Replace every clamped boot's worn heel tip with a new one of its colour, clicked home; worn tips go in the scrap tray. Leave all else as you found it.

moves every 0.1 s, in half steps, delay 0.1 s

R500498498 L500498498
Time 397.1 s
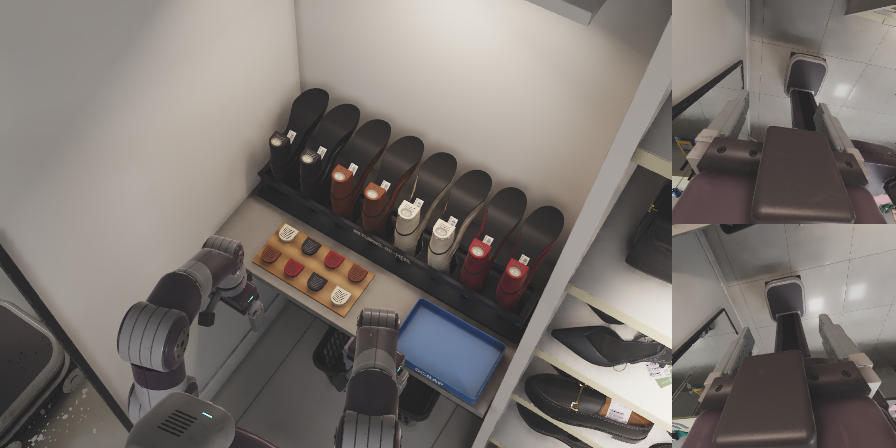C558 R514864385500600500582500443094e508773325 L448867421501600500582500443094e430770366

B502501500
B509505500
B518511500
B526517501
B534521501
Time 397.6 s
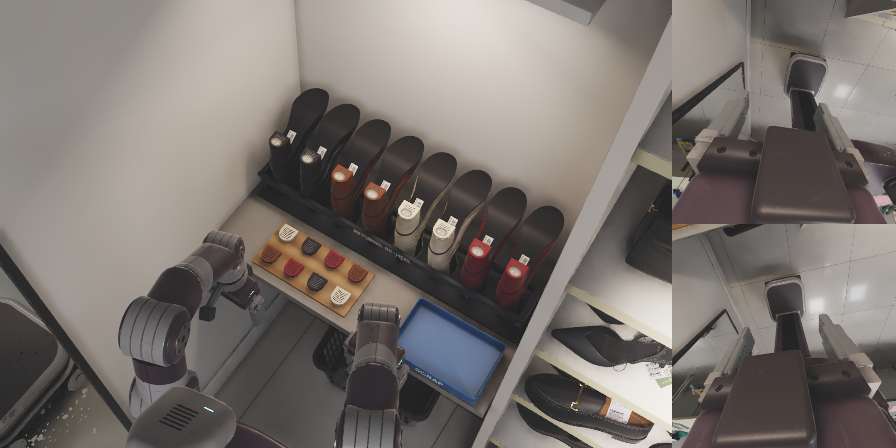C558 R514864387500600501582500443094e508773329 L448866423501600501582500443094e431770370

B541525501
B547529501
B551532501
B555534501
B556535502
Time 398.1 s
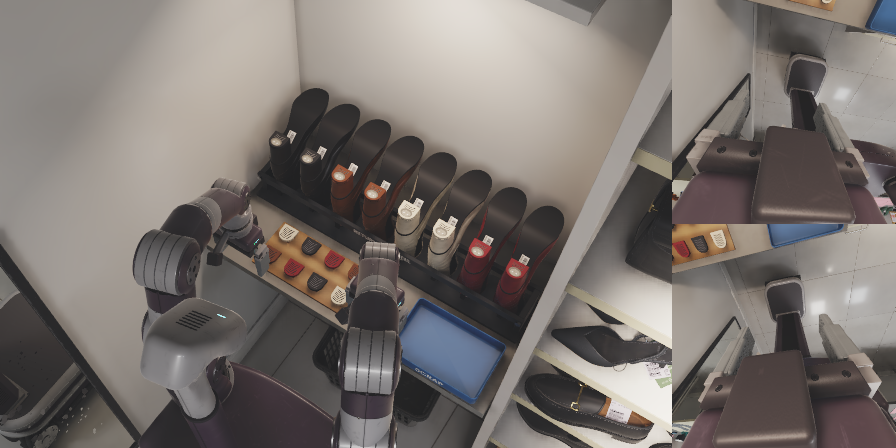C558 R516864420500600501582500443094e509773357 L449866455501600500582500443094e432770397

B557535502
R500500500 B556534501
B555534501
B551532501
B545528501
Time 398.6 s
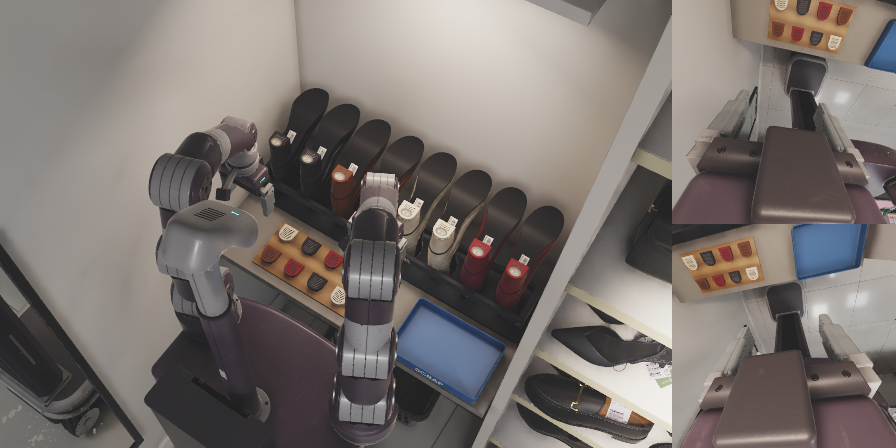C558 R517864457500600500583500444094e511773393 L450867492500600500583500444094e433770433

B539524501
B533520501
B526516501
B517510501
B508505500
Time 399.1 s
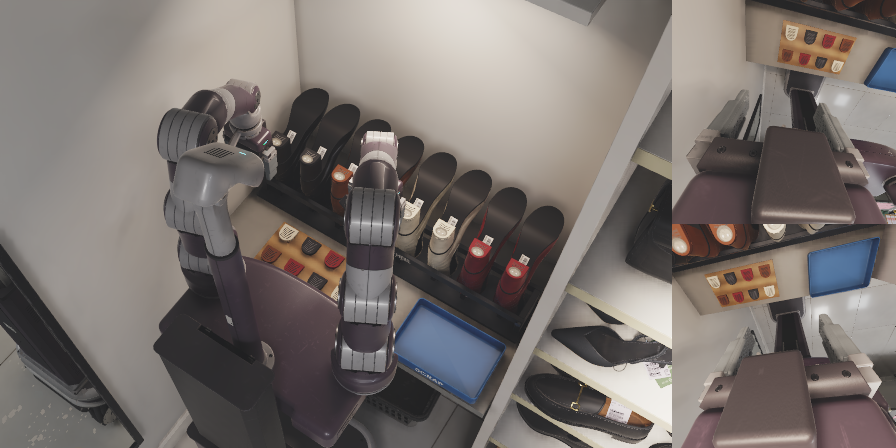C558 R518864479500600500583500444094e512772417 L451867514501600500583500444094e434770457

hold
hold
hold
hold
hold
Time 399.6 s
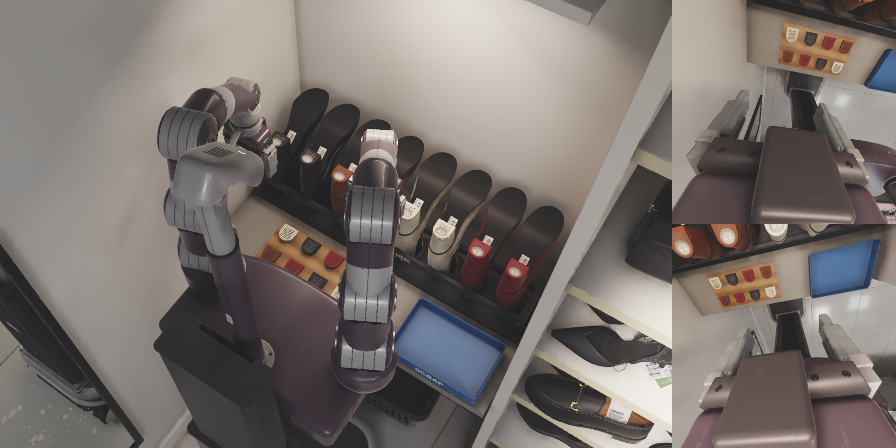C558 R518864479500600501583500444094e512773420 L451866514501600500583500444094e434770459

R509514511500500500466 L504510517500500500466
R519530521 L506522531
R533550537 L509536552
R544566548 L513548568
R549576557 L515558581
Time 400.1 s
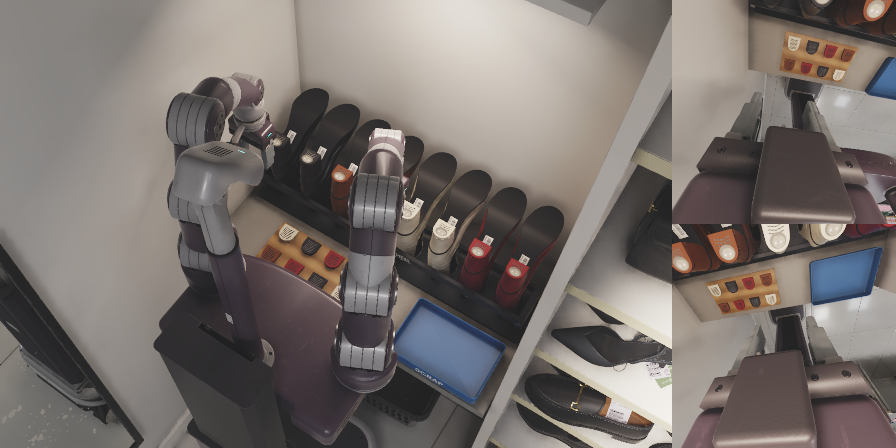C558 R523872486500600500583500444060e514775427 L453873523500600500583500444060e437772469

R549578557 L517560585
R547578555 L515558583
R546572551502500500500 L513556579502500500500
R535556537 L514556577
R525538524 L514552575
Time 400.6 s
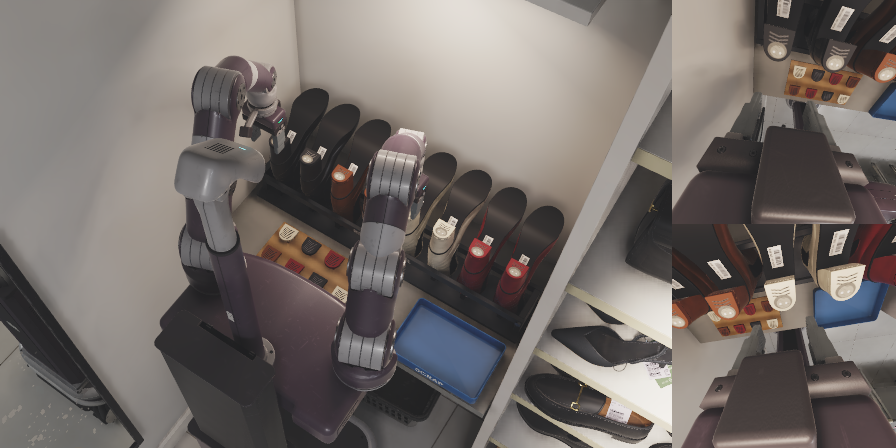C558 R536893501499600499583500444060e523790449 L457889546500600499583499444060e443783494

R513518512 L510540558
L507526537
L504510517
hold
hold
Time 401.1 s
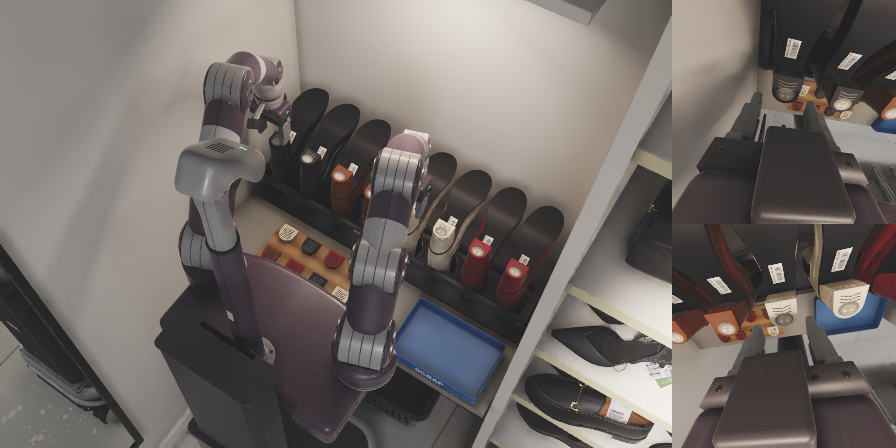C558 R538897504500600500583500444060e525794453 L459898558500600499583500444060e445794507

L501498496
hold
hold
hold
hold
hold
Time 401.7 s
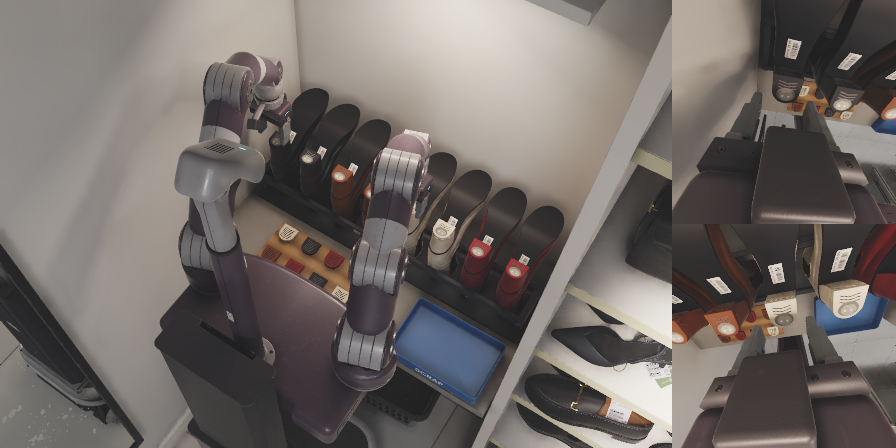C558 R538897504500600500583500444060e525794453 L459898558500600500583500444060e445794507

R501498496
R501498494 L501496494
R501496494
L501496496
R501498496
hold
R500500498 L500500498
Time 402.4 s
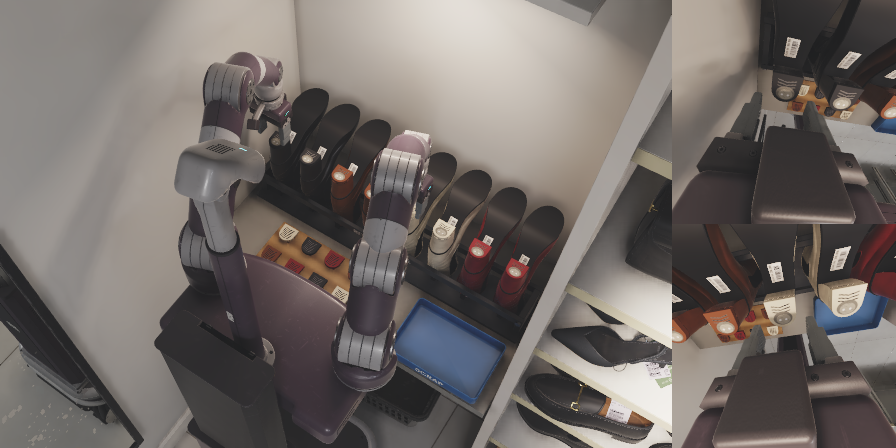C558 R538897503500600500583500444060e525794452 L459897558500600500583500444060e445794507

R500512498 L502512498
R500526500 L504528499
R500534500 L504536499
R500532498 L502534498
R501520496 L501520496
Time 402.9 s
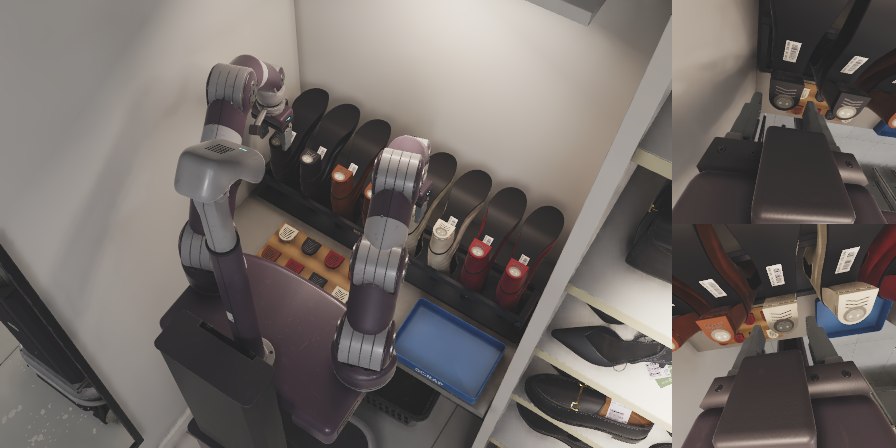C558 R538903504500600500583500444060e526797455 L460904558500600500583500444060e446797509

R501506496500500500460 L501506496500502500460
R501498496500500500460 L501498496500502500460
R501496496500500500460 L501496496500500500460
R501498496500502500490 L501496496500500500490
R501498496500502498490 L501496496500500500490
R501498496500500498490 L501496496500500500490
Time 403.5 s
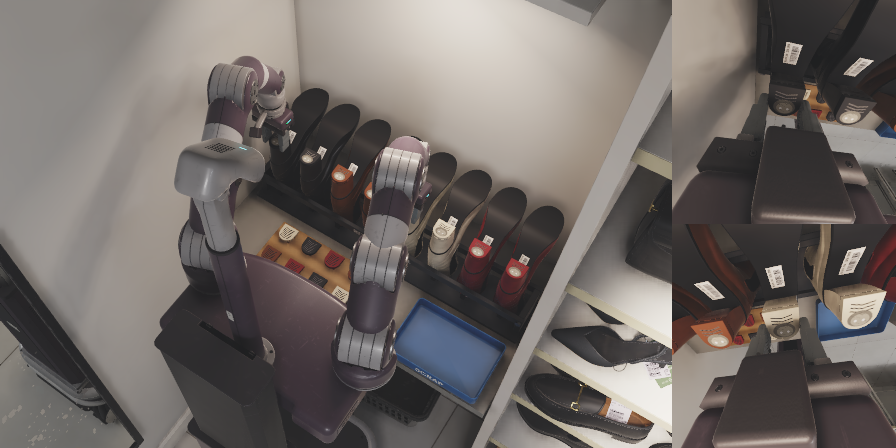C558 R538905504500600500583500444043e526798456 L460906558500600500583500444043e447799510

hold
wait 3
R503486496 L501486496
R503474496 L501474496
R503458496 L501458496
R501444490 L503444490
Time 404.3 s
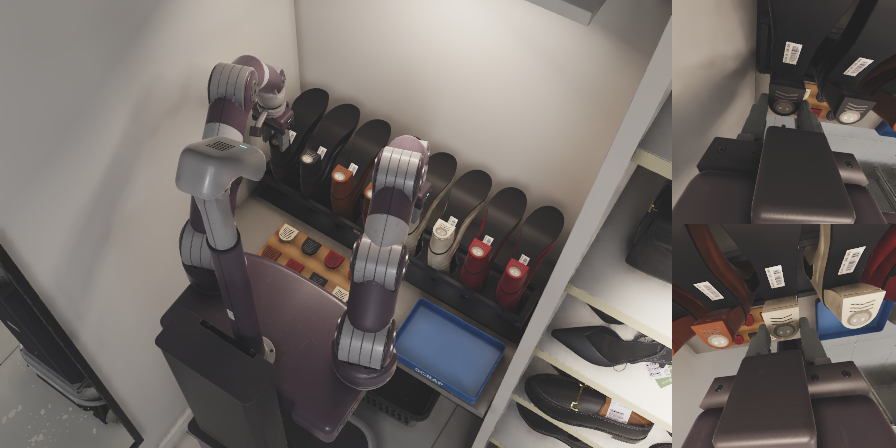C558 R538904504500600498583499444043e526798456 L460905558500600498583499444043e447798510

R502450458502500500500 L512452457
R508466428 L526466431
R513482407 L538482414
R514498395 L544494401
R521512392 L547500395
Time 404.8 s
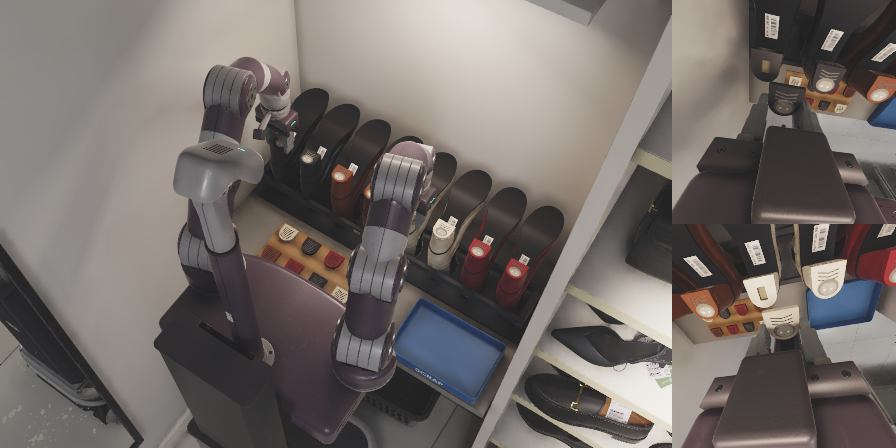C558 R539893491500600501583500444043e525787444 L465894546500600500583500444043e448788499

R529524395 L547504395
R541542409 L550510400
R551558424 L556516405
R559570439 L565526412
R561576450 L570532419
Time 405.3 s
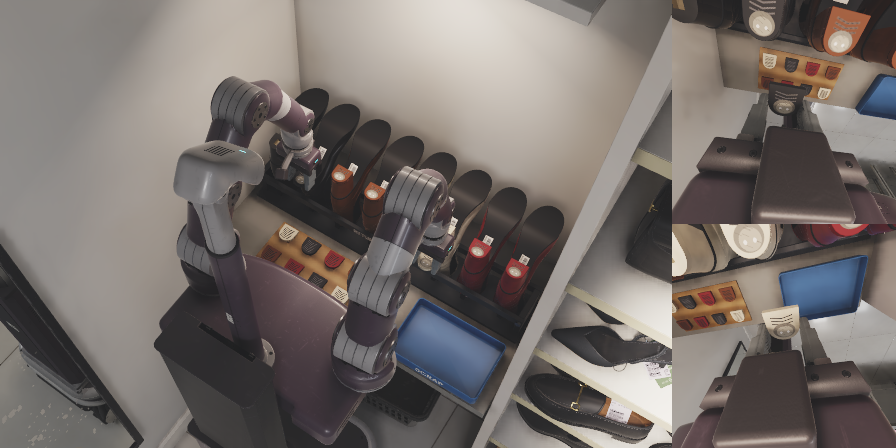C558 R549902466499600500583501444043e532785435 L478896519500600500583500444043e455783485

R563580454 L573540425
R563580454500498498500 L576546432
R563580454 L579550436500498498500
R561580454 L581554440
R561580454 L580554444
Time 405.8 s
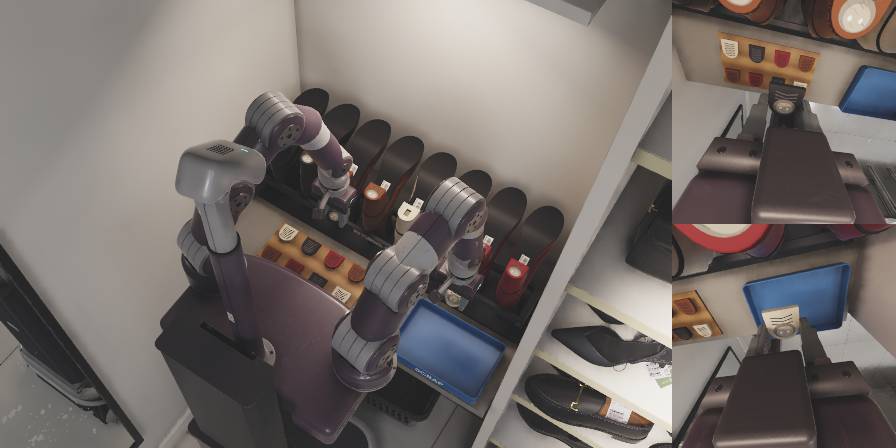C558 R564922455499600500583501445043e552800438 L496906501499600500583501444043e471789480

R561578456 L578556446
R554574459 L578556446
R547570464 L580556446
R534566474 L580554446
R521564483 L578554444
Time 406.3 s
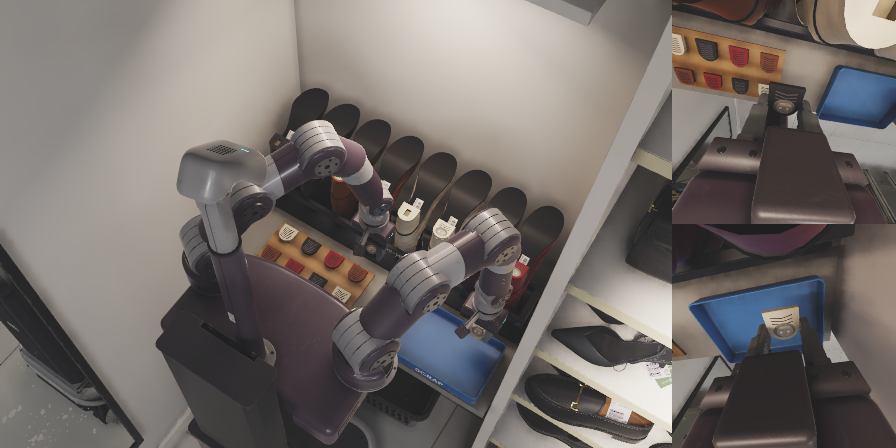C558 R582945443499600500583501445043e569820434 L520923485499600500583501444043e490803474

R509564491 L578554446
R501562496 L578556448
R498556498 L578556446
R498544500 L578554448500500498500
R496522499 L571552451
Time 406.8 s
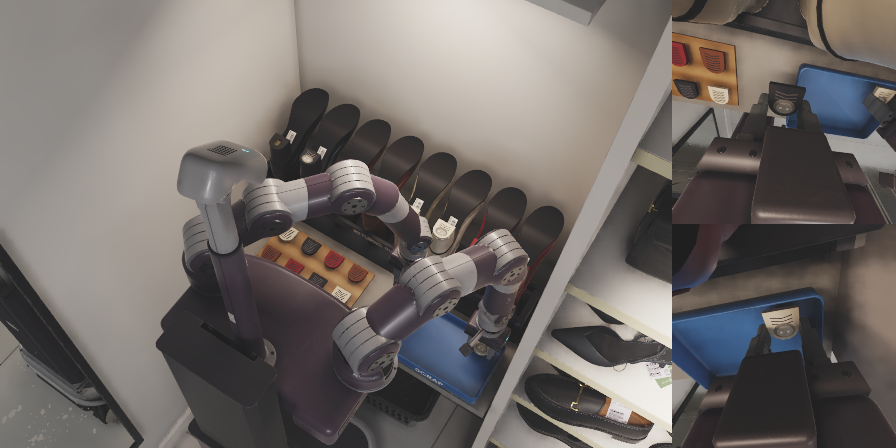C558 R585962440500600500583500445043e575836434 L542938470499600500583501445043e504822464

R496504497500498500517 L561550456
L545554466
R498498500 L529558478
L516564490
L505566497500498498500
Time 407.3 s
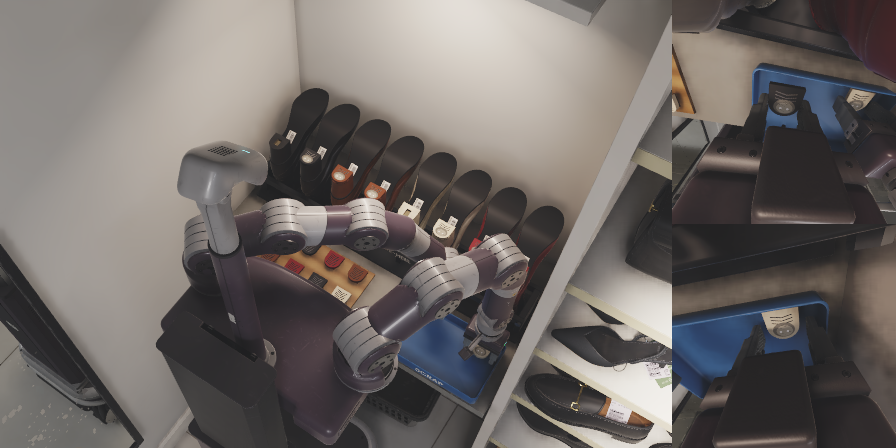C558 R585966440499600500584500446060e575840434 L557953460499600500583501444043e511843457

L500558498
L496546499
R498498500 L494534499
L492522499498500502516
hold
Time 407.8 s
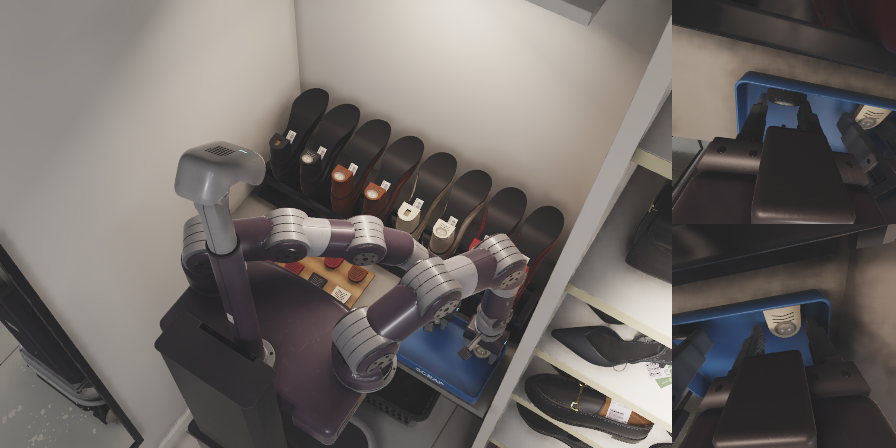C558 R585966440500600500584500445060e575840434 L558965459500600501584500445043e511857457

hold
hold
hold
hold
hold
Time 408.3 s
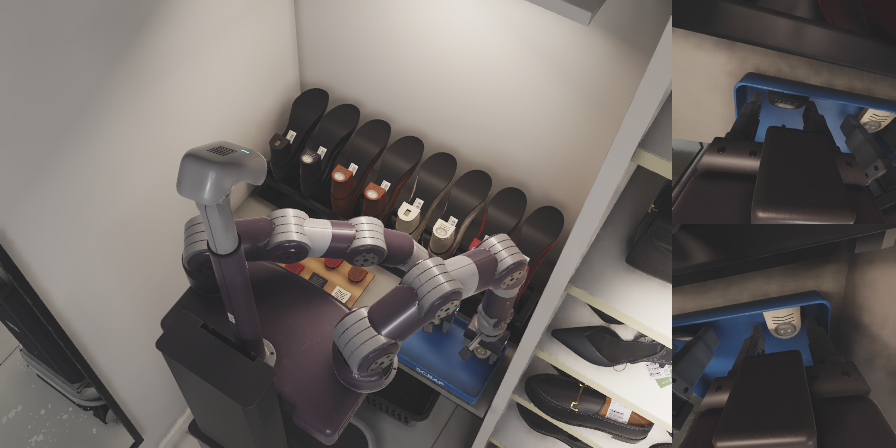C558 R585966440499600500584500445060e575840434 L558966459500600500584500445060e510858457

hold
hold
hold
R496498501 L496498501
hold
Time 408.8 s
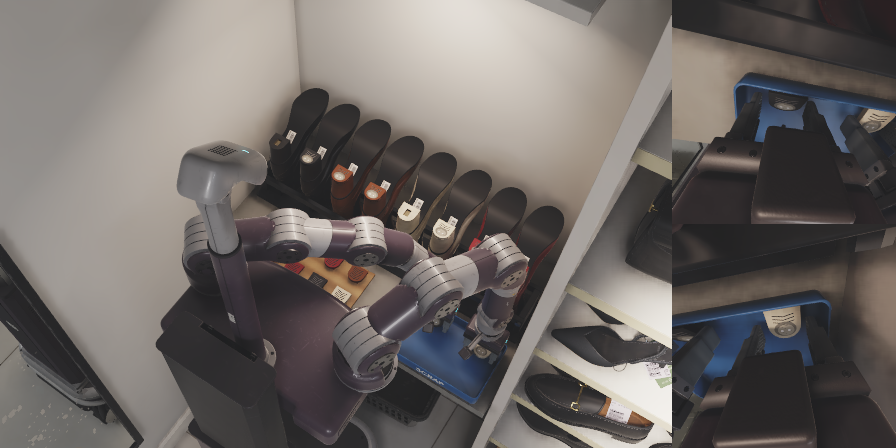C558 R585966440499600500584500445060e575839434 L558966459500600500584500445060e510858457

L496498501
hold
hold
hold
hold
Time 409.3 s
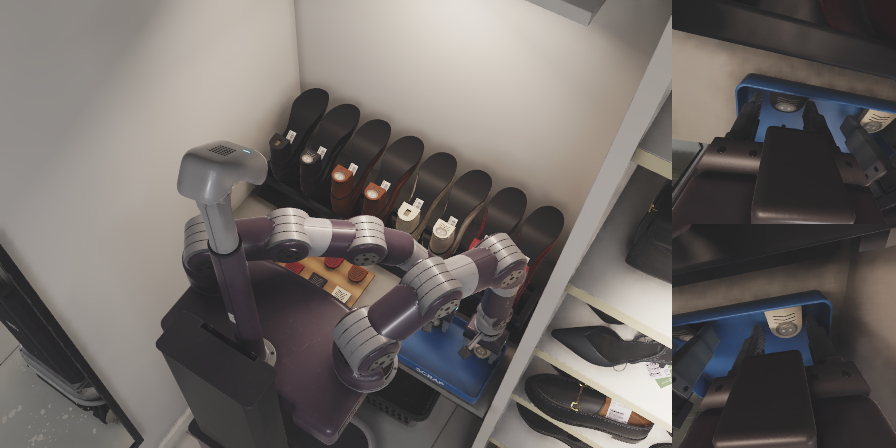C558 R585966441499600500584500445060e575839435 L558966460500600500584500445060e510857457

L498480500
L494456501
L481432503
L464422509
L434448521
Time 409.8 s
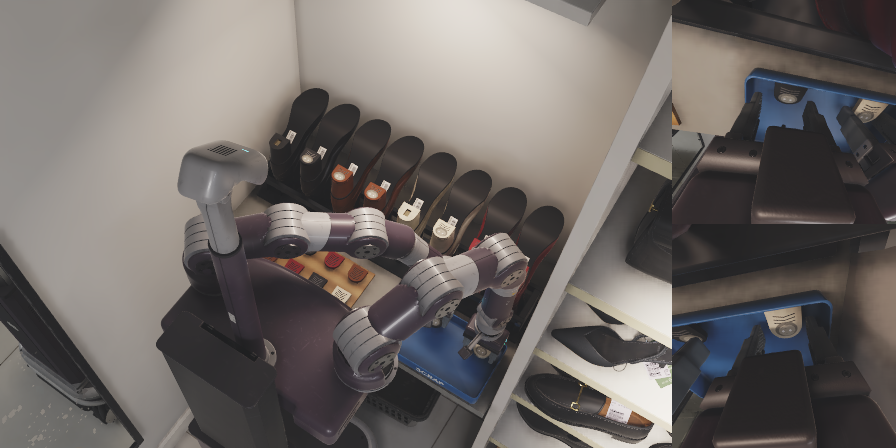C558 R585966441499600500584500445060e575839435 L556958460501600500584500445060e511847458

L409482532500502502500
L396502534
L394508536
L392510536
L394510534
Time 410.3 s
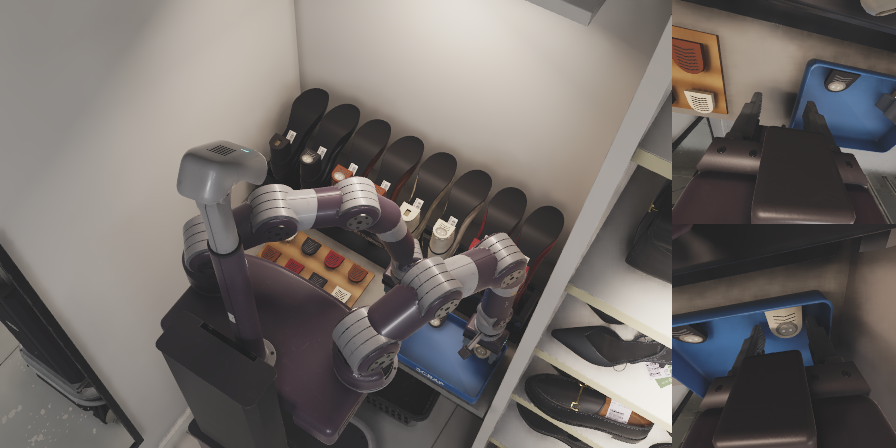C558 R585966441499600500584500445060e575839435 L537952467501600500583500444060e505831465

L394510534
L396510534
L396510536
L396510534500502500500
L396510534
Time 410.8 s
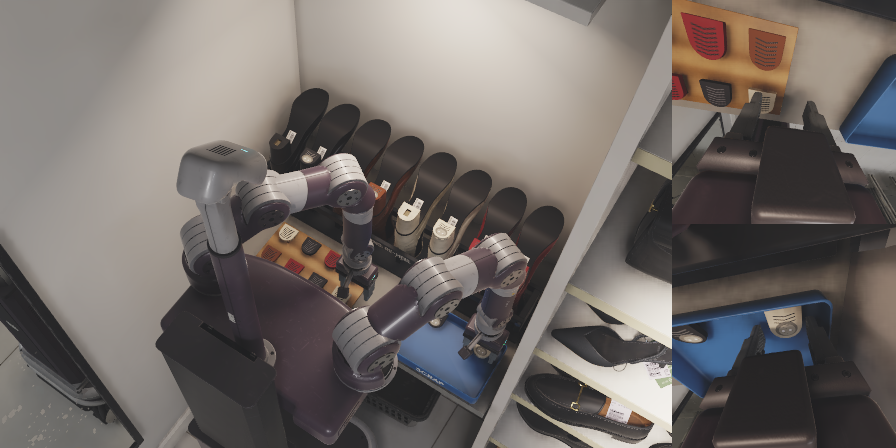C558 R585966441499600500584500445060e575840435 L509955477500600500583500445060e498828477

L403508533
L424506526500500502500
L447506517
R498498500 L473504508
hold
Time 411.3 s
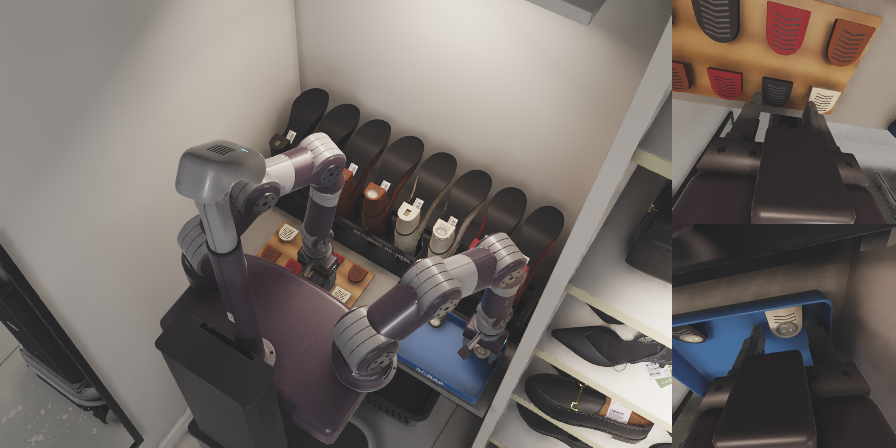C558 R585966441499600500584500445060e575840434 L484958486500600499583499444060e488830490

hold
hold
hold
hold
hold
L490512499
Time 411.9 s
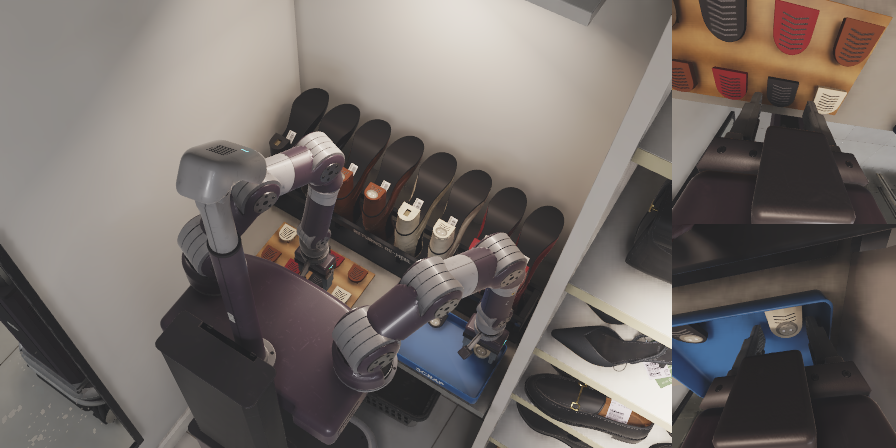C558 R585966441499600500584500445060e575840435 L483958487500600500583500444060e487831491

R498494500 L486526498
R498480500 L488532498
R496460501 L492530497
R485436508 L496516497
R469424518 L498504500502500498460
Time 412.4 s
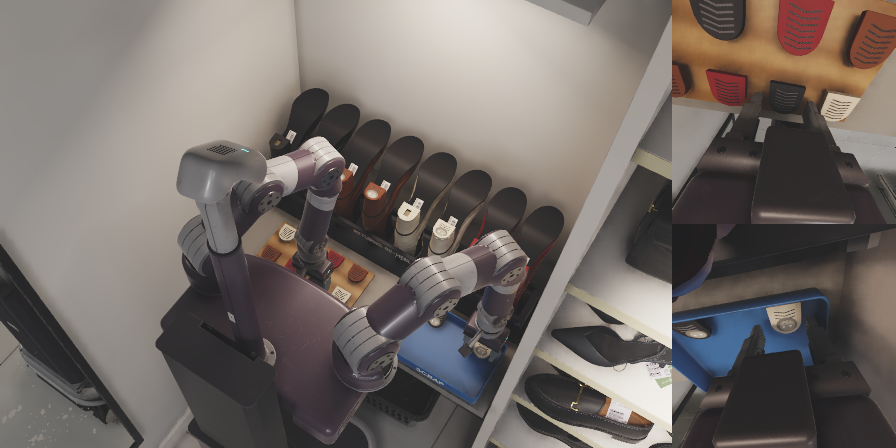C558 R585961441500600500584500445060e574835434 L481964486499600500583500444060e488837492

R442448536 L498498500500500498460
R418480551500502500500 L498498500500500500460
R409498560 L498498502500500500490
R409502562 L498496500500500500490
R411502560 L498478500500500500490
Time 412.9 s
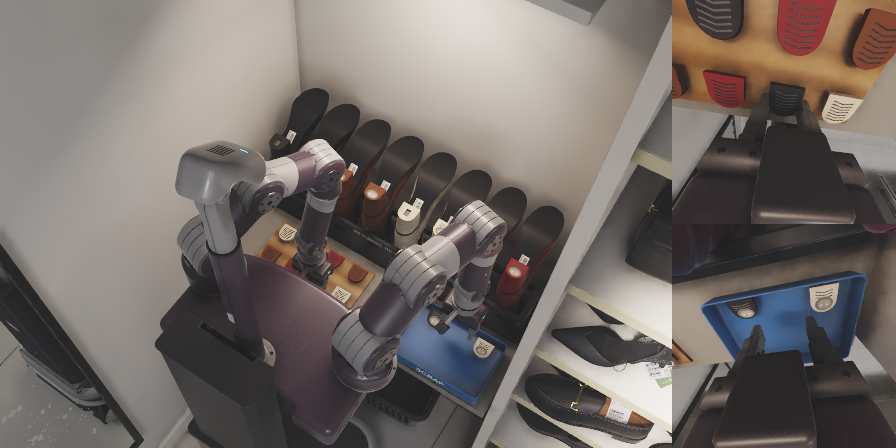C558 R569951452500600500583500445060e562824445 L481965486500600500583500444041e488838492

R413502561 L496456499
R411502562 L490430511
R411502562 L483410524
R412502565 L472406541
R412502567 L466410554
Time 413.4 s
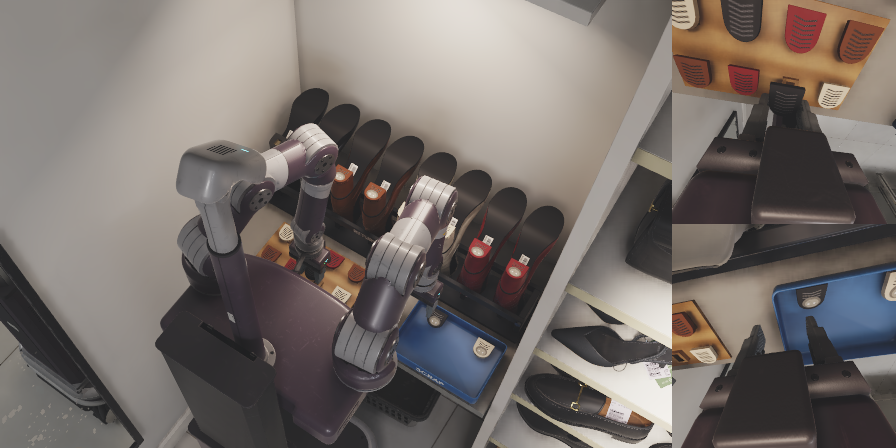C558 R544952467500600500583500445060e541826460 L480950489500600500583500444041e483823493

R410502566500500500500 L464410560
R410504564e456504524 L464412558e434418513
R412504565 L464412556
R410502566 L466410556
R410504564 L464412556
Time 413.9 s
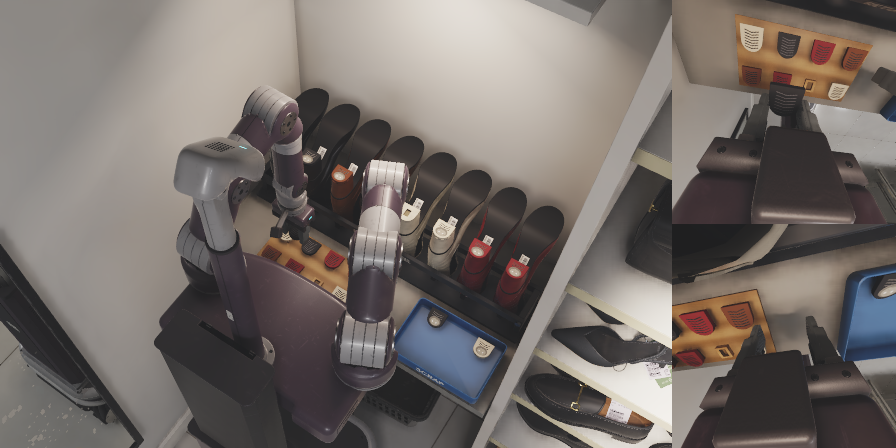C558 R520953484499600500583500445060e519827473 L471926505500600500582500443041e464799496

R409504562 L464410558
R409504560 L464412560
R409504560 L467416564
R411504560 L471430577497500504500
R411506558502502500500 L476444589493498507500
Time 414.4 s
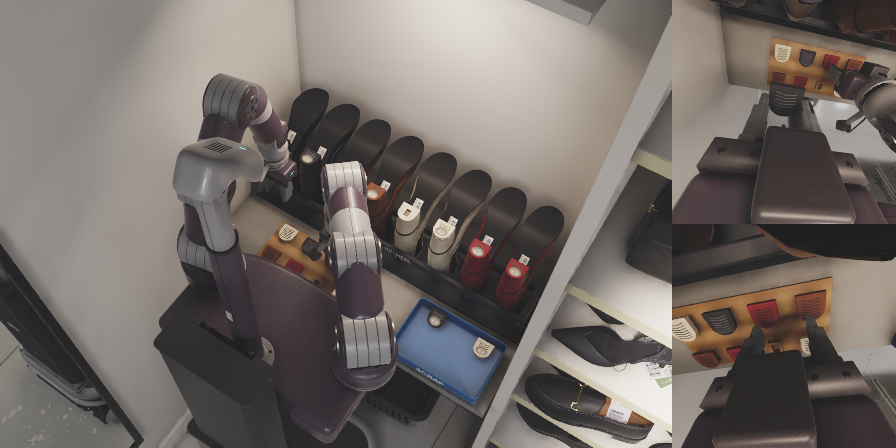C558 R496955501501600499583499445060e500833475 L462903521501600500583499444041e448784490

R411506558 L482466599491498507500
R411504560 L490482604493500507500
R411504560 L493494594493500507500
R416504555 L496500576493500507500
R434504541 L501510555
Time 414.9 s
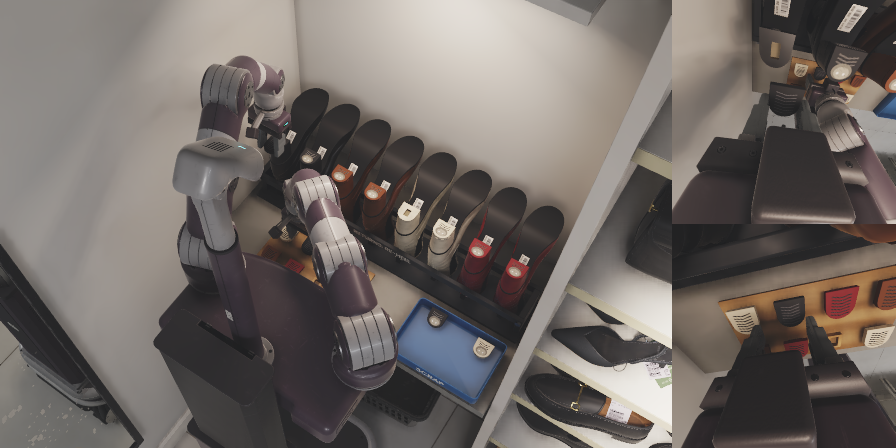C558 R472956518501600499583499444060e486847474 L458895548495600492583499444041e446791503

R456502526 L504520533
R478500511 L506526517
L507526509
L505516505
L502504500500500500500
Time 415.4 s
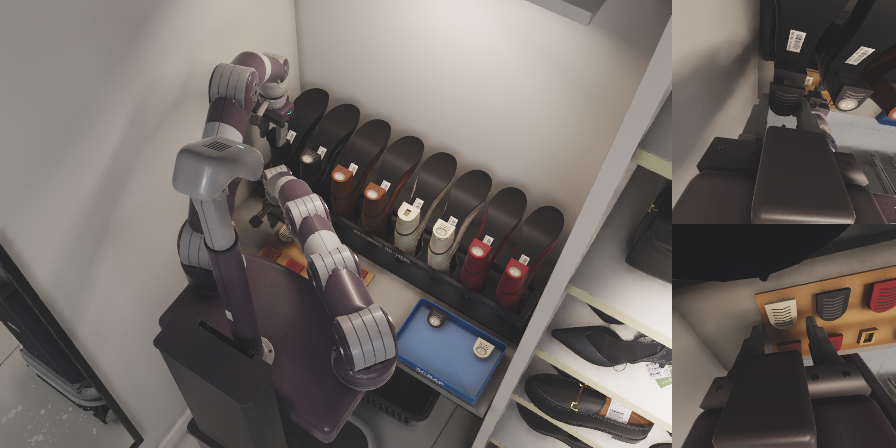C558 R461957525501600500583499444060e482859472 L459901557493599490583500444041e448799511

hold
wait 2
R501498496
hold
R503498494 L505498495
hold
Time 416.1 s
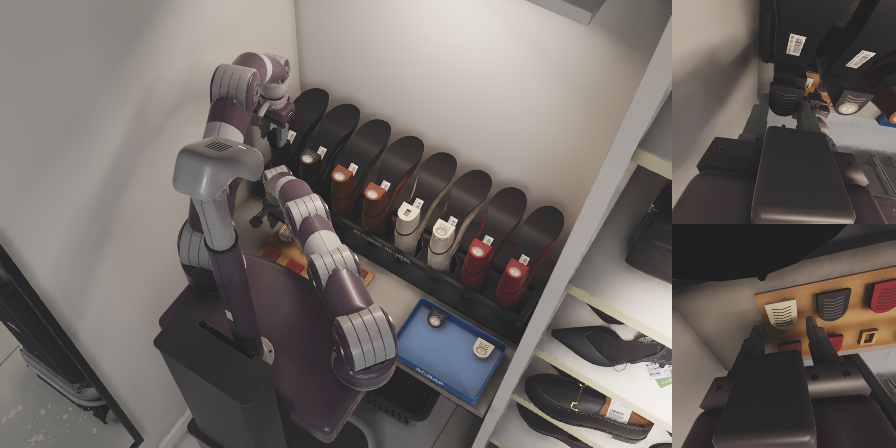C558 R461957525501600500583500444060e482859472 L459901558493599490583500444041e448800511

hold
R503498496
hold
hold
R499508496
R499522496
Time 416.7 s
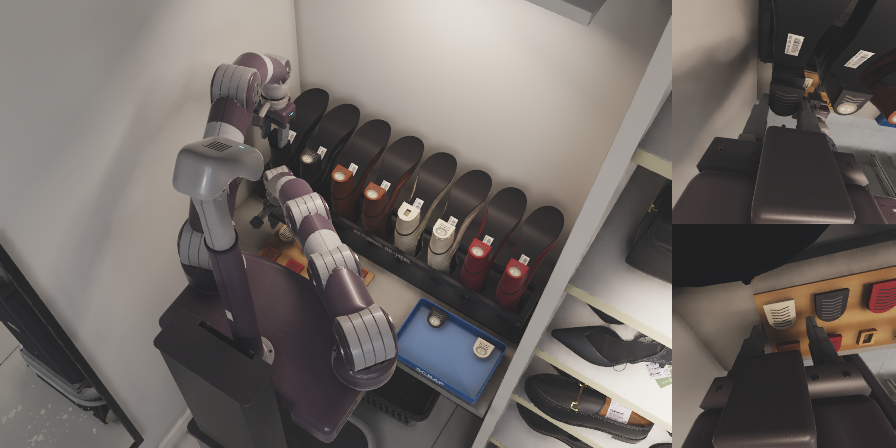C558 R461957525501600500583499444060e482858472 L459901558493599490583500444041e448800511

R499528496
R499528496
R500520498
hold
hold
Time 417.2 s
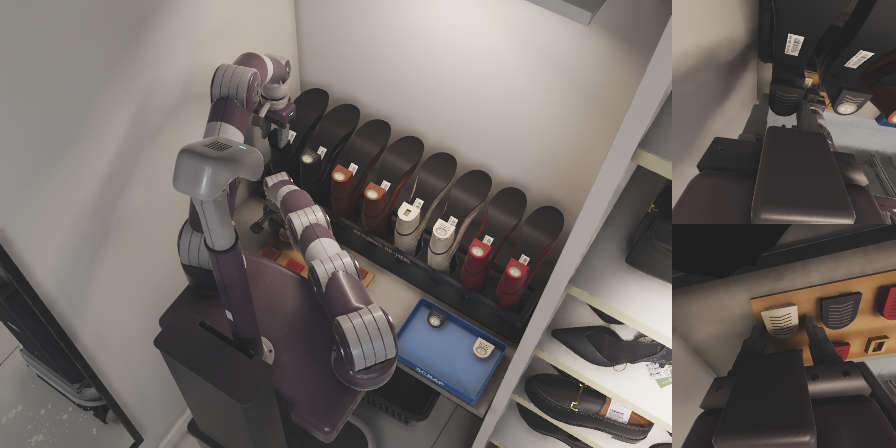C558 R461964525501600500583499444060e482869470 L459901558493599490583500444041e448800511

hold
hold
R501498496500500502460
R501498496500500502460
R501498496500500500460
R501498496500500500490
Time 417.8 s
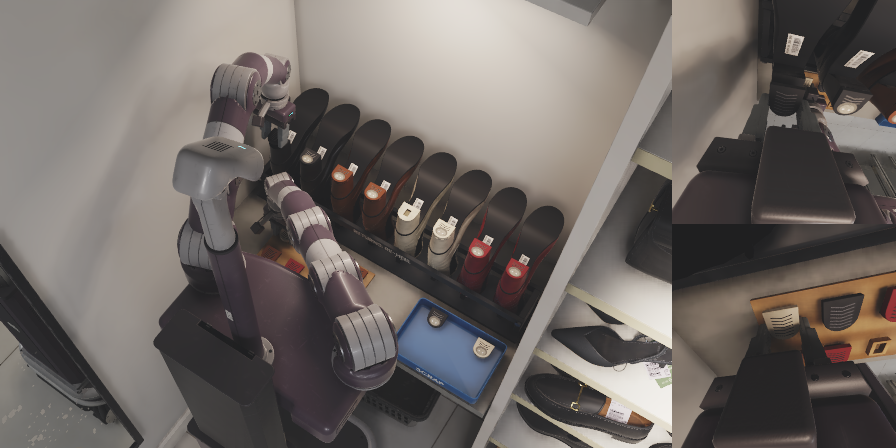C558 R461964525500600500583500444042e483869470 L459901558493599490583500444041e448800511

R501498496500500500490
R501498496502500500490
R501492496
R501476496500500500500
R505452497
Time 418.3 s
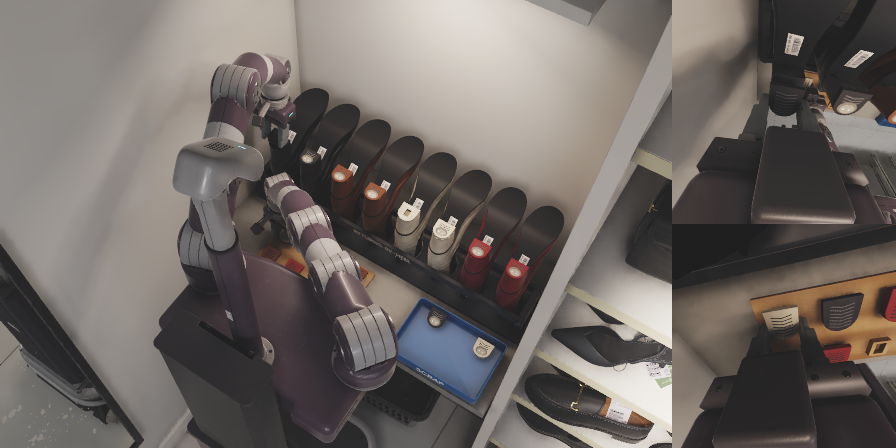C558 R461964525500600500583500444041e482867471 L459901558493599490583500444041e448800511

R516426488
R530410476
R545408464
R556412457
R559416456
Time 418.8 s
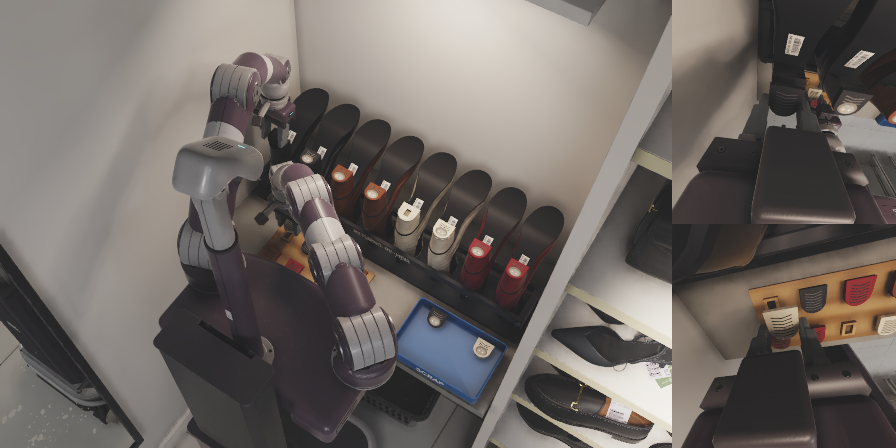C558 R465947522500600501583501444041e484839473 L459902558493599490583500444041e448800511

R561418456
R561418456
R561418456
R561418456
R561418456
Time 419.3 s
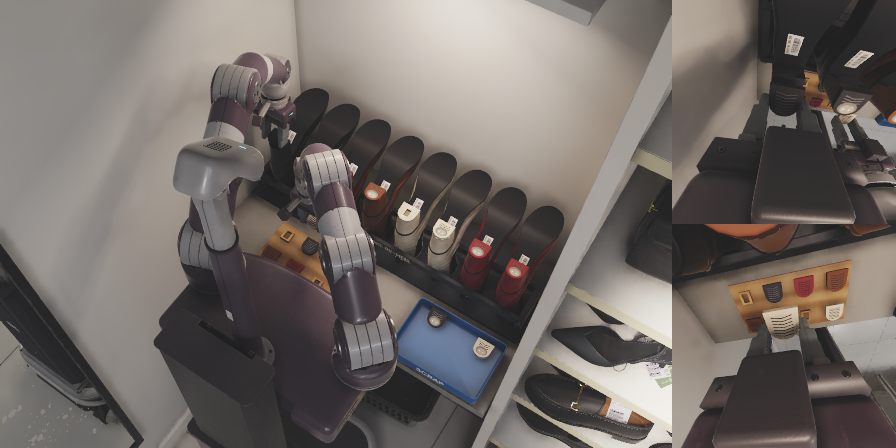C558 R483923510500600501583501444041e494811467 L459902558493599490583500444041e448800511

R559418456
R562420458
R570426463496500499500
R579434470494500501500
R591448484494500503500
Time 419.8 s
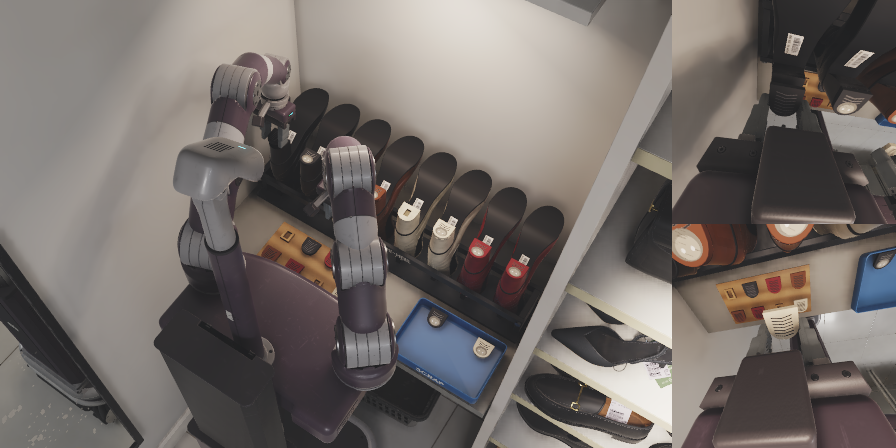C558 R498904500500600501583501444041e505792454 L459901557493599490583500444041e448800511

R600464496492500503500
R604480508491500505500
R599492514491500505500
R585498514492500503500
R567504511494500503500
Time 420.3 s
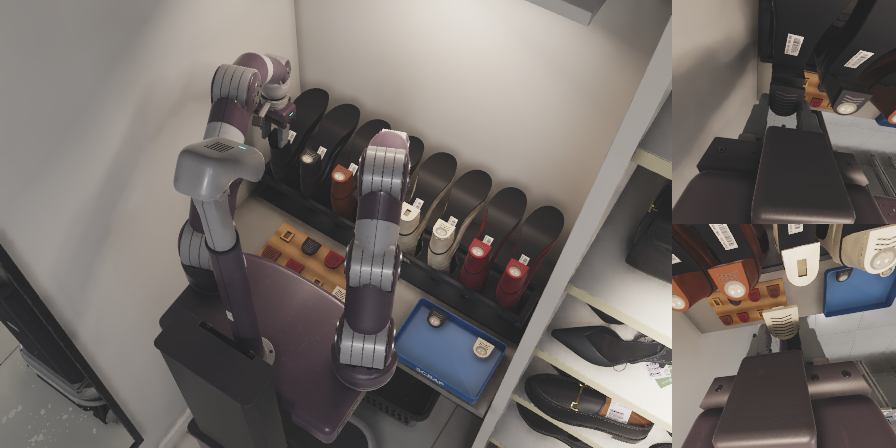C558 R526894499494600493583501444041e520790452 L459902558493599490583500444041e448800511

R547514509
R529522508
R515526508
R509524507
R504514503
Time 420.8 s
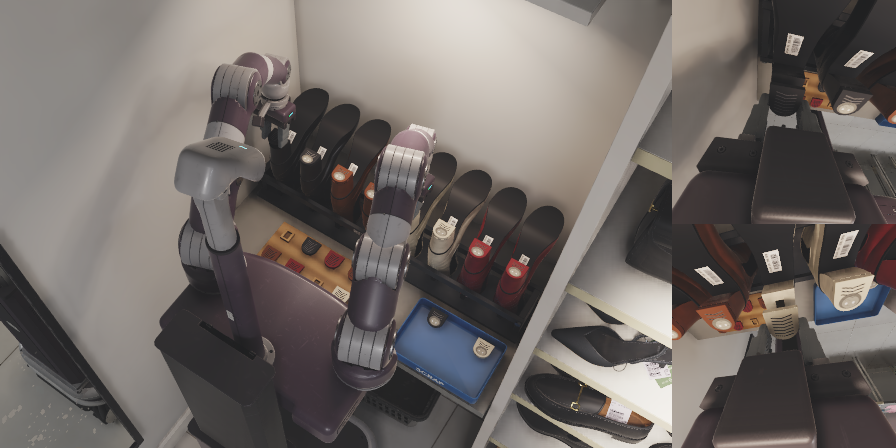C558 R537897502493599490583500444041e527797457 L459901557493599490583500444041e448800511

hold
hold
hold
R502502500 L501500496
R502510502500498500500 L501504496
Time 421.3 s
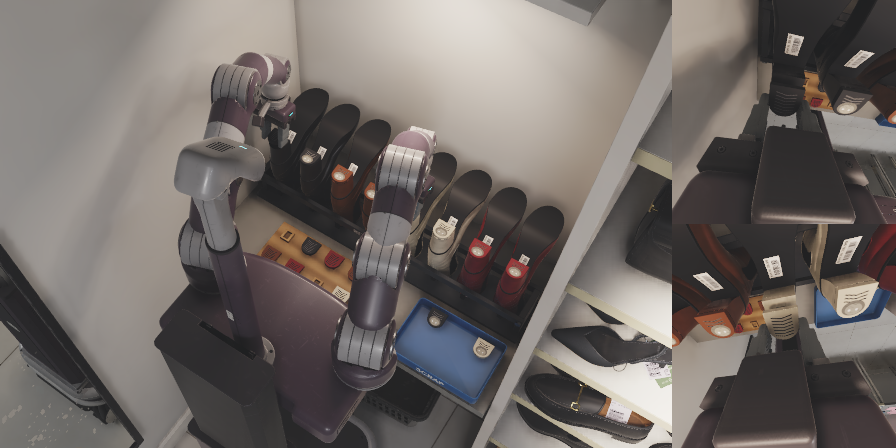C558 R537900503493599490583500444041e527798458 L459901557493599490583500444041e448800511

R502512502 L502508498
R502510500 L502508500
R504506501 L502506500
R506502503 L504502503
R504504503509500495500 L504502503507500495500
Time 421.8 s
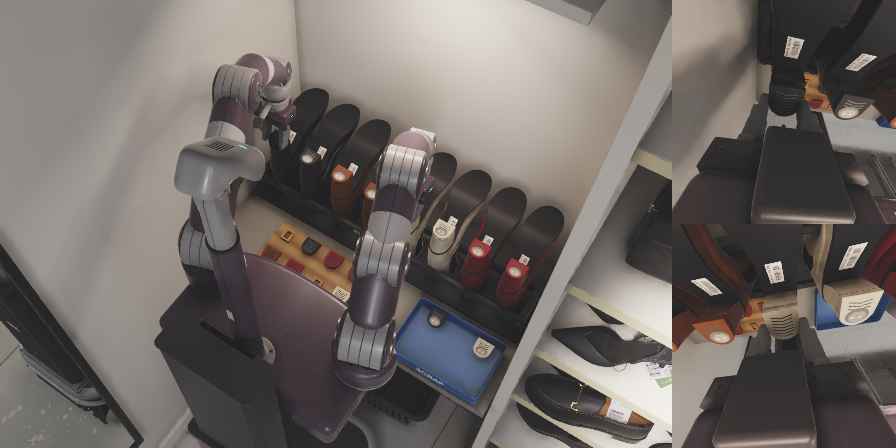C558 R538903504493599489583500444042e528800459 L460904558493599490583500444042e448802512

R502508500518500488500 L502506498516500490500
R500512498516500488500 L499510494516500490500
R501518496509500493500 L499514494509500495500
R499524494 L499520494502502498500
R499530494 L499526494
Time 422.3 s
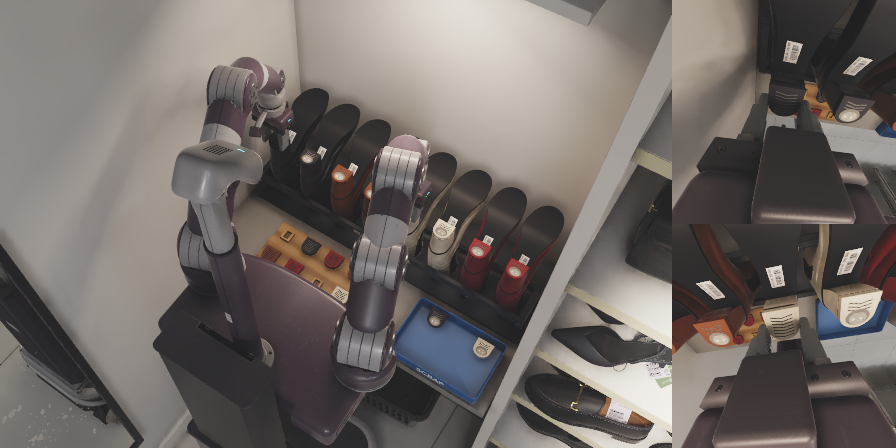C558 R538904504501600500583500444043e526797457 L460905558500600500583500444043e447799510

R499532494498500502500 L497530492498500502500
R497532494 L497532492
R499520494 L497516492
R499510496 L499504494
R501502496 L499496494
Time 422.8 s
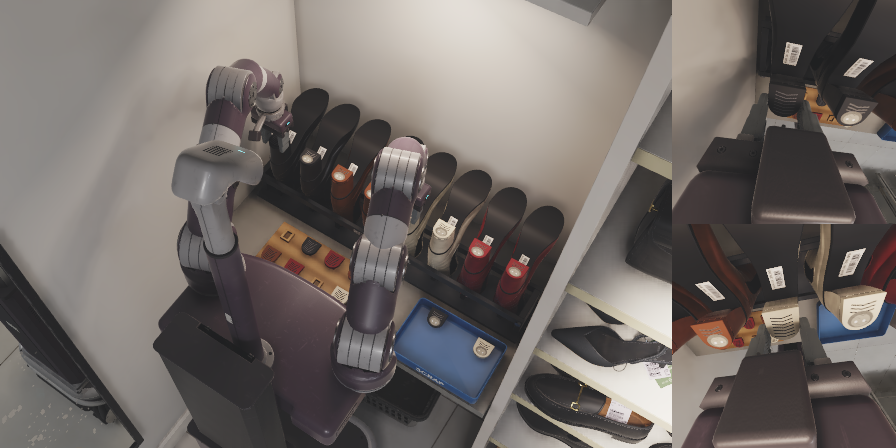C558 R538905504501600503583500445043e526797457 L460906558501600503583500444043e446799510

R501496496 L499492494
R500494498 L499490494
hold
hold
R501496496500500500517 L501490496500500500517
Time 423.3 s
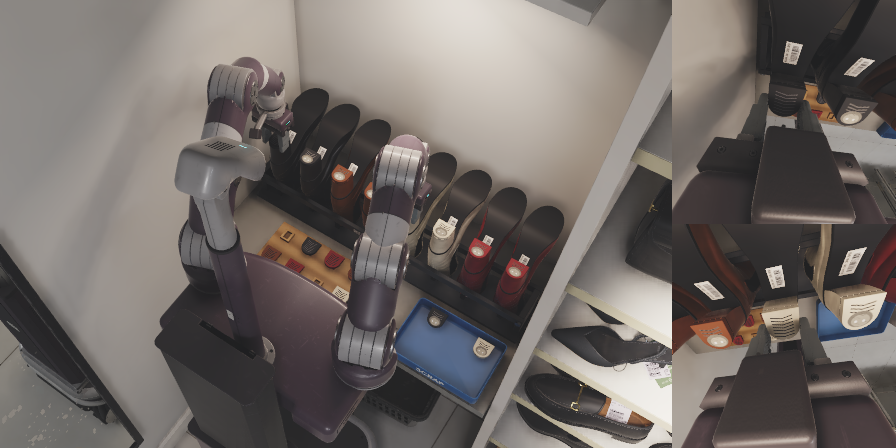C558 R538905504500600500583500445043e526797457 L460906558500600500583500444043e446799510

L501494496
R501498496 L501496496
L501502496
R500496498 L502496498
R500478498 L502476498
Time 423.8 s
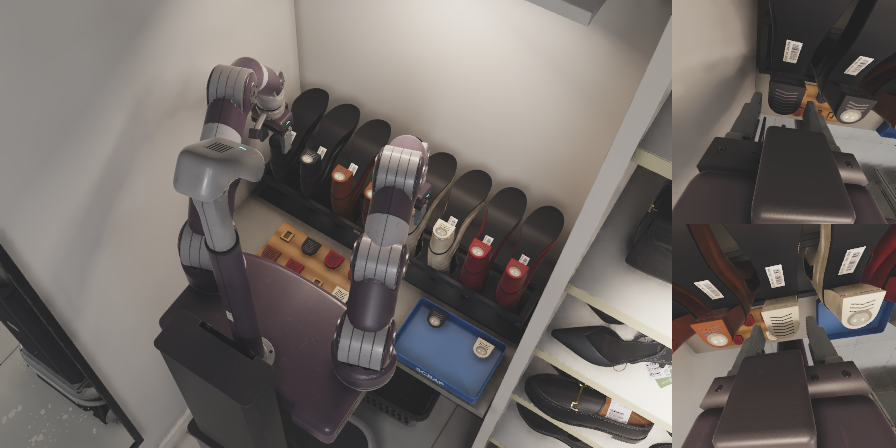C558 R538905504500600500583500445060e526797457 L460906558500600500583500444060e446799510

R510462489 L509460491
R539462467 L539460469
R568472449 L565470450
R581486442 L581484442
R574502448500502500500 L576500448
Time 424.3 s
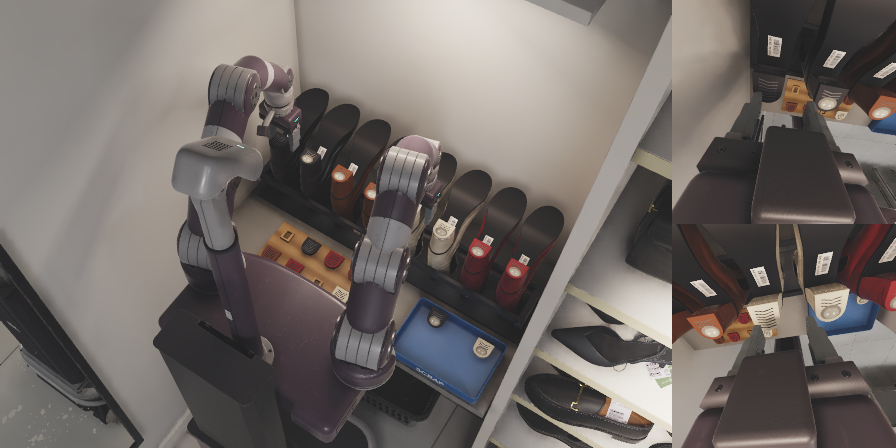C558 R543898500500600500583500445060e529792451 L465899554500600500583500444060e450793504

R552518463 L554516463
R529528480 L529528480
R510534489 L509536491
R501530496 L500532498
R498516498 L500516498
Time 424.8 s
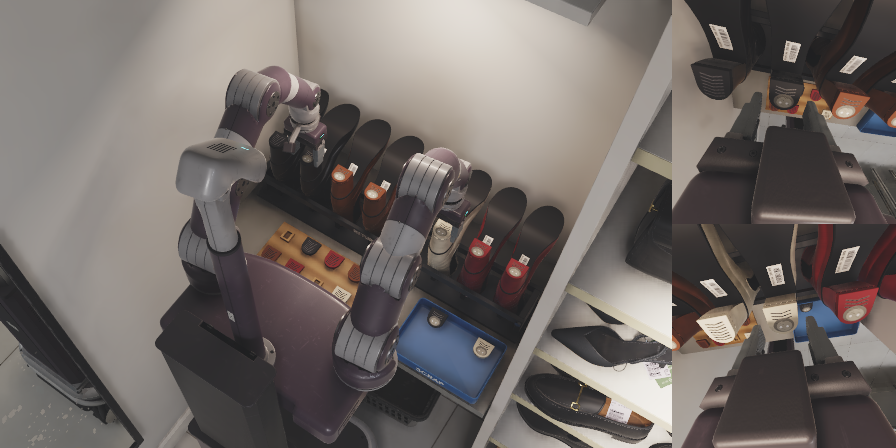C558 R558903490499600500583501444060e537793449 L480903544500600500583500444060e457795502

R500504498500500498460 L501502496500500500460
R501498496500500500460 L501498496500500500460
R498498498500500500460 L501498496500500500490
R498498498500500500490 L501498496500500500490
R499498496500500500490 L501498496500500500490
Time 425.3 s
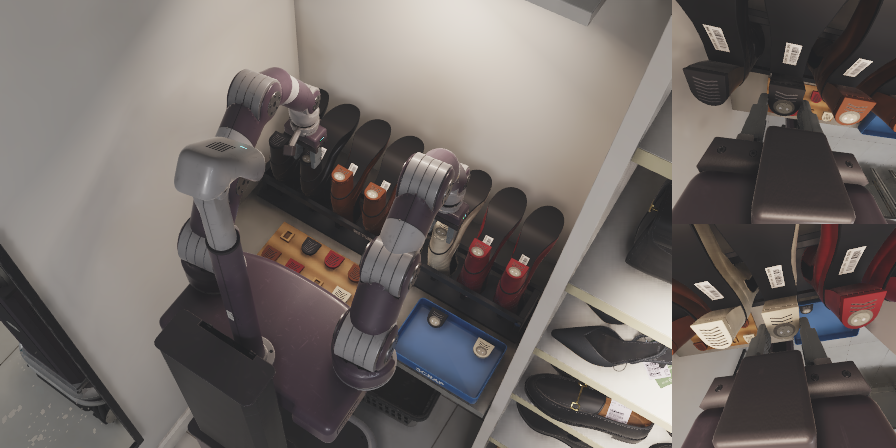C558 R558905490500600500583500444043e537795450 L480906544500600500583500444043e458796503

R499498496500500500490
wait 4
R500488498 L500488498
R500476498 L500476498
R500460498 L500460498
R499444492504500499500 L503444492
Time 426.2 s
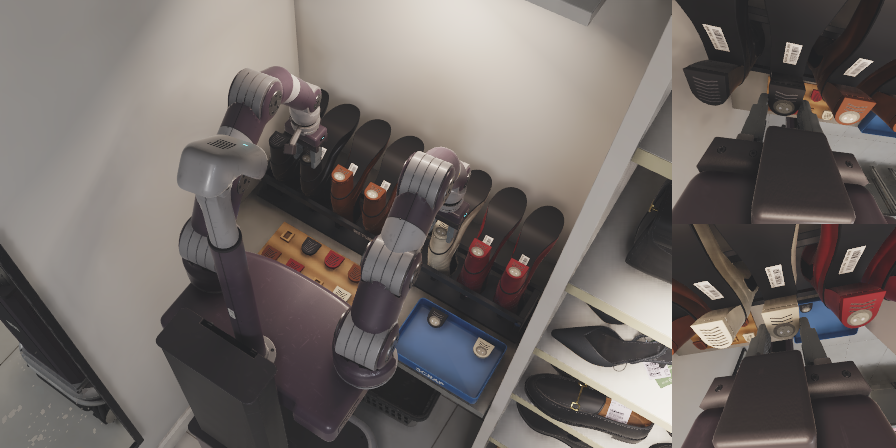C558 R558904490499600498583500444043e537794449 L480905544499600498583500444043e458796502

R495446461 L509444465
R494464428 L515464433
R496482409 L528480415
R498500397 L535496404
R502522395 L536504398
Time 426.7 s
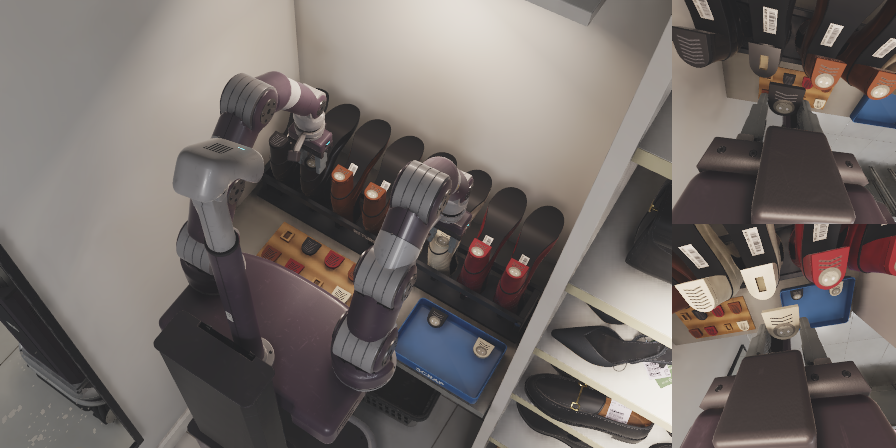C558 R557894475500600501583500444043e534784438 L484894530500600501583500444043e457787492

R508540400 L536506398
R518560414 L540514401
R528576429 L545522405
R533586440 L552534412
R536590446 L558542419
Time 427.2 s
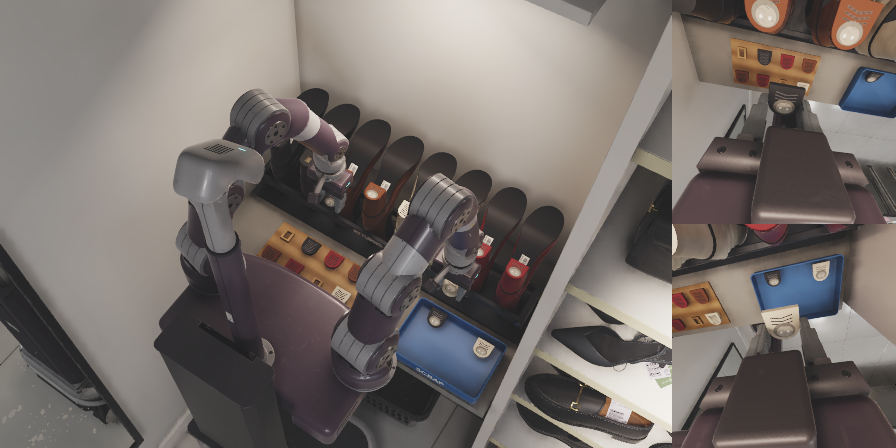C558 R562909452499600500583501444043e542786432 L495898503499600501583501444043e463784479

R535590448500498498500 L559550425
R534590446 L562554432
R534590446e579580495 L564558434500498498500
R533588448e586582494 L563560436e540526487
R531584454e573582484 L563562438e562558474
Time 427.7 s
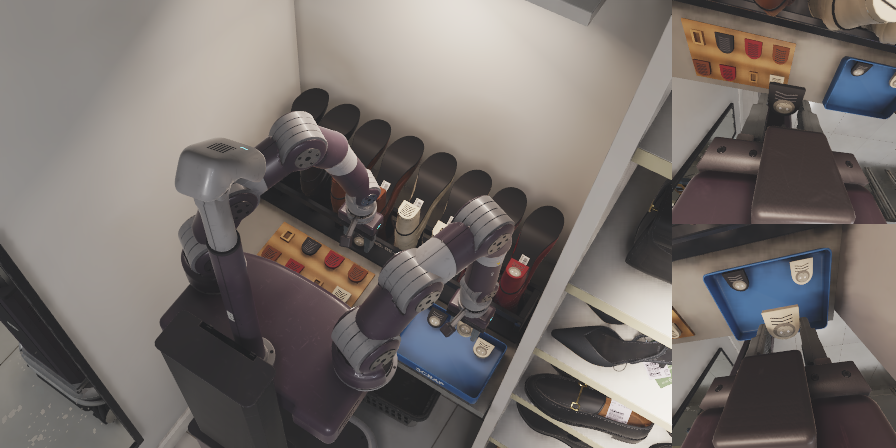C558 R572934438500600500583500445043e562805433 L512913485499600501583501444043e480793473

R524580461e555580479 L565562438e565562471
R516570472e540572485 L563560438e561560468
R509566481 L563560440
R503564490 L563562440
R499562496 L563562440
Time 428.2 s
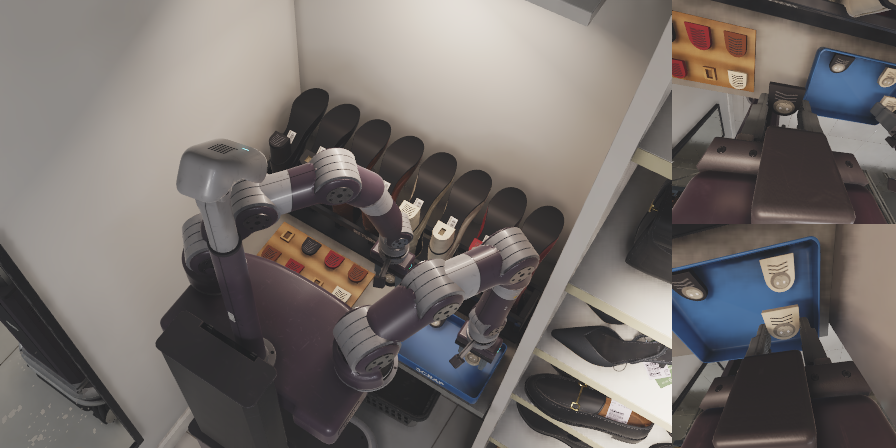C558 R578954430500600500583501445043e577825429 L530929468499600501583501444043e496809464

R496554497 L563562440
R498542500 L561560440
R498522500 L554556445
R498506500500498500517 L547554454500498498500
L533554466
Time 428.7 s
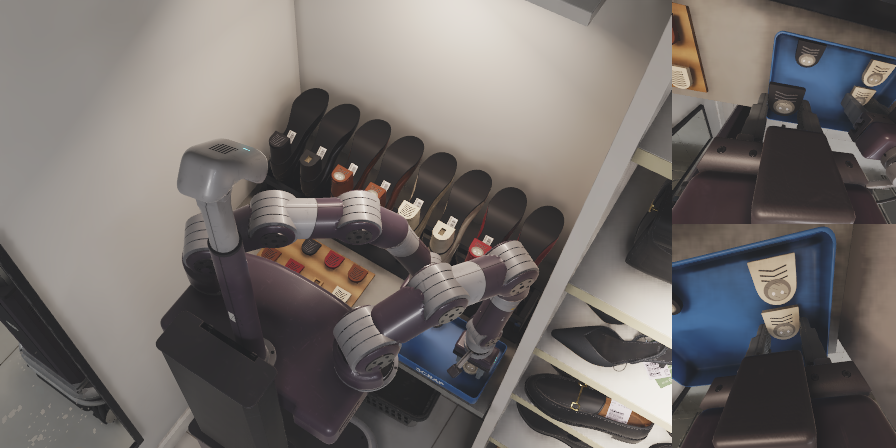C558 R578966430500600500583500445043e579839430 L545944454499600500583501445043e507828454

L521558479
L510564489498500498500
L503564496
L498556500
L496544499
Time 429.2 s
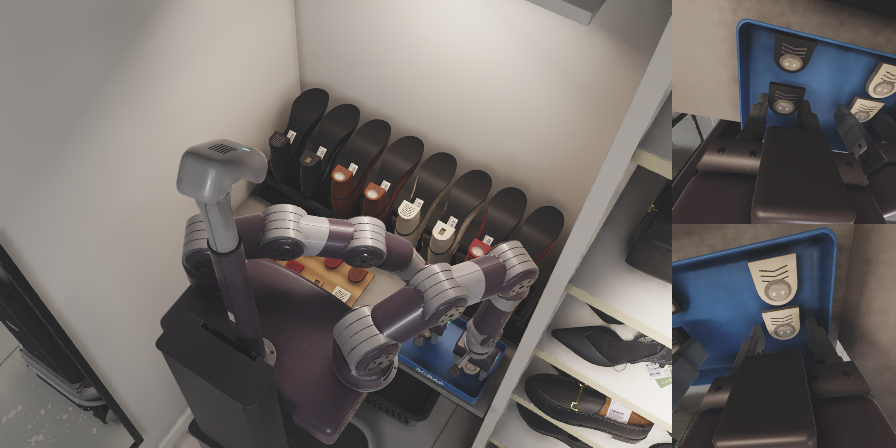C558 R578966430500600500584500446060e579839430 L551962448499600500584501445043e510847450

L496524499
L498508500500500498517
hold
hold
hold
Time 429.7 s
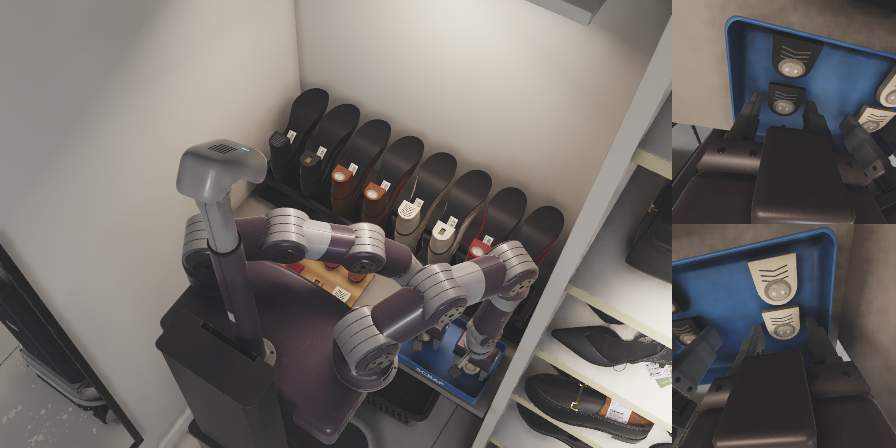C558 R578966430500600500584500446060e579839430 L551967448500600500584500445060e510853450

hold
hold
hold
L496496501
R494496501 L494498501
R494496503 L494498501
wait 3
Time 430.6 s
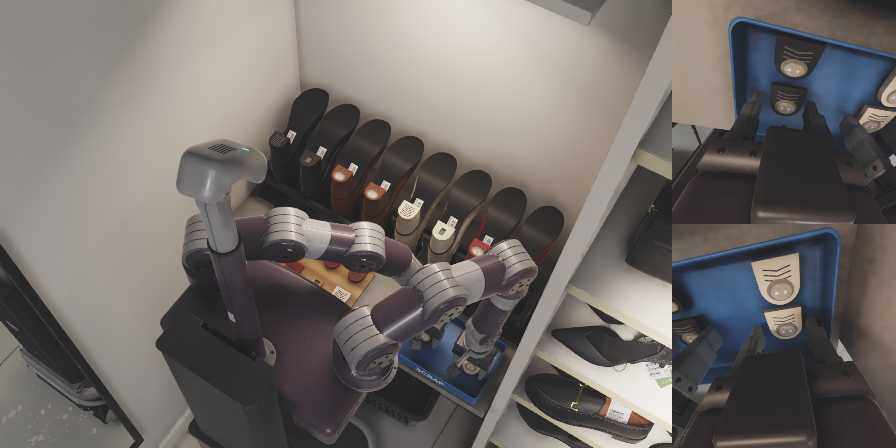C558 R578966430500600500584500446060e579839431 L550966449500600500584500445060e510852450

L498482500
R498496500 L496460501
R496478499 L489434507
R494456501 L475422517
R483434508 L452444538
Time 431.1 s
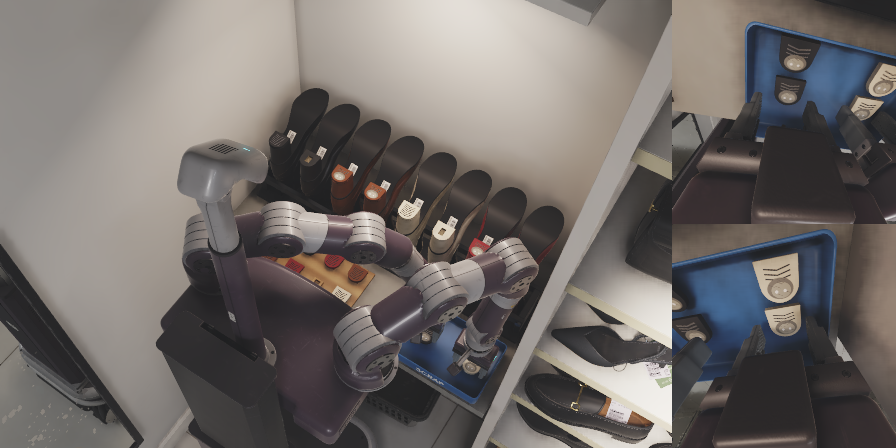C558 R578964430500600500584500446060e579837431 L550959449500600500584500445060e509844451

R463424517 L432476557
R437450534 L420496566
R415484549500502500500 L418504567500502502500
R404502555 L418506567
R400506553 L418506567
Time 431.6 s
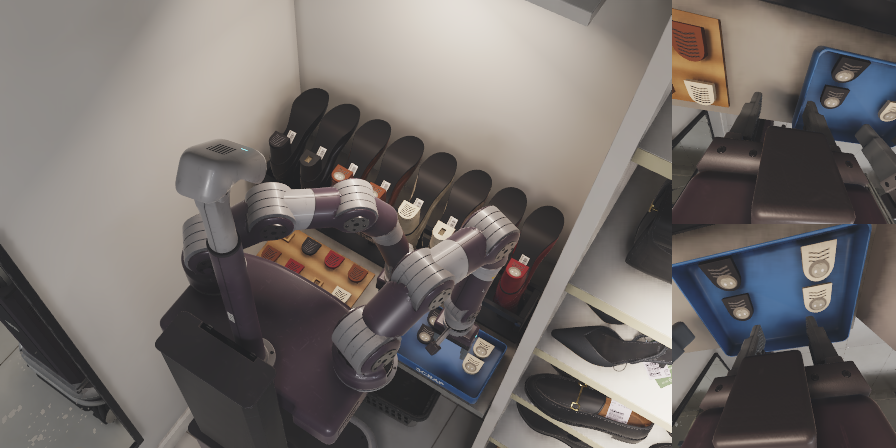C558 R562951439500600500583500445060e569824440 L531952466500600500583500445060e505830462

R402508551 L418508567
R400508553 L418508567
R400506553 L418506567
R402506553500500500500 L418506567
R402508555 L418508567
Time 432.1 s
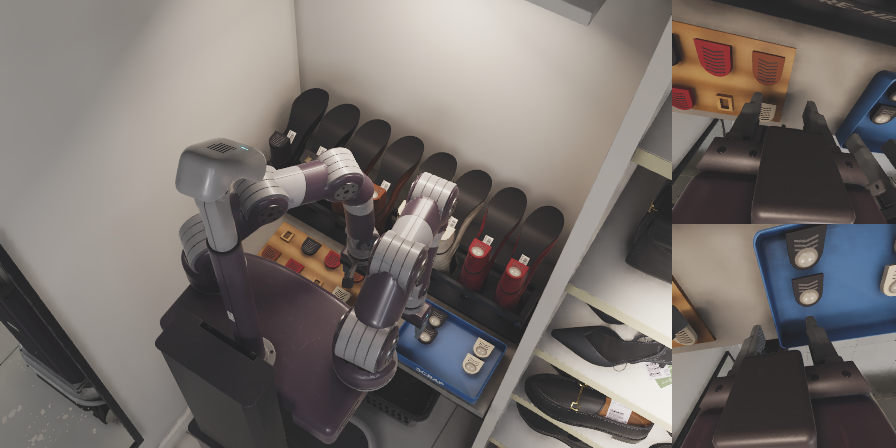C558 R539953452501600500583499445060e544827462 L511954483500600500583500445060e497828478

R402508555 L420508568
R404508553 L420508570
R404508551502502502500 L422506570
R404508553 L424504568502502500500
R408506550 L428504565
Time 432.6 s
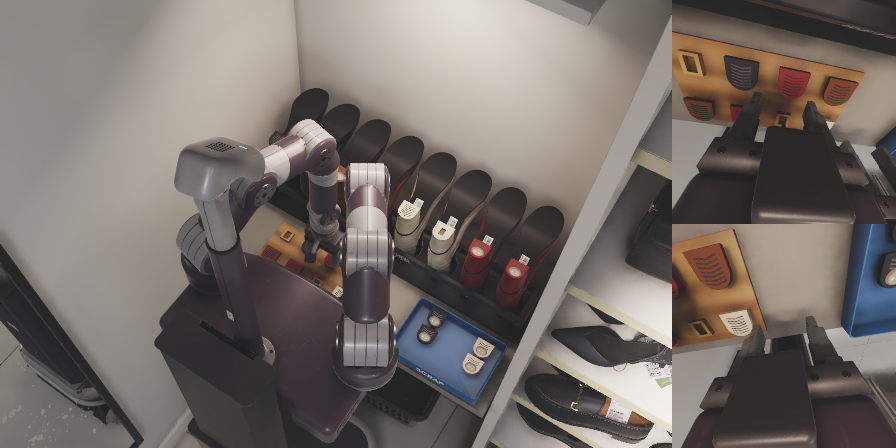C558 R510955469501600500583499444060e512828471 L487956503500600500583499444060e483829497

R428504539 L445504551
R454504528 L465502536
R478502515 L485500518
L497498506
hold
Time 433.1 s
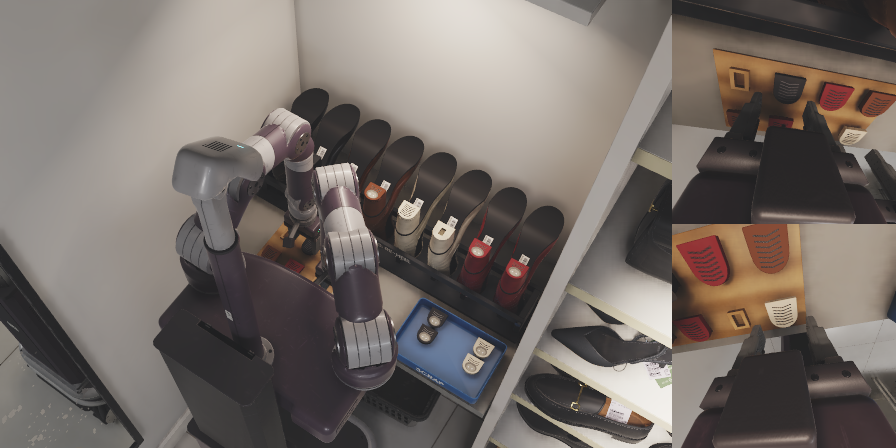C558 R496957477501600500583499444060e497830472 L477958513501600500583499444060e471830507

hold
hold
hold
hold
R503500496 L505498497
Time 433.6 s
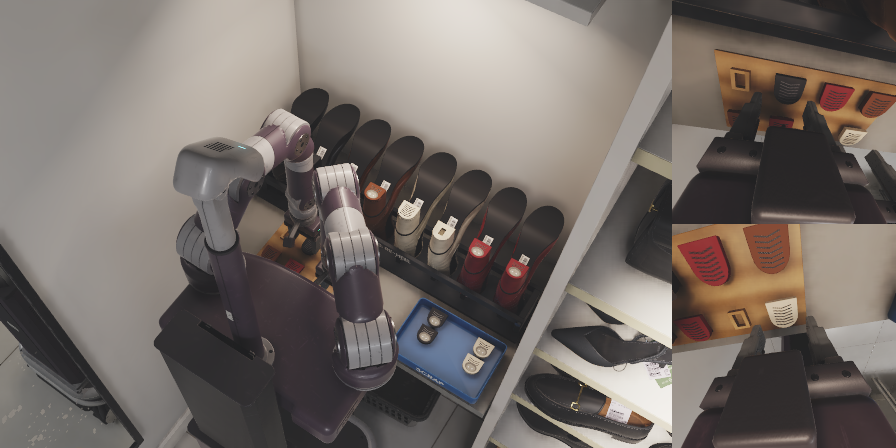C558 R496957477500600500583500444060e497830471 L476957514500600500583500444060e471830506

R505500497
hold
hold
hold
R500514498 L505514497
R501528496 L507528495
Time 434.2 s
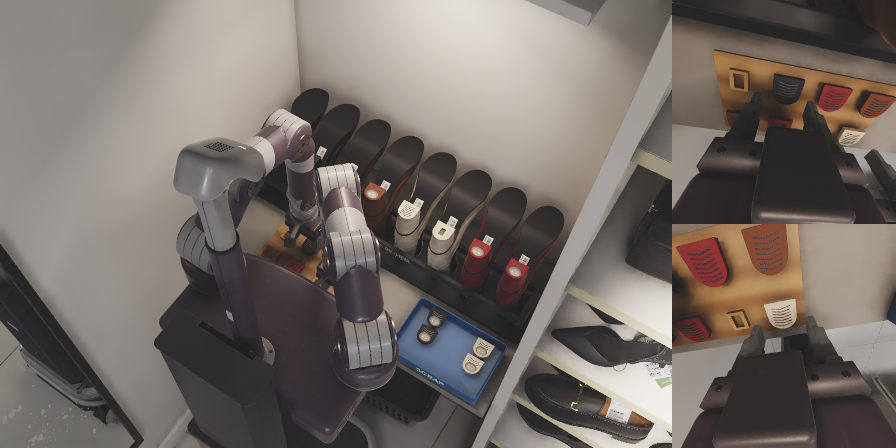C558 R496957477500600500583500444060e497830472 L477957513500600500583500444060e471830506

R501532496 L505532495
R500528498 L503530496500500500500
R500516498 L501518496
R500504498
hold
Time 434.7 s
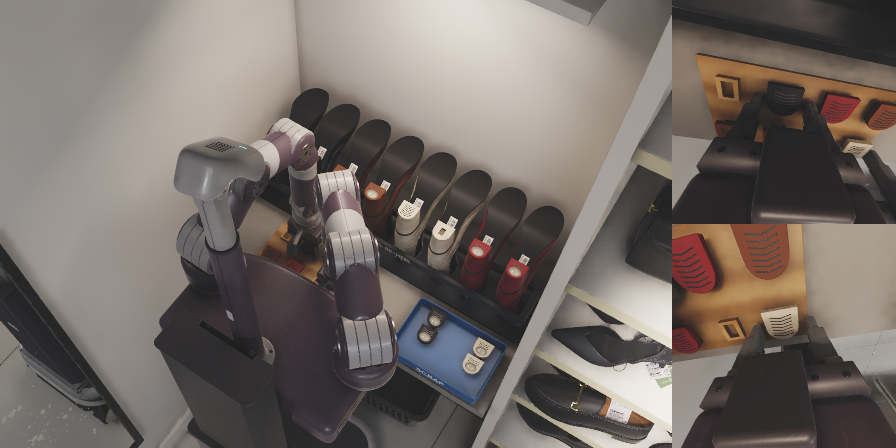C558 R496964477500600500583500444060e497837473 L478965513500600500583500444060e472838506

hold
hold
R500498498500500500460 L500498498500500500460
R500498498500500500460 L500498498500500500460
R500498498500500500460 L500498498500500500460
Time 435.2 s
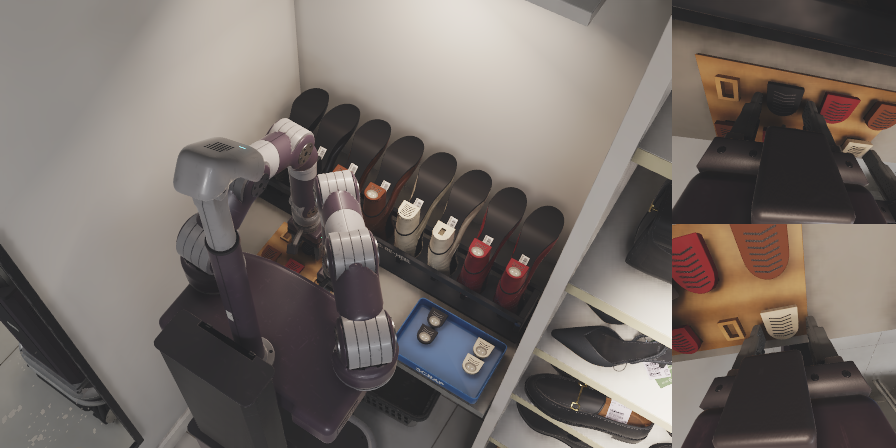C558 R496964477500600500583500444060e497837473 L478965513500600500583500444059e472838506

R500498498500500500490 L499498496500500500490
R500498498500500500490 L499498496500500500490
R500498498502500500490 L500498498500500500490
R500490498 L500488498
R500472498500500500500 L501472496
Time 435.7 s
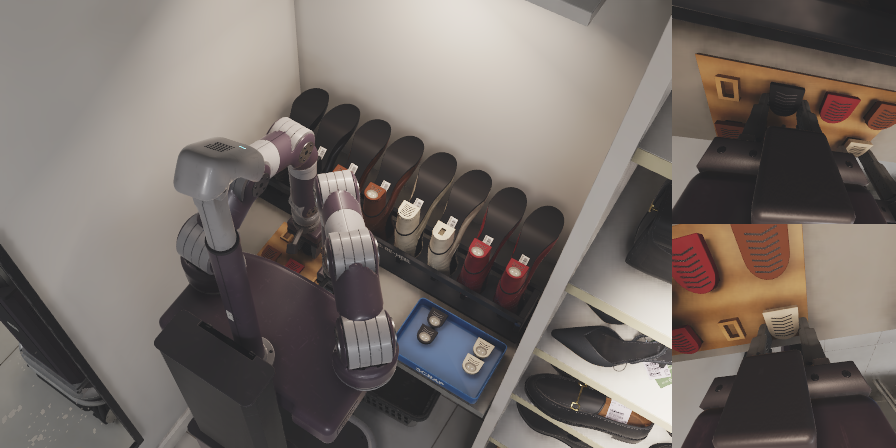C558 R496964477500600500583500444041e497837473 L478965513500600500583500444041e472838507

R505448497 L499448496
R513422496 L494422499
R529408496 L490404503
R543408496 L487400504
R545420496 L487412504
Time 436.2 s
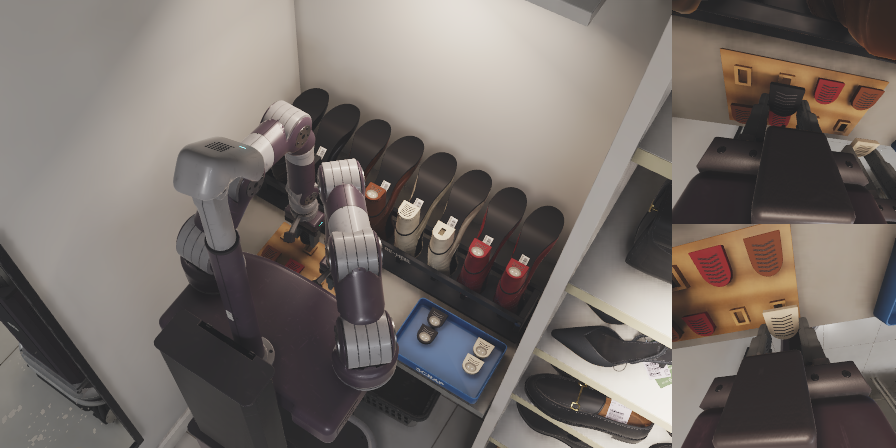C558 R499948476500600501583500444041e501821469 L477949514501600500583500444041e471822506

R537442497 L490434503
R529456498 L492448503
R524458499 L492454503
R527452498 L490450503
R539436497 L487428504
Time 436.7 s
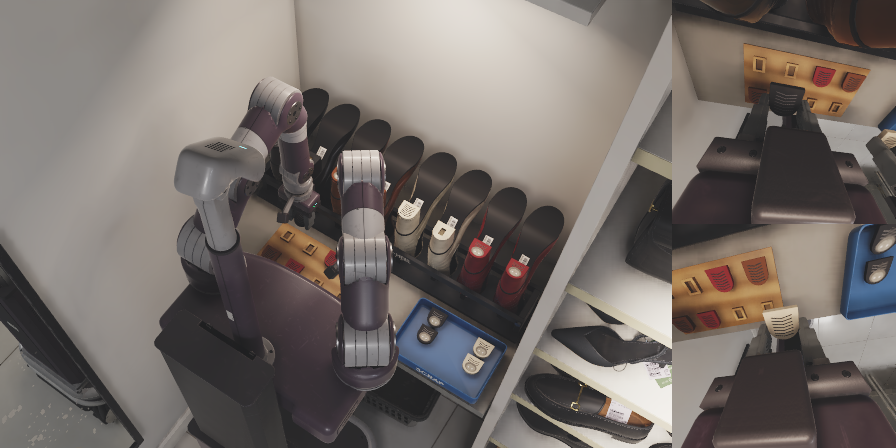C558 R509932476500600500583500444041e509806463 L474931516500600500583500444041e467804505

R549418497 L487406506
R553410495 L485398506
R555410494 L484398512
R557412498 L492408527495500503500
R562418505498500500500 L503422549493500505500
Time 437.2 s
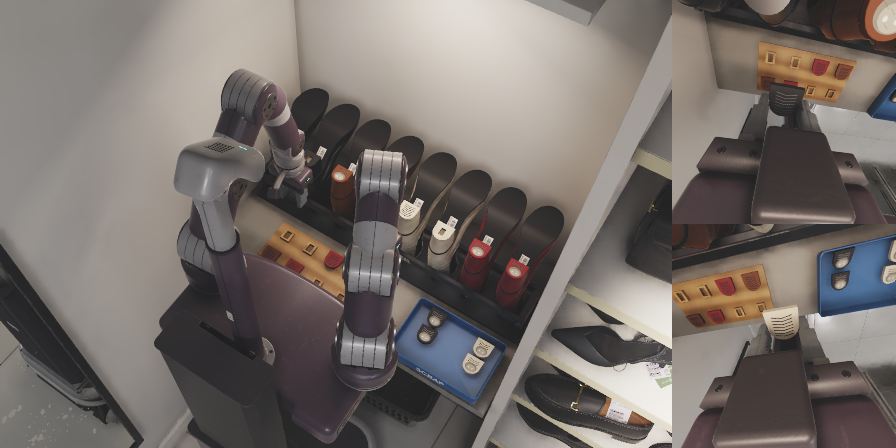C558 R522911476500600501583501444041e518789449 L471907518501600500583500444041e456785493

R571432514496500501500 L518450571491500507500
R582446523491500505500 L529476585489498509500
R590468535489500505500 L528494577491498509500
R589488541489500505500 L524504560493500507500
R576498535491500505500 L517514539
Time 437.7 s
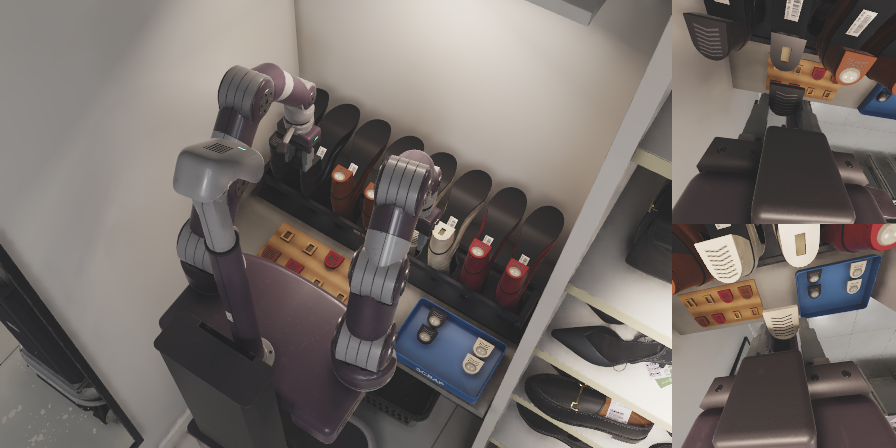C558 R542894481497600495583500444041e528784441 L476895536494599491583500444041e456788498

R557502526494500503500 L511520522
R538512517 L507524511
R522522513500500500500 L503522506
R513528512 L502514502
R509526509
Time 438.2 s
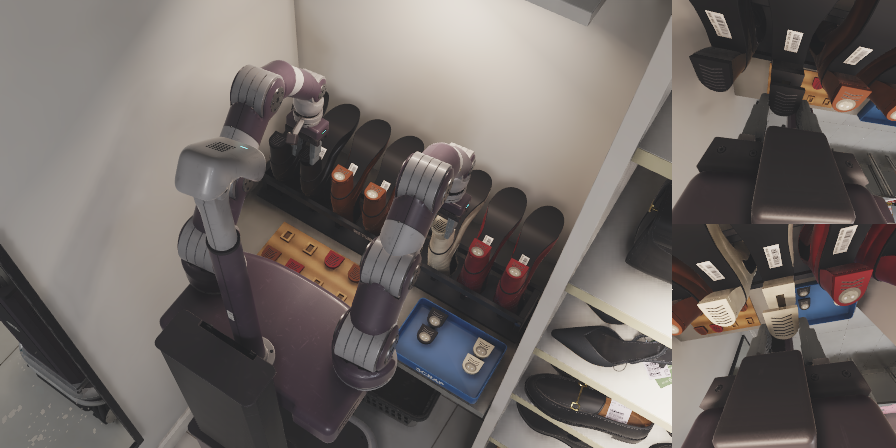C558 R556896488493599490583500444041e537792448 L479900543493599489583500444041e459795505

R504514503
R500504498 L498498498
hold
hold
hold
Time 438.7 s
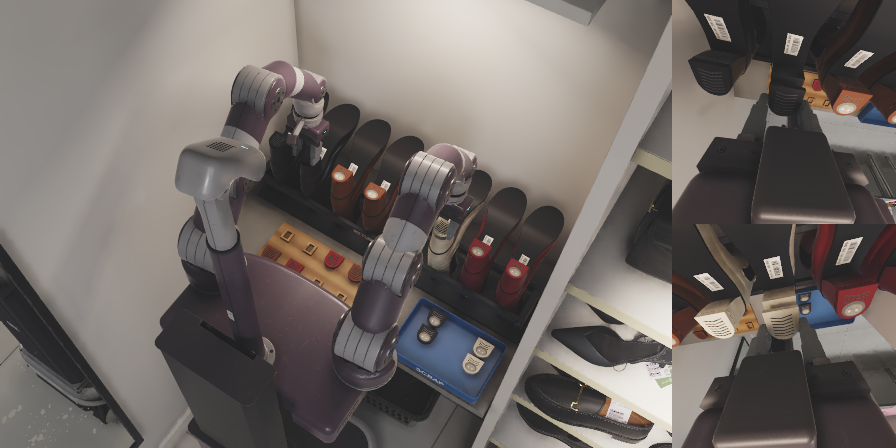C558 R558900489493599490583500444042e538795450 L479901543493599490583500444042e459796505

hold
R500502500 L500502498
R502506502500498500500 L502506500
R502510502 L502508502
R502510500 L500508500
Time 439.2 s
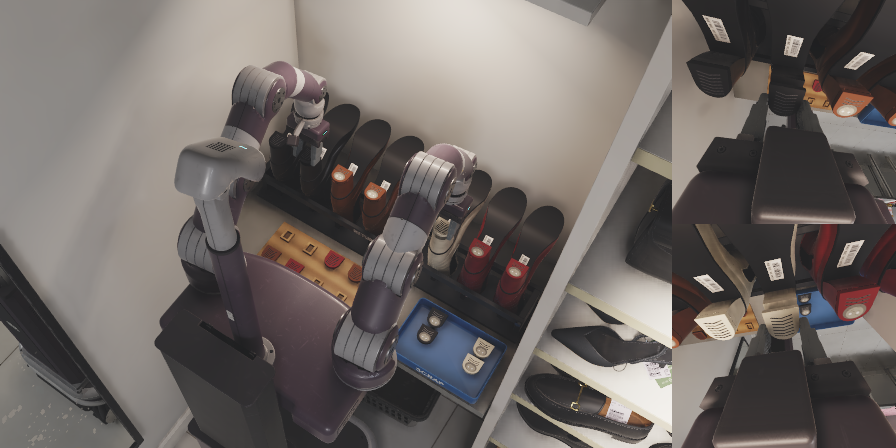C558 R558901490493599490583500444043e539796451 L480902544493599490583500444043e460796506

R502506502 L502506502
R503502505 L503502505
R503504505506500497500 L504502503507500495500
R500506500516500490500 L500506500516500490500
R500512498516500488500 L501512496516500490500
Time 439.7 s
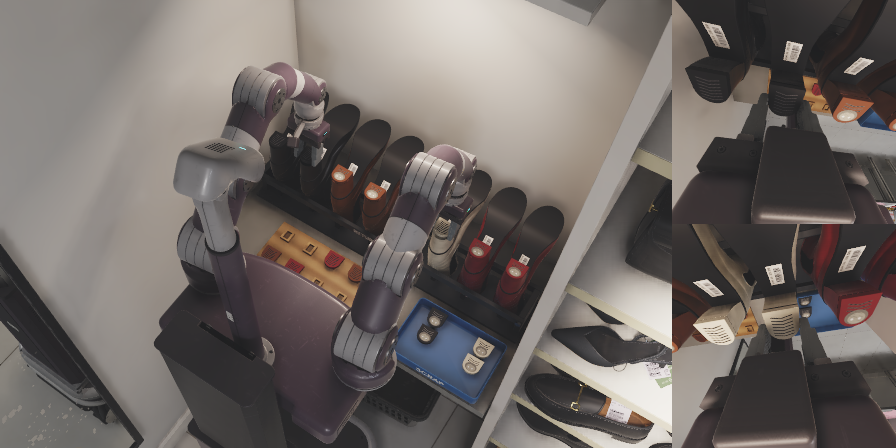C558 R558903491495600493583500445043e539797452 L480904545496600494583500444043e460797506

R499518496509500493500 L499518496509500493500
R497524495 L499524496
R497530495500500502500 L499528494
R497534495 L499528494
R499530496 L499526494
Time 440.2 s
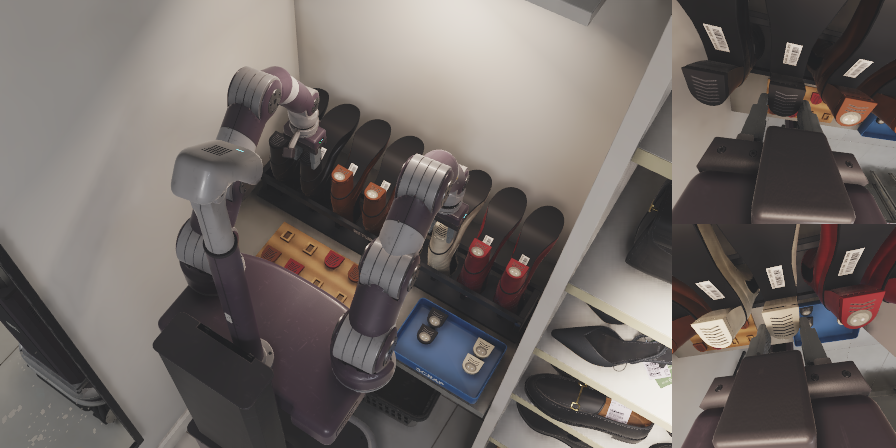C558 R558905490501600502583500445043e537795450 L480906544501600502583500444043e459795505

R499520496 L499520494
R498510498 L499510496
R500502498 L501502496
R500496498 L500496498
R500494500 L500494498
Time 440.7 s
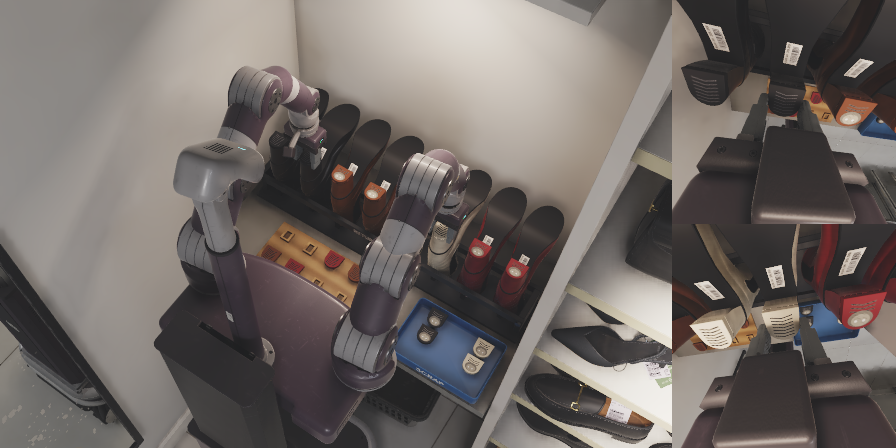C558 R558905490501600501583500445043e537795450 L480906544500600501583500444043e458795504

hold
hold
R500494500500500500517 L500494498500500500517
R500496498 L500496498
R499500496 L500500498
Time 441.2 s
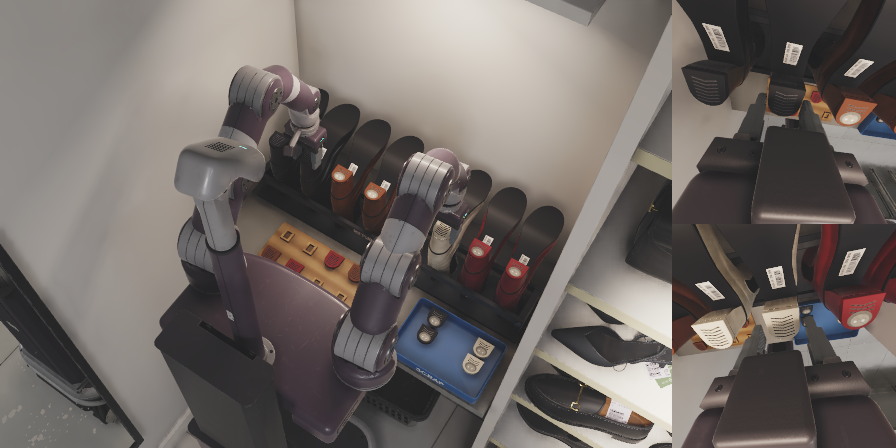C558 R558904491500600500583500445060e537795450 L480906544500600500583500444060e459795504

hold
R498496498 L499496496
R500478498 L499478496
R507462493 L507462491
R534462472 L536462473
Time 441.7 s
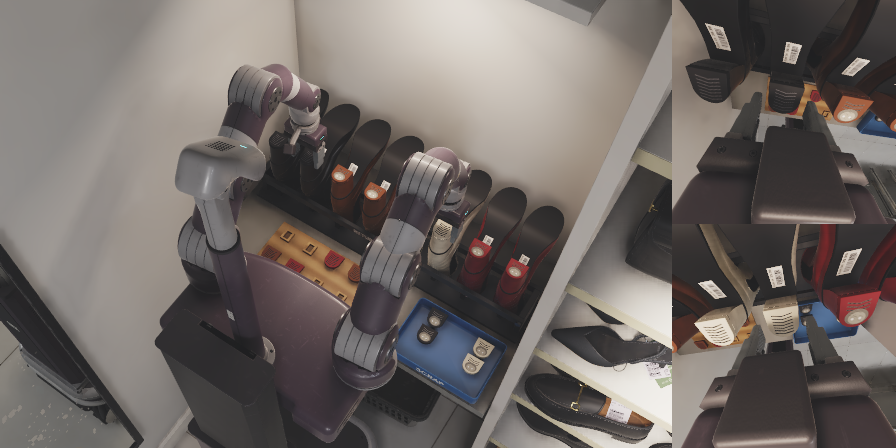C558 R558902491500600500583500445060e537793449 L480903544500600500583500444060e458794503

R563472452 L563470454
R579486442 L578484444
R576500446500502500500 L576498446
R556516461 L556514461
R530526476 L531528478
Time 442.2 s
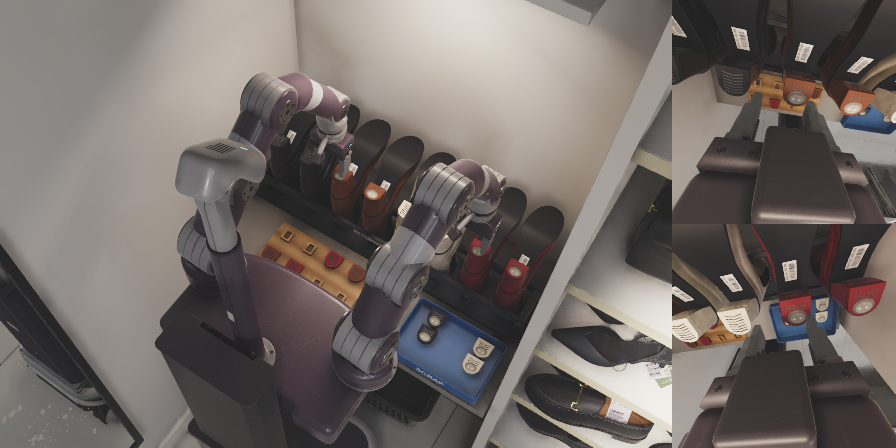C558 R574897480499600501583501444060e544790441 L496898533499600500583501444060e465790495

R510532489 L509536491
R501532496 L498534498
R498518500 L496518499
R498504500500500498460 L498504498500500498460
R498498498500500500460 L499498496500500498460
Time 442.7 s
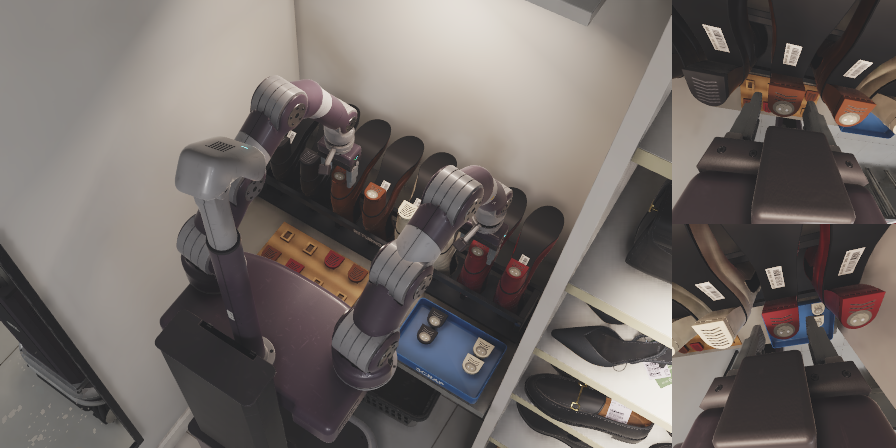C558 R578905477500600500583500444059e549794442 L500906530500600500583500444060e470795497

R499498496500500500460 L498498498500500500460
R499498496500500500490 L499498496500500500490
R499498496500500500490 L499498496500500500490
R499498496500500500490 L499498496500500500490
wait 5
L500488498
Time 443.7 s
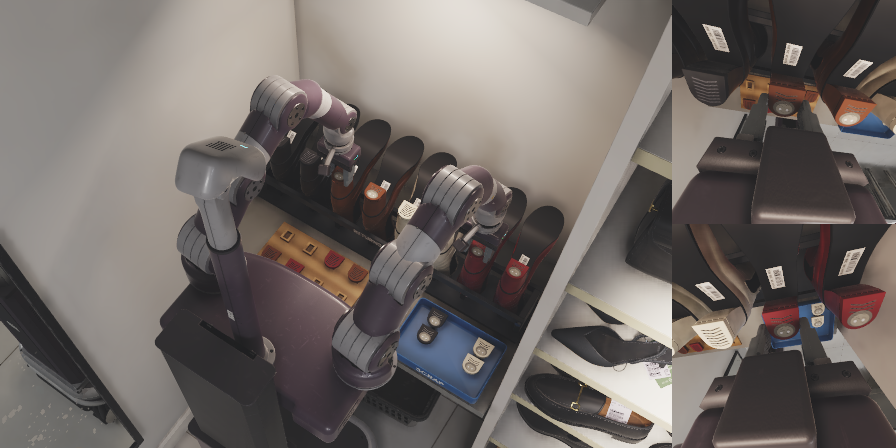C558 R578905477500600500583500444043e549794442 L500906530500600500583500444043e470795496

L502476498
L502458498
R499498496 L503444492
L508452459
L518468428
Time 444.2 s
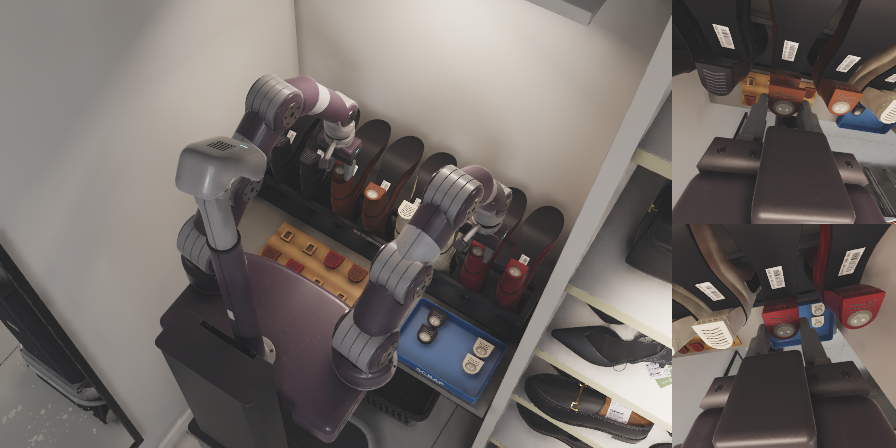C558 R578905477500600500583500444043e549794442 L500898529500600500583500444043e468791494

L525482407
L529494395
L533504392
L535510392
L541520395
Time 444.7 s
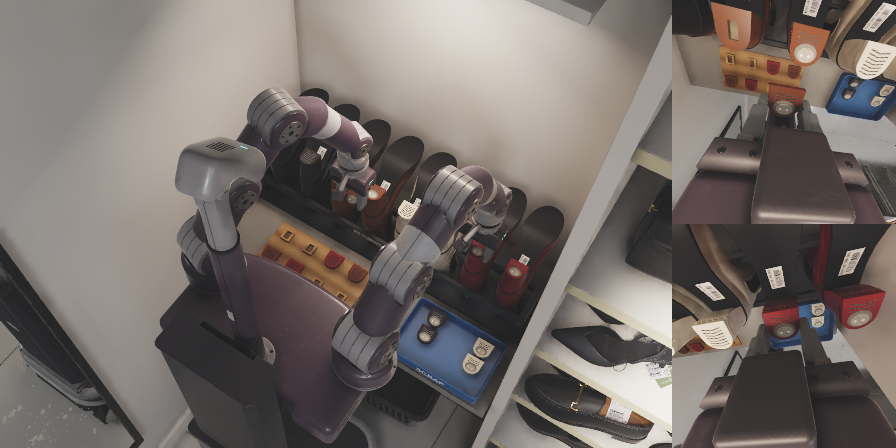C558 R578905477500600500583500444043e549794442 L507895506500600500583500444043e470784479

L544530399
L547542408498500498500
L552552412497500495500
L554558419495500493500
L555562423
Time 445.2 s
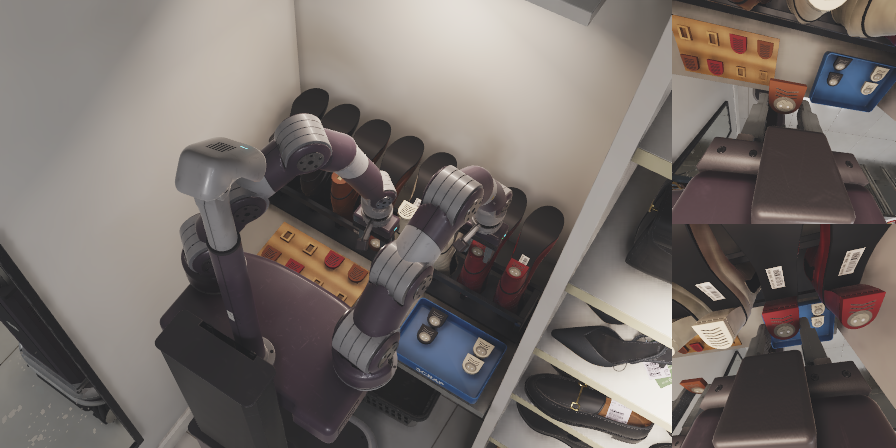C558 R578905477500600500583500444043e549794442 L521906478501600499583499444043e482789468

L557564423497500495500
L555564423497500495500
L555564423497500494500
L555566423
L555564425497500495500
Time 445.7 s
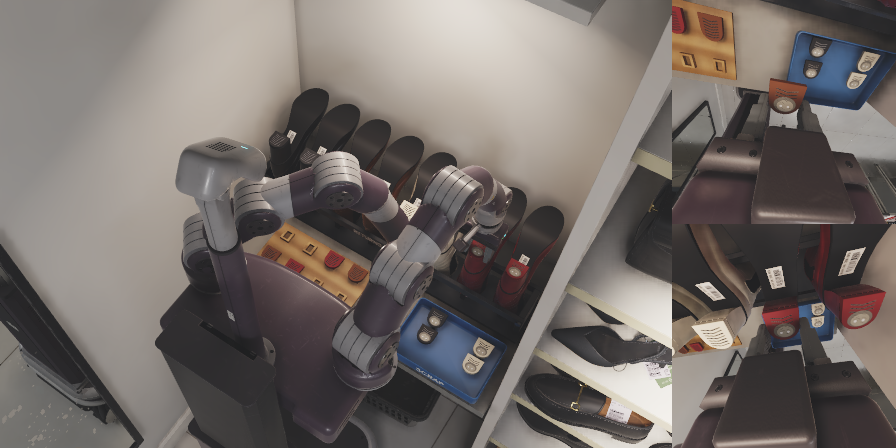C558 R578905477500600500583500444043e549794442 L536924457504600497583495445043e497804458

L555564425497500494500
L555564425
L555564425497500495500
L552562430497500494500
L545558438497498494500
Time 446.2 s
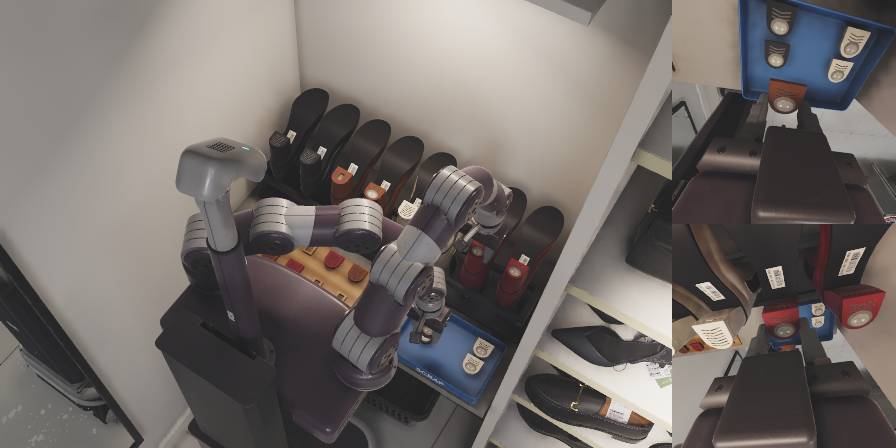C558 R578905477500600500583500444043e549794442 L550940439506600495583493445043e507824446

L533558452
L520560469
L510564483
L501566492
L498558498
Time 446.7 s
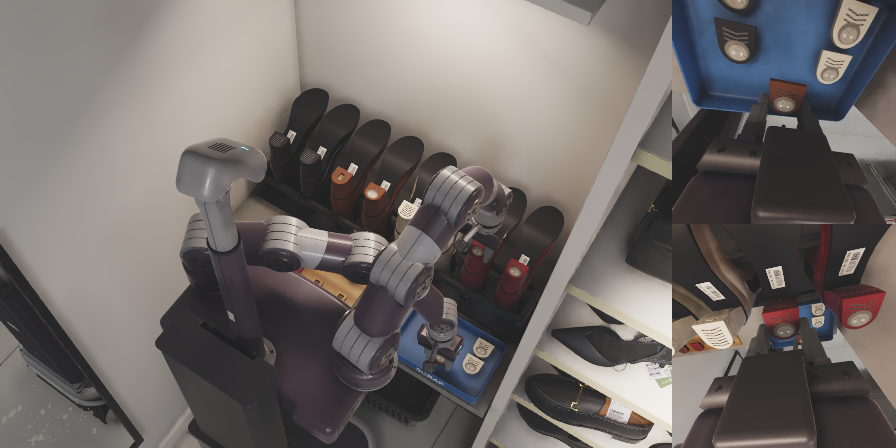C558 R578905477500600501583500444043e549794442 L558958428508600494583490446043e510844439

L498546500
L498526500
L498508500500500498517
hold
hold
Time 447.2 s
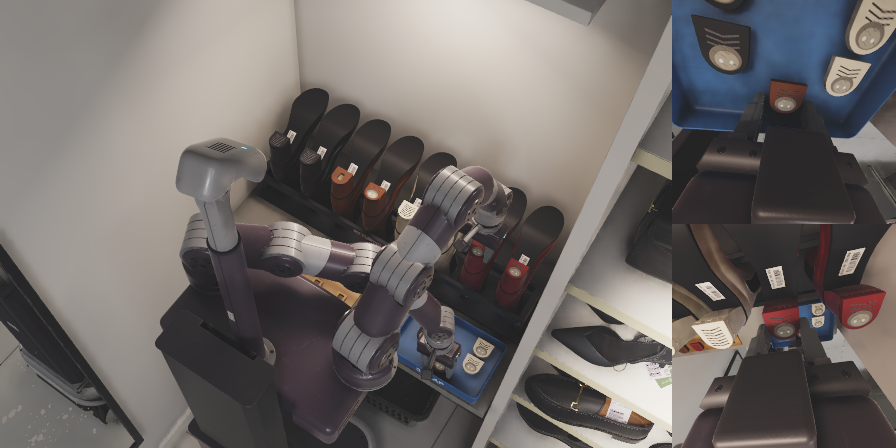C558 R578905477500600501583500444043e549794442 L558966428509599494583489446060e510855439

hold
hold
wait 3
L494498499
hold
hold
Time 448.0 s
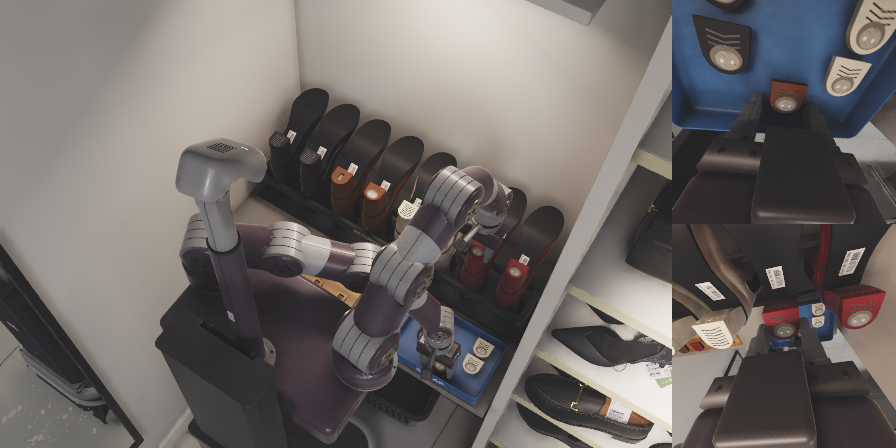C558 R578905477500600501583501444043e549795442 L558966428509599494583489446060e510854439

hold
R498488498 L498480498
R500478500 L496456499
R500462500 L488432511
R499446496 L474422525
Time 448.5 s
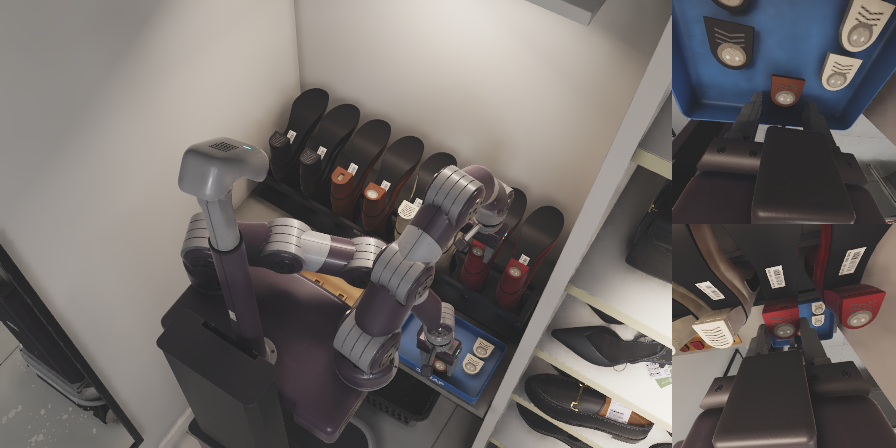C558 R578904477498600499583501444043e548794442 L558960429509599494583489446060e510849439

R484444472 L455444548502500502500
R467462447 L437482574503502505500
R457482428 L432504585503502506500
R453504417 L431508587
R460536422 L429510587501500504500
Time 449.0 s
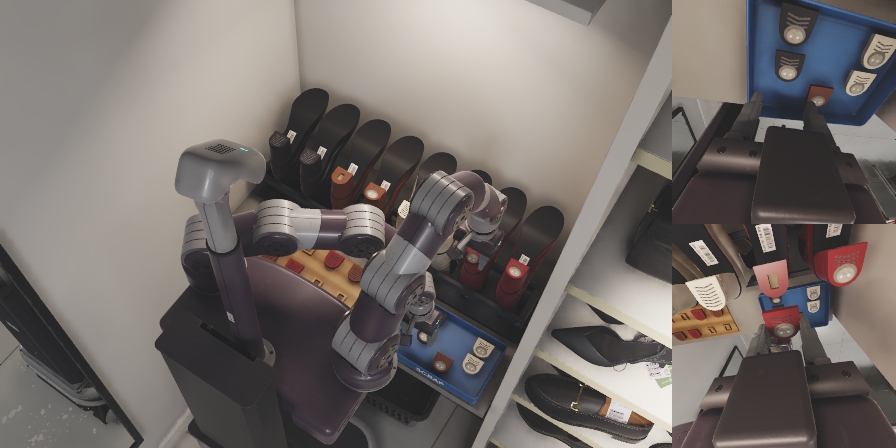C558 R573894466500600501583500444043e542784432 L546952443507600495583491445060e509833448

R471564435 L429510587503500505500
R485586460 L429510587503500505500
R498598482 L429510587503500505500
R505602493500498498500 L429510587503500505500
R507602495500498498500 L429510587503500505500
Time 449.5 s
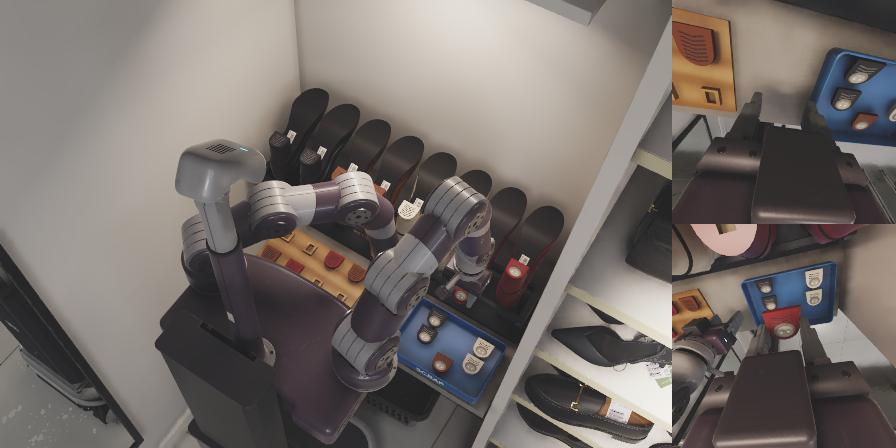C558 R568916452499600500583500444043e549791434 L526955470504600497583496444060e505830466

R507602495 L428510585503500505500e480502574
R507600493 L430510581503502505500e482504574
R505592493 L443508563
R505582497 L460506543502500502500
R502572498 L477502521
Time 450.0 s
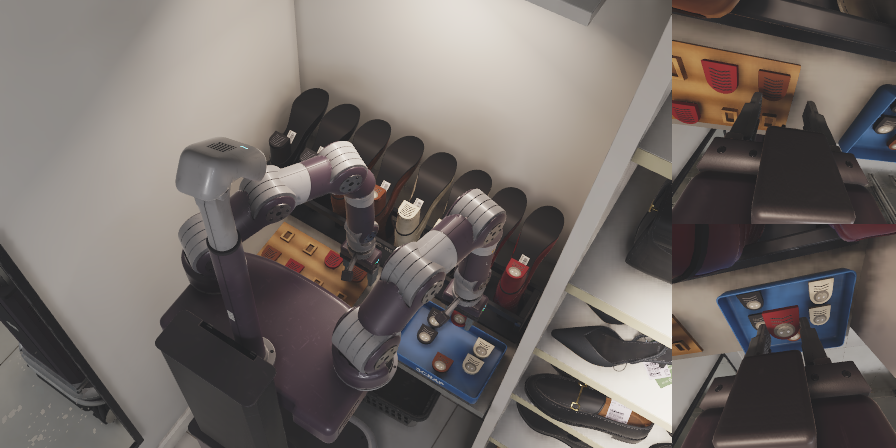C558 R570943451499600499583500445043e562815443 L511957490500600499583499444060e499831484

R502566498
R500562498
R498560498
R498550500e516552514 Le498502500
R498538500
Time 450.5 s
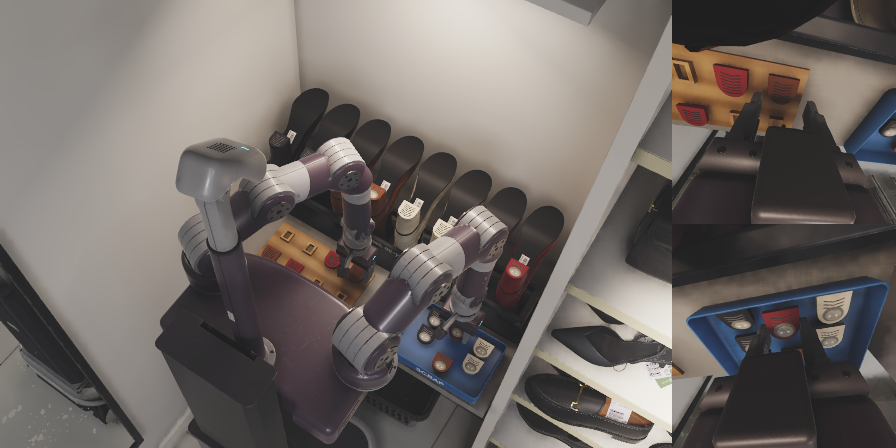C558 R571962450500600500583500445043e566833446 L509957492500600500583500444060e498831487

R498522500
R498506500500498500517
R496498499500498500500
R498498500
hold
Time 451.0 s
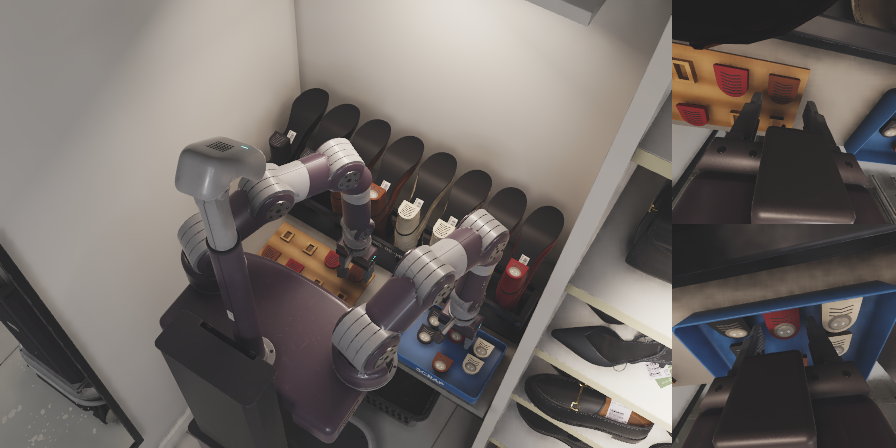C558 R571966451500600500584500446060e568839448 L509957492500600500583500444060e498831487

hold
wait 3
R494496501
hold
hold
hold
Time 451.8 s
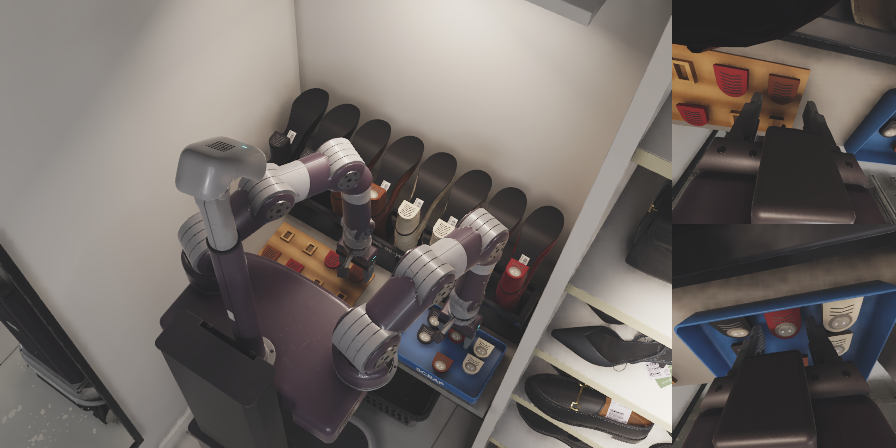C558 R570966451500600500584500445060e568839448 L509957492500600500583500444060e498831487

L494514501
L492530501
L492534501
L496530499
L498516500
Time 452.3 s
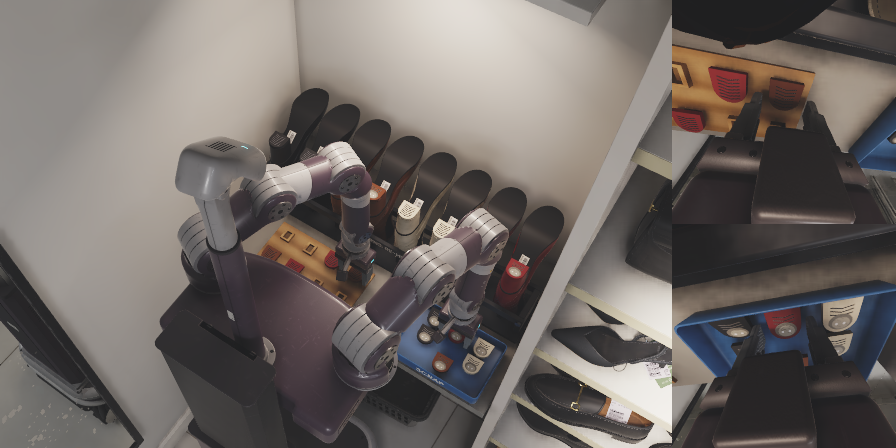C558 R570966451500600500584500445060e568839448 L508963492500600499583500444060e498836488

hold
L498498500
hold
L498500500502500500460
L498498500502500500460
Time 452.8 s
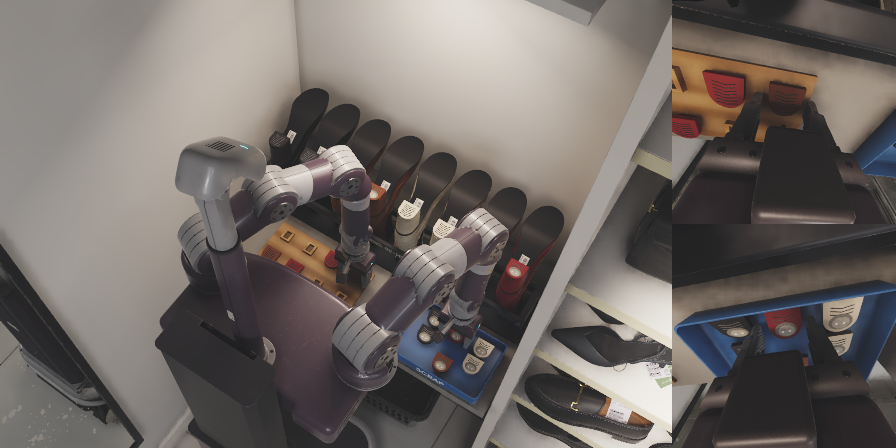C558 R570966451500600500584500445060e568839448 L508965492500600500583500444060e498838488

L498498500500500500460
L496498499500500500490
L498498500500500500490
L498498498500500500490
R498488500 L496490497
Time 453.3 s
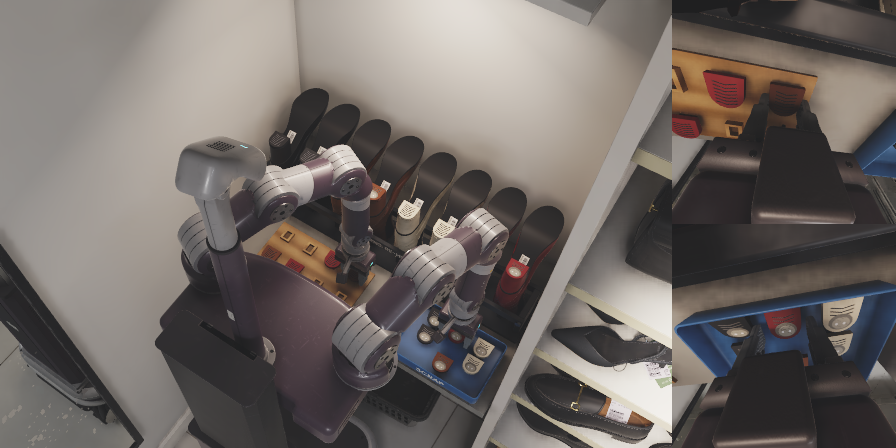C558 R570966451500600500584500445060e568839448 L508965492500600500583500444041e499838488

R498470500 L496472499
R490446503 L494446501
R475424509 L491418505
R451434519 L483402510
R423466532 L474398515
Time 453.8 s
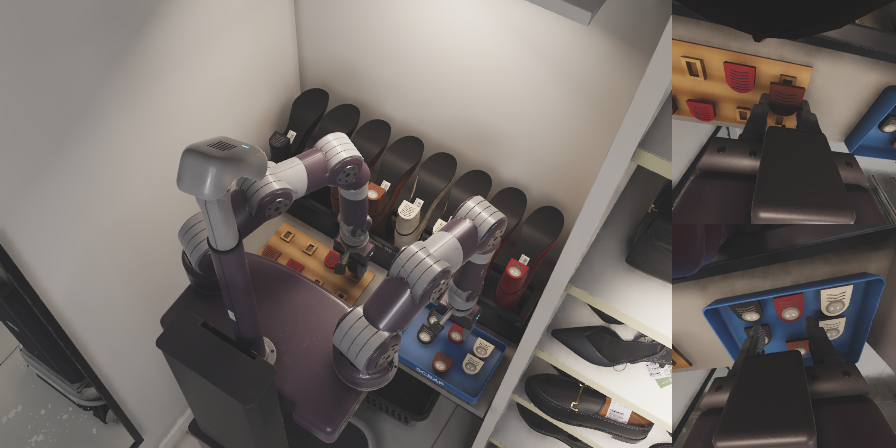C558 R567953452500600500584500445060e565828448 L507951493500600500583500444041e497827487

R403492541 L469400518
R399502545500502500500 L469400520
R399506543 L469400520
R399506543 L469398520e432420481
R401506543 L469398518e429428476
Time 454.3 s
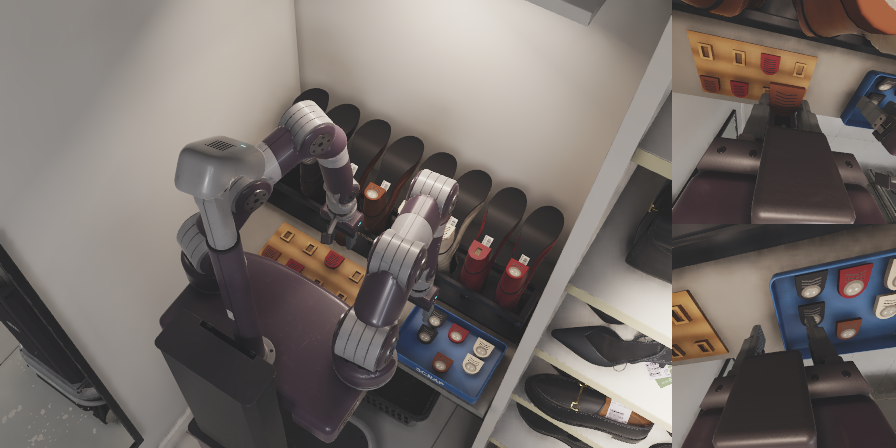C558 R544952463501600500583499445060e544825462 L500927497501600500583500444041e483802487

R399504543 L469398518e429430474
R401504545 L474402529e438440481
R401506543 L480412544495500503500
R403506543 L491432563493500507500
R403508545 L506458586491500509500
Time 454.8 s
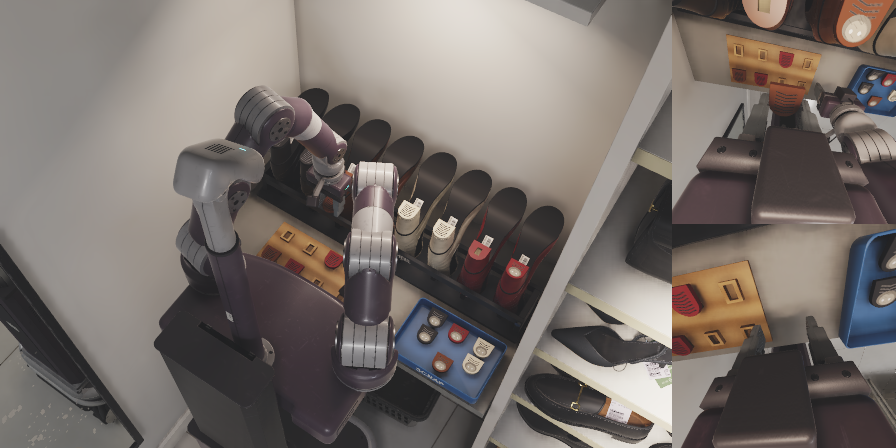C558 R514953476500600500583499445060e517826471 L493898507500600498583499444041e465784481

R403508545e416514494 L516482589491500509500e506516533
R403506545e419516489 L517496579491500507500e517540553
R399504545 L514506558493500505500e518540547
R397504542 L511516536e515532534
R400506541 L509524519e513526524
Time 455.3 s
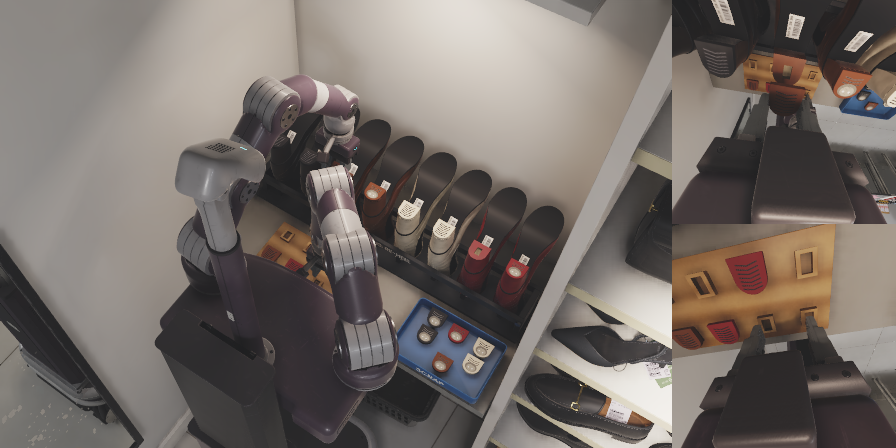C558 R487955488501600500583499445060e494830470 L497896527493599489583500444041e467791493

R401504541502502500500 L509526511e513524520
R416504535 L507520507e510518514
R440504526500500502500 Le505508507
R464502515
hold
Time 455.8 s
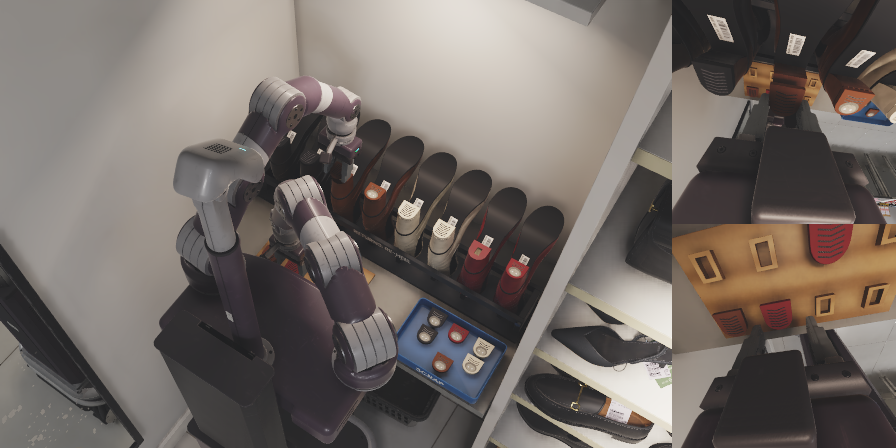C558 R467956497501600500583499444060e479837468 L498901530493599490583500444041e470796497

L501500496
hold
hold
hold
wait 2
R503500496 L503496494
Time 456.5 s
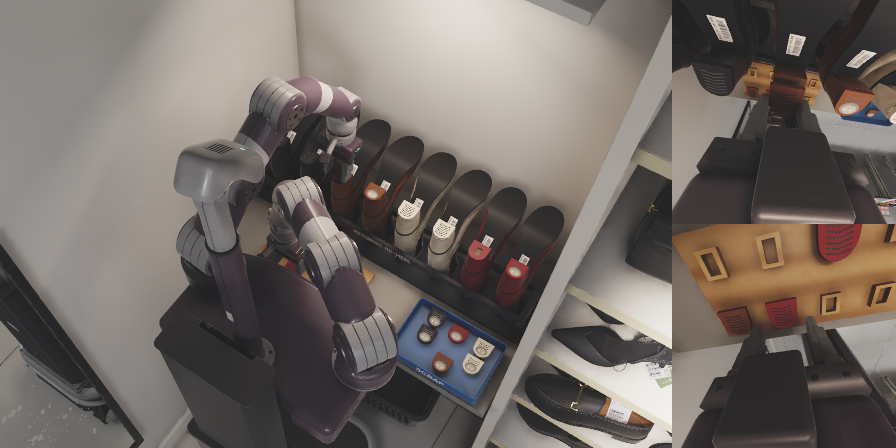C558 R465957498500600500583500444060e479838468 L498902530493599490583500444041e470796497

hold
L503498496
hold
hold
R500512498
R500526498
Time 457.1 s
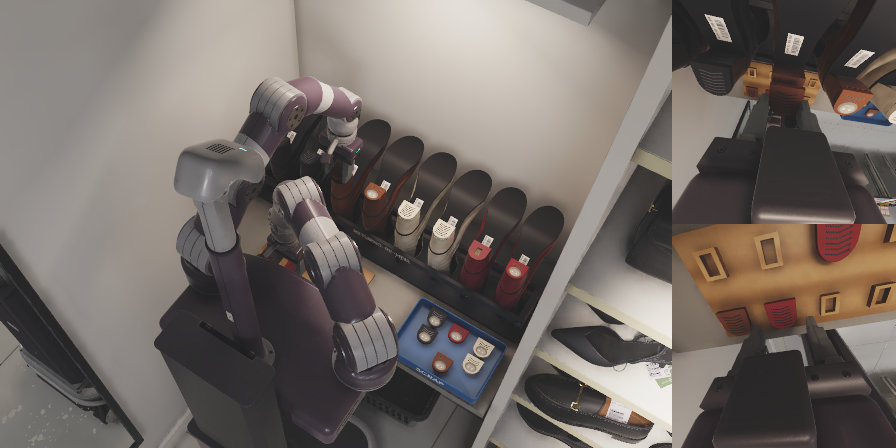C558 R465957498500600500583500444060e479838468 L499902530493599490583500444041e470796497

R500532498 L501498496
R500528498
R498516498
hold
hold
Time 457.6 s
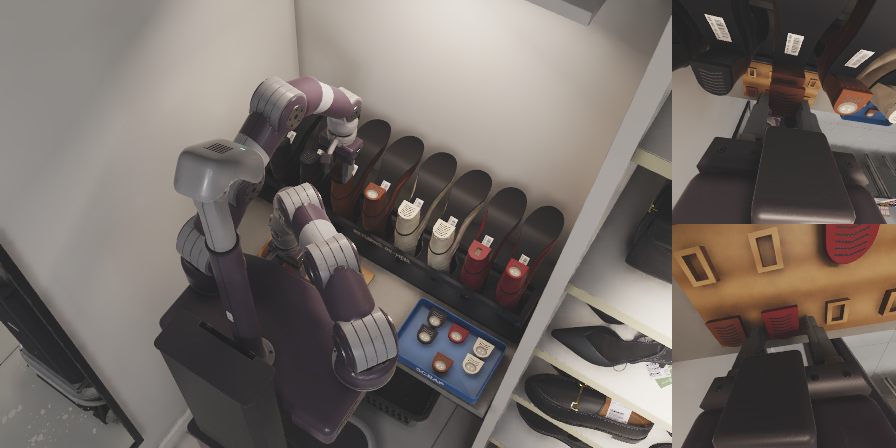C558 R465964498500600499583499444060e478845469 L499902529493599490583500444041e470796497

R502498498502502500460
R502498498502502500460
R500498498500500500460
R500498498500498500490
R500498498500500500490
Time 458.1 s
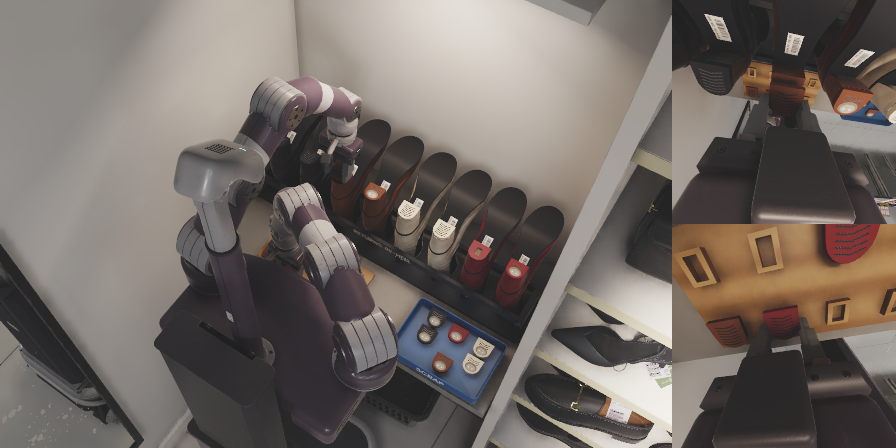C558 R465964498500600500583500444041e478845469 L499902529493599490583500444041e470796497

R501498496500500500490
R501494496
R500478498
R503458496
R517436490
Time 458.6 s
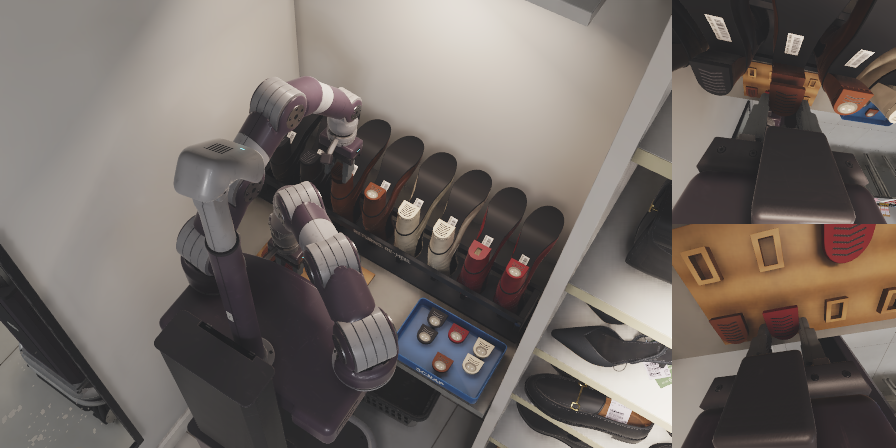C558 R465961498500600500583500444041e478843469 L499902529493599490583500444041e470796497

R536418485
R558418478
R575428472
R581432469
R581432469
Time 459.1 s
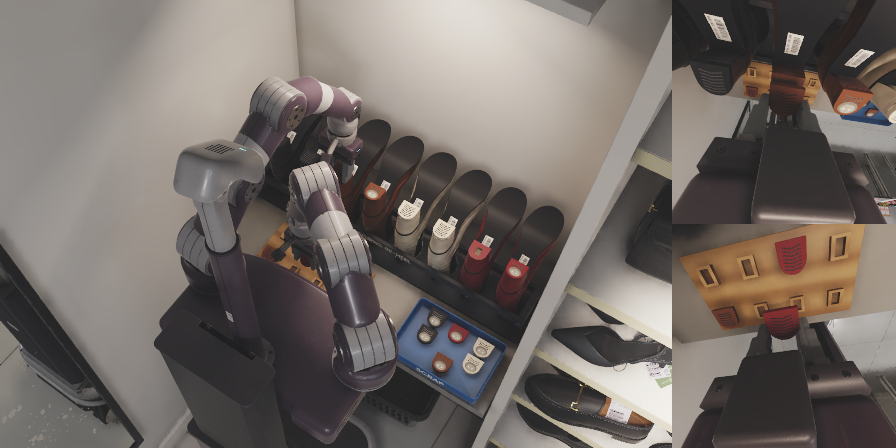C558 R479941493499600501583501444041e487822466 L499902529493599490583500444041e470796497

R581434469
R581434467
R581432467
R583432469
R583432469
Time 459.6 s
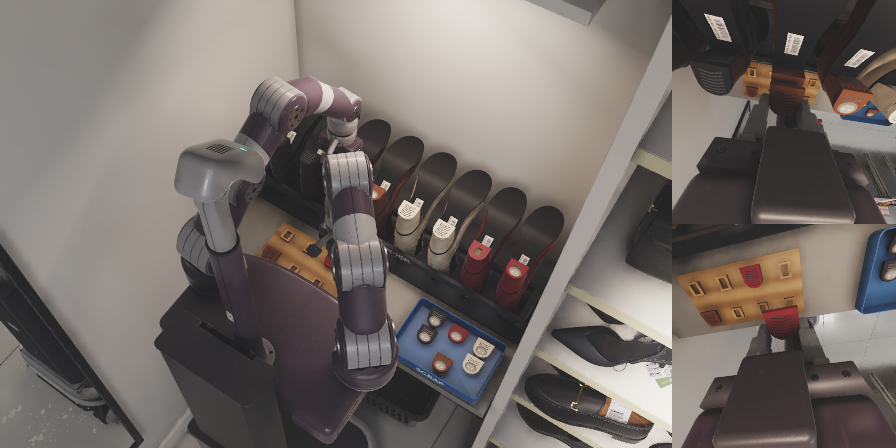C558 R499925486500600501583501444041e503803459 L499902529493599490583500444041e470796497

R581434469
R581434469
R583432469
R585436471
R588442474498500500500
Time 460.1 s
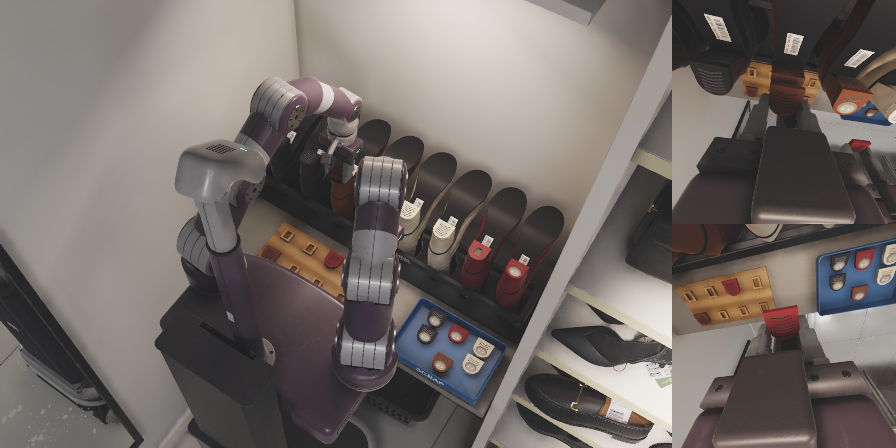C558 R524905477500600501583501444041e517788445 L499902529493599490583500444041e470796497

R594450479496500501500
R599460483494500501500
R603472488494500501500
R604482492494500503500
R607490499492500503500
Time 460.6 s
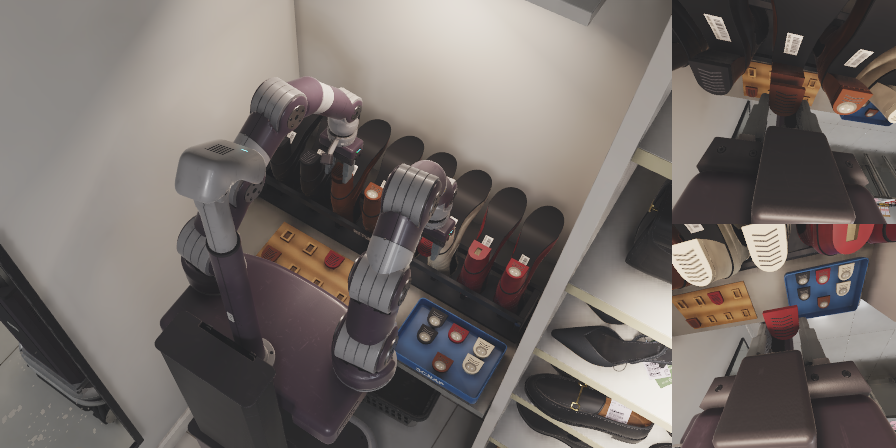C558 R550894473497600497583501444041e529783436 L499901529493599490583500444041e470796497

R605496500492500503500
R593500501494500503500
R575502500494500501500
R552510503
R531520506
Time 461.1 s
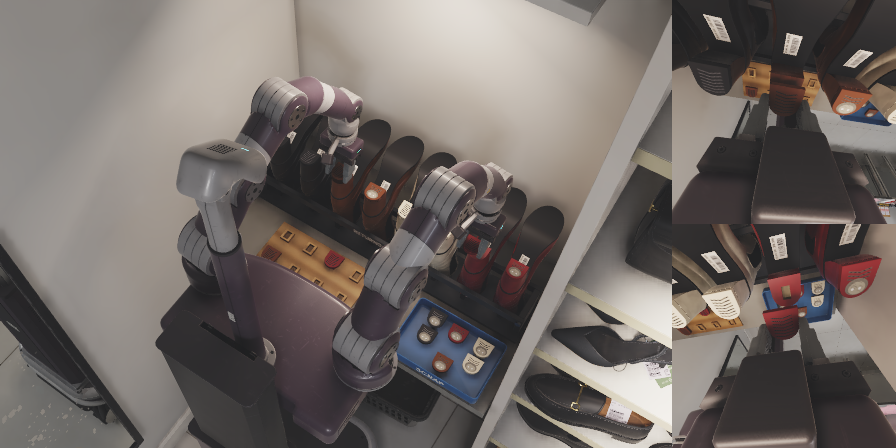C558 R574894474493599490583500444041e544791439 L499901529493599490583500444041e470796497

R517528508
R507526509
R503516505
R500504500
hold
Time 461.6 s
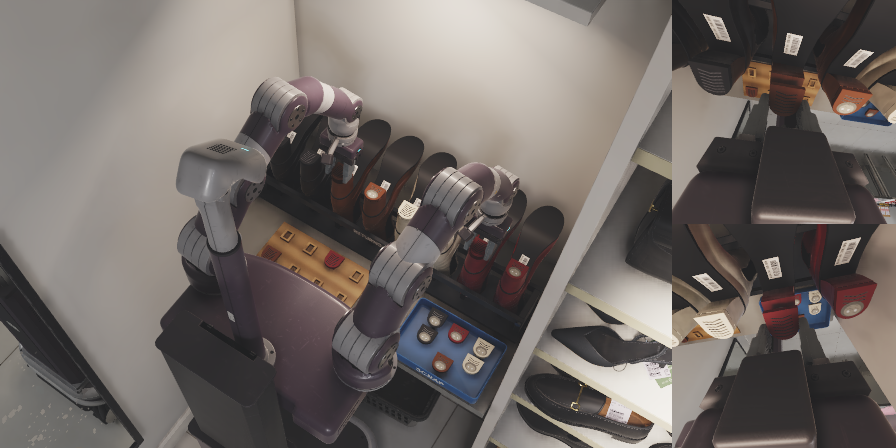C558 R578900476493599490583500444041e549796442 L499901529493599490583500444041e470796497

hold
hold
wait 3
R496498499
hold
hold
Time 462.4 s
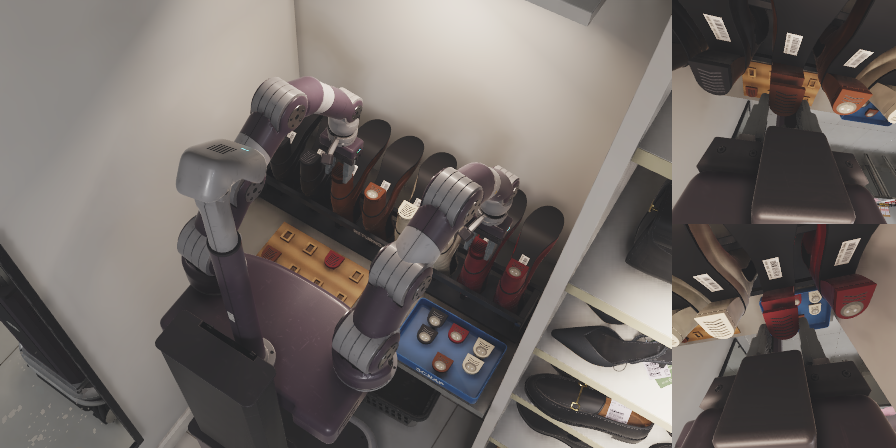C558 R578900476494599490583500444041e548796442 L499901529493599490583500444041e470796497

hold
R498502500 L498500500
R498508502 L498506500
R498510502500498502500 L498510502
R500510502 L500510502
R502508502500500500500 L502506502
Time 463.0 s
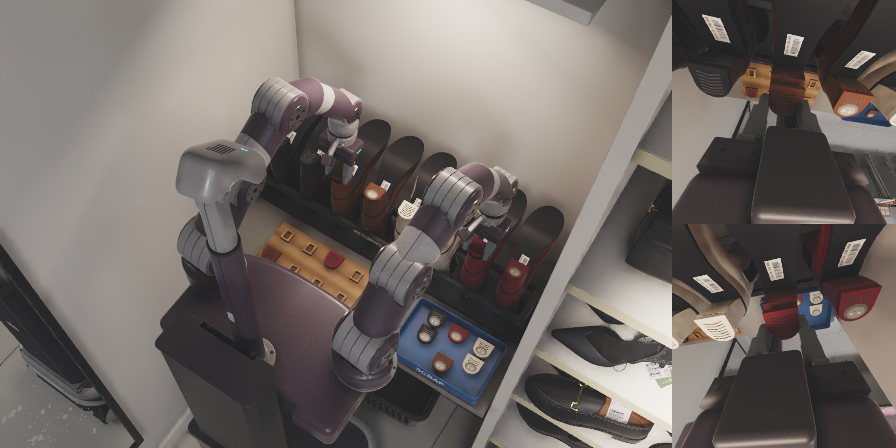C558 R578902476493599490583500444042e549797443 L499903530493599490583500444041e470797498

R503504505 L503502505
R501502504505500497500 L501502504505500497500
R500504502514500490500 L500506500513498492500
R498510500518500488500 L497510495516500490500
R496516497511500493500 L497518495511500493500
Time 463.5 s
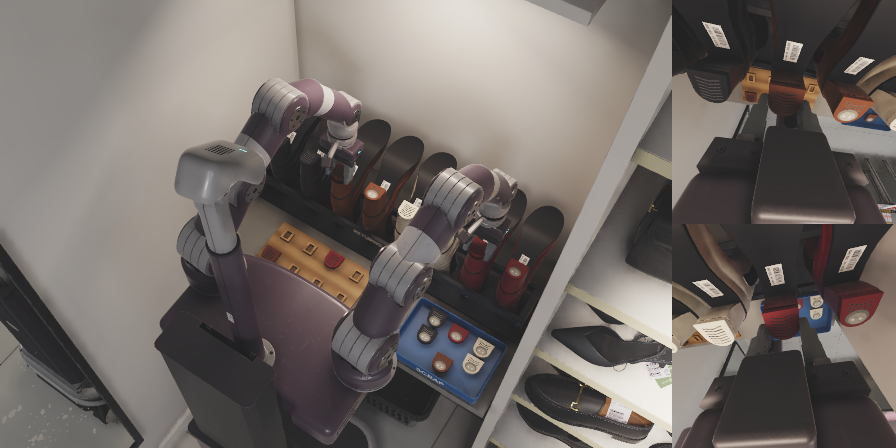C558 R578903477496600494583500444043e549797443 L500904530496600495583500444043e470797497

R497522495504500499500 L497520495505500497500
R495526495 L497526495
R495530495 L497528495
R495528495 L497528494
R495522495 L497520495
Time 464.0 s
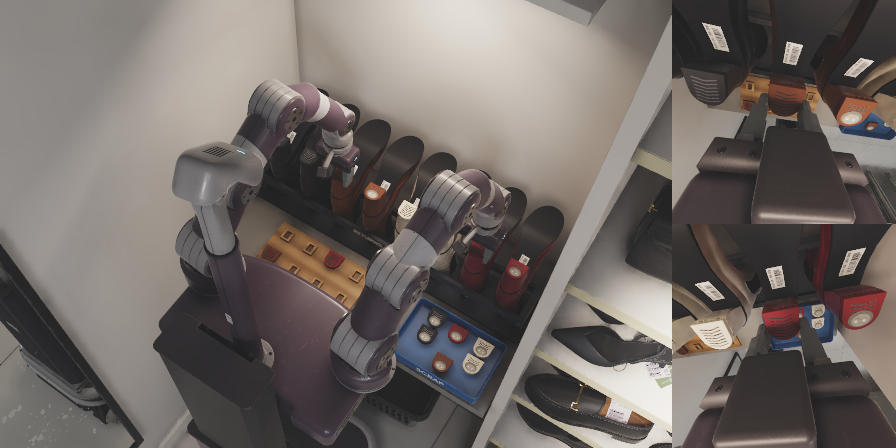C558 R578905477501600502583500444043e548796441 L499906530501600502583500444043e469796496

R496510497495500503500 L497508495
R496502497 L497500495
R496496497 L498494498
R498494498 L498492498
hold
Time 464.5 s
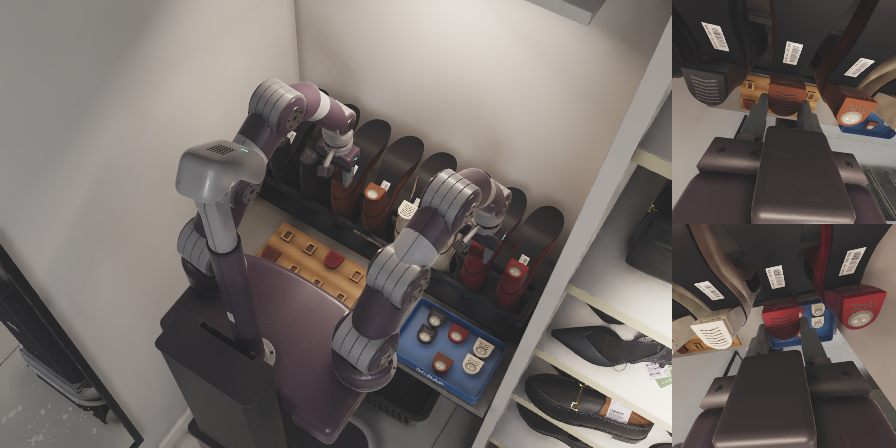C558 R578905477500600500583500444043e548796441 L499906530500600500583500444043e469795496

hold
R498496498500500500517 L498494498500500500517
L498496498
R496498497 L498498498
hold
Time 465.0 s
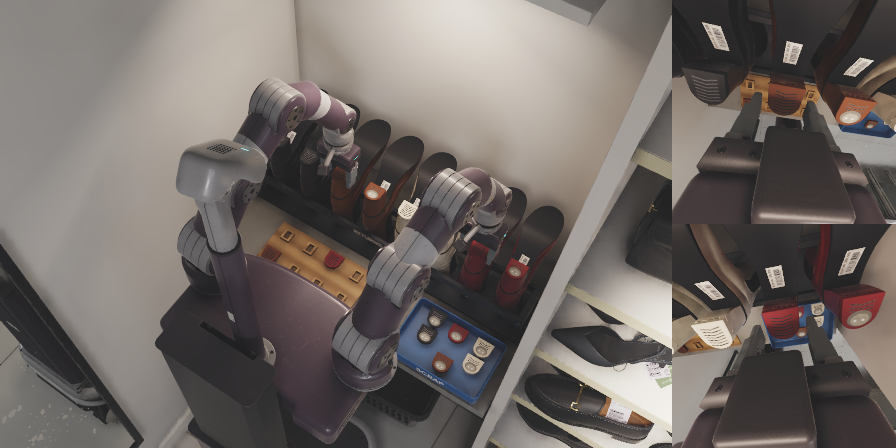C558 R578904477500600500583500444060e548795441 L499906530500600500583500444060e469795496

R498492500 L498492500
R500472498 L498472500
R516460486 L516462486
R545464464 L545464464
R570478449 L570474449
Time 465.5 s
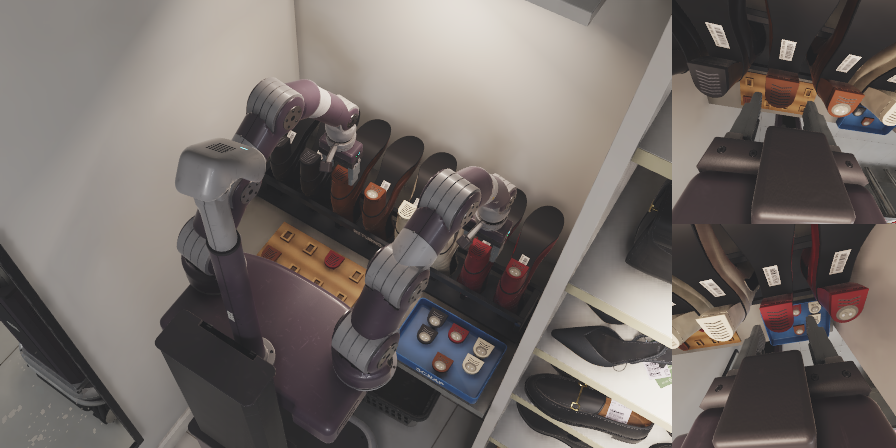C558 R581899475500600500583500444060e547793439 L502900528500600500583500444060e469793493

R581490442 L580488444
R567506453 L569506455500500500500
R543522468 L547522470
R521530483 L521532483
R503534494 L505536495
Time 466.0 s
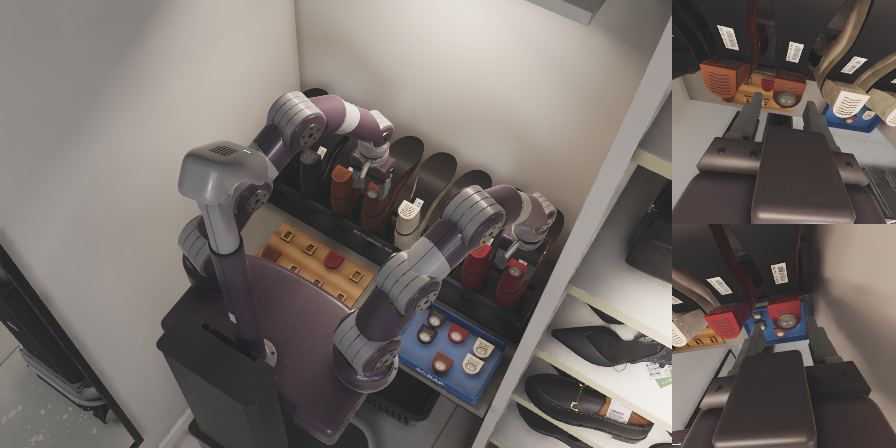C558 R598900463499600500583501444060e556795432 L519901517499600500583501444060e478795487

R496526497 L496528499
L496512499
R498500498500500500460 L498500498500500500460
R496498499500500500460 L498498498500500500460
R496498499500500500460 L498498498500500498460
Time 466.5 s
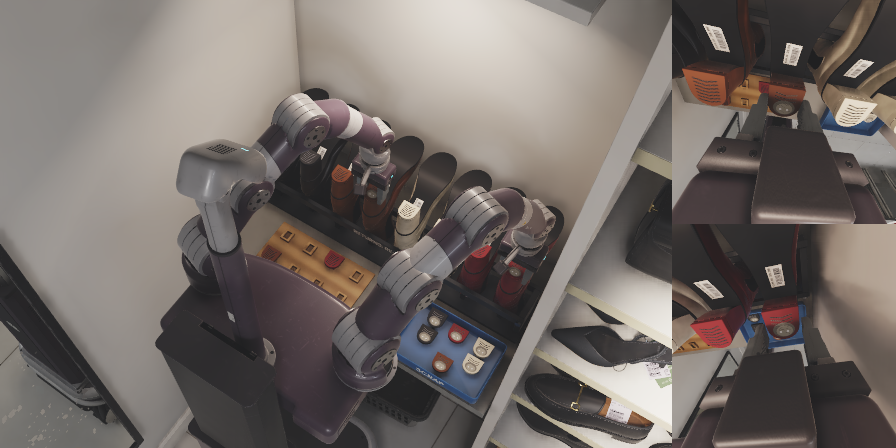C558 R598905463500600500583500444049e559798433 L519906516499600500583500444044e480798488

R498498500500500500490 L498498498500500498490
R498498500500500500490 L498498498500500500490
R498498500500500498490 L498498498500500500490
hold
hold
hold
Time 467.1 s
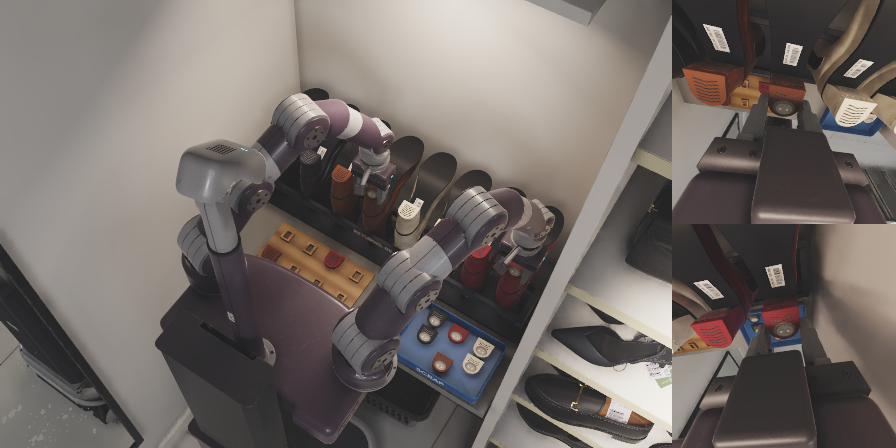C558 R598905463500600500583500444043e558798433 L519906516500600500583500444043e480798488

hold
L498488500
L498476500
R498498500502500500500 L498460500
L499444494
L499446464
L499466431
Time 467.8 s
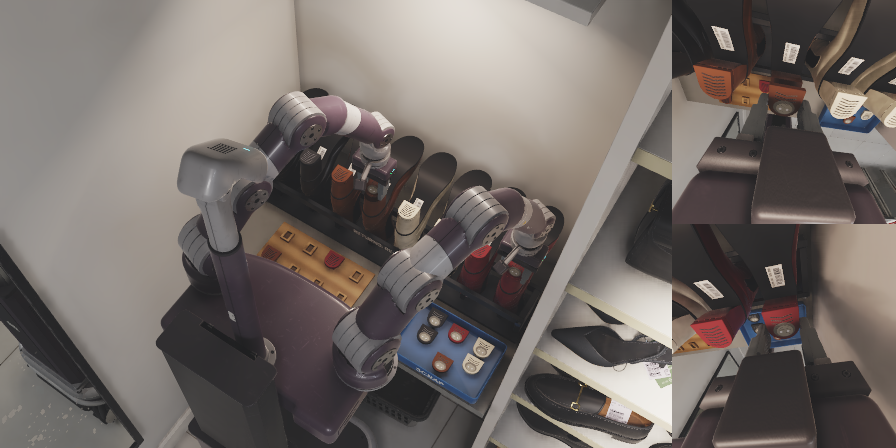C558 R598905463500600500583500444043e558798433 L520899516500600500583500444043e478794486

L503484407
L504498396
L509514392
L514528395
L519544404
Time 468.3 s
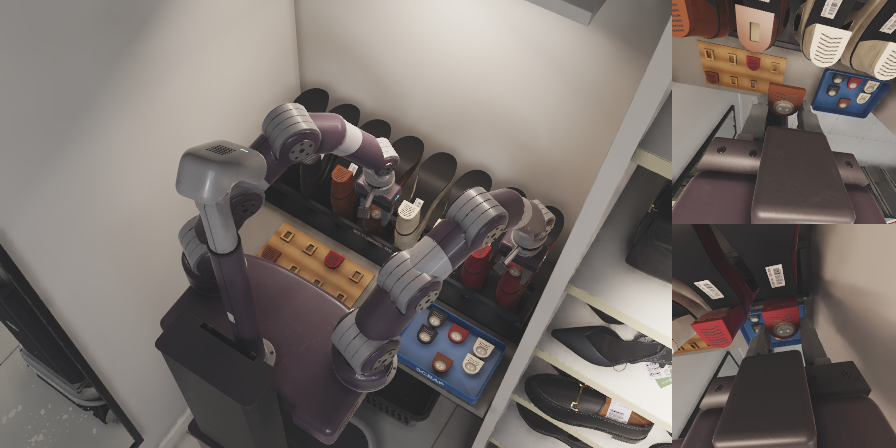C558 R598905463500600500583500444043e559798433 L521896492500600501583501444043e477788472

L524558412
L529570421
L530578427
L530580431
L530580431498498498500
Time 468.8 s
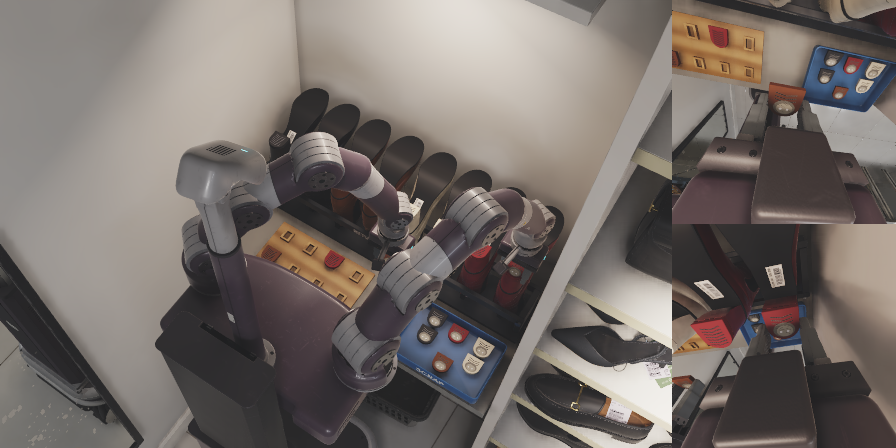C558 R598905463500600500583500444043e559798433 L528912469499600501583501444043e490797462

L532582430
L532580430
L530580431
L529580433
L529574439
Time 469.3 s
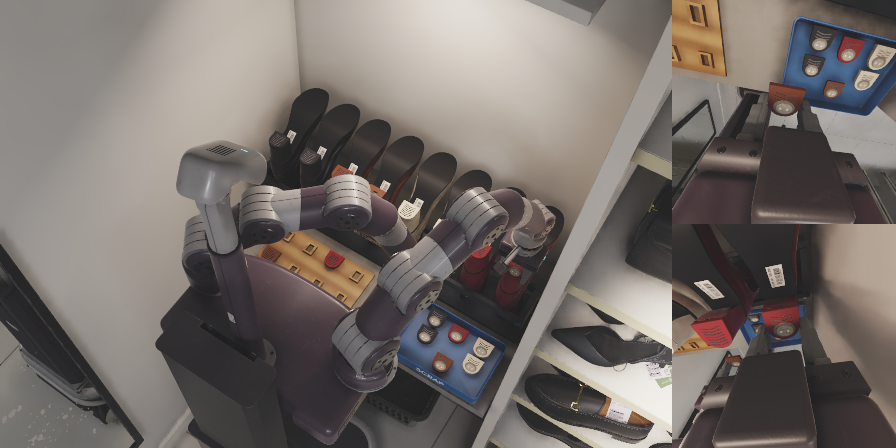C558 R598905463500600500583500444043e558798433 L537934451499600500583501445043e503816451

L523568447
L516566460
L509566475
L504566488
L499566496
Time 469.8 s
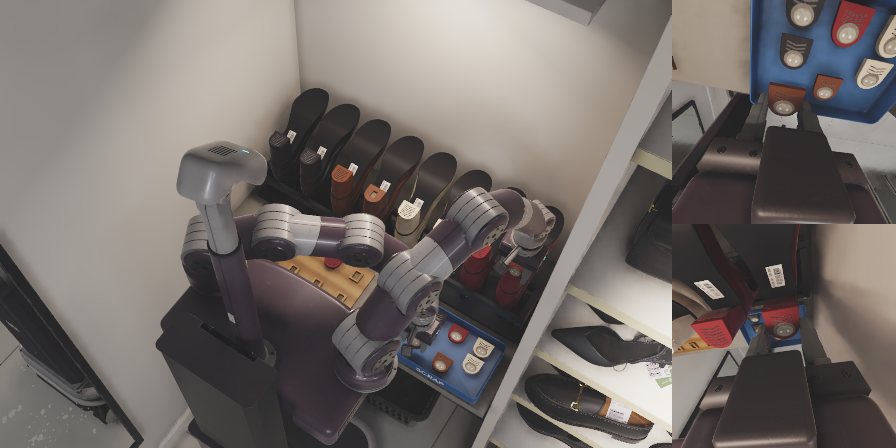C558 R598905463500600500583500444043e558798433 L543953438499600500583501445043e509835443

L496558497
L496546499
L496524499
L498508500500500500517
L498500500
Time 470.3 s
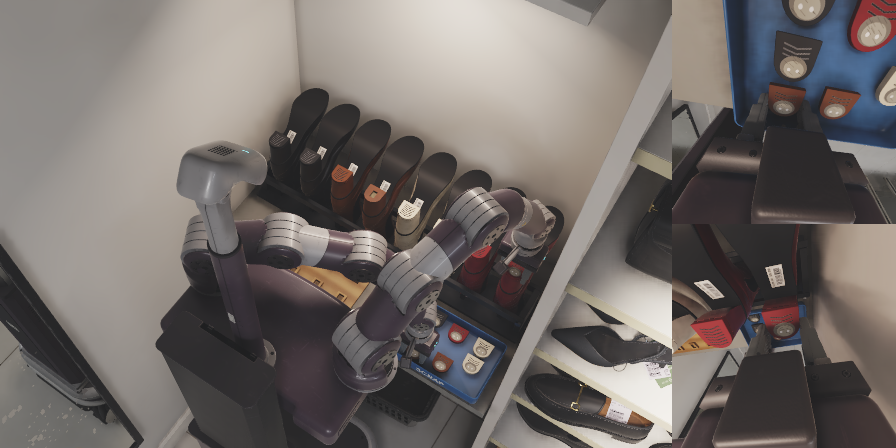C558 R598905463500600500583500444043e558798433 L543966438500600500583500445043e510848443

hold
hold
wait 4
L496498501
hold
L496498501
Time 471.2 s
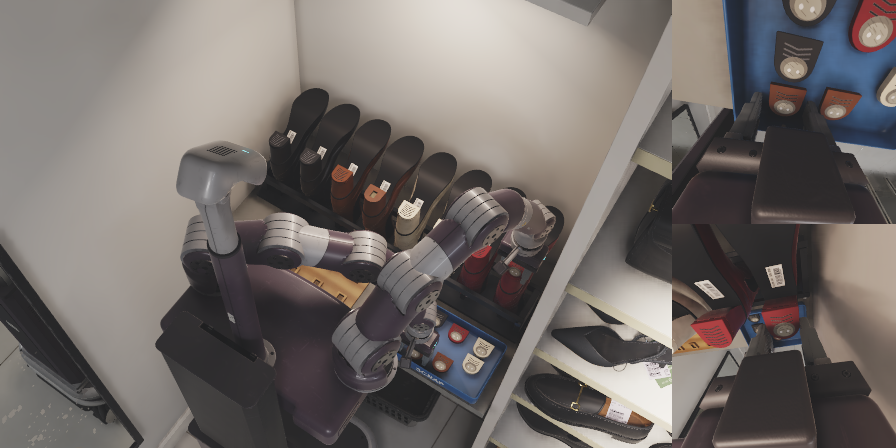C558 R598905463500600500583500444043e559798433 L543967438499600500583500445060e510848443

hold
hold
R498488500 L498480500
R498476502 L496456501
R498460502 L485432508
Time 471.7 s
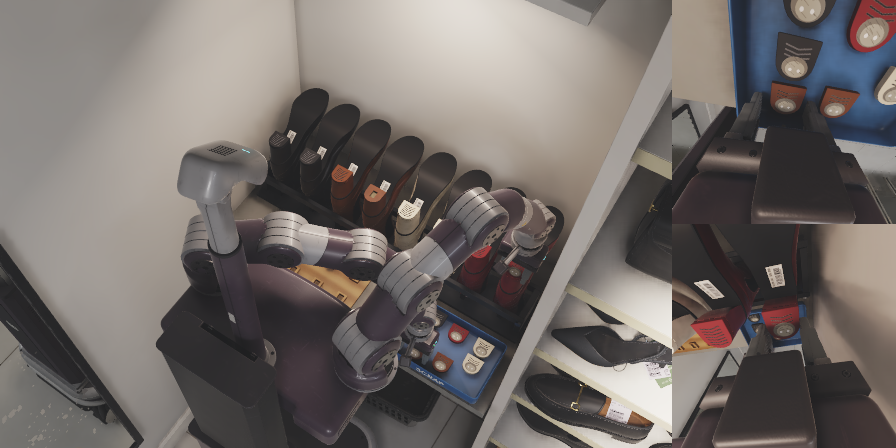C558 R598905463499600500583500444043e558798433 L543965438499600500583500445060e510846443

R494444497 L467420518
R473440476 L441444534
R446464450 L418480553
R432486436 L413500563
R427508429 L412506565
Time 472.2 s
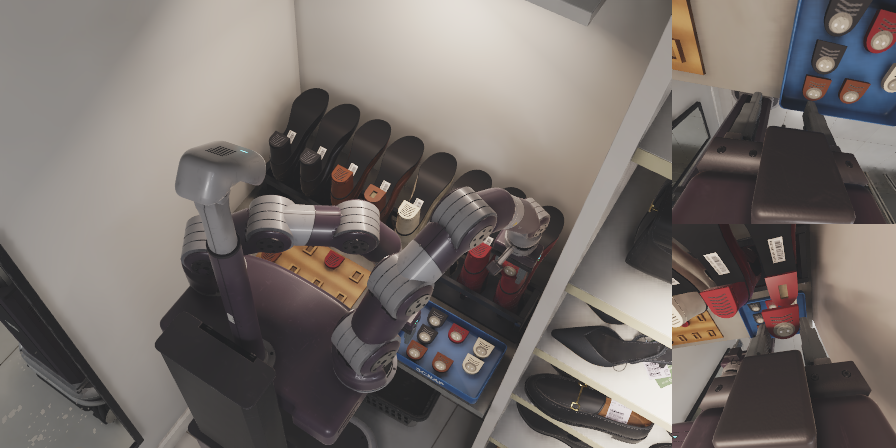C558 R593894458501600501583500444043e552789428 L532951446500600500583500445060e506828448

R428538436 L410508564
R432564448 L408508564500500500500
R446582468 L409508562
R458594482 L408506564
R465600489 L412506565
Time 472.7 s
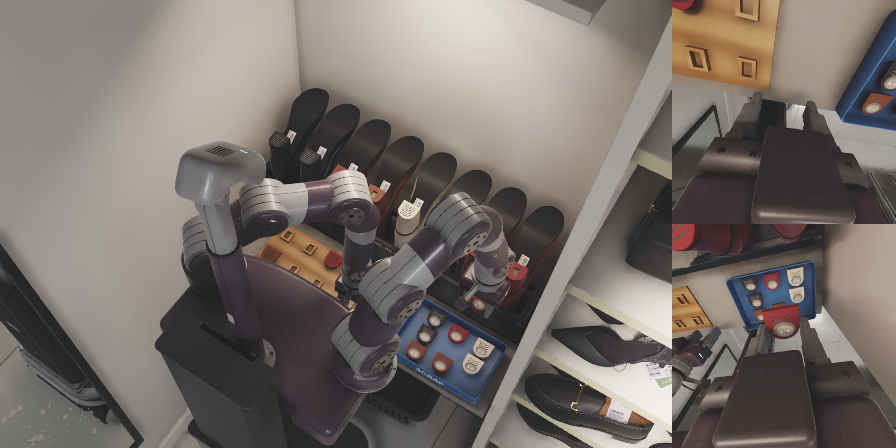C558 R575910443500600500583500444043e549789424 L506953465500600500583499445060e502826464

R467600491500498498500 L410508564e473510581
R465600489500498498500 L409508562e469512591
R465598489 L409508562
R469592492e535584537 L406508564
R473582492e531580537 L408506564
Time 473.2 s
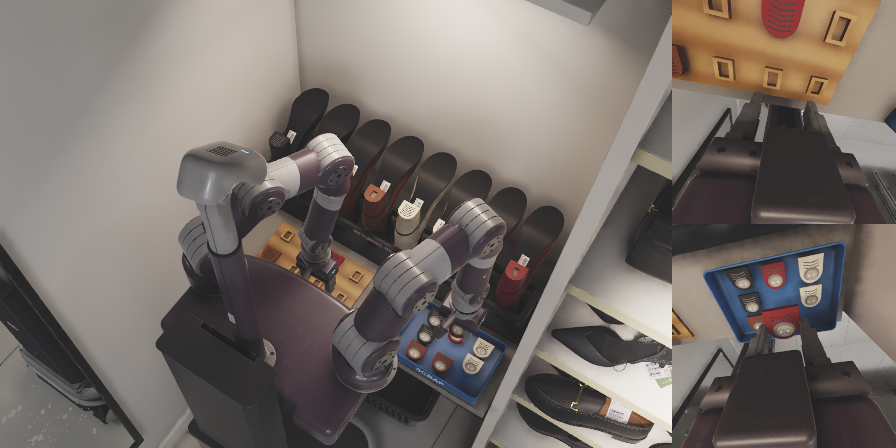C558 R566938440500600500584500445043e560809435 L482955483500600499583499445060e492828488

R480574495e526574530 L408508564
R486566496 L408508564502502500500
R492562497 L409506562
R496560497 L413506559
R498554498 L433506545
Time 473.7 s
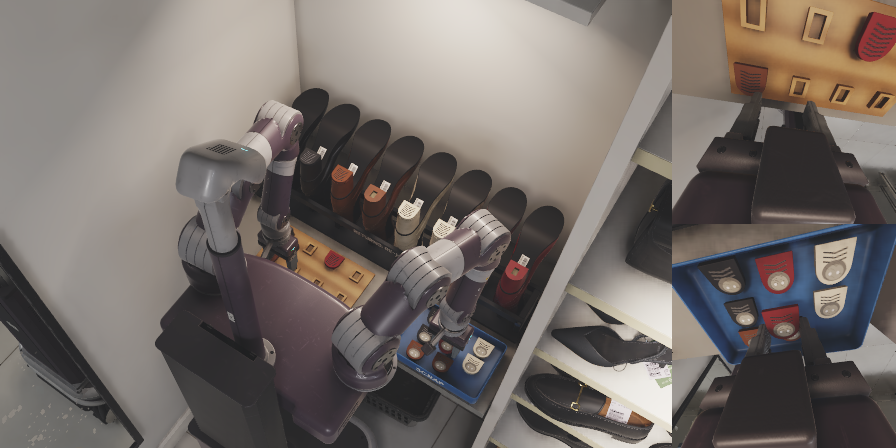C558 R563958440500600500584500445043e566830441 L458957501501600499583499444060e466831513

R498542498 L455504532
R500522498 L475500517
R500506498500500500517
R500502498
hold
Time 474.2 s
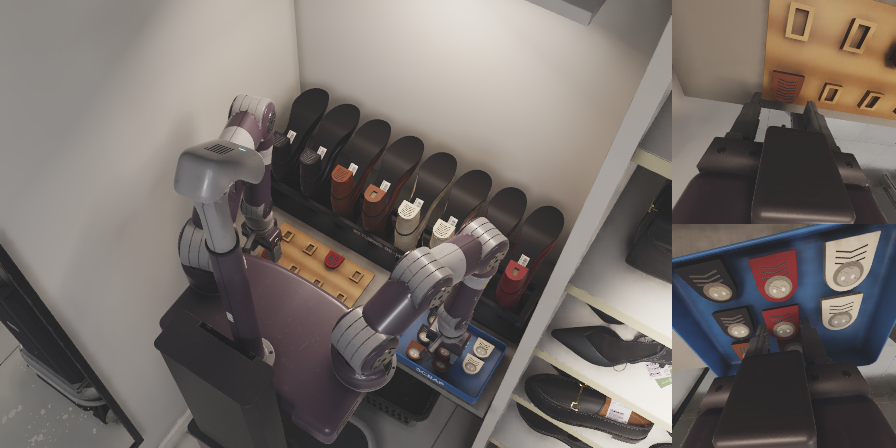C558 R562966439500600500584500445059e568839443 L450958507501600500583500444060e452831519

hold
hold
hold
hold
L500500498
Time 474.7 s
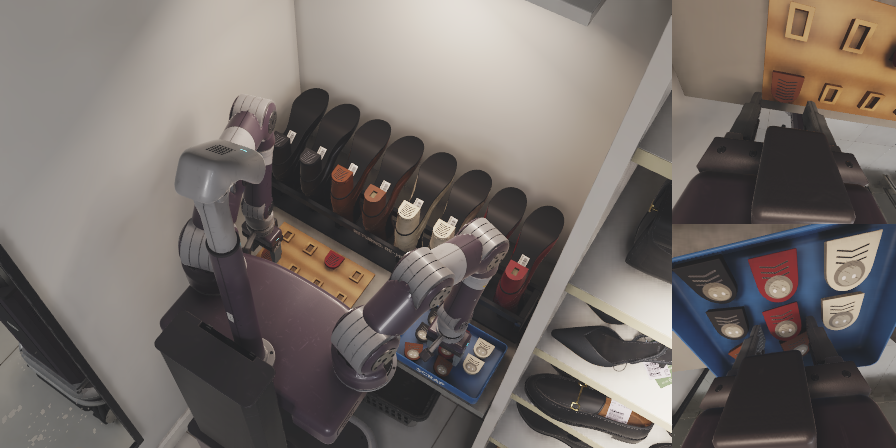C558 R563966439500600500584500445060e568839443 L450958507500600500583500444060e453831519

L502500498
hold
hold
hold
R500482500
R496460501
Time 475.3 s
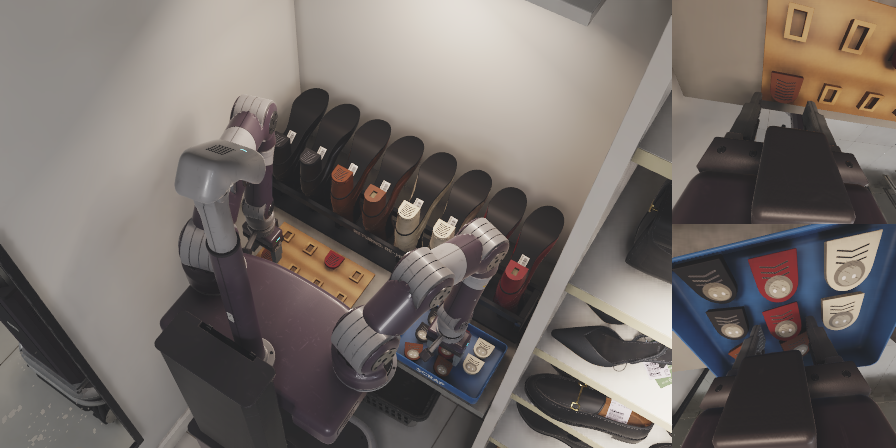C558 R563966439500600500584500445060e568839443 L450958507500600500583500444060e453832519

R489436507
R479424517
R457446536
R436476556
R426494567
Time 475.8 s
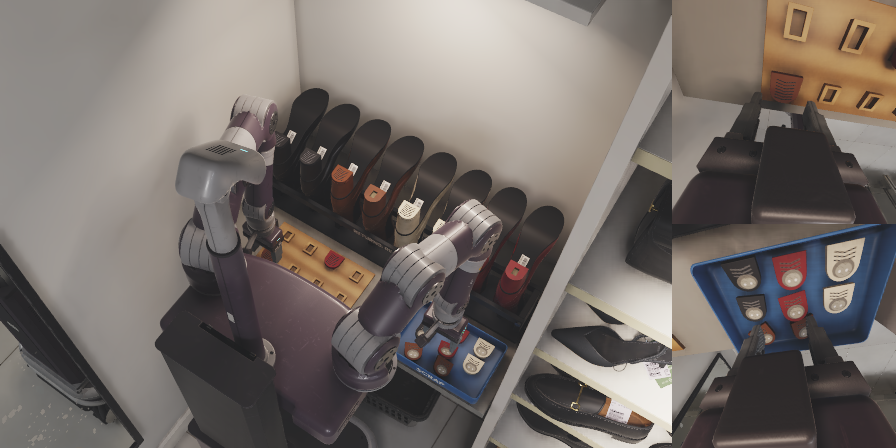C558 R558952444500600500584500445060e560825446 L450958507500600500583500444060e453832519

R424502568500500500500
R422506566
R422506566
R424506566
R424506566
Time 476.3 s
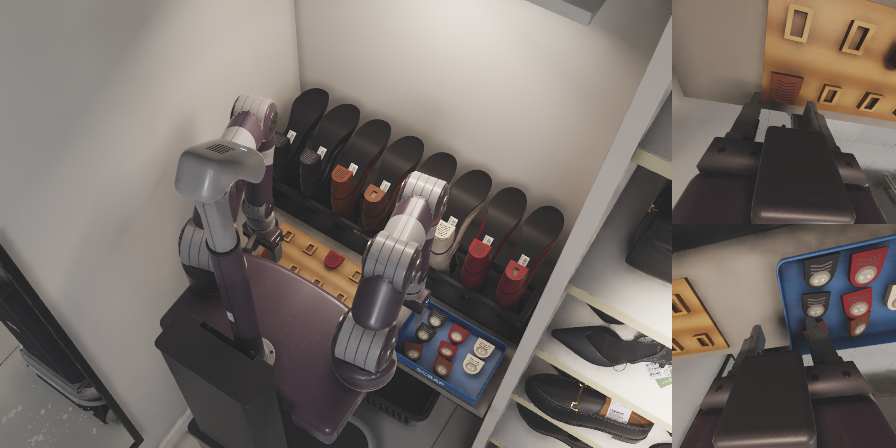C558 R537952463501600499584499445060e537825463 L450958507500600500583500444060e453831519

R426506569
R426506567502502502500
R426504569
R426504571500500500500
R424504570
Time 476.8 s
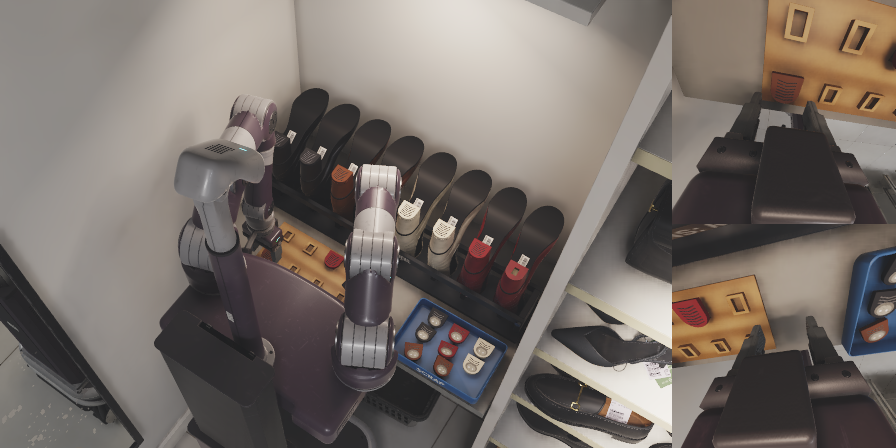C558 R517954481500600500583500444060e516828470 L450958507500600500583500444060e453832519

R424506568
R424506566
R429504561502502502500
R445502547
R463500531
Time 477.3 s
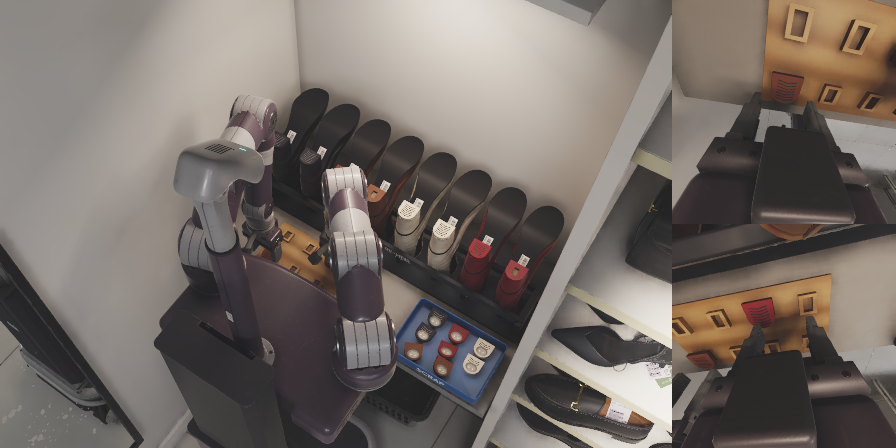C558 R496956499501600499583499444060e500835473 L450958507500600500583500444060e453831519

R482500514
hold
R500498498
R500498498
hold
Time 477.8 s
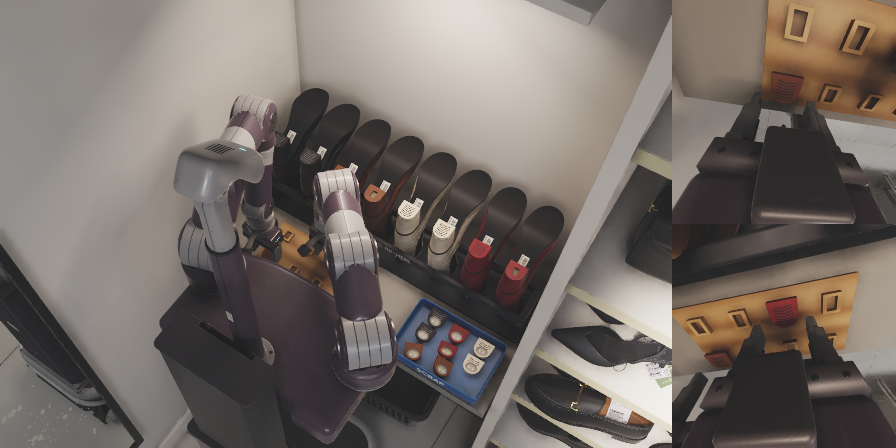C558 R491957504500600500583500444060e497837473 L450958507500600500583500444060e453831519

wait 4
R503498496
hold
hold
hold
R503514496 L502512498
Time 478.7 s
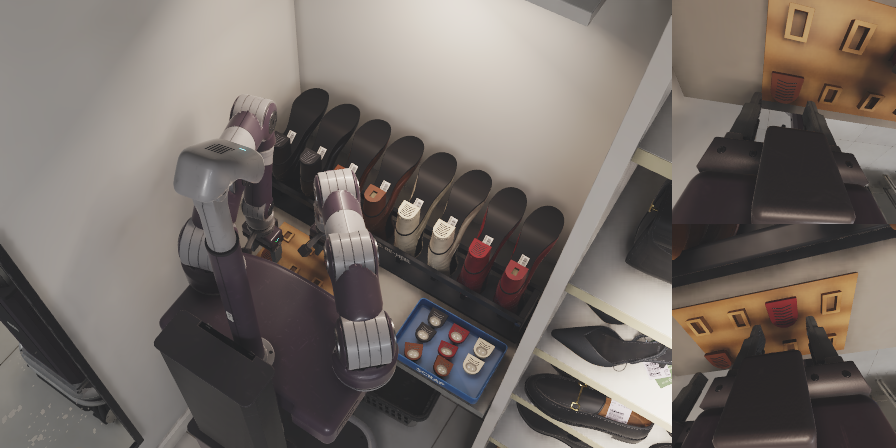C558 R492957504500600500583500444060e497837473 L450958507500600500583500444060e453831519

R503530496 L504526501
R503534496 L504530503
R502528498 L502526500
R501516496 L500516498500500500500
hold
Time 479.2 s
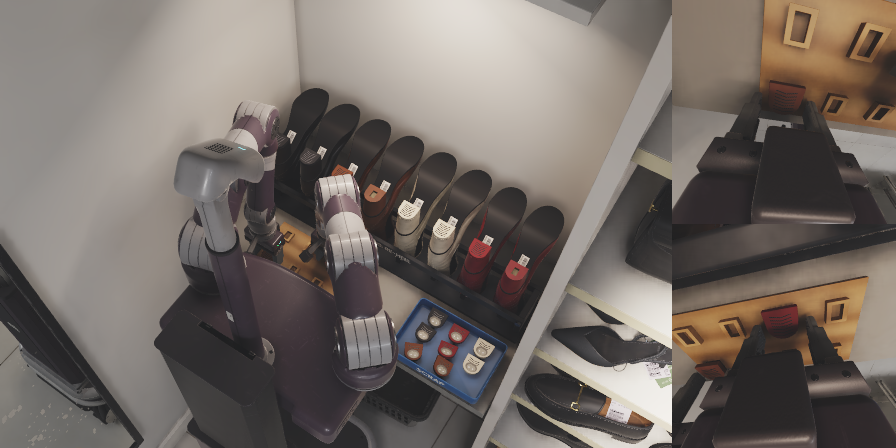C558 R492963504500600499583500444060e498843474 L451964508500600500583500444060e454838520

hold
R500498498
R502498498500500500460 L500498498500500500460
R502498498500500500460 L500498498500500500460
R500498498500500500460 L500498498500500500460
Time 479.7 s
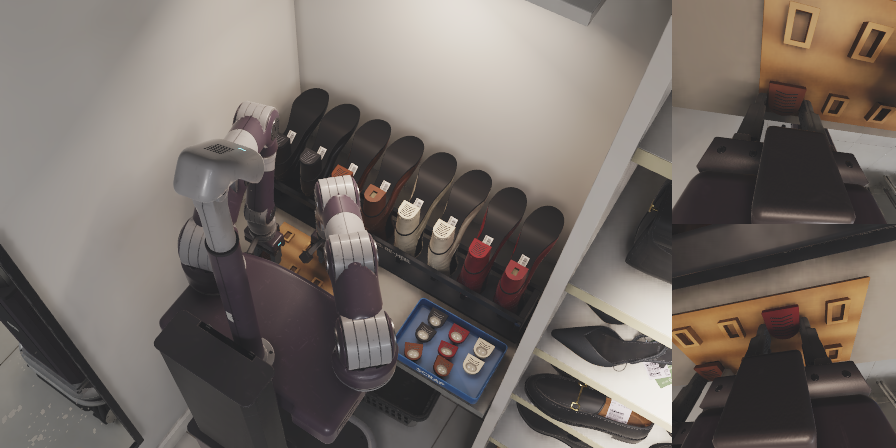C558 R492964504500600500583500444044e498844474 L451965508500600500583500444048e454839520

R500498498502500500490 L501498496500500500490
R500498498502500500490 L501498496500500500490
R501498496500500500490 L500498498500500500490
R500496498 L500494498
R500480498 L500478498
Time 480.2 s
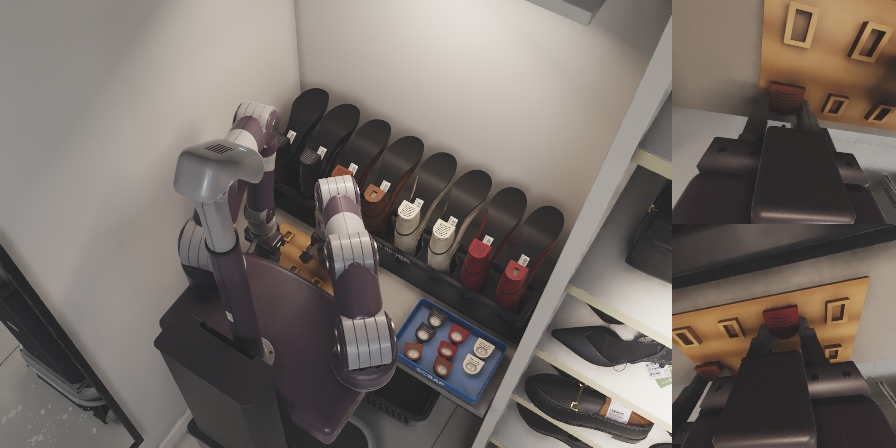C558 R492964503500600500583500444041e498844474 L451965507500600500583499444041e454839520

R503458496 L503458496
R516434486 L513432496
R532418474 L525412495
R552418461 L544406492
R567428453 L558410492
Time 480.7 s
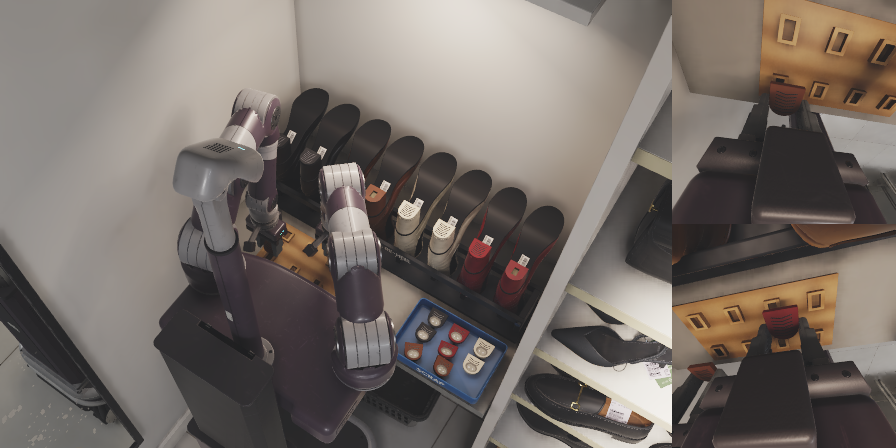C558 R497949500500600501583501444041e500830472 L454948507500600500583500444041e456824516

R572432449 L564410493
R572434449 L562410492500500500500
R572434447 L560410492
R572432447 L560412492
R572434447 L560412492
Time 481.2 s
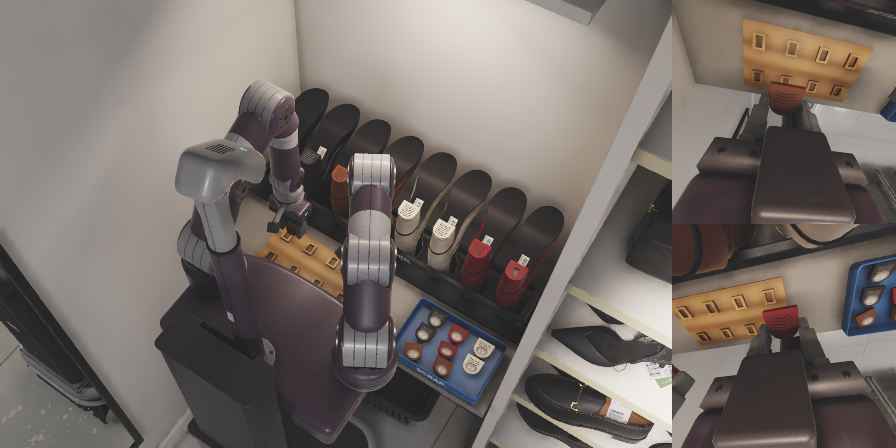C558 R516930487499600501583501444041e514810463 L471924505500600500583500444041e464799498

R572434447 L564410493
R572434447 L565412495
R572432447 L569416497498500502500
R572432449 L576428504495500503500
R574434450 L585444514494500503500
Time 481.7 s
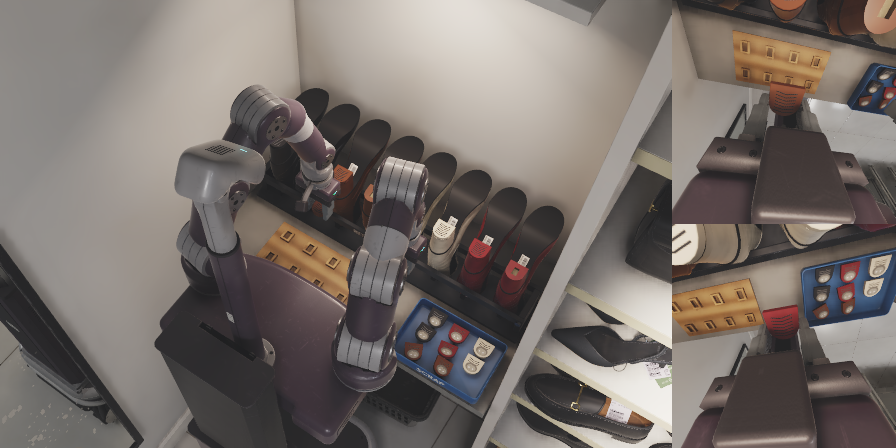C558 R536912473499600501583501444041e526793447 L489901504499600500583500444041e463784481

R577438452 L593464525491500505500
R583442457 L596482533491500505500
R590450464496500501500 L584496532491500505500
R595460471494498503500 L567502527492500503500
R600472477492500503500 L546512520496500501500
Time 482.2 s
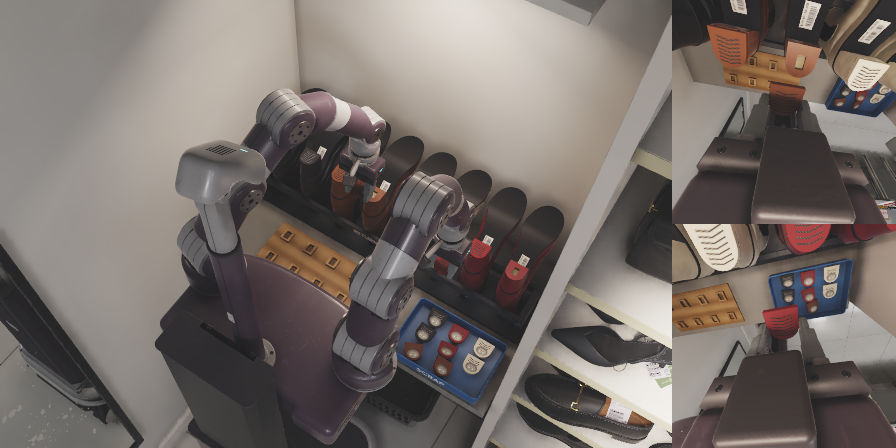C558 R559897462498600499583501444041e534783431 L513895511493599491583501444041e474790484

R603482486492500501500 L526522516
R606490492494500501500 L514526512
R605496498494500503500 L507526509
R593500501492498503500 L501516506
R577502500494498501500
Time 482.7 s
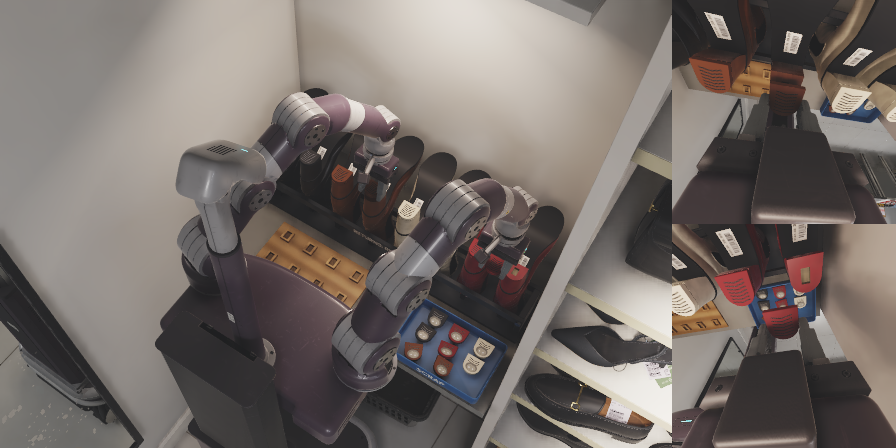C558 R587894460494600493583501444041e549789431 L519901515493599490583500444041e480798489

R552510503496500499500
R529520506
R515526508
R509526509
R503516506
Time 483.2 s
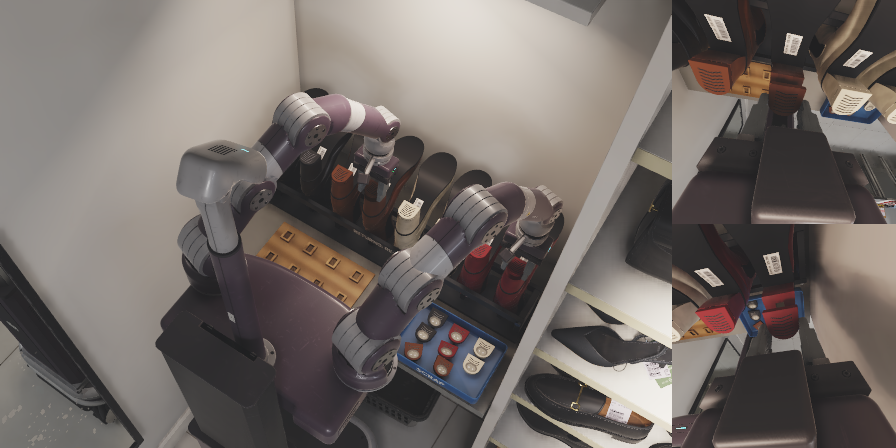C558 R598899462493599490583500445041e558798434 L519901515493599490583500444043e480799489

hold
hold
hold
hold
R496498499
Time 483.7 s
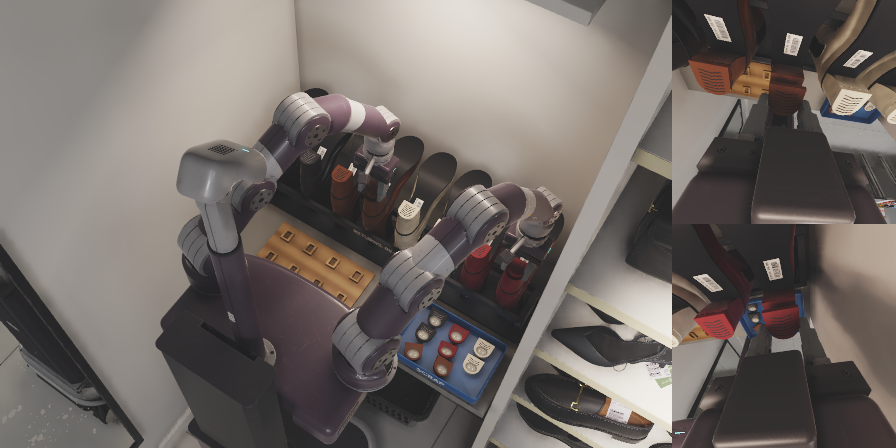C558 R598900462494599490583500445043e559800435 L519901515493599490583500444043e480799489

R494498501 L496498499
hold
hold
L496498499
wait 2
R498502500 L498504500
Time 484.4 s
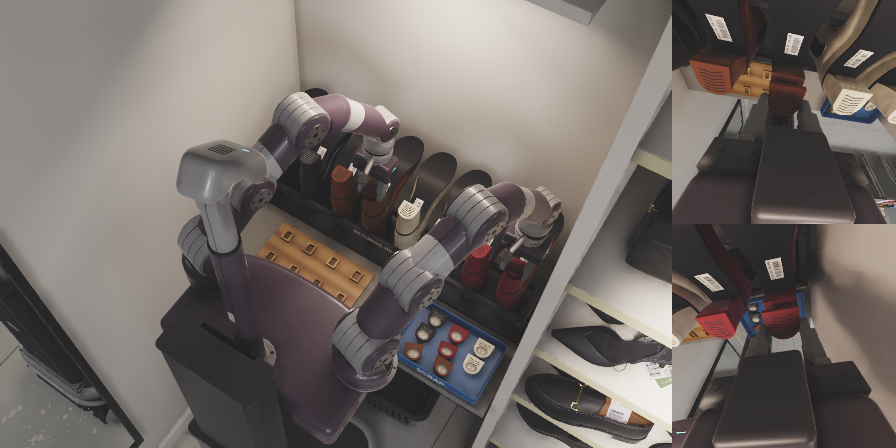C558 R598901462494599490583500445043e559800435 L519901515493599490583500444043e480799489

R498508502 L496510499
R498510502 L498512502
R498510502 L498510502
R499506504 L499506504
R501502506502500500500 L501502506
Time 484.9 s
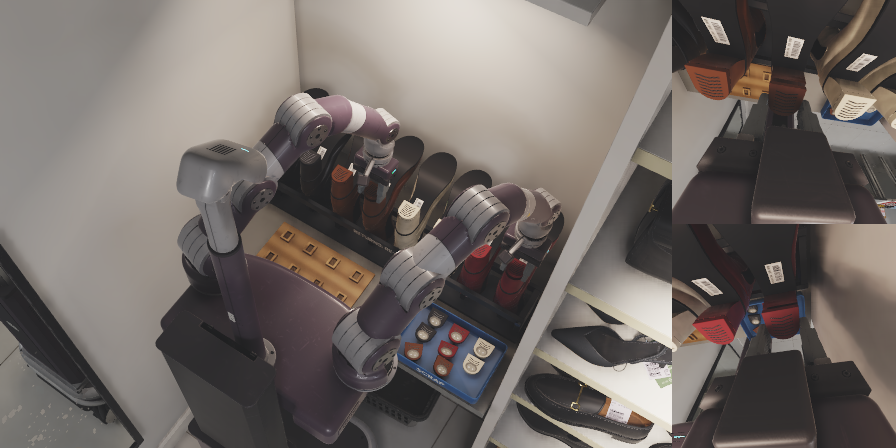C558 R598903463494599490583500445043e560801436 L519904516493599490583500444043e481800490

R499504504509500495500 L499504504507498495500
R500508502516500490500 L498508502516498488500
R498514500516500490500 L496514497516500490500
R496520497509500493500 L494520497508502497500
R496526497 L495524495502500500500
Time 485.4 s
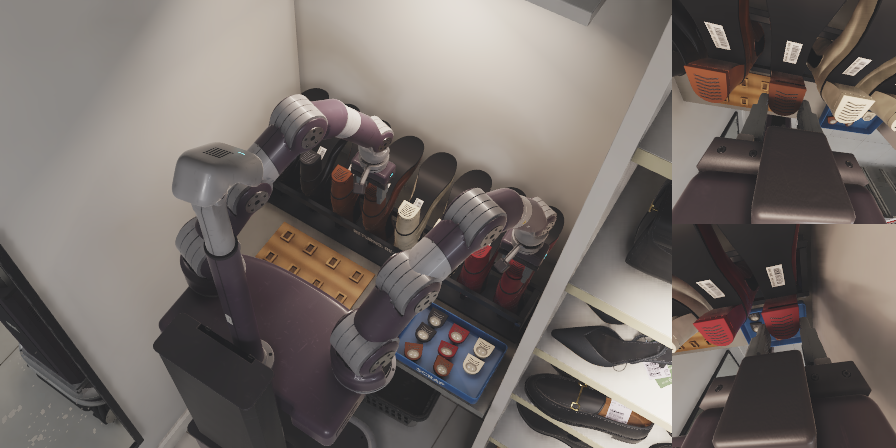C558 R598904463500600500583500445043e559799434 L519905516501600500583500444043e480798488

R494532497 L495528495
R494534497 L495532495
R494528497 L495528495
R496518497 L494518497
R496508499 L494506497
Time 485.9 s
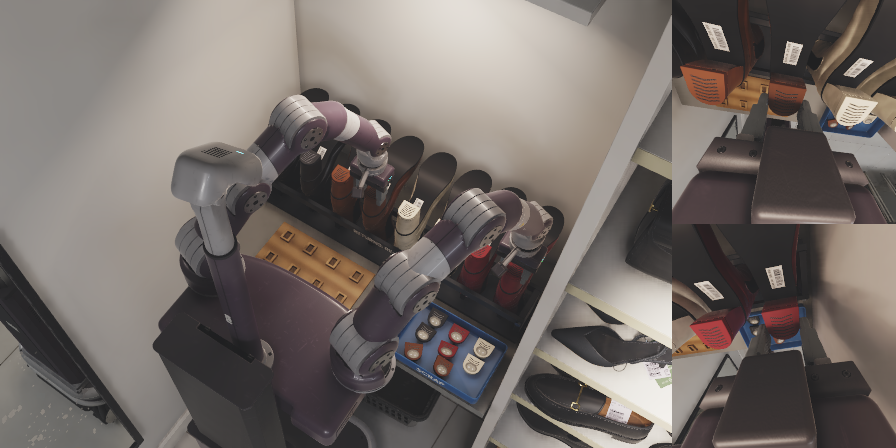C558 R598905463502600501583499445043e559799434 L519906516502600502583499444043e480798488

R496500499 L496500497
R498496500 L496494499
R498494500
hold
hold
R498496500502500500517 L496494499500500500517
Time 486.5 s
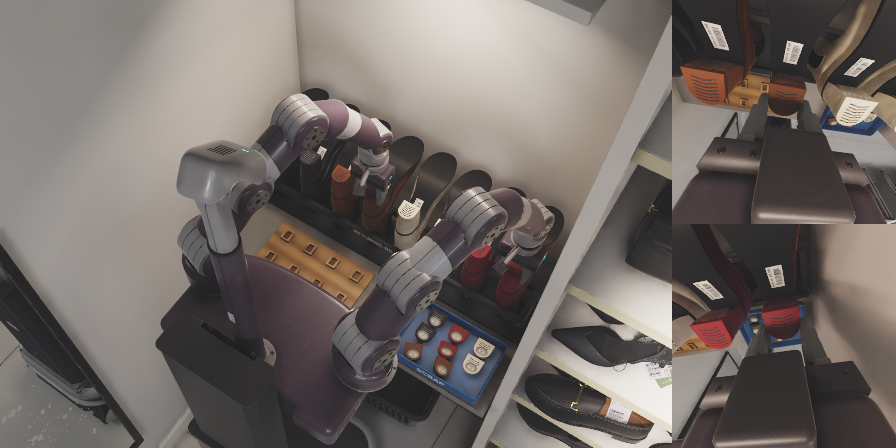C558 R598905463500600499583499445043e558799433 L519906516500600500583500444043e480798488

L496498499
R496498499
R496500499
R496494499 L498494500
R498478500 L498480500
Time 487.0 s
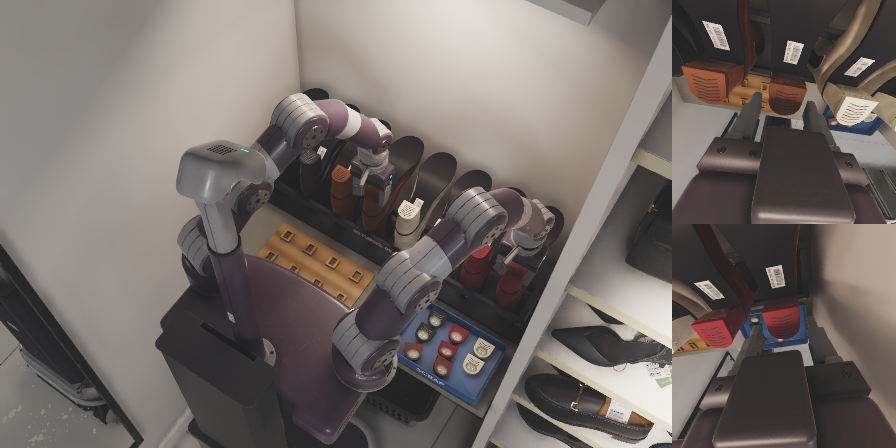C558 R598905463500600500583500445060e558798433 L519906516500600500583500444060e480798488

R493456495 L493458493
R480436483 L484436482
R462430469 L473430464
R444438452 L461438444
R435450445 L453450433
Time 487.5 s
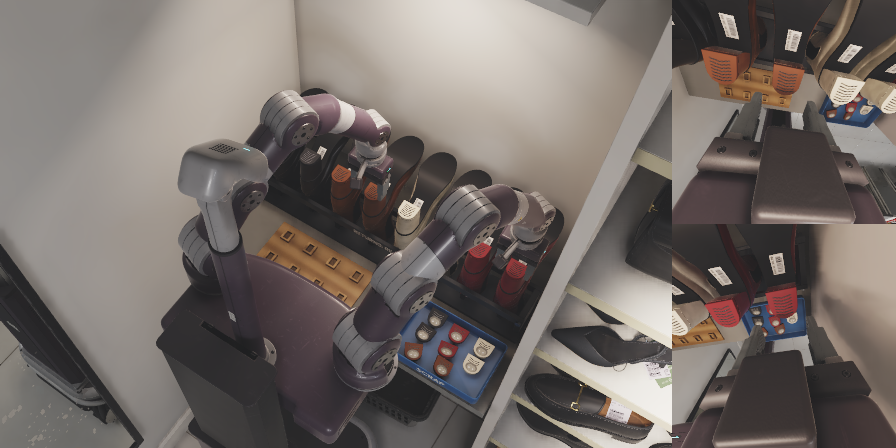C558 R595893460500600500583500445060e552790428 L517894512501600500583500444060e474789482

R435458443 L453458431
R442466450 L460466440
R459476464 L470476457
R475484478 L481484475
R487494490 L491494489
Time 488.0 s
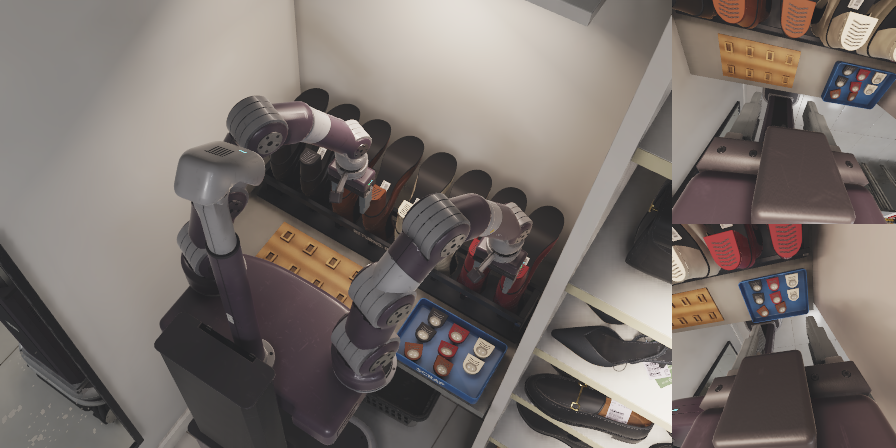C558 R581883447501600501583500445060e537778417 L506884497501600501583500444060e462778470

hold
R498500500
hold
hold
hold
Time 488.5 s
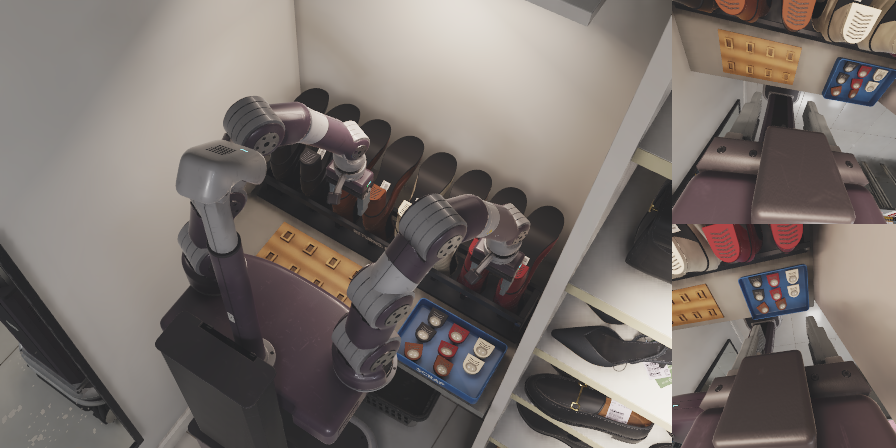C558 R579882445500600500583500445060e536778416 L505883495500600500583500444060e461778469

hold
hold
hold
hold
hold
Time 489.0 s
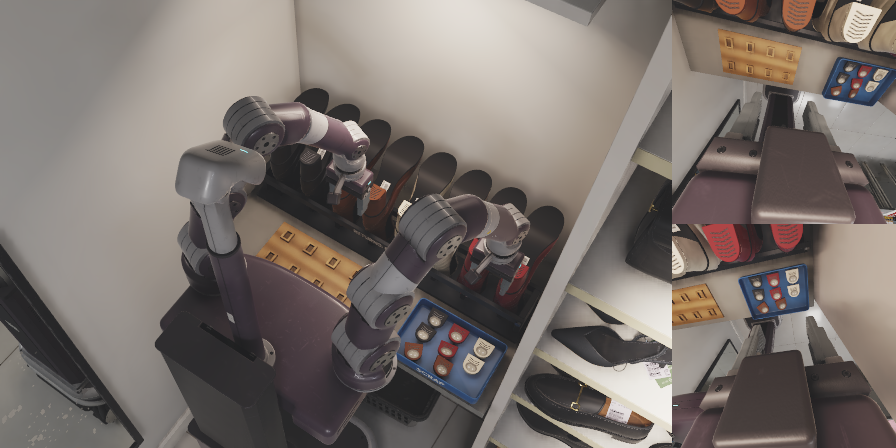C558 R579882445500600500583500445060e536778416 L505882495500600500583500444060e461778469

hold
hold
hold
hold
hold
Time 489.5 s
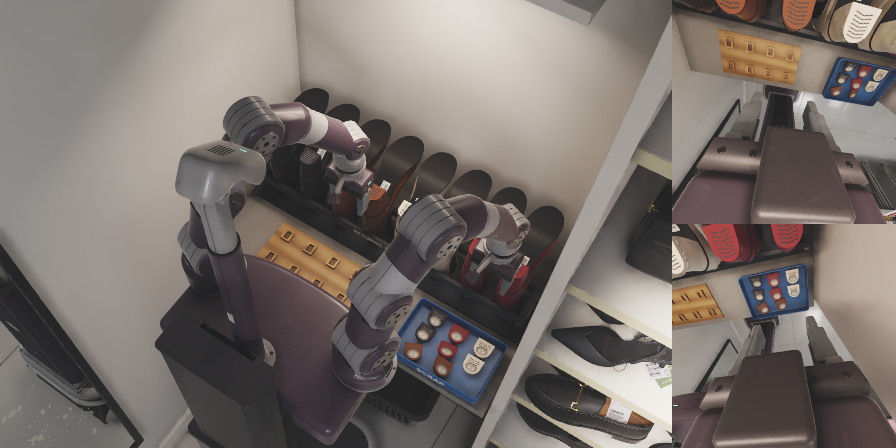C558 R579881445500600500583500445060e536778416 L505882495500600500583500444060e461778469

done
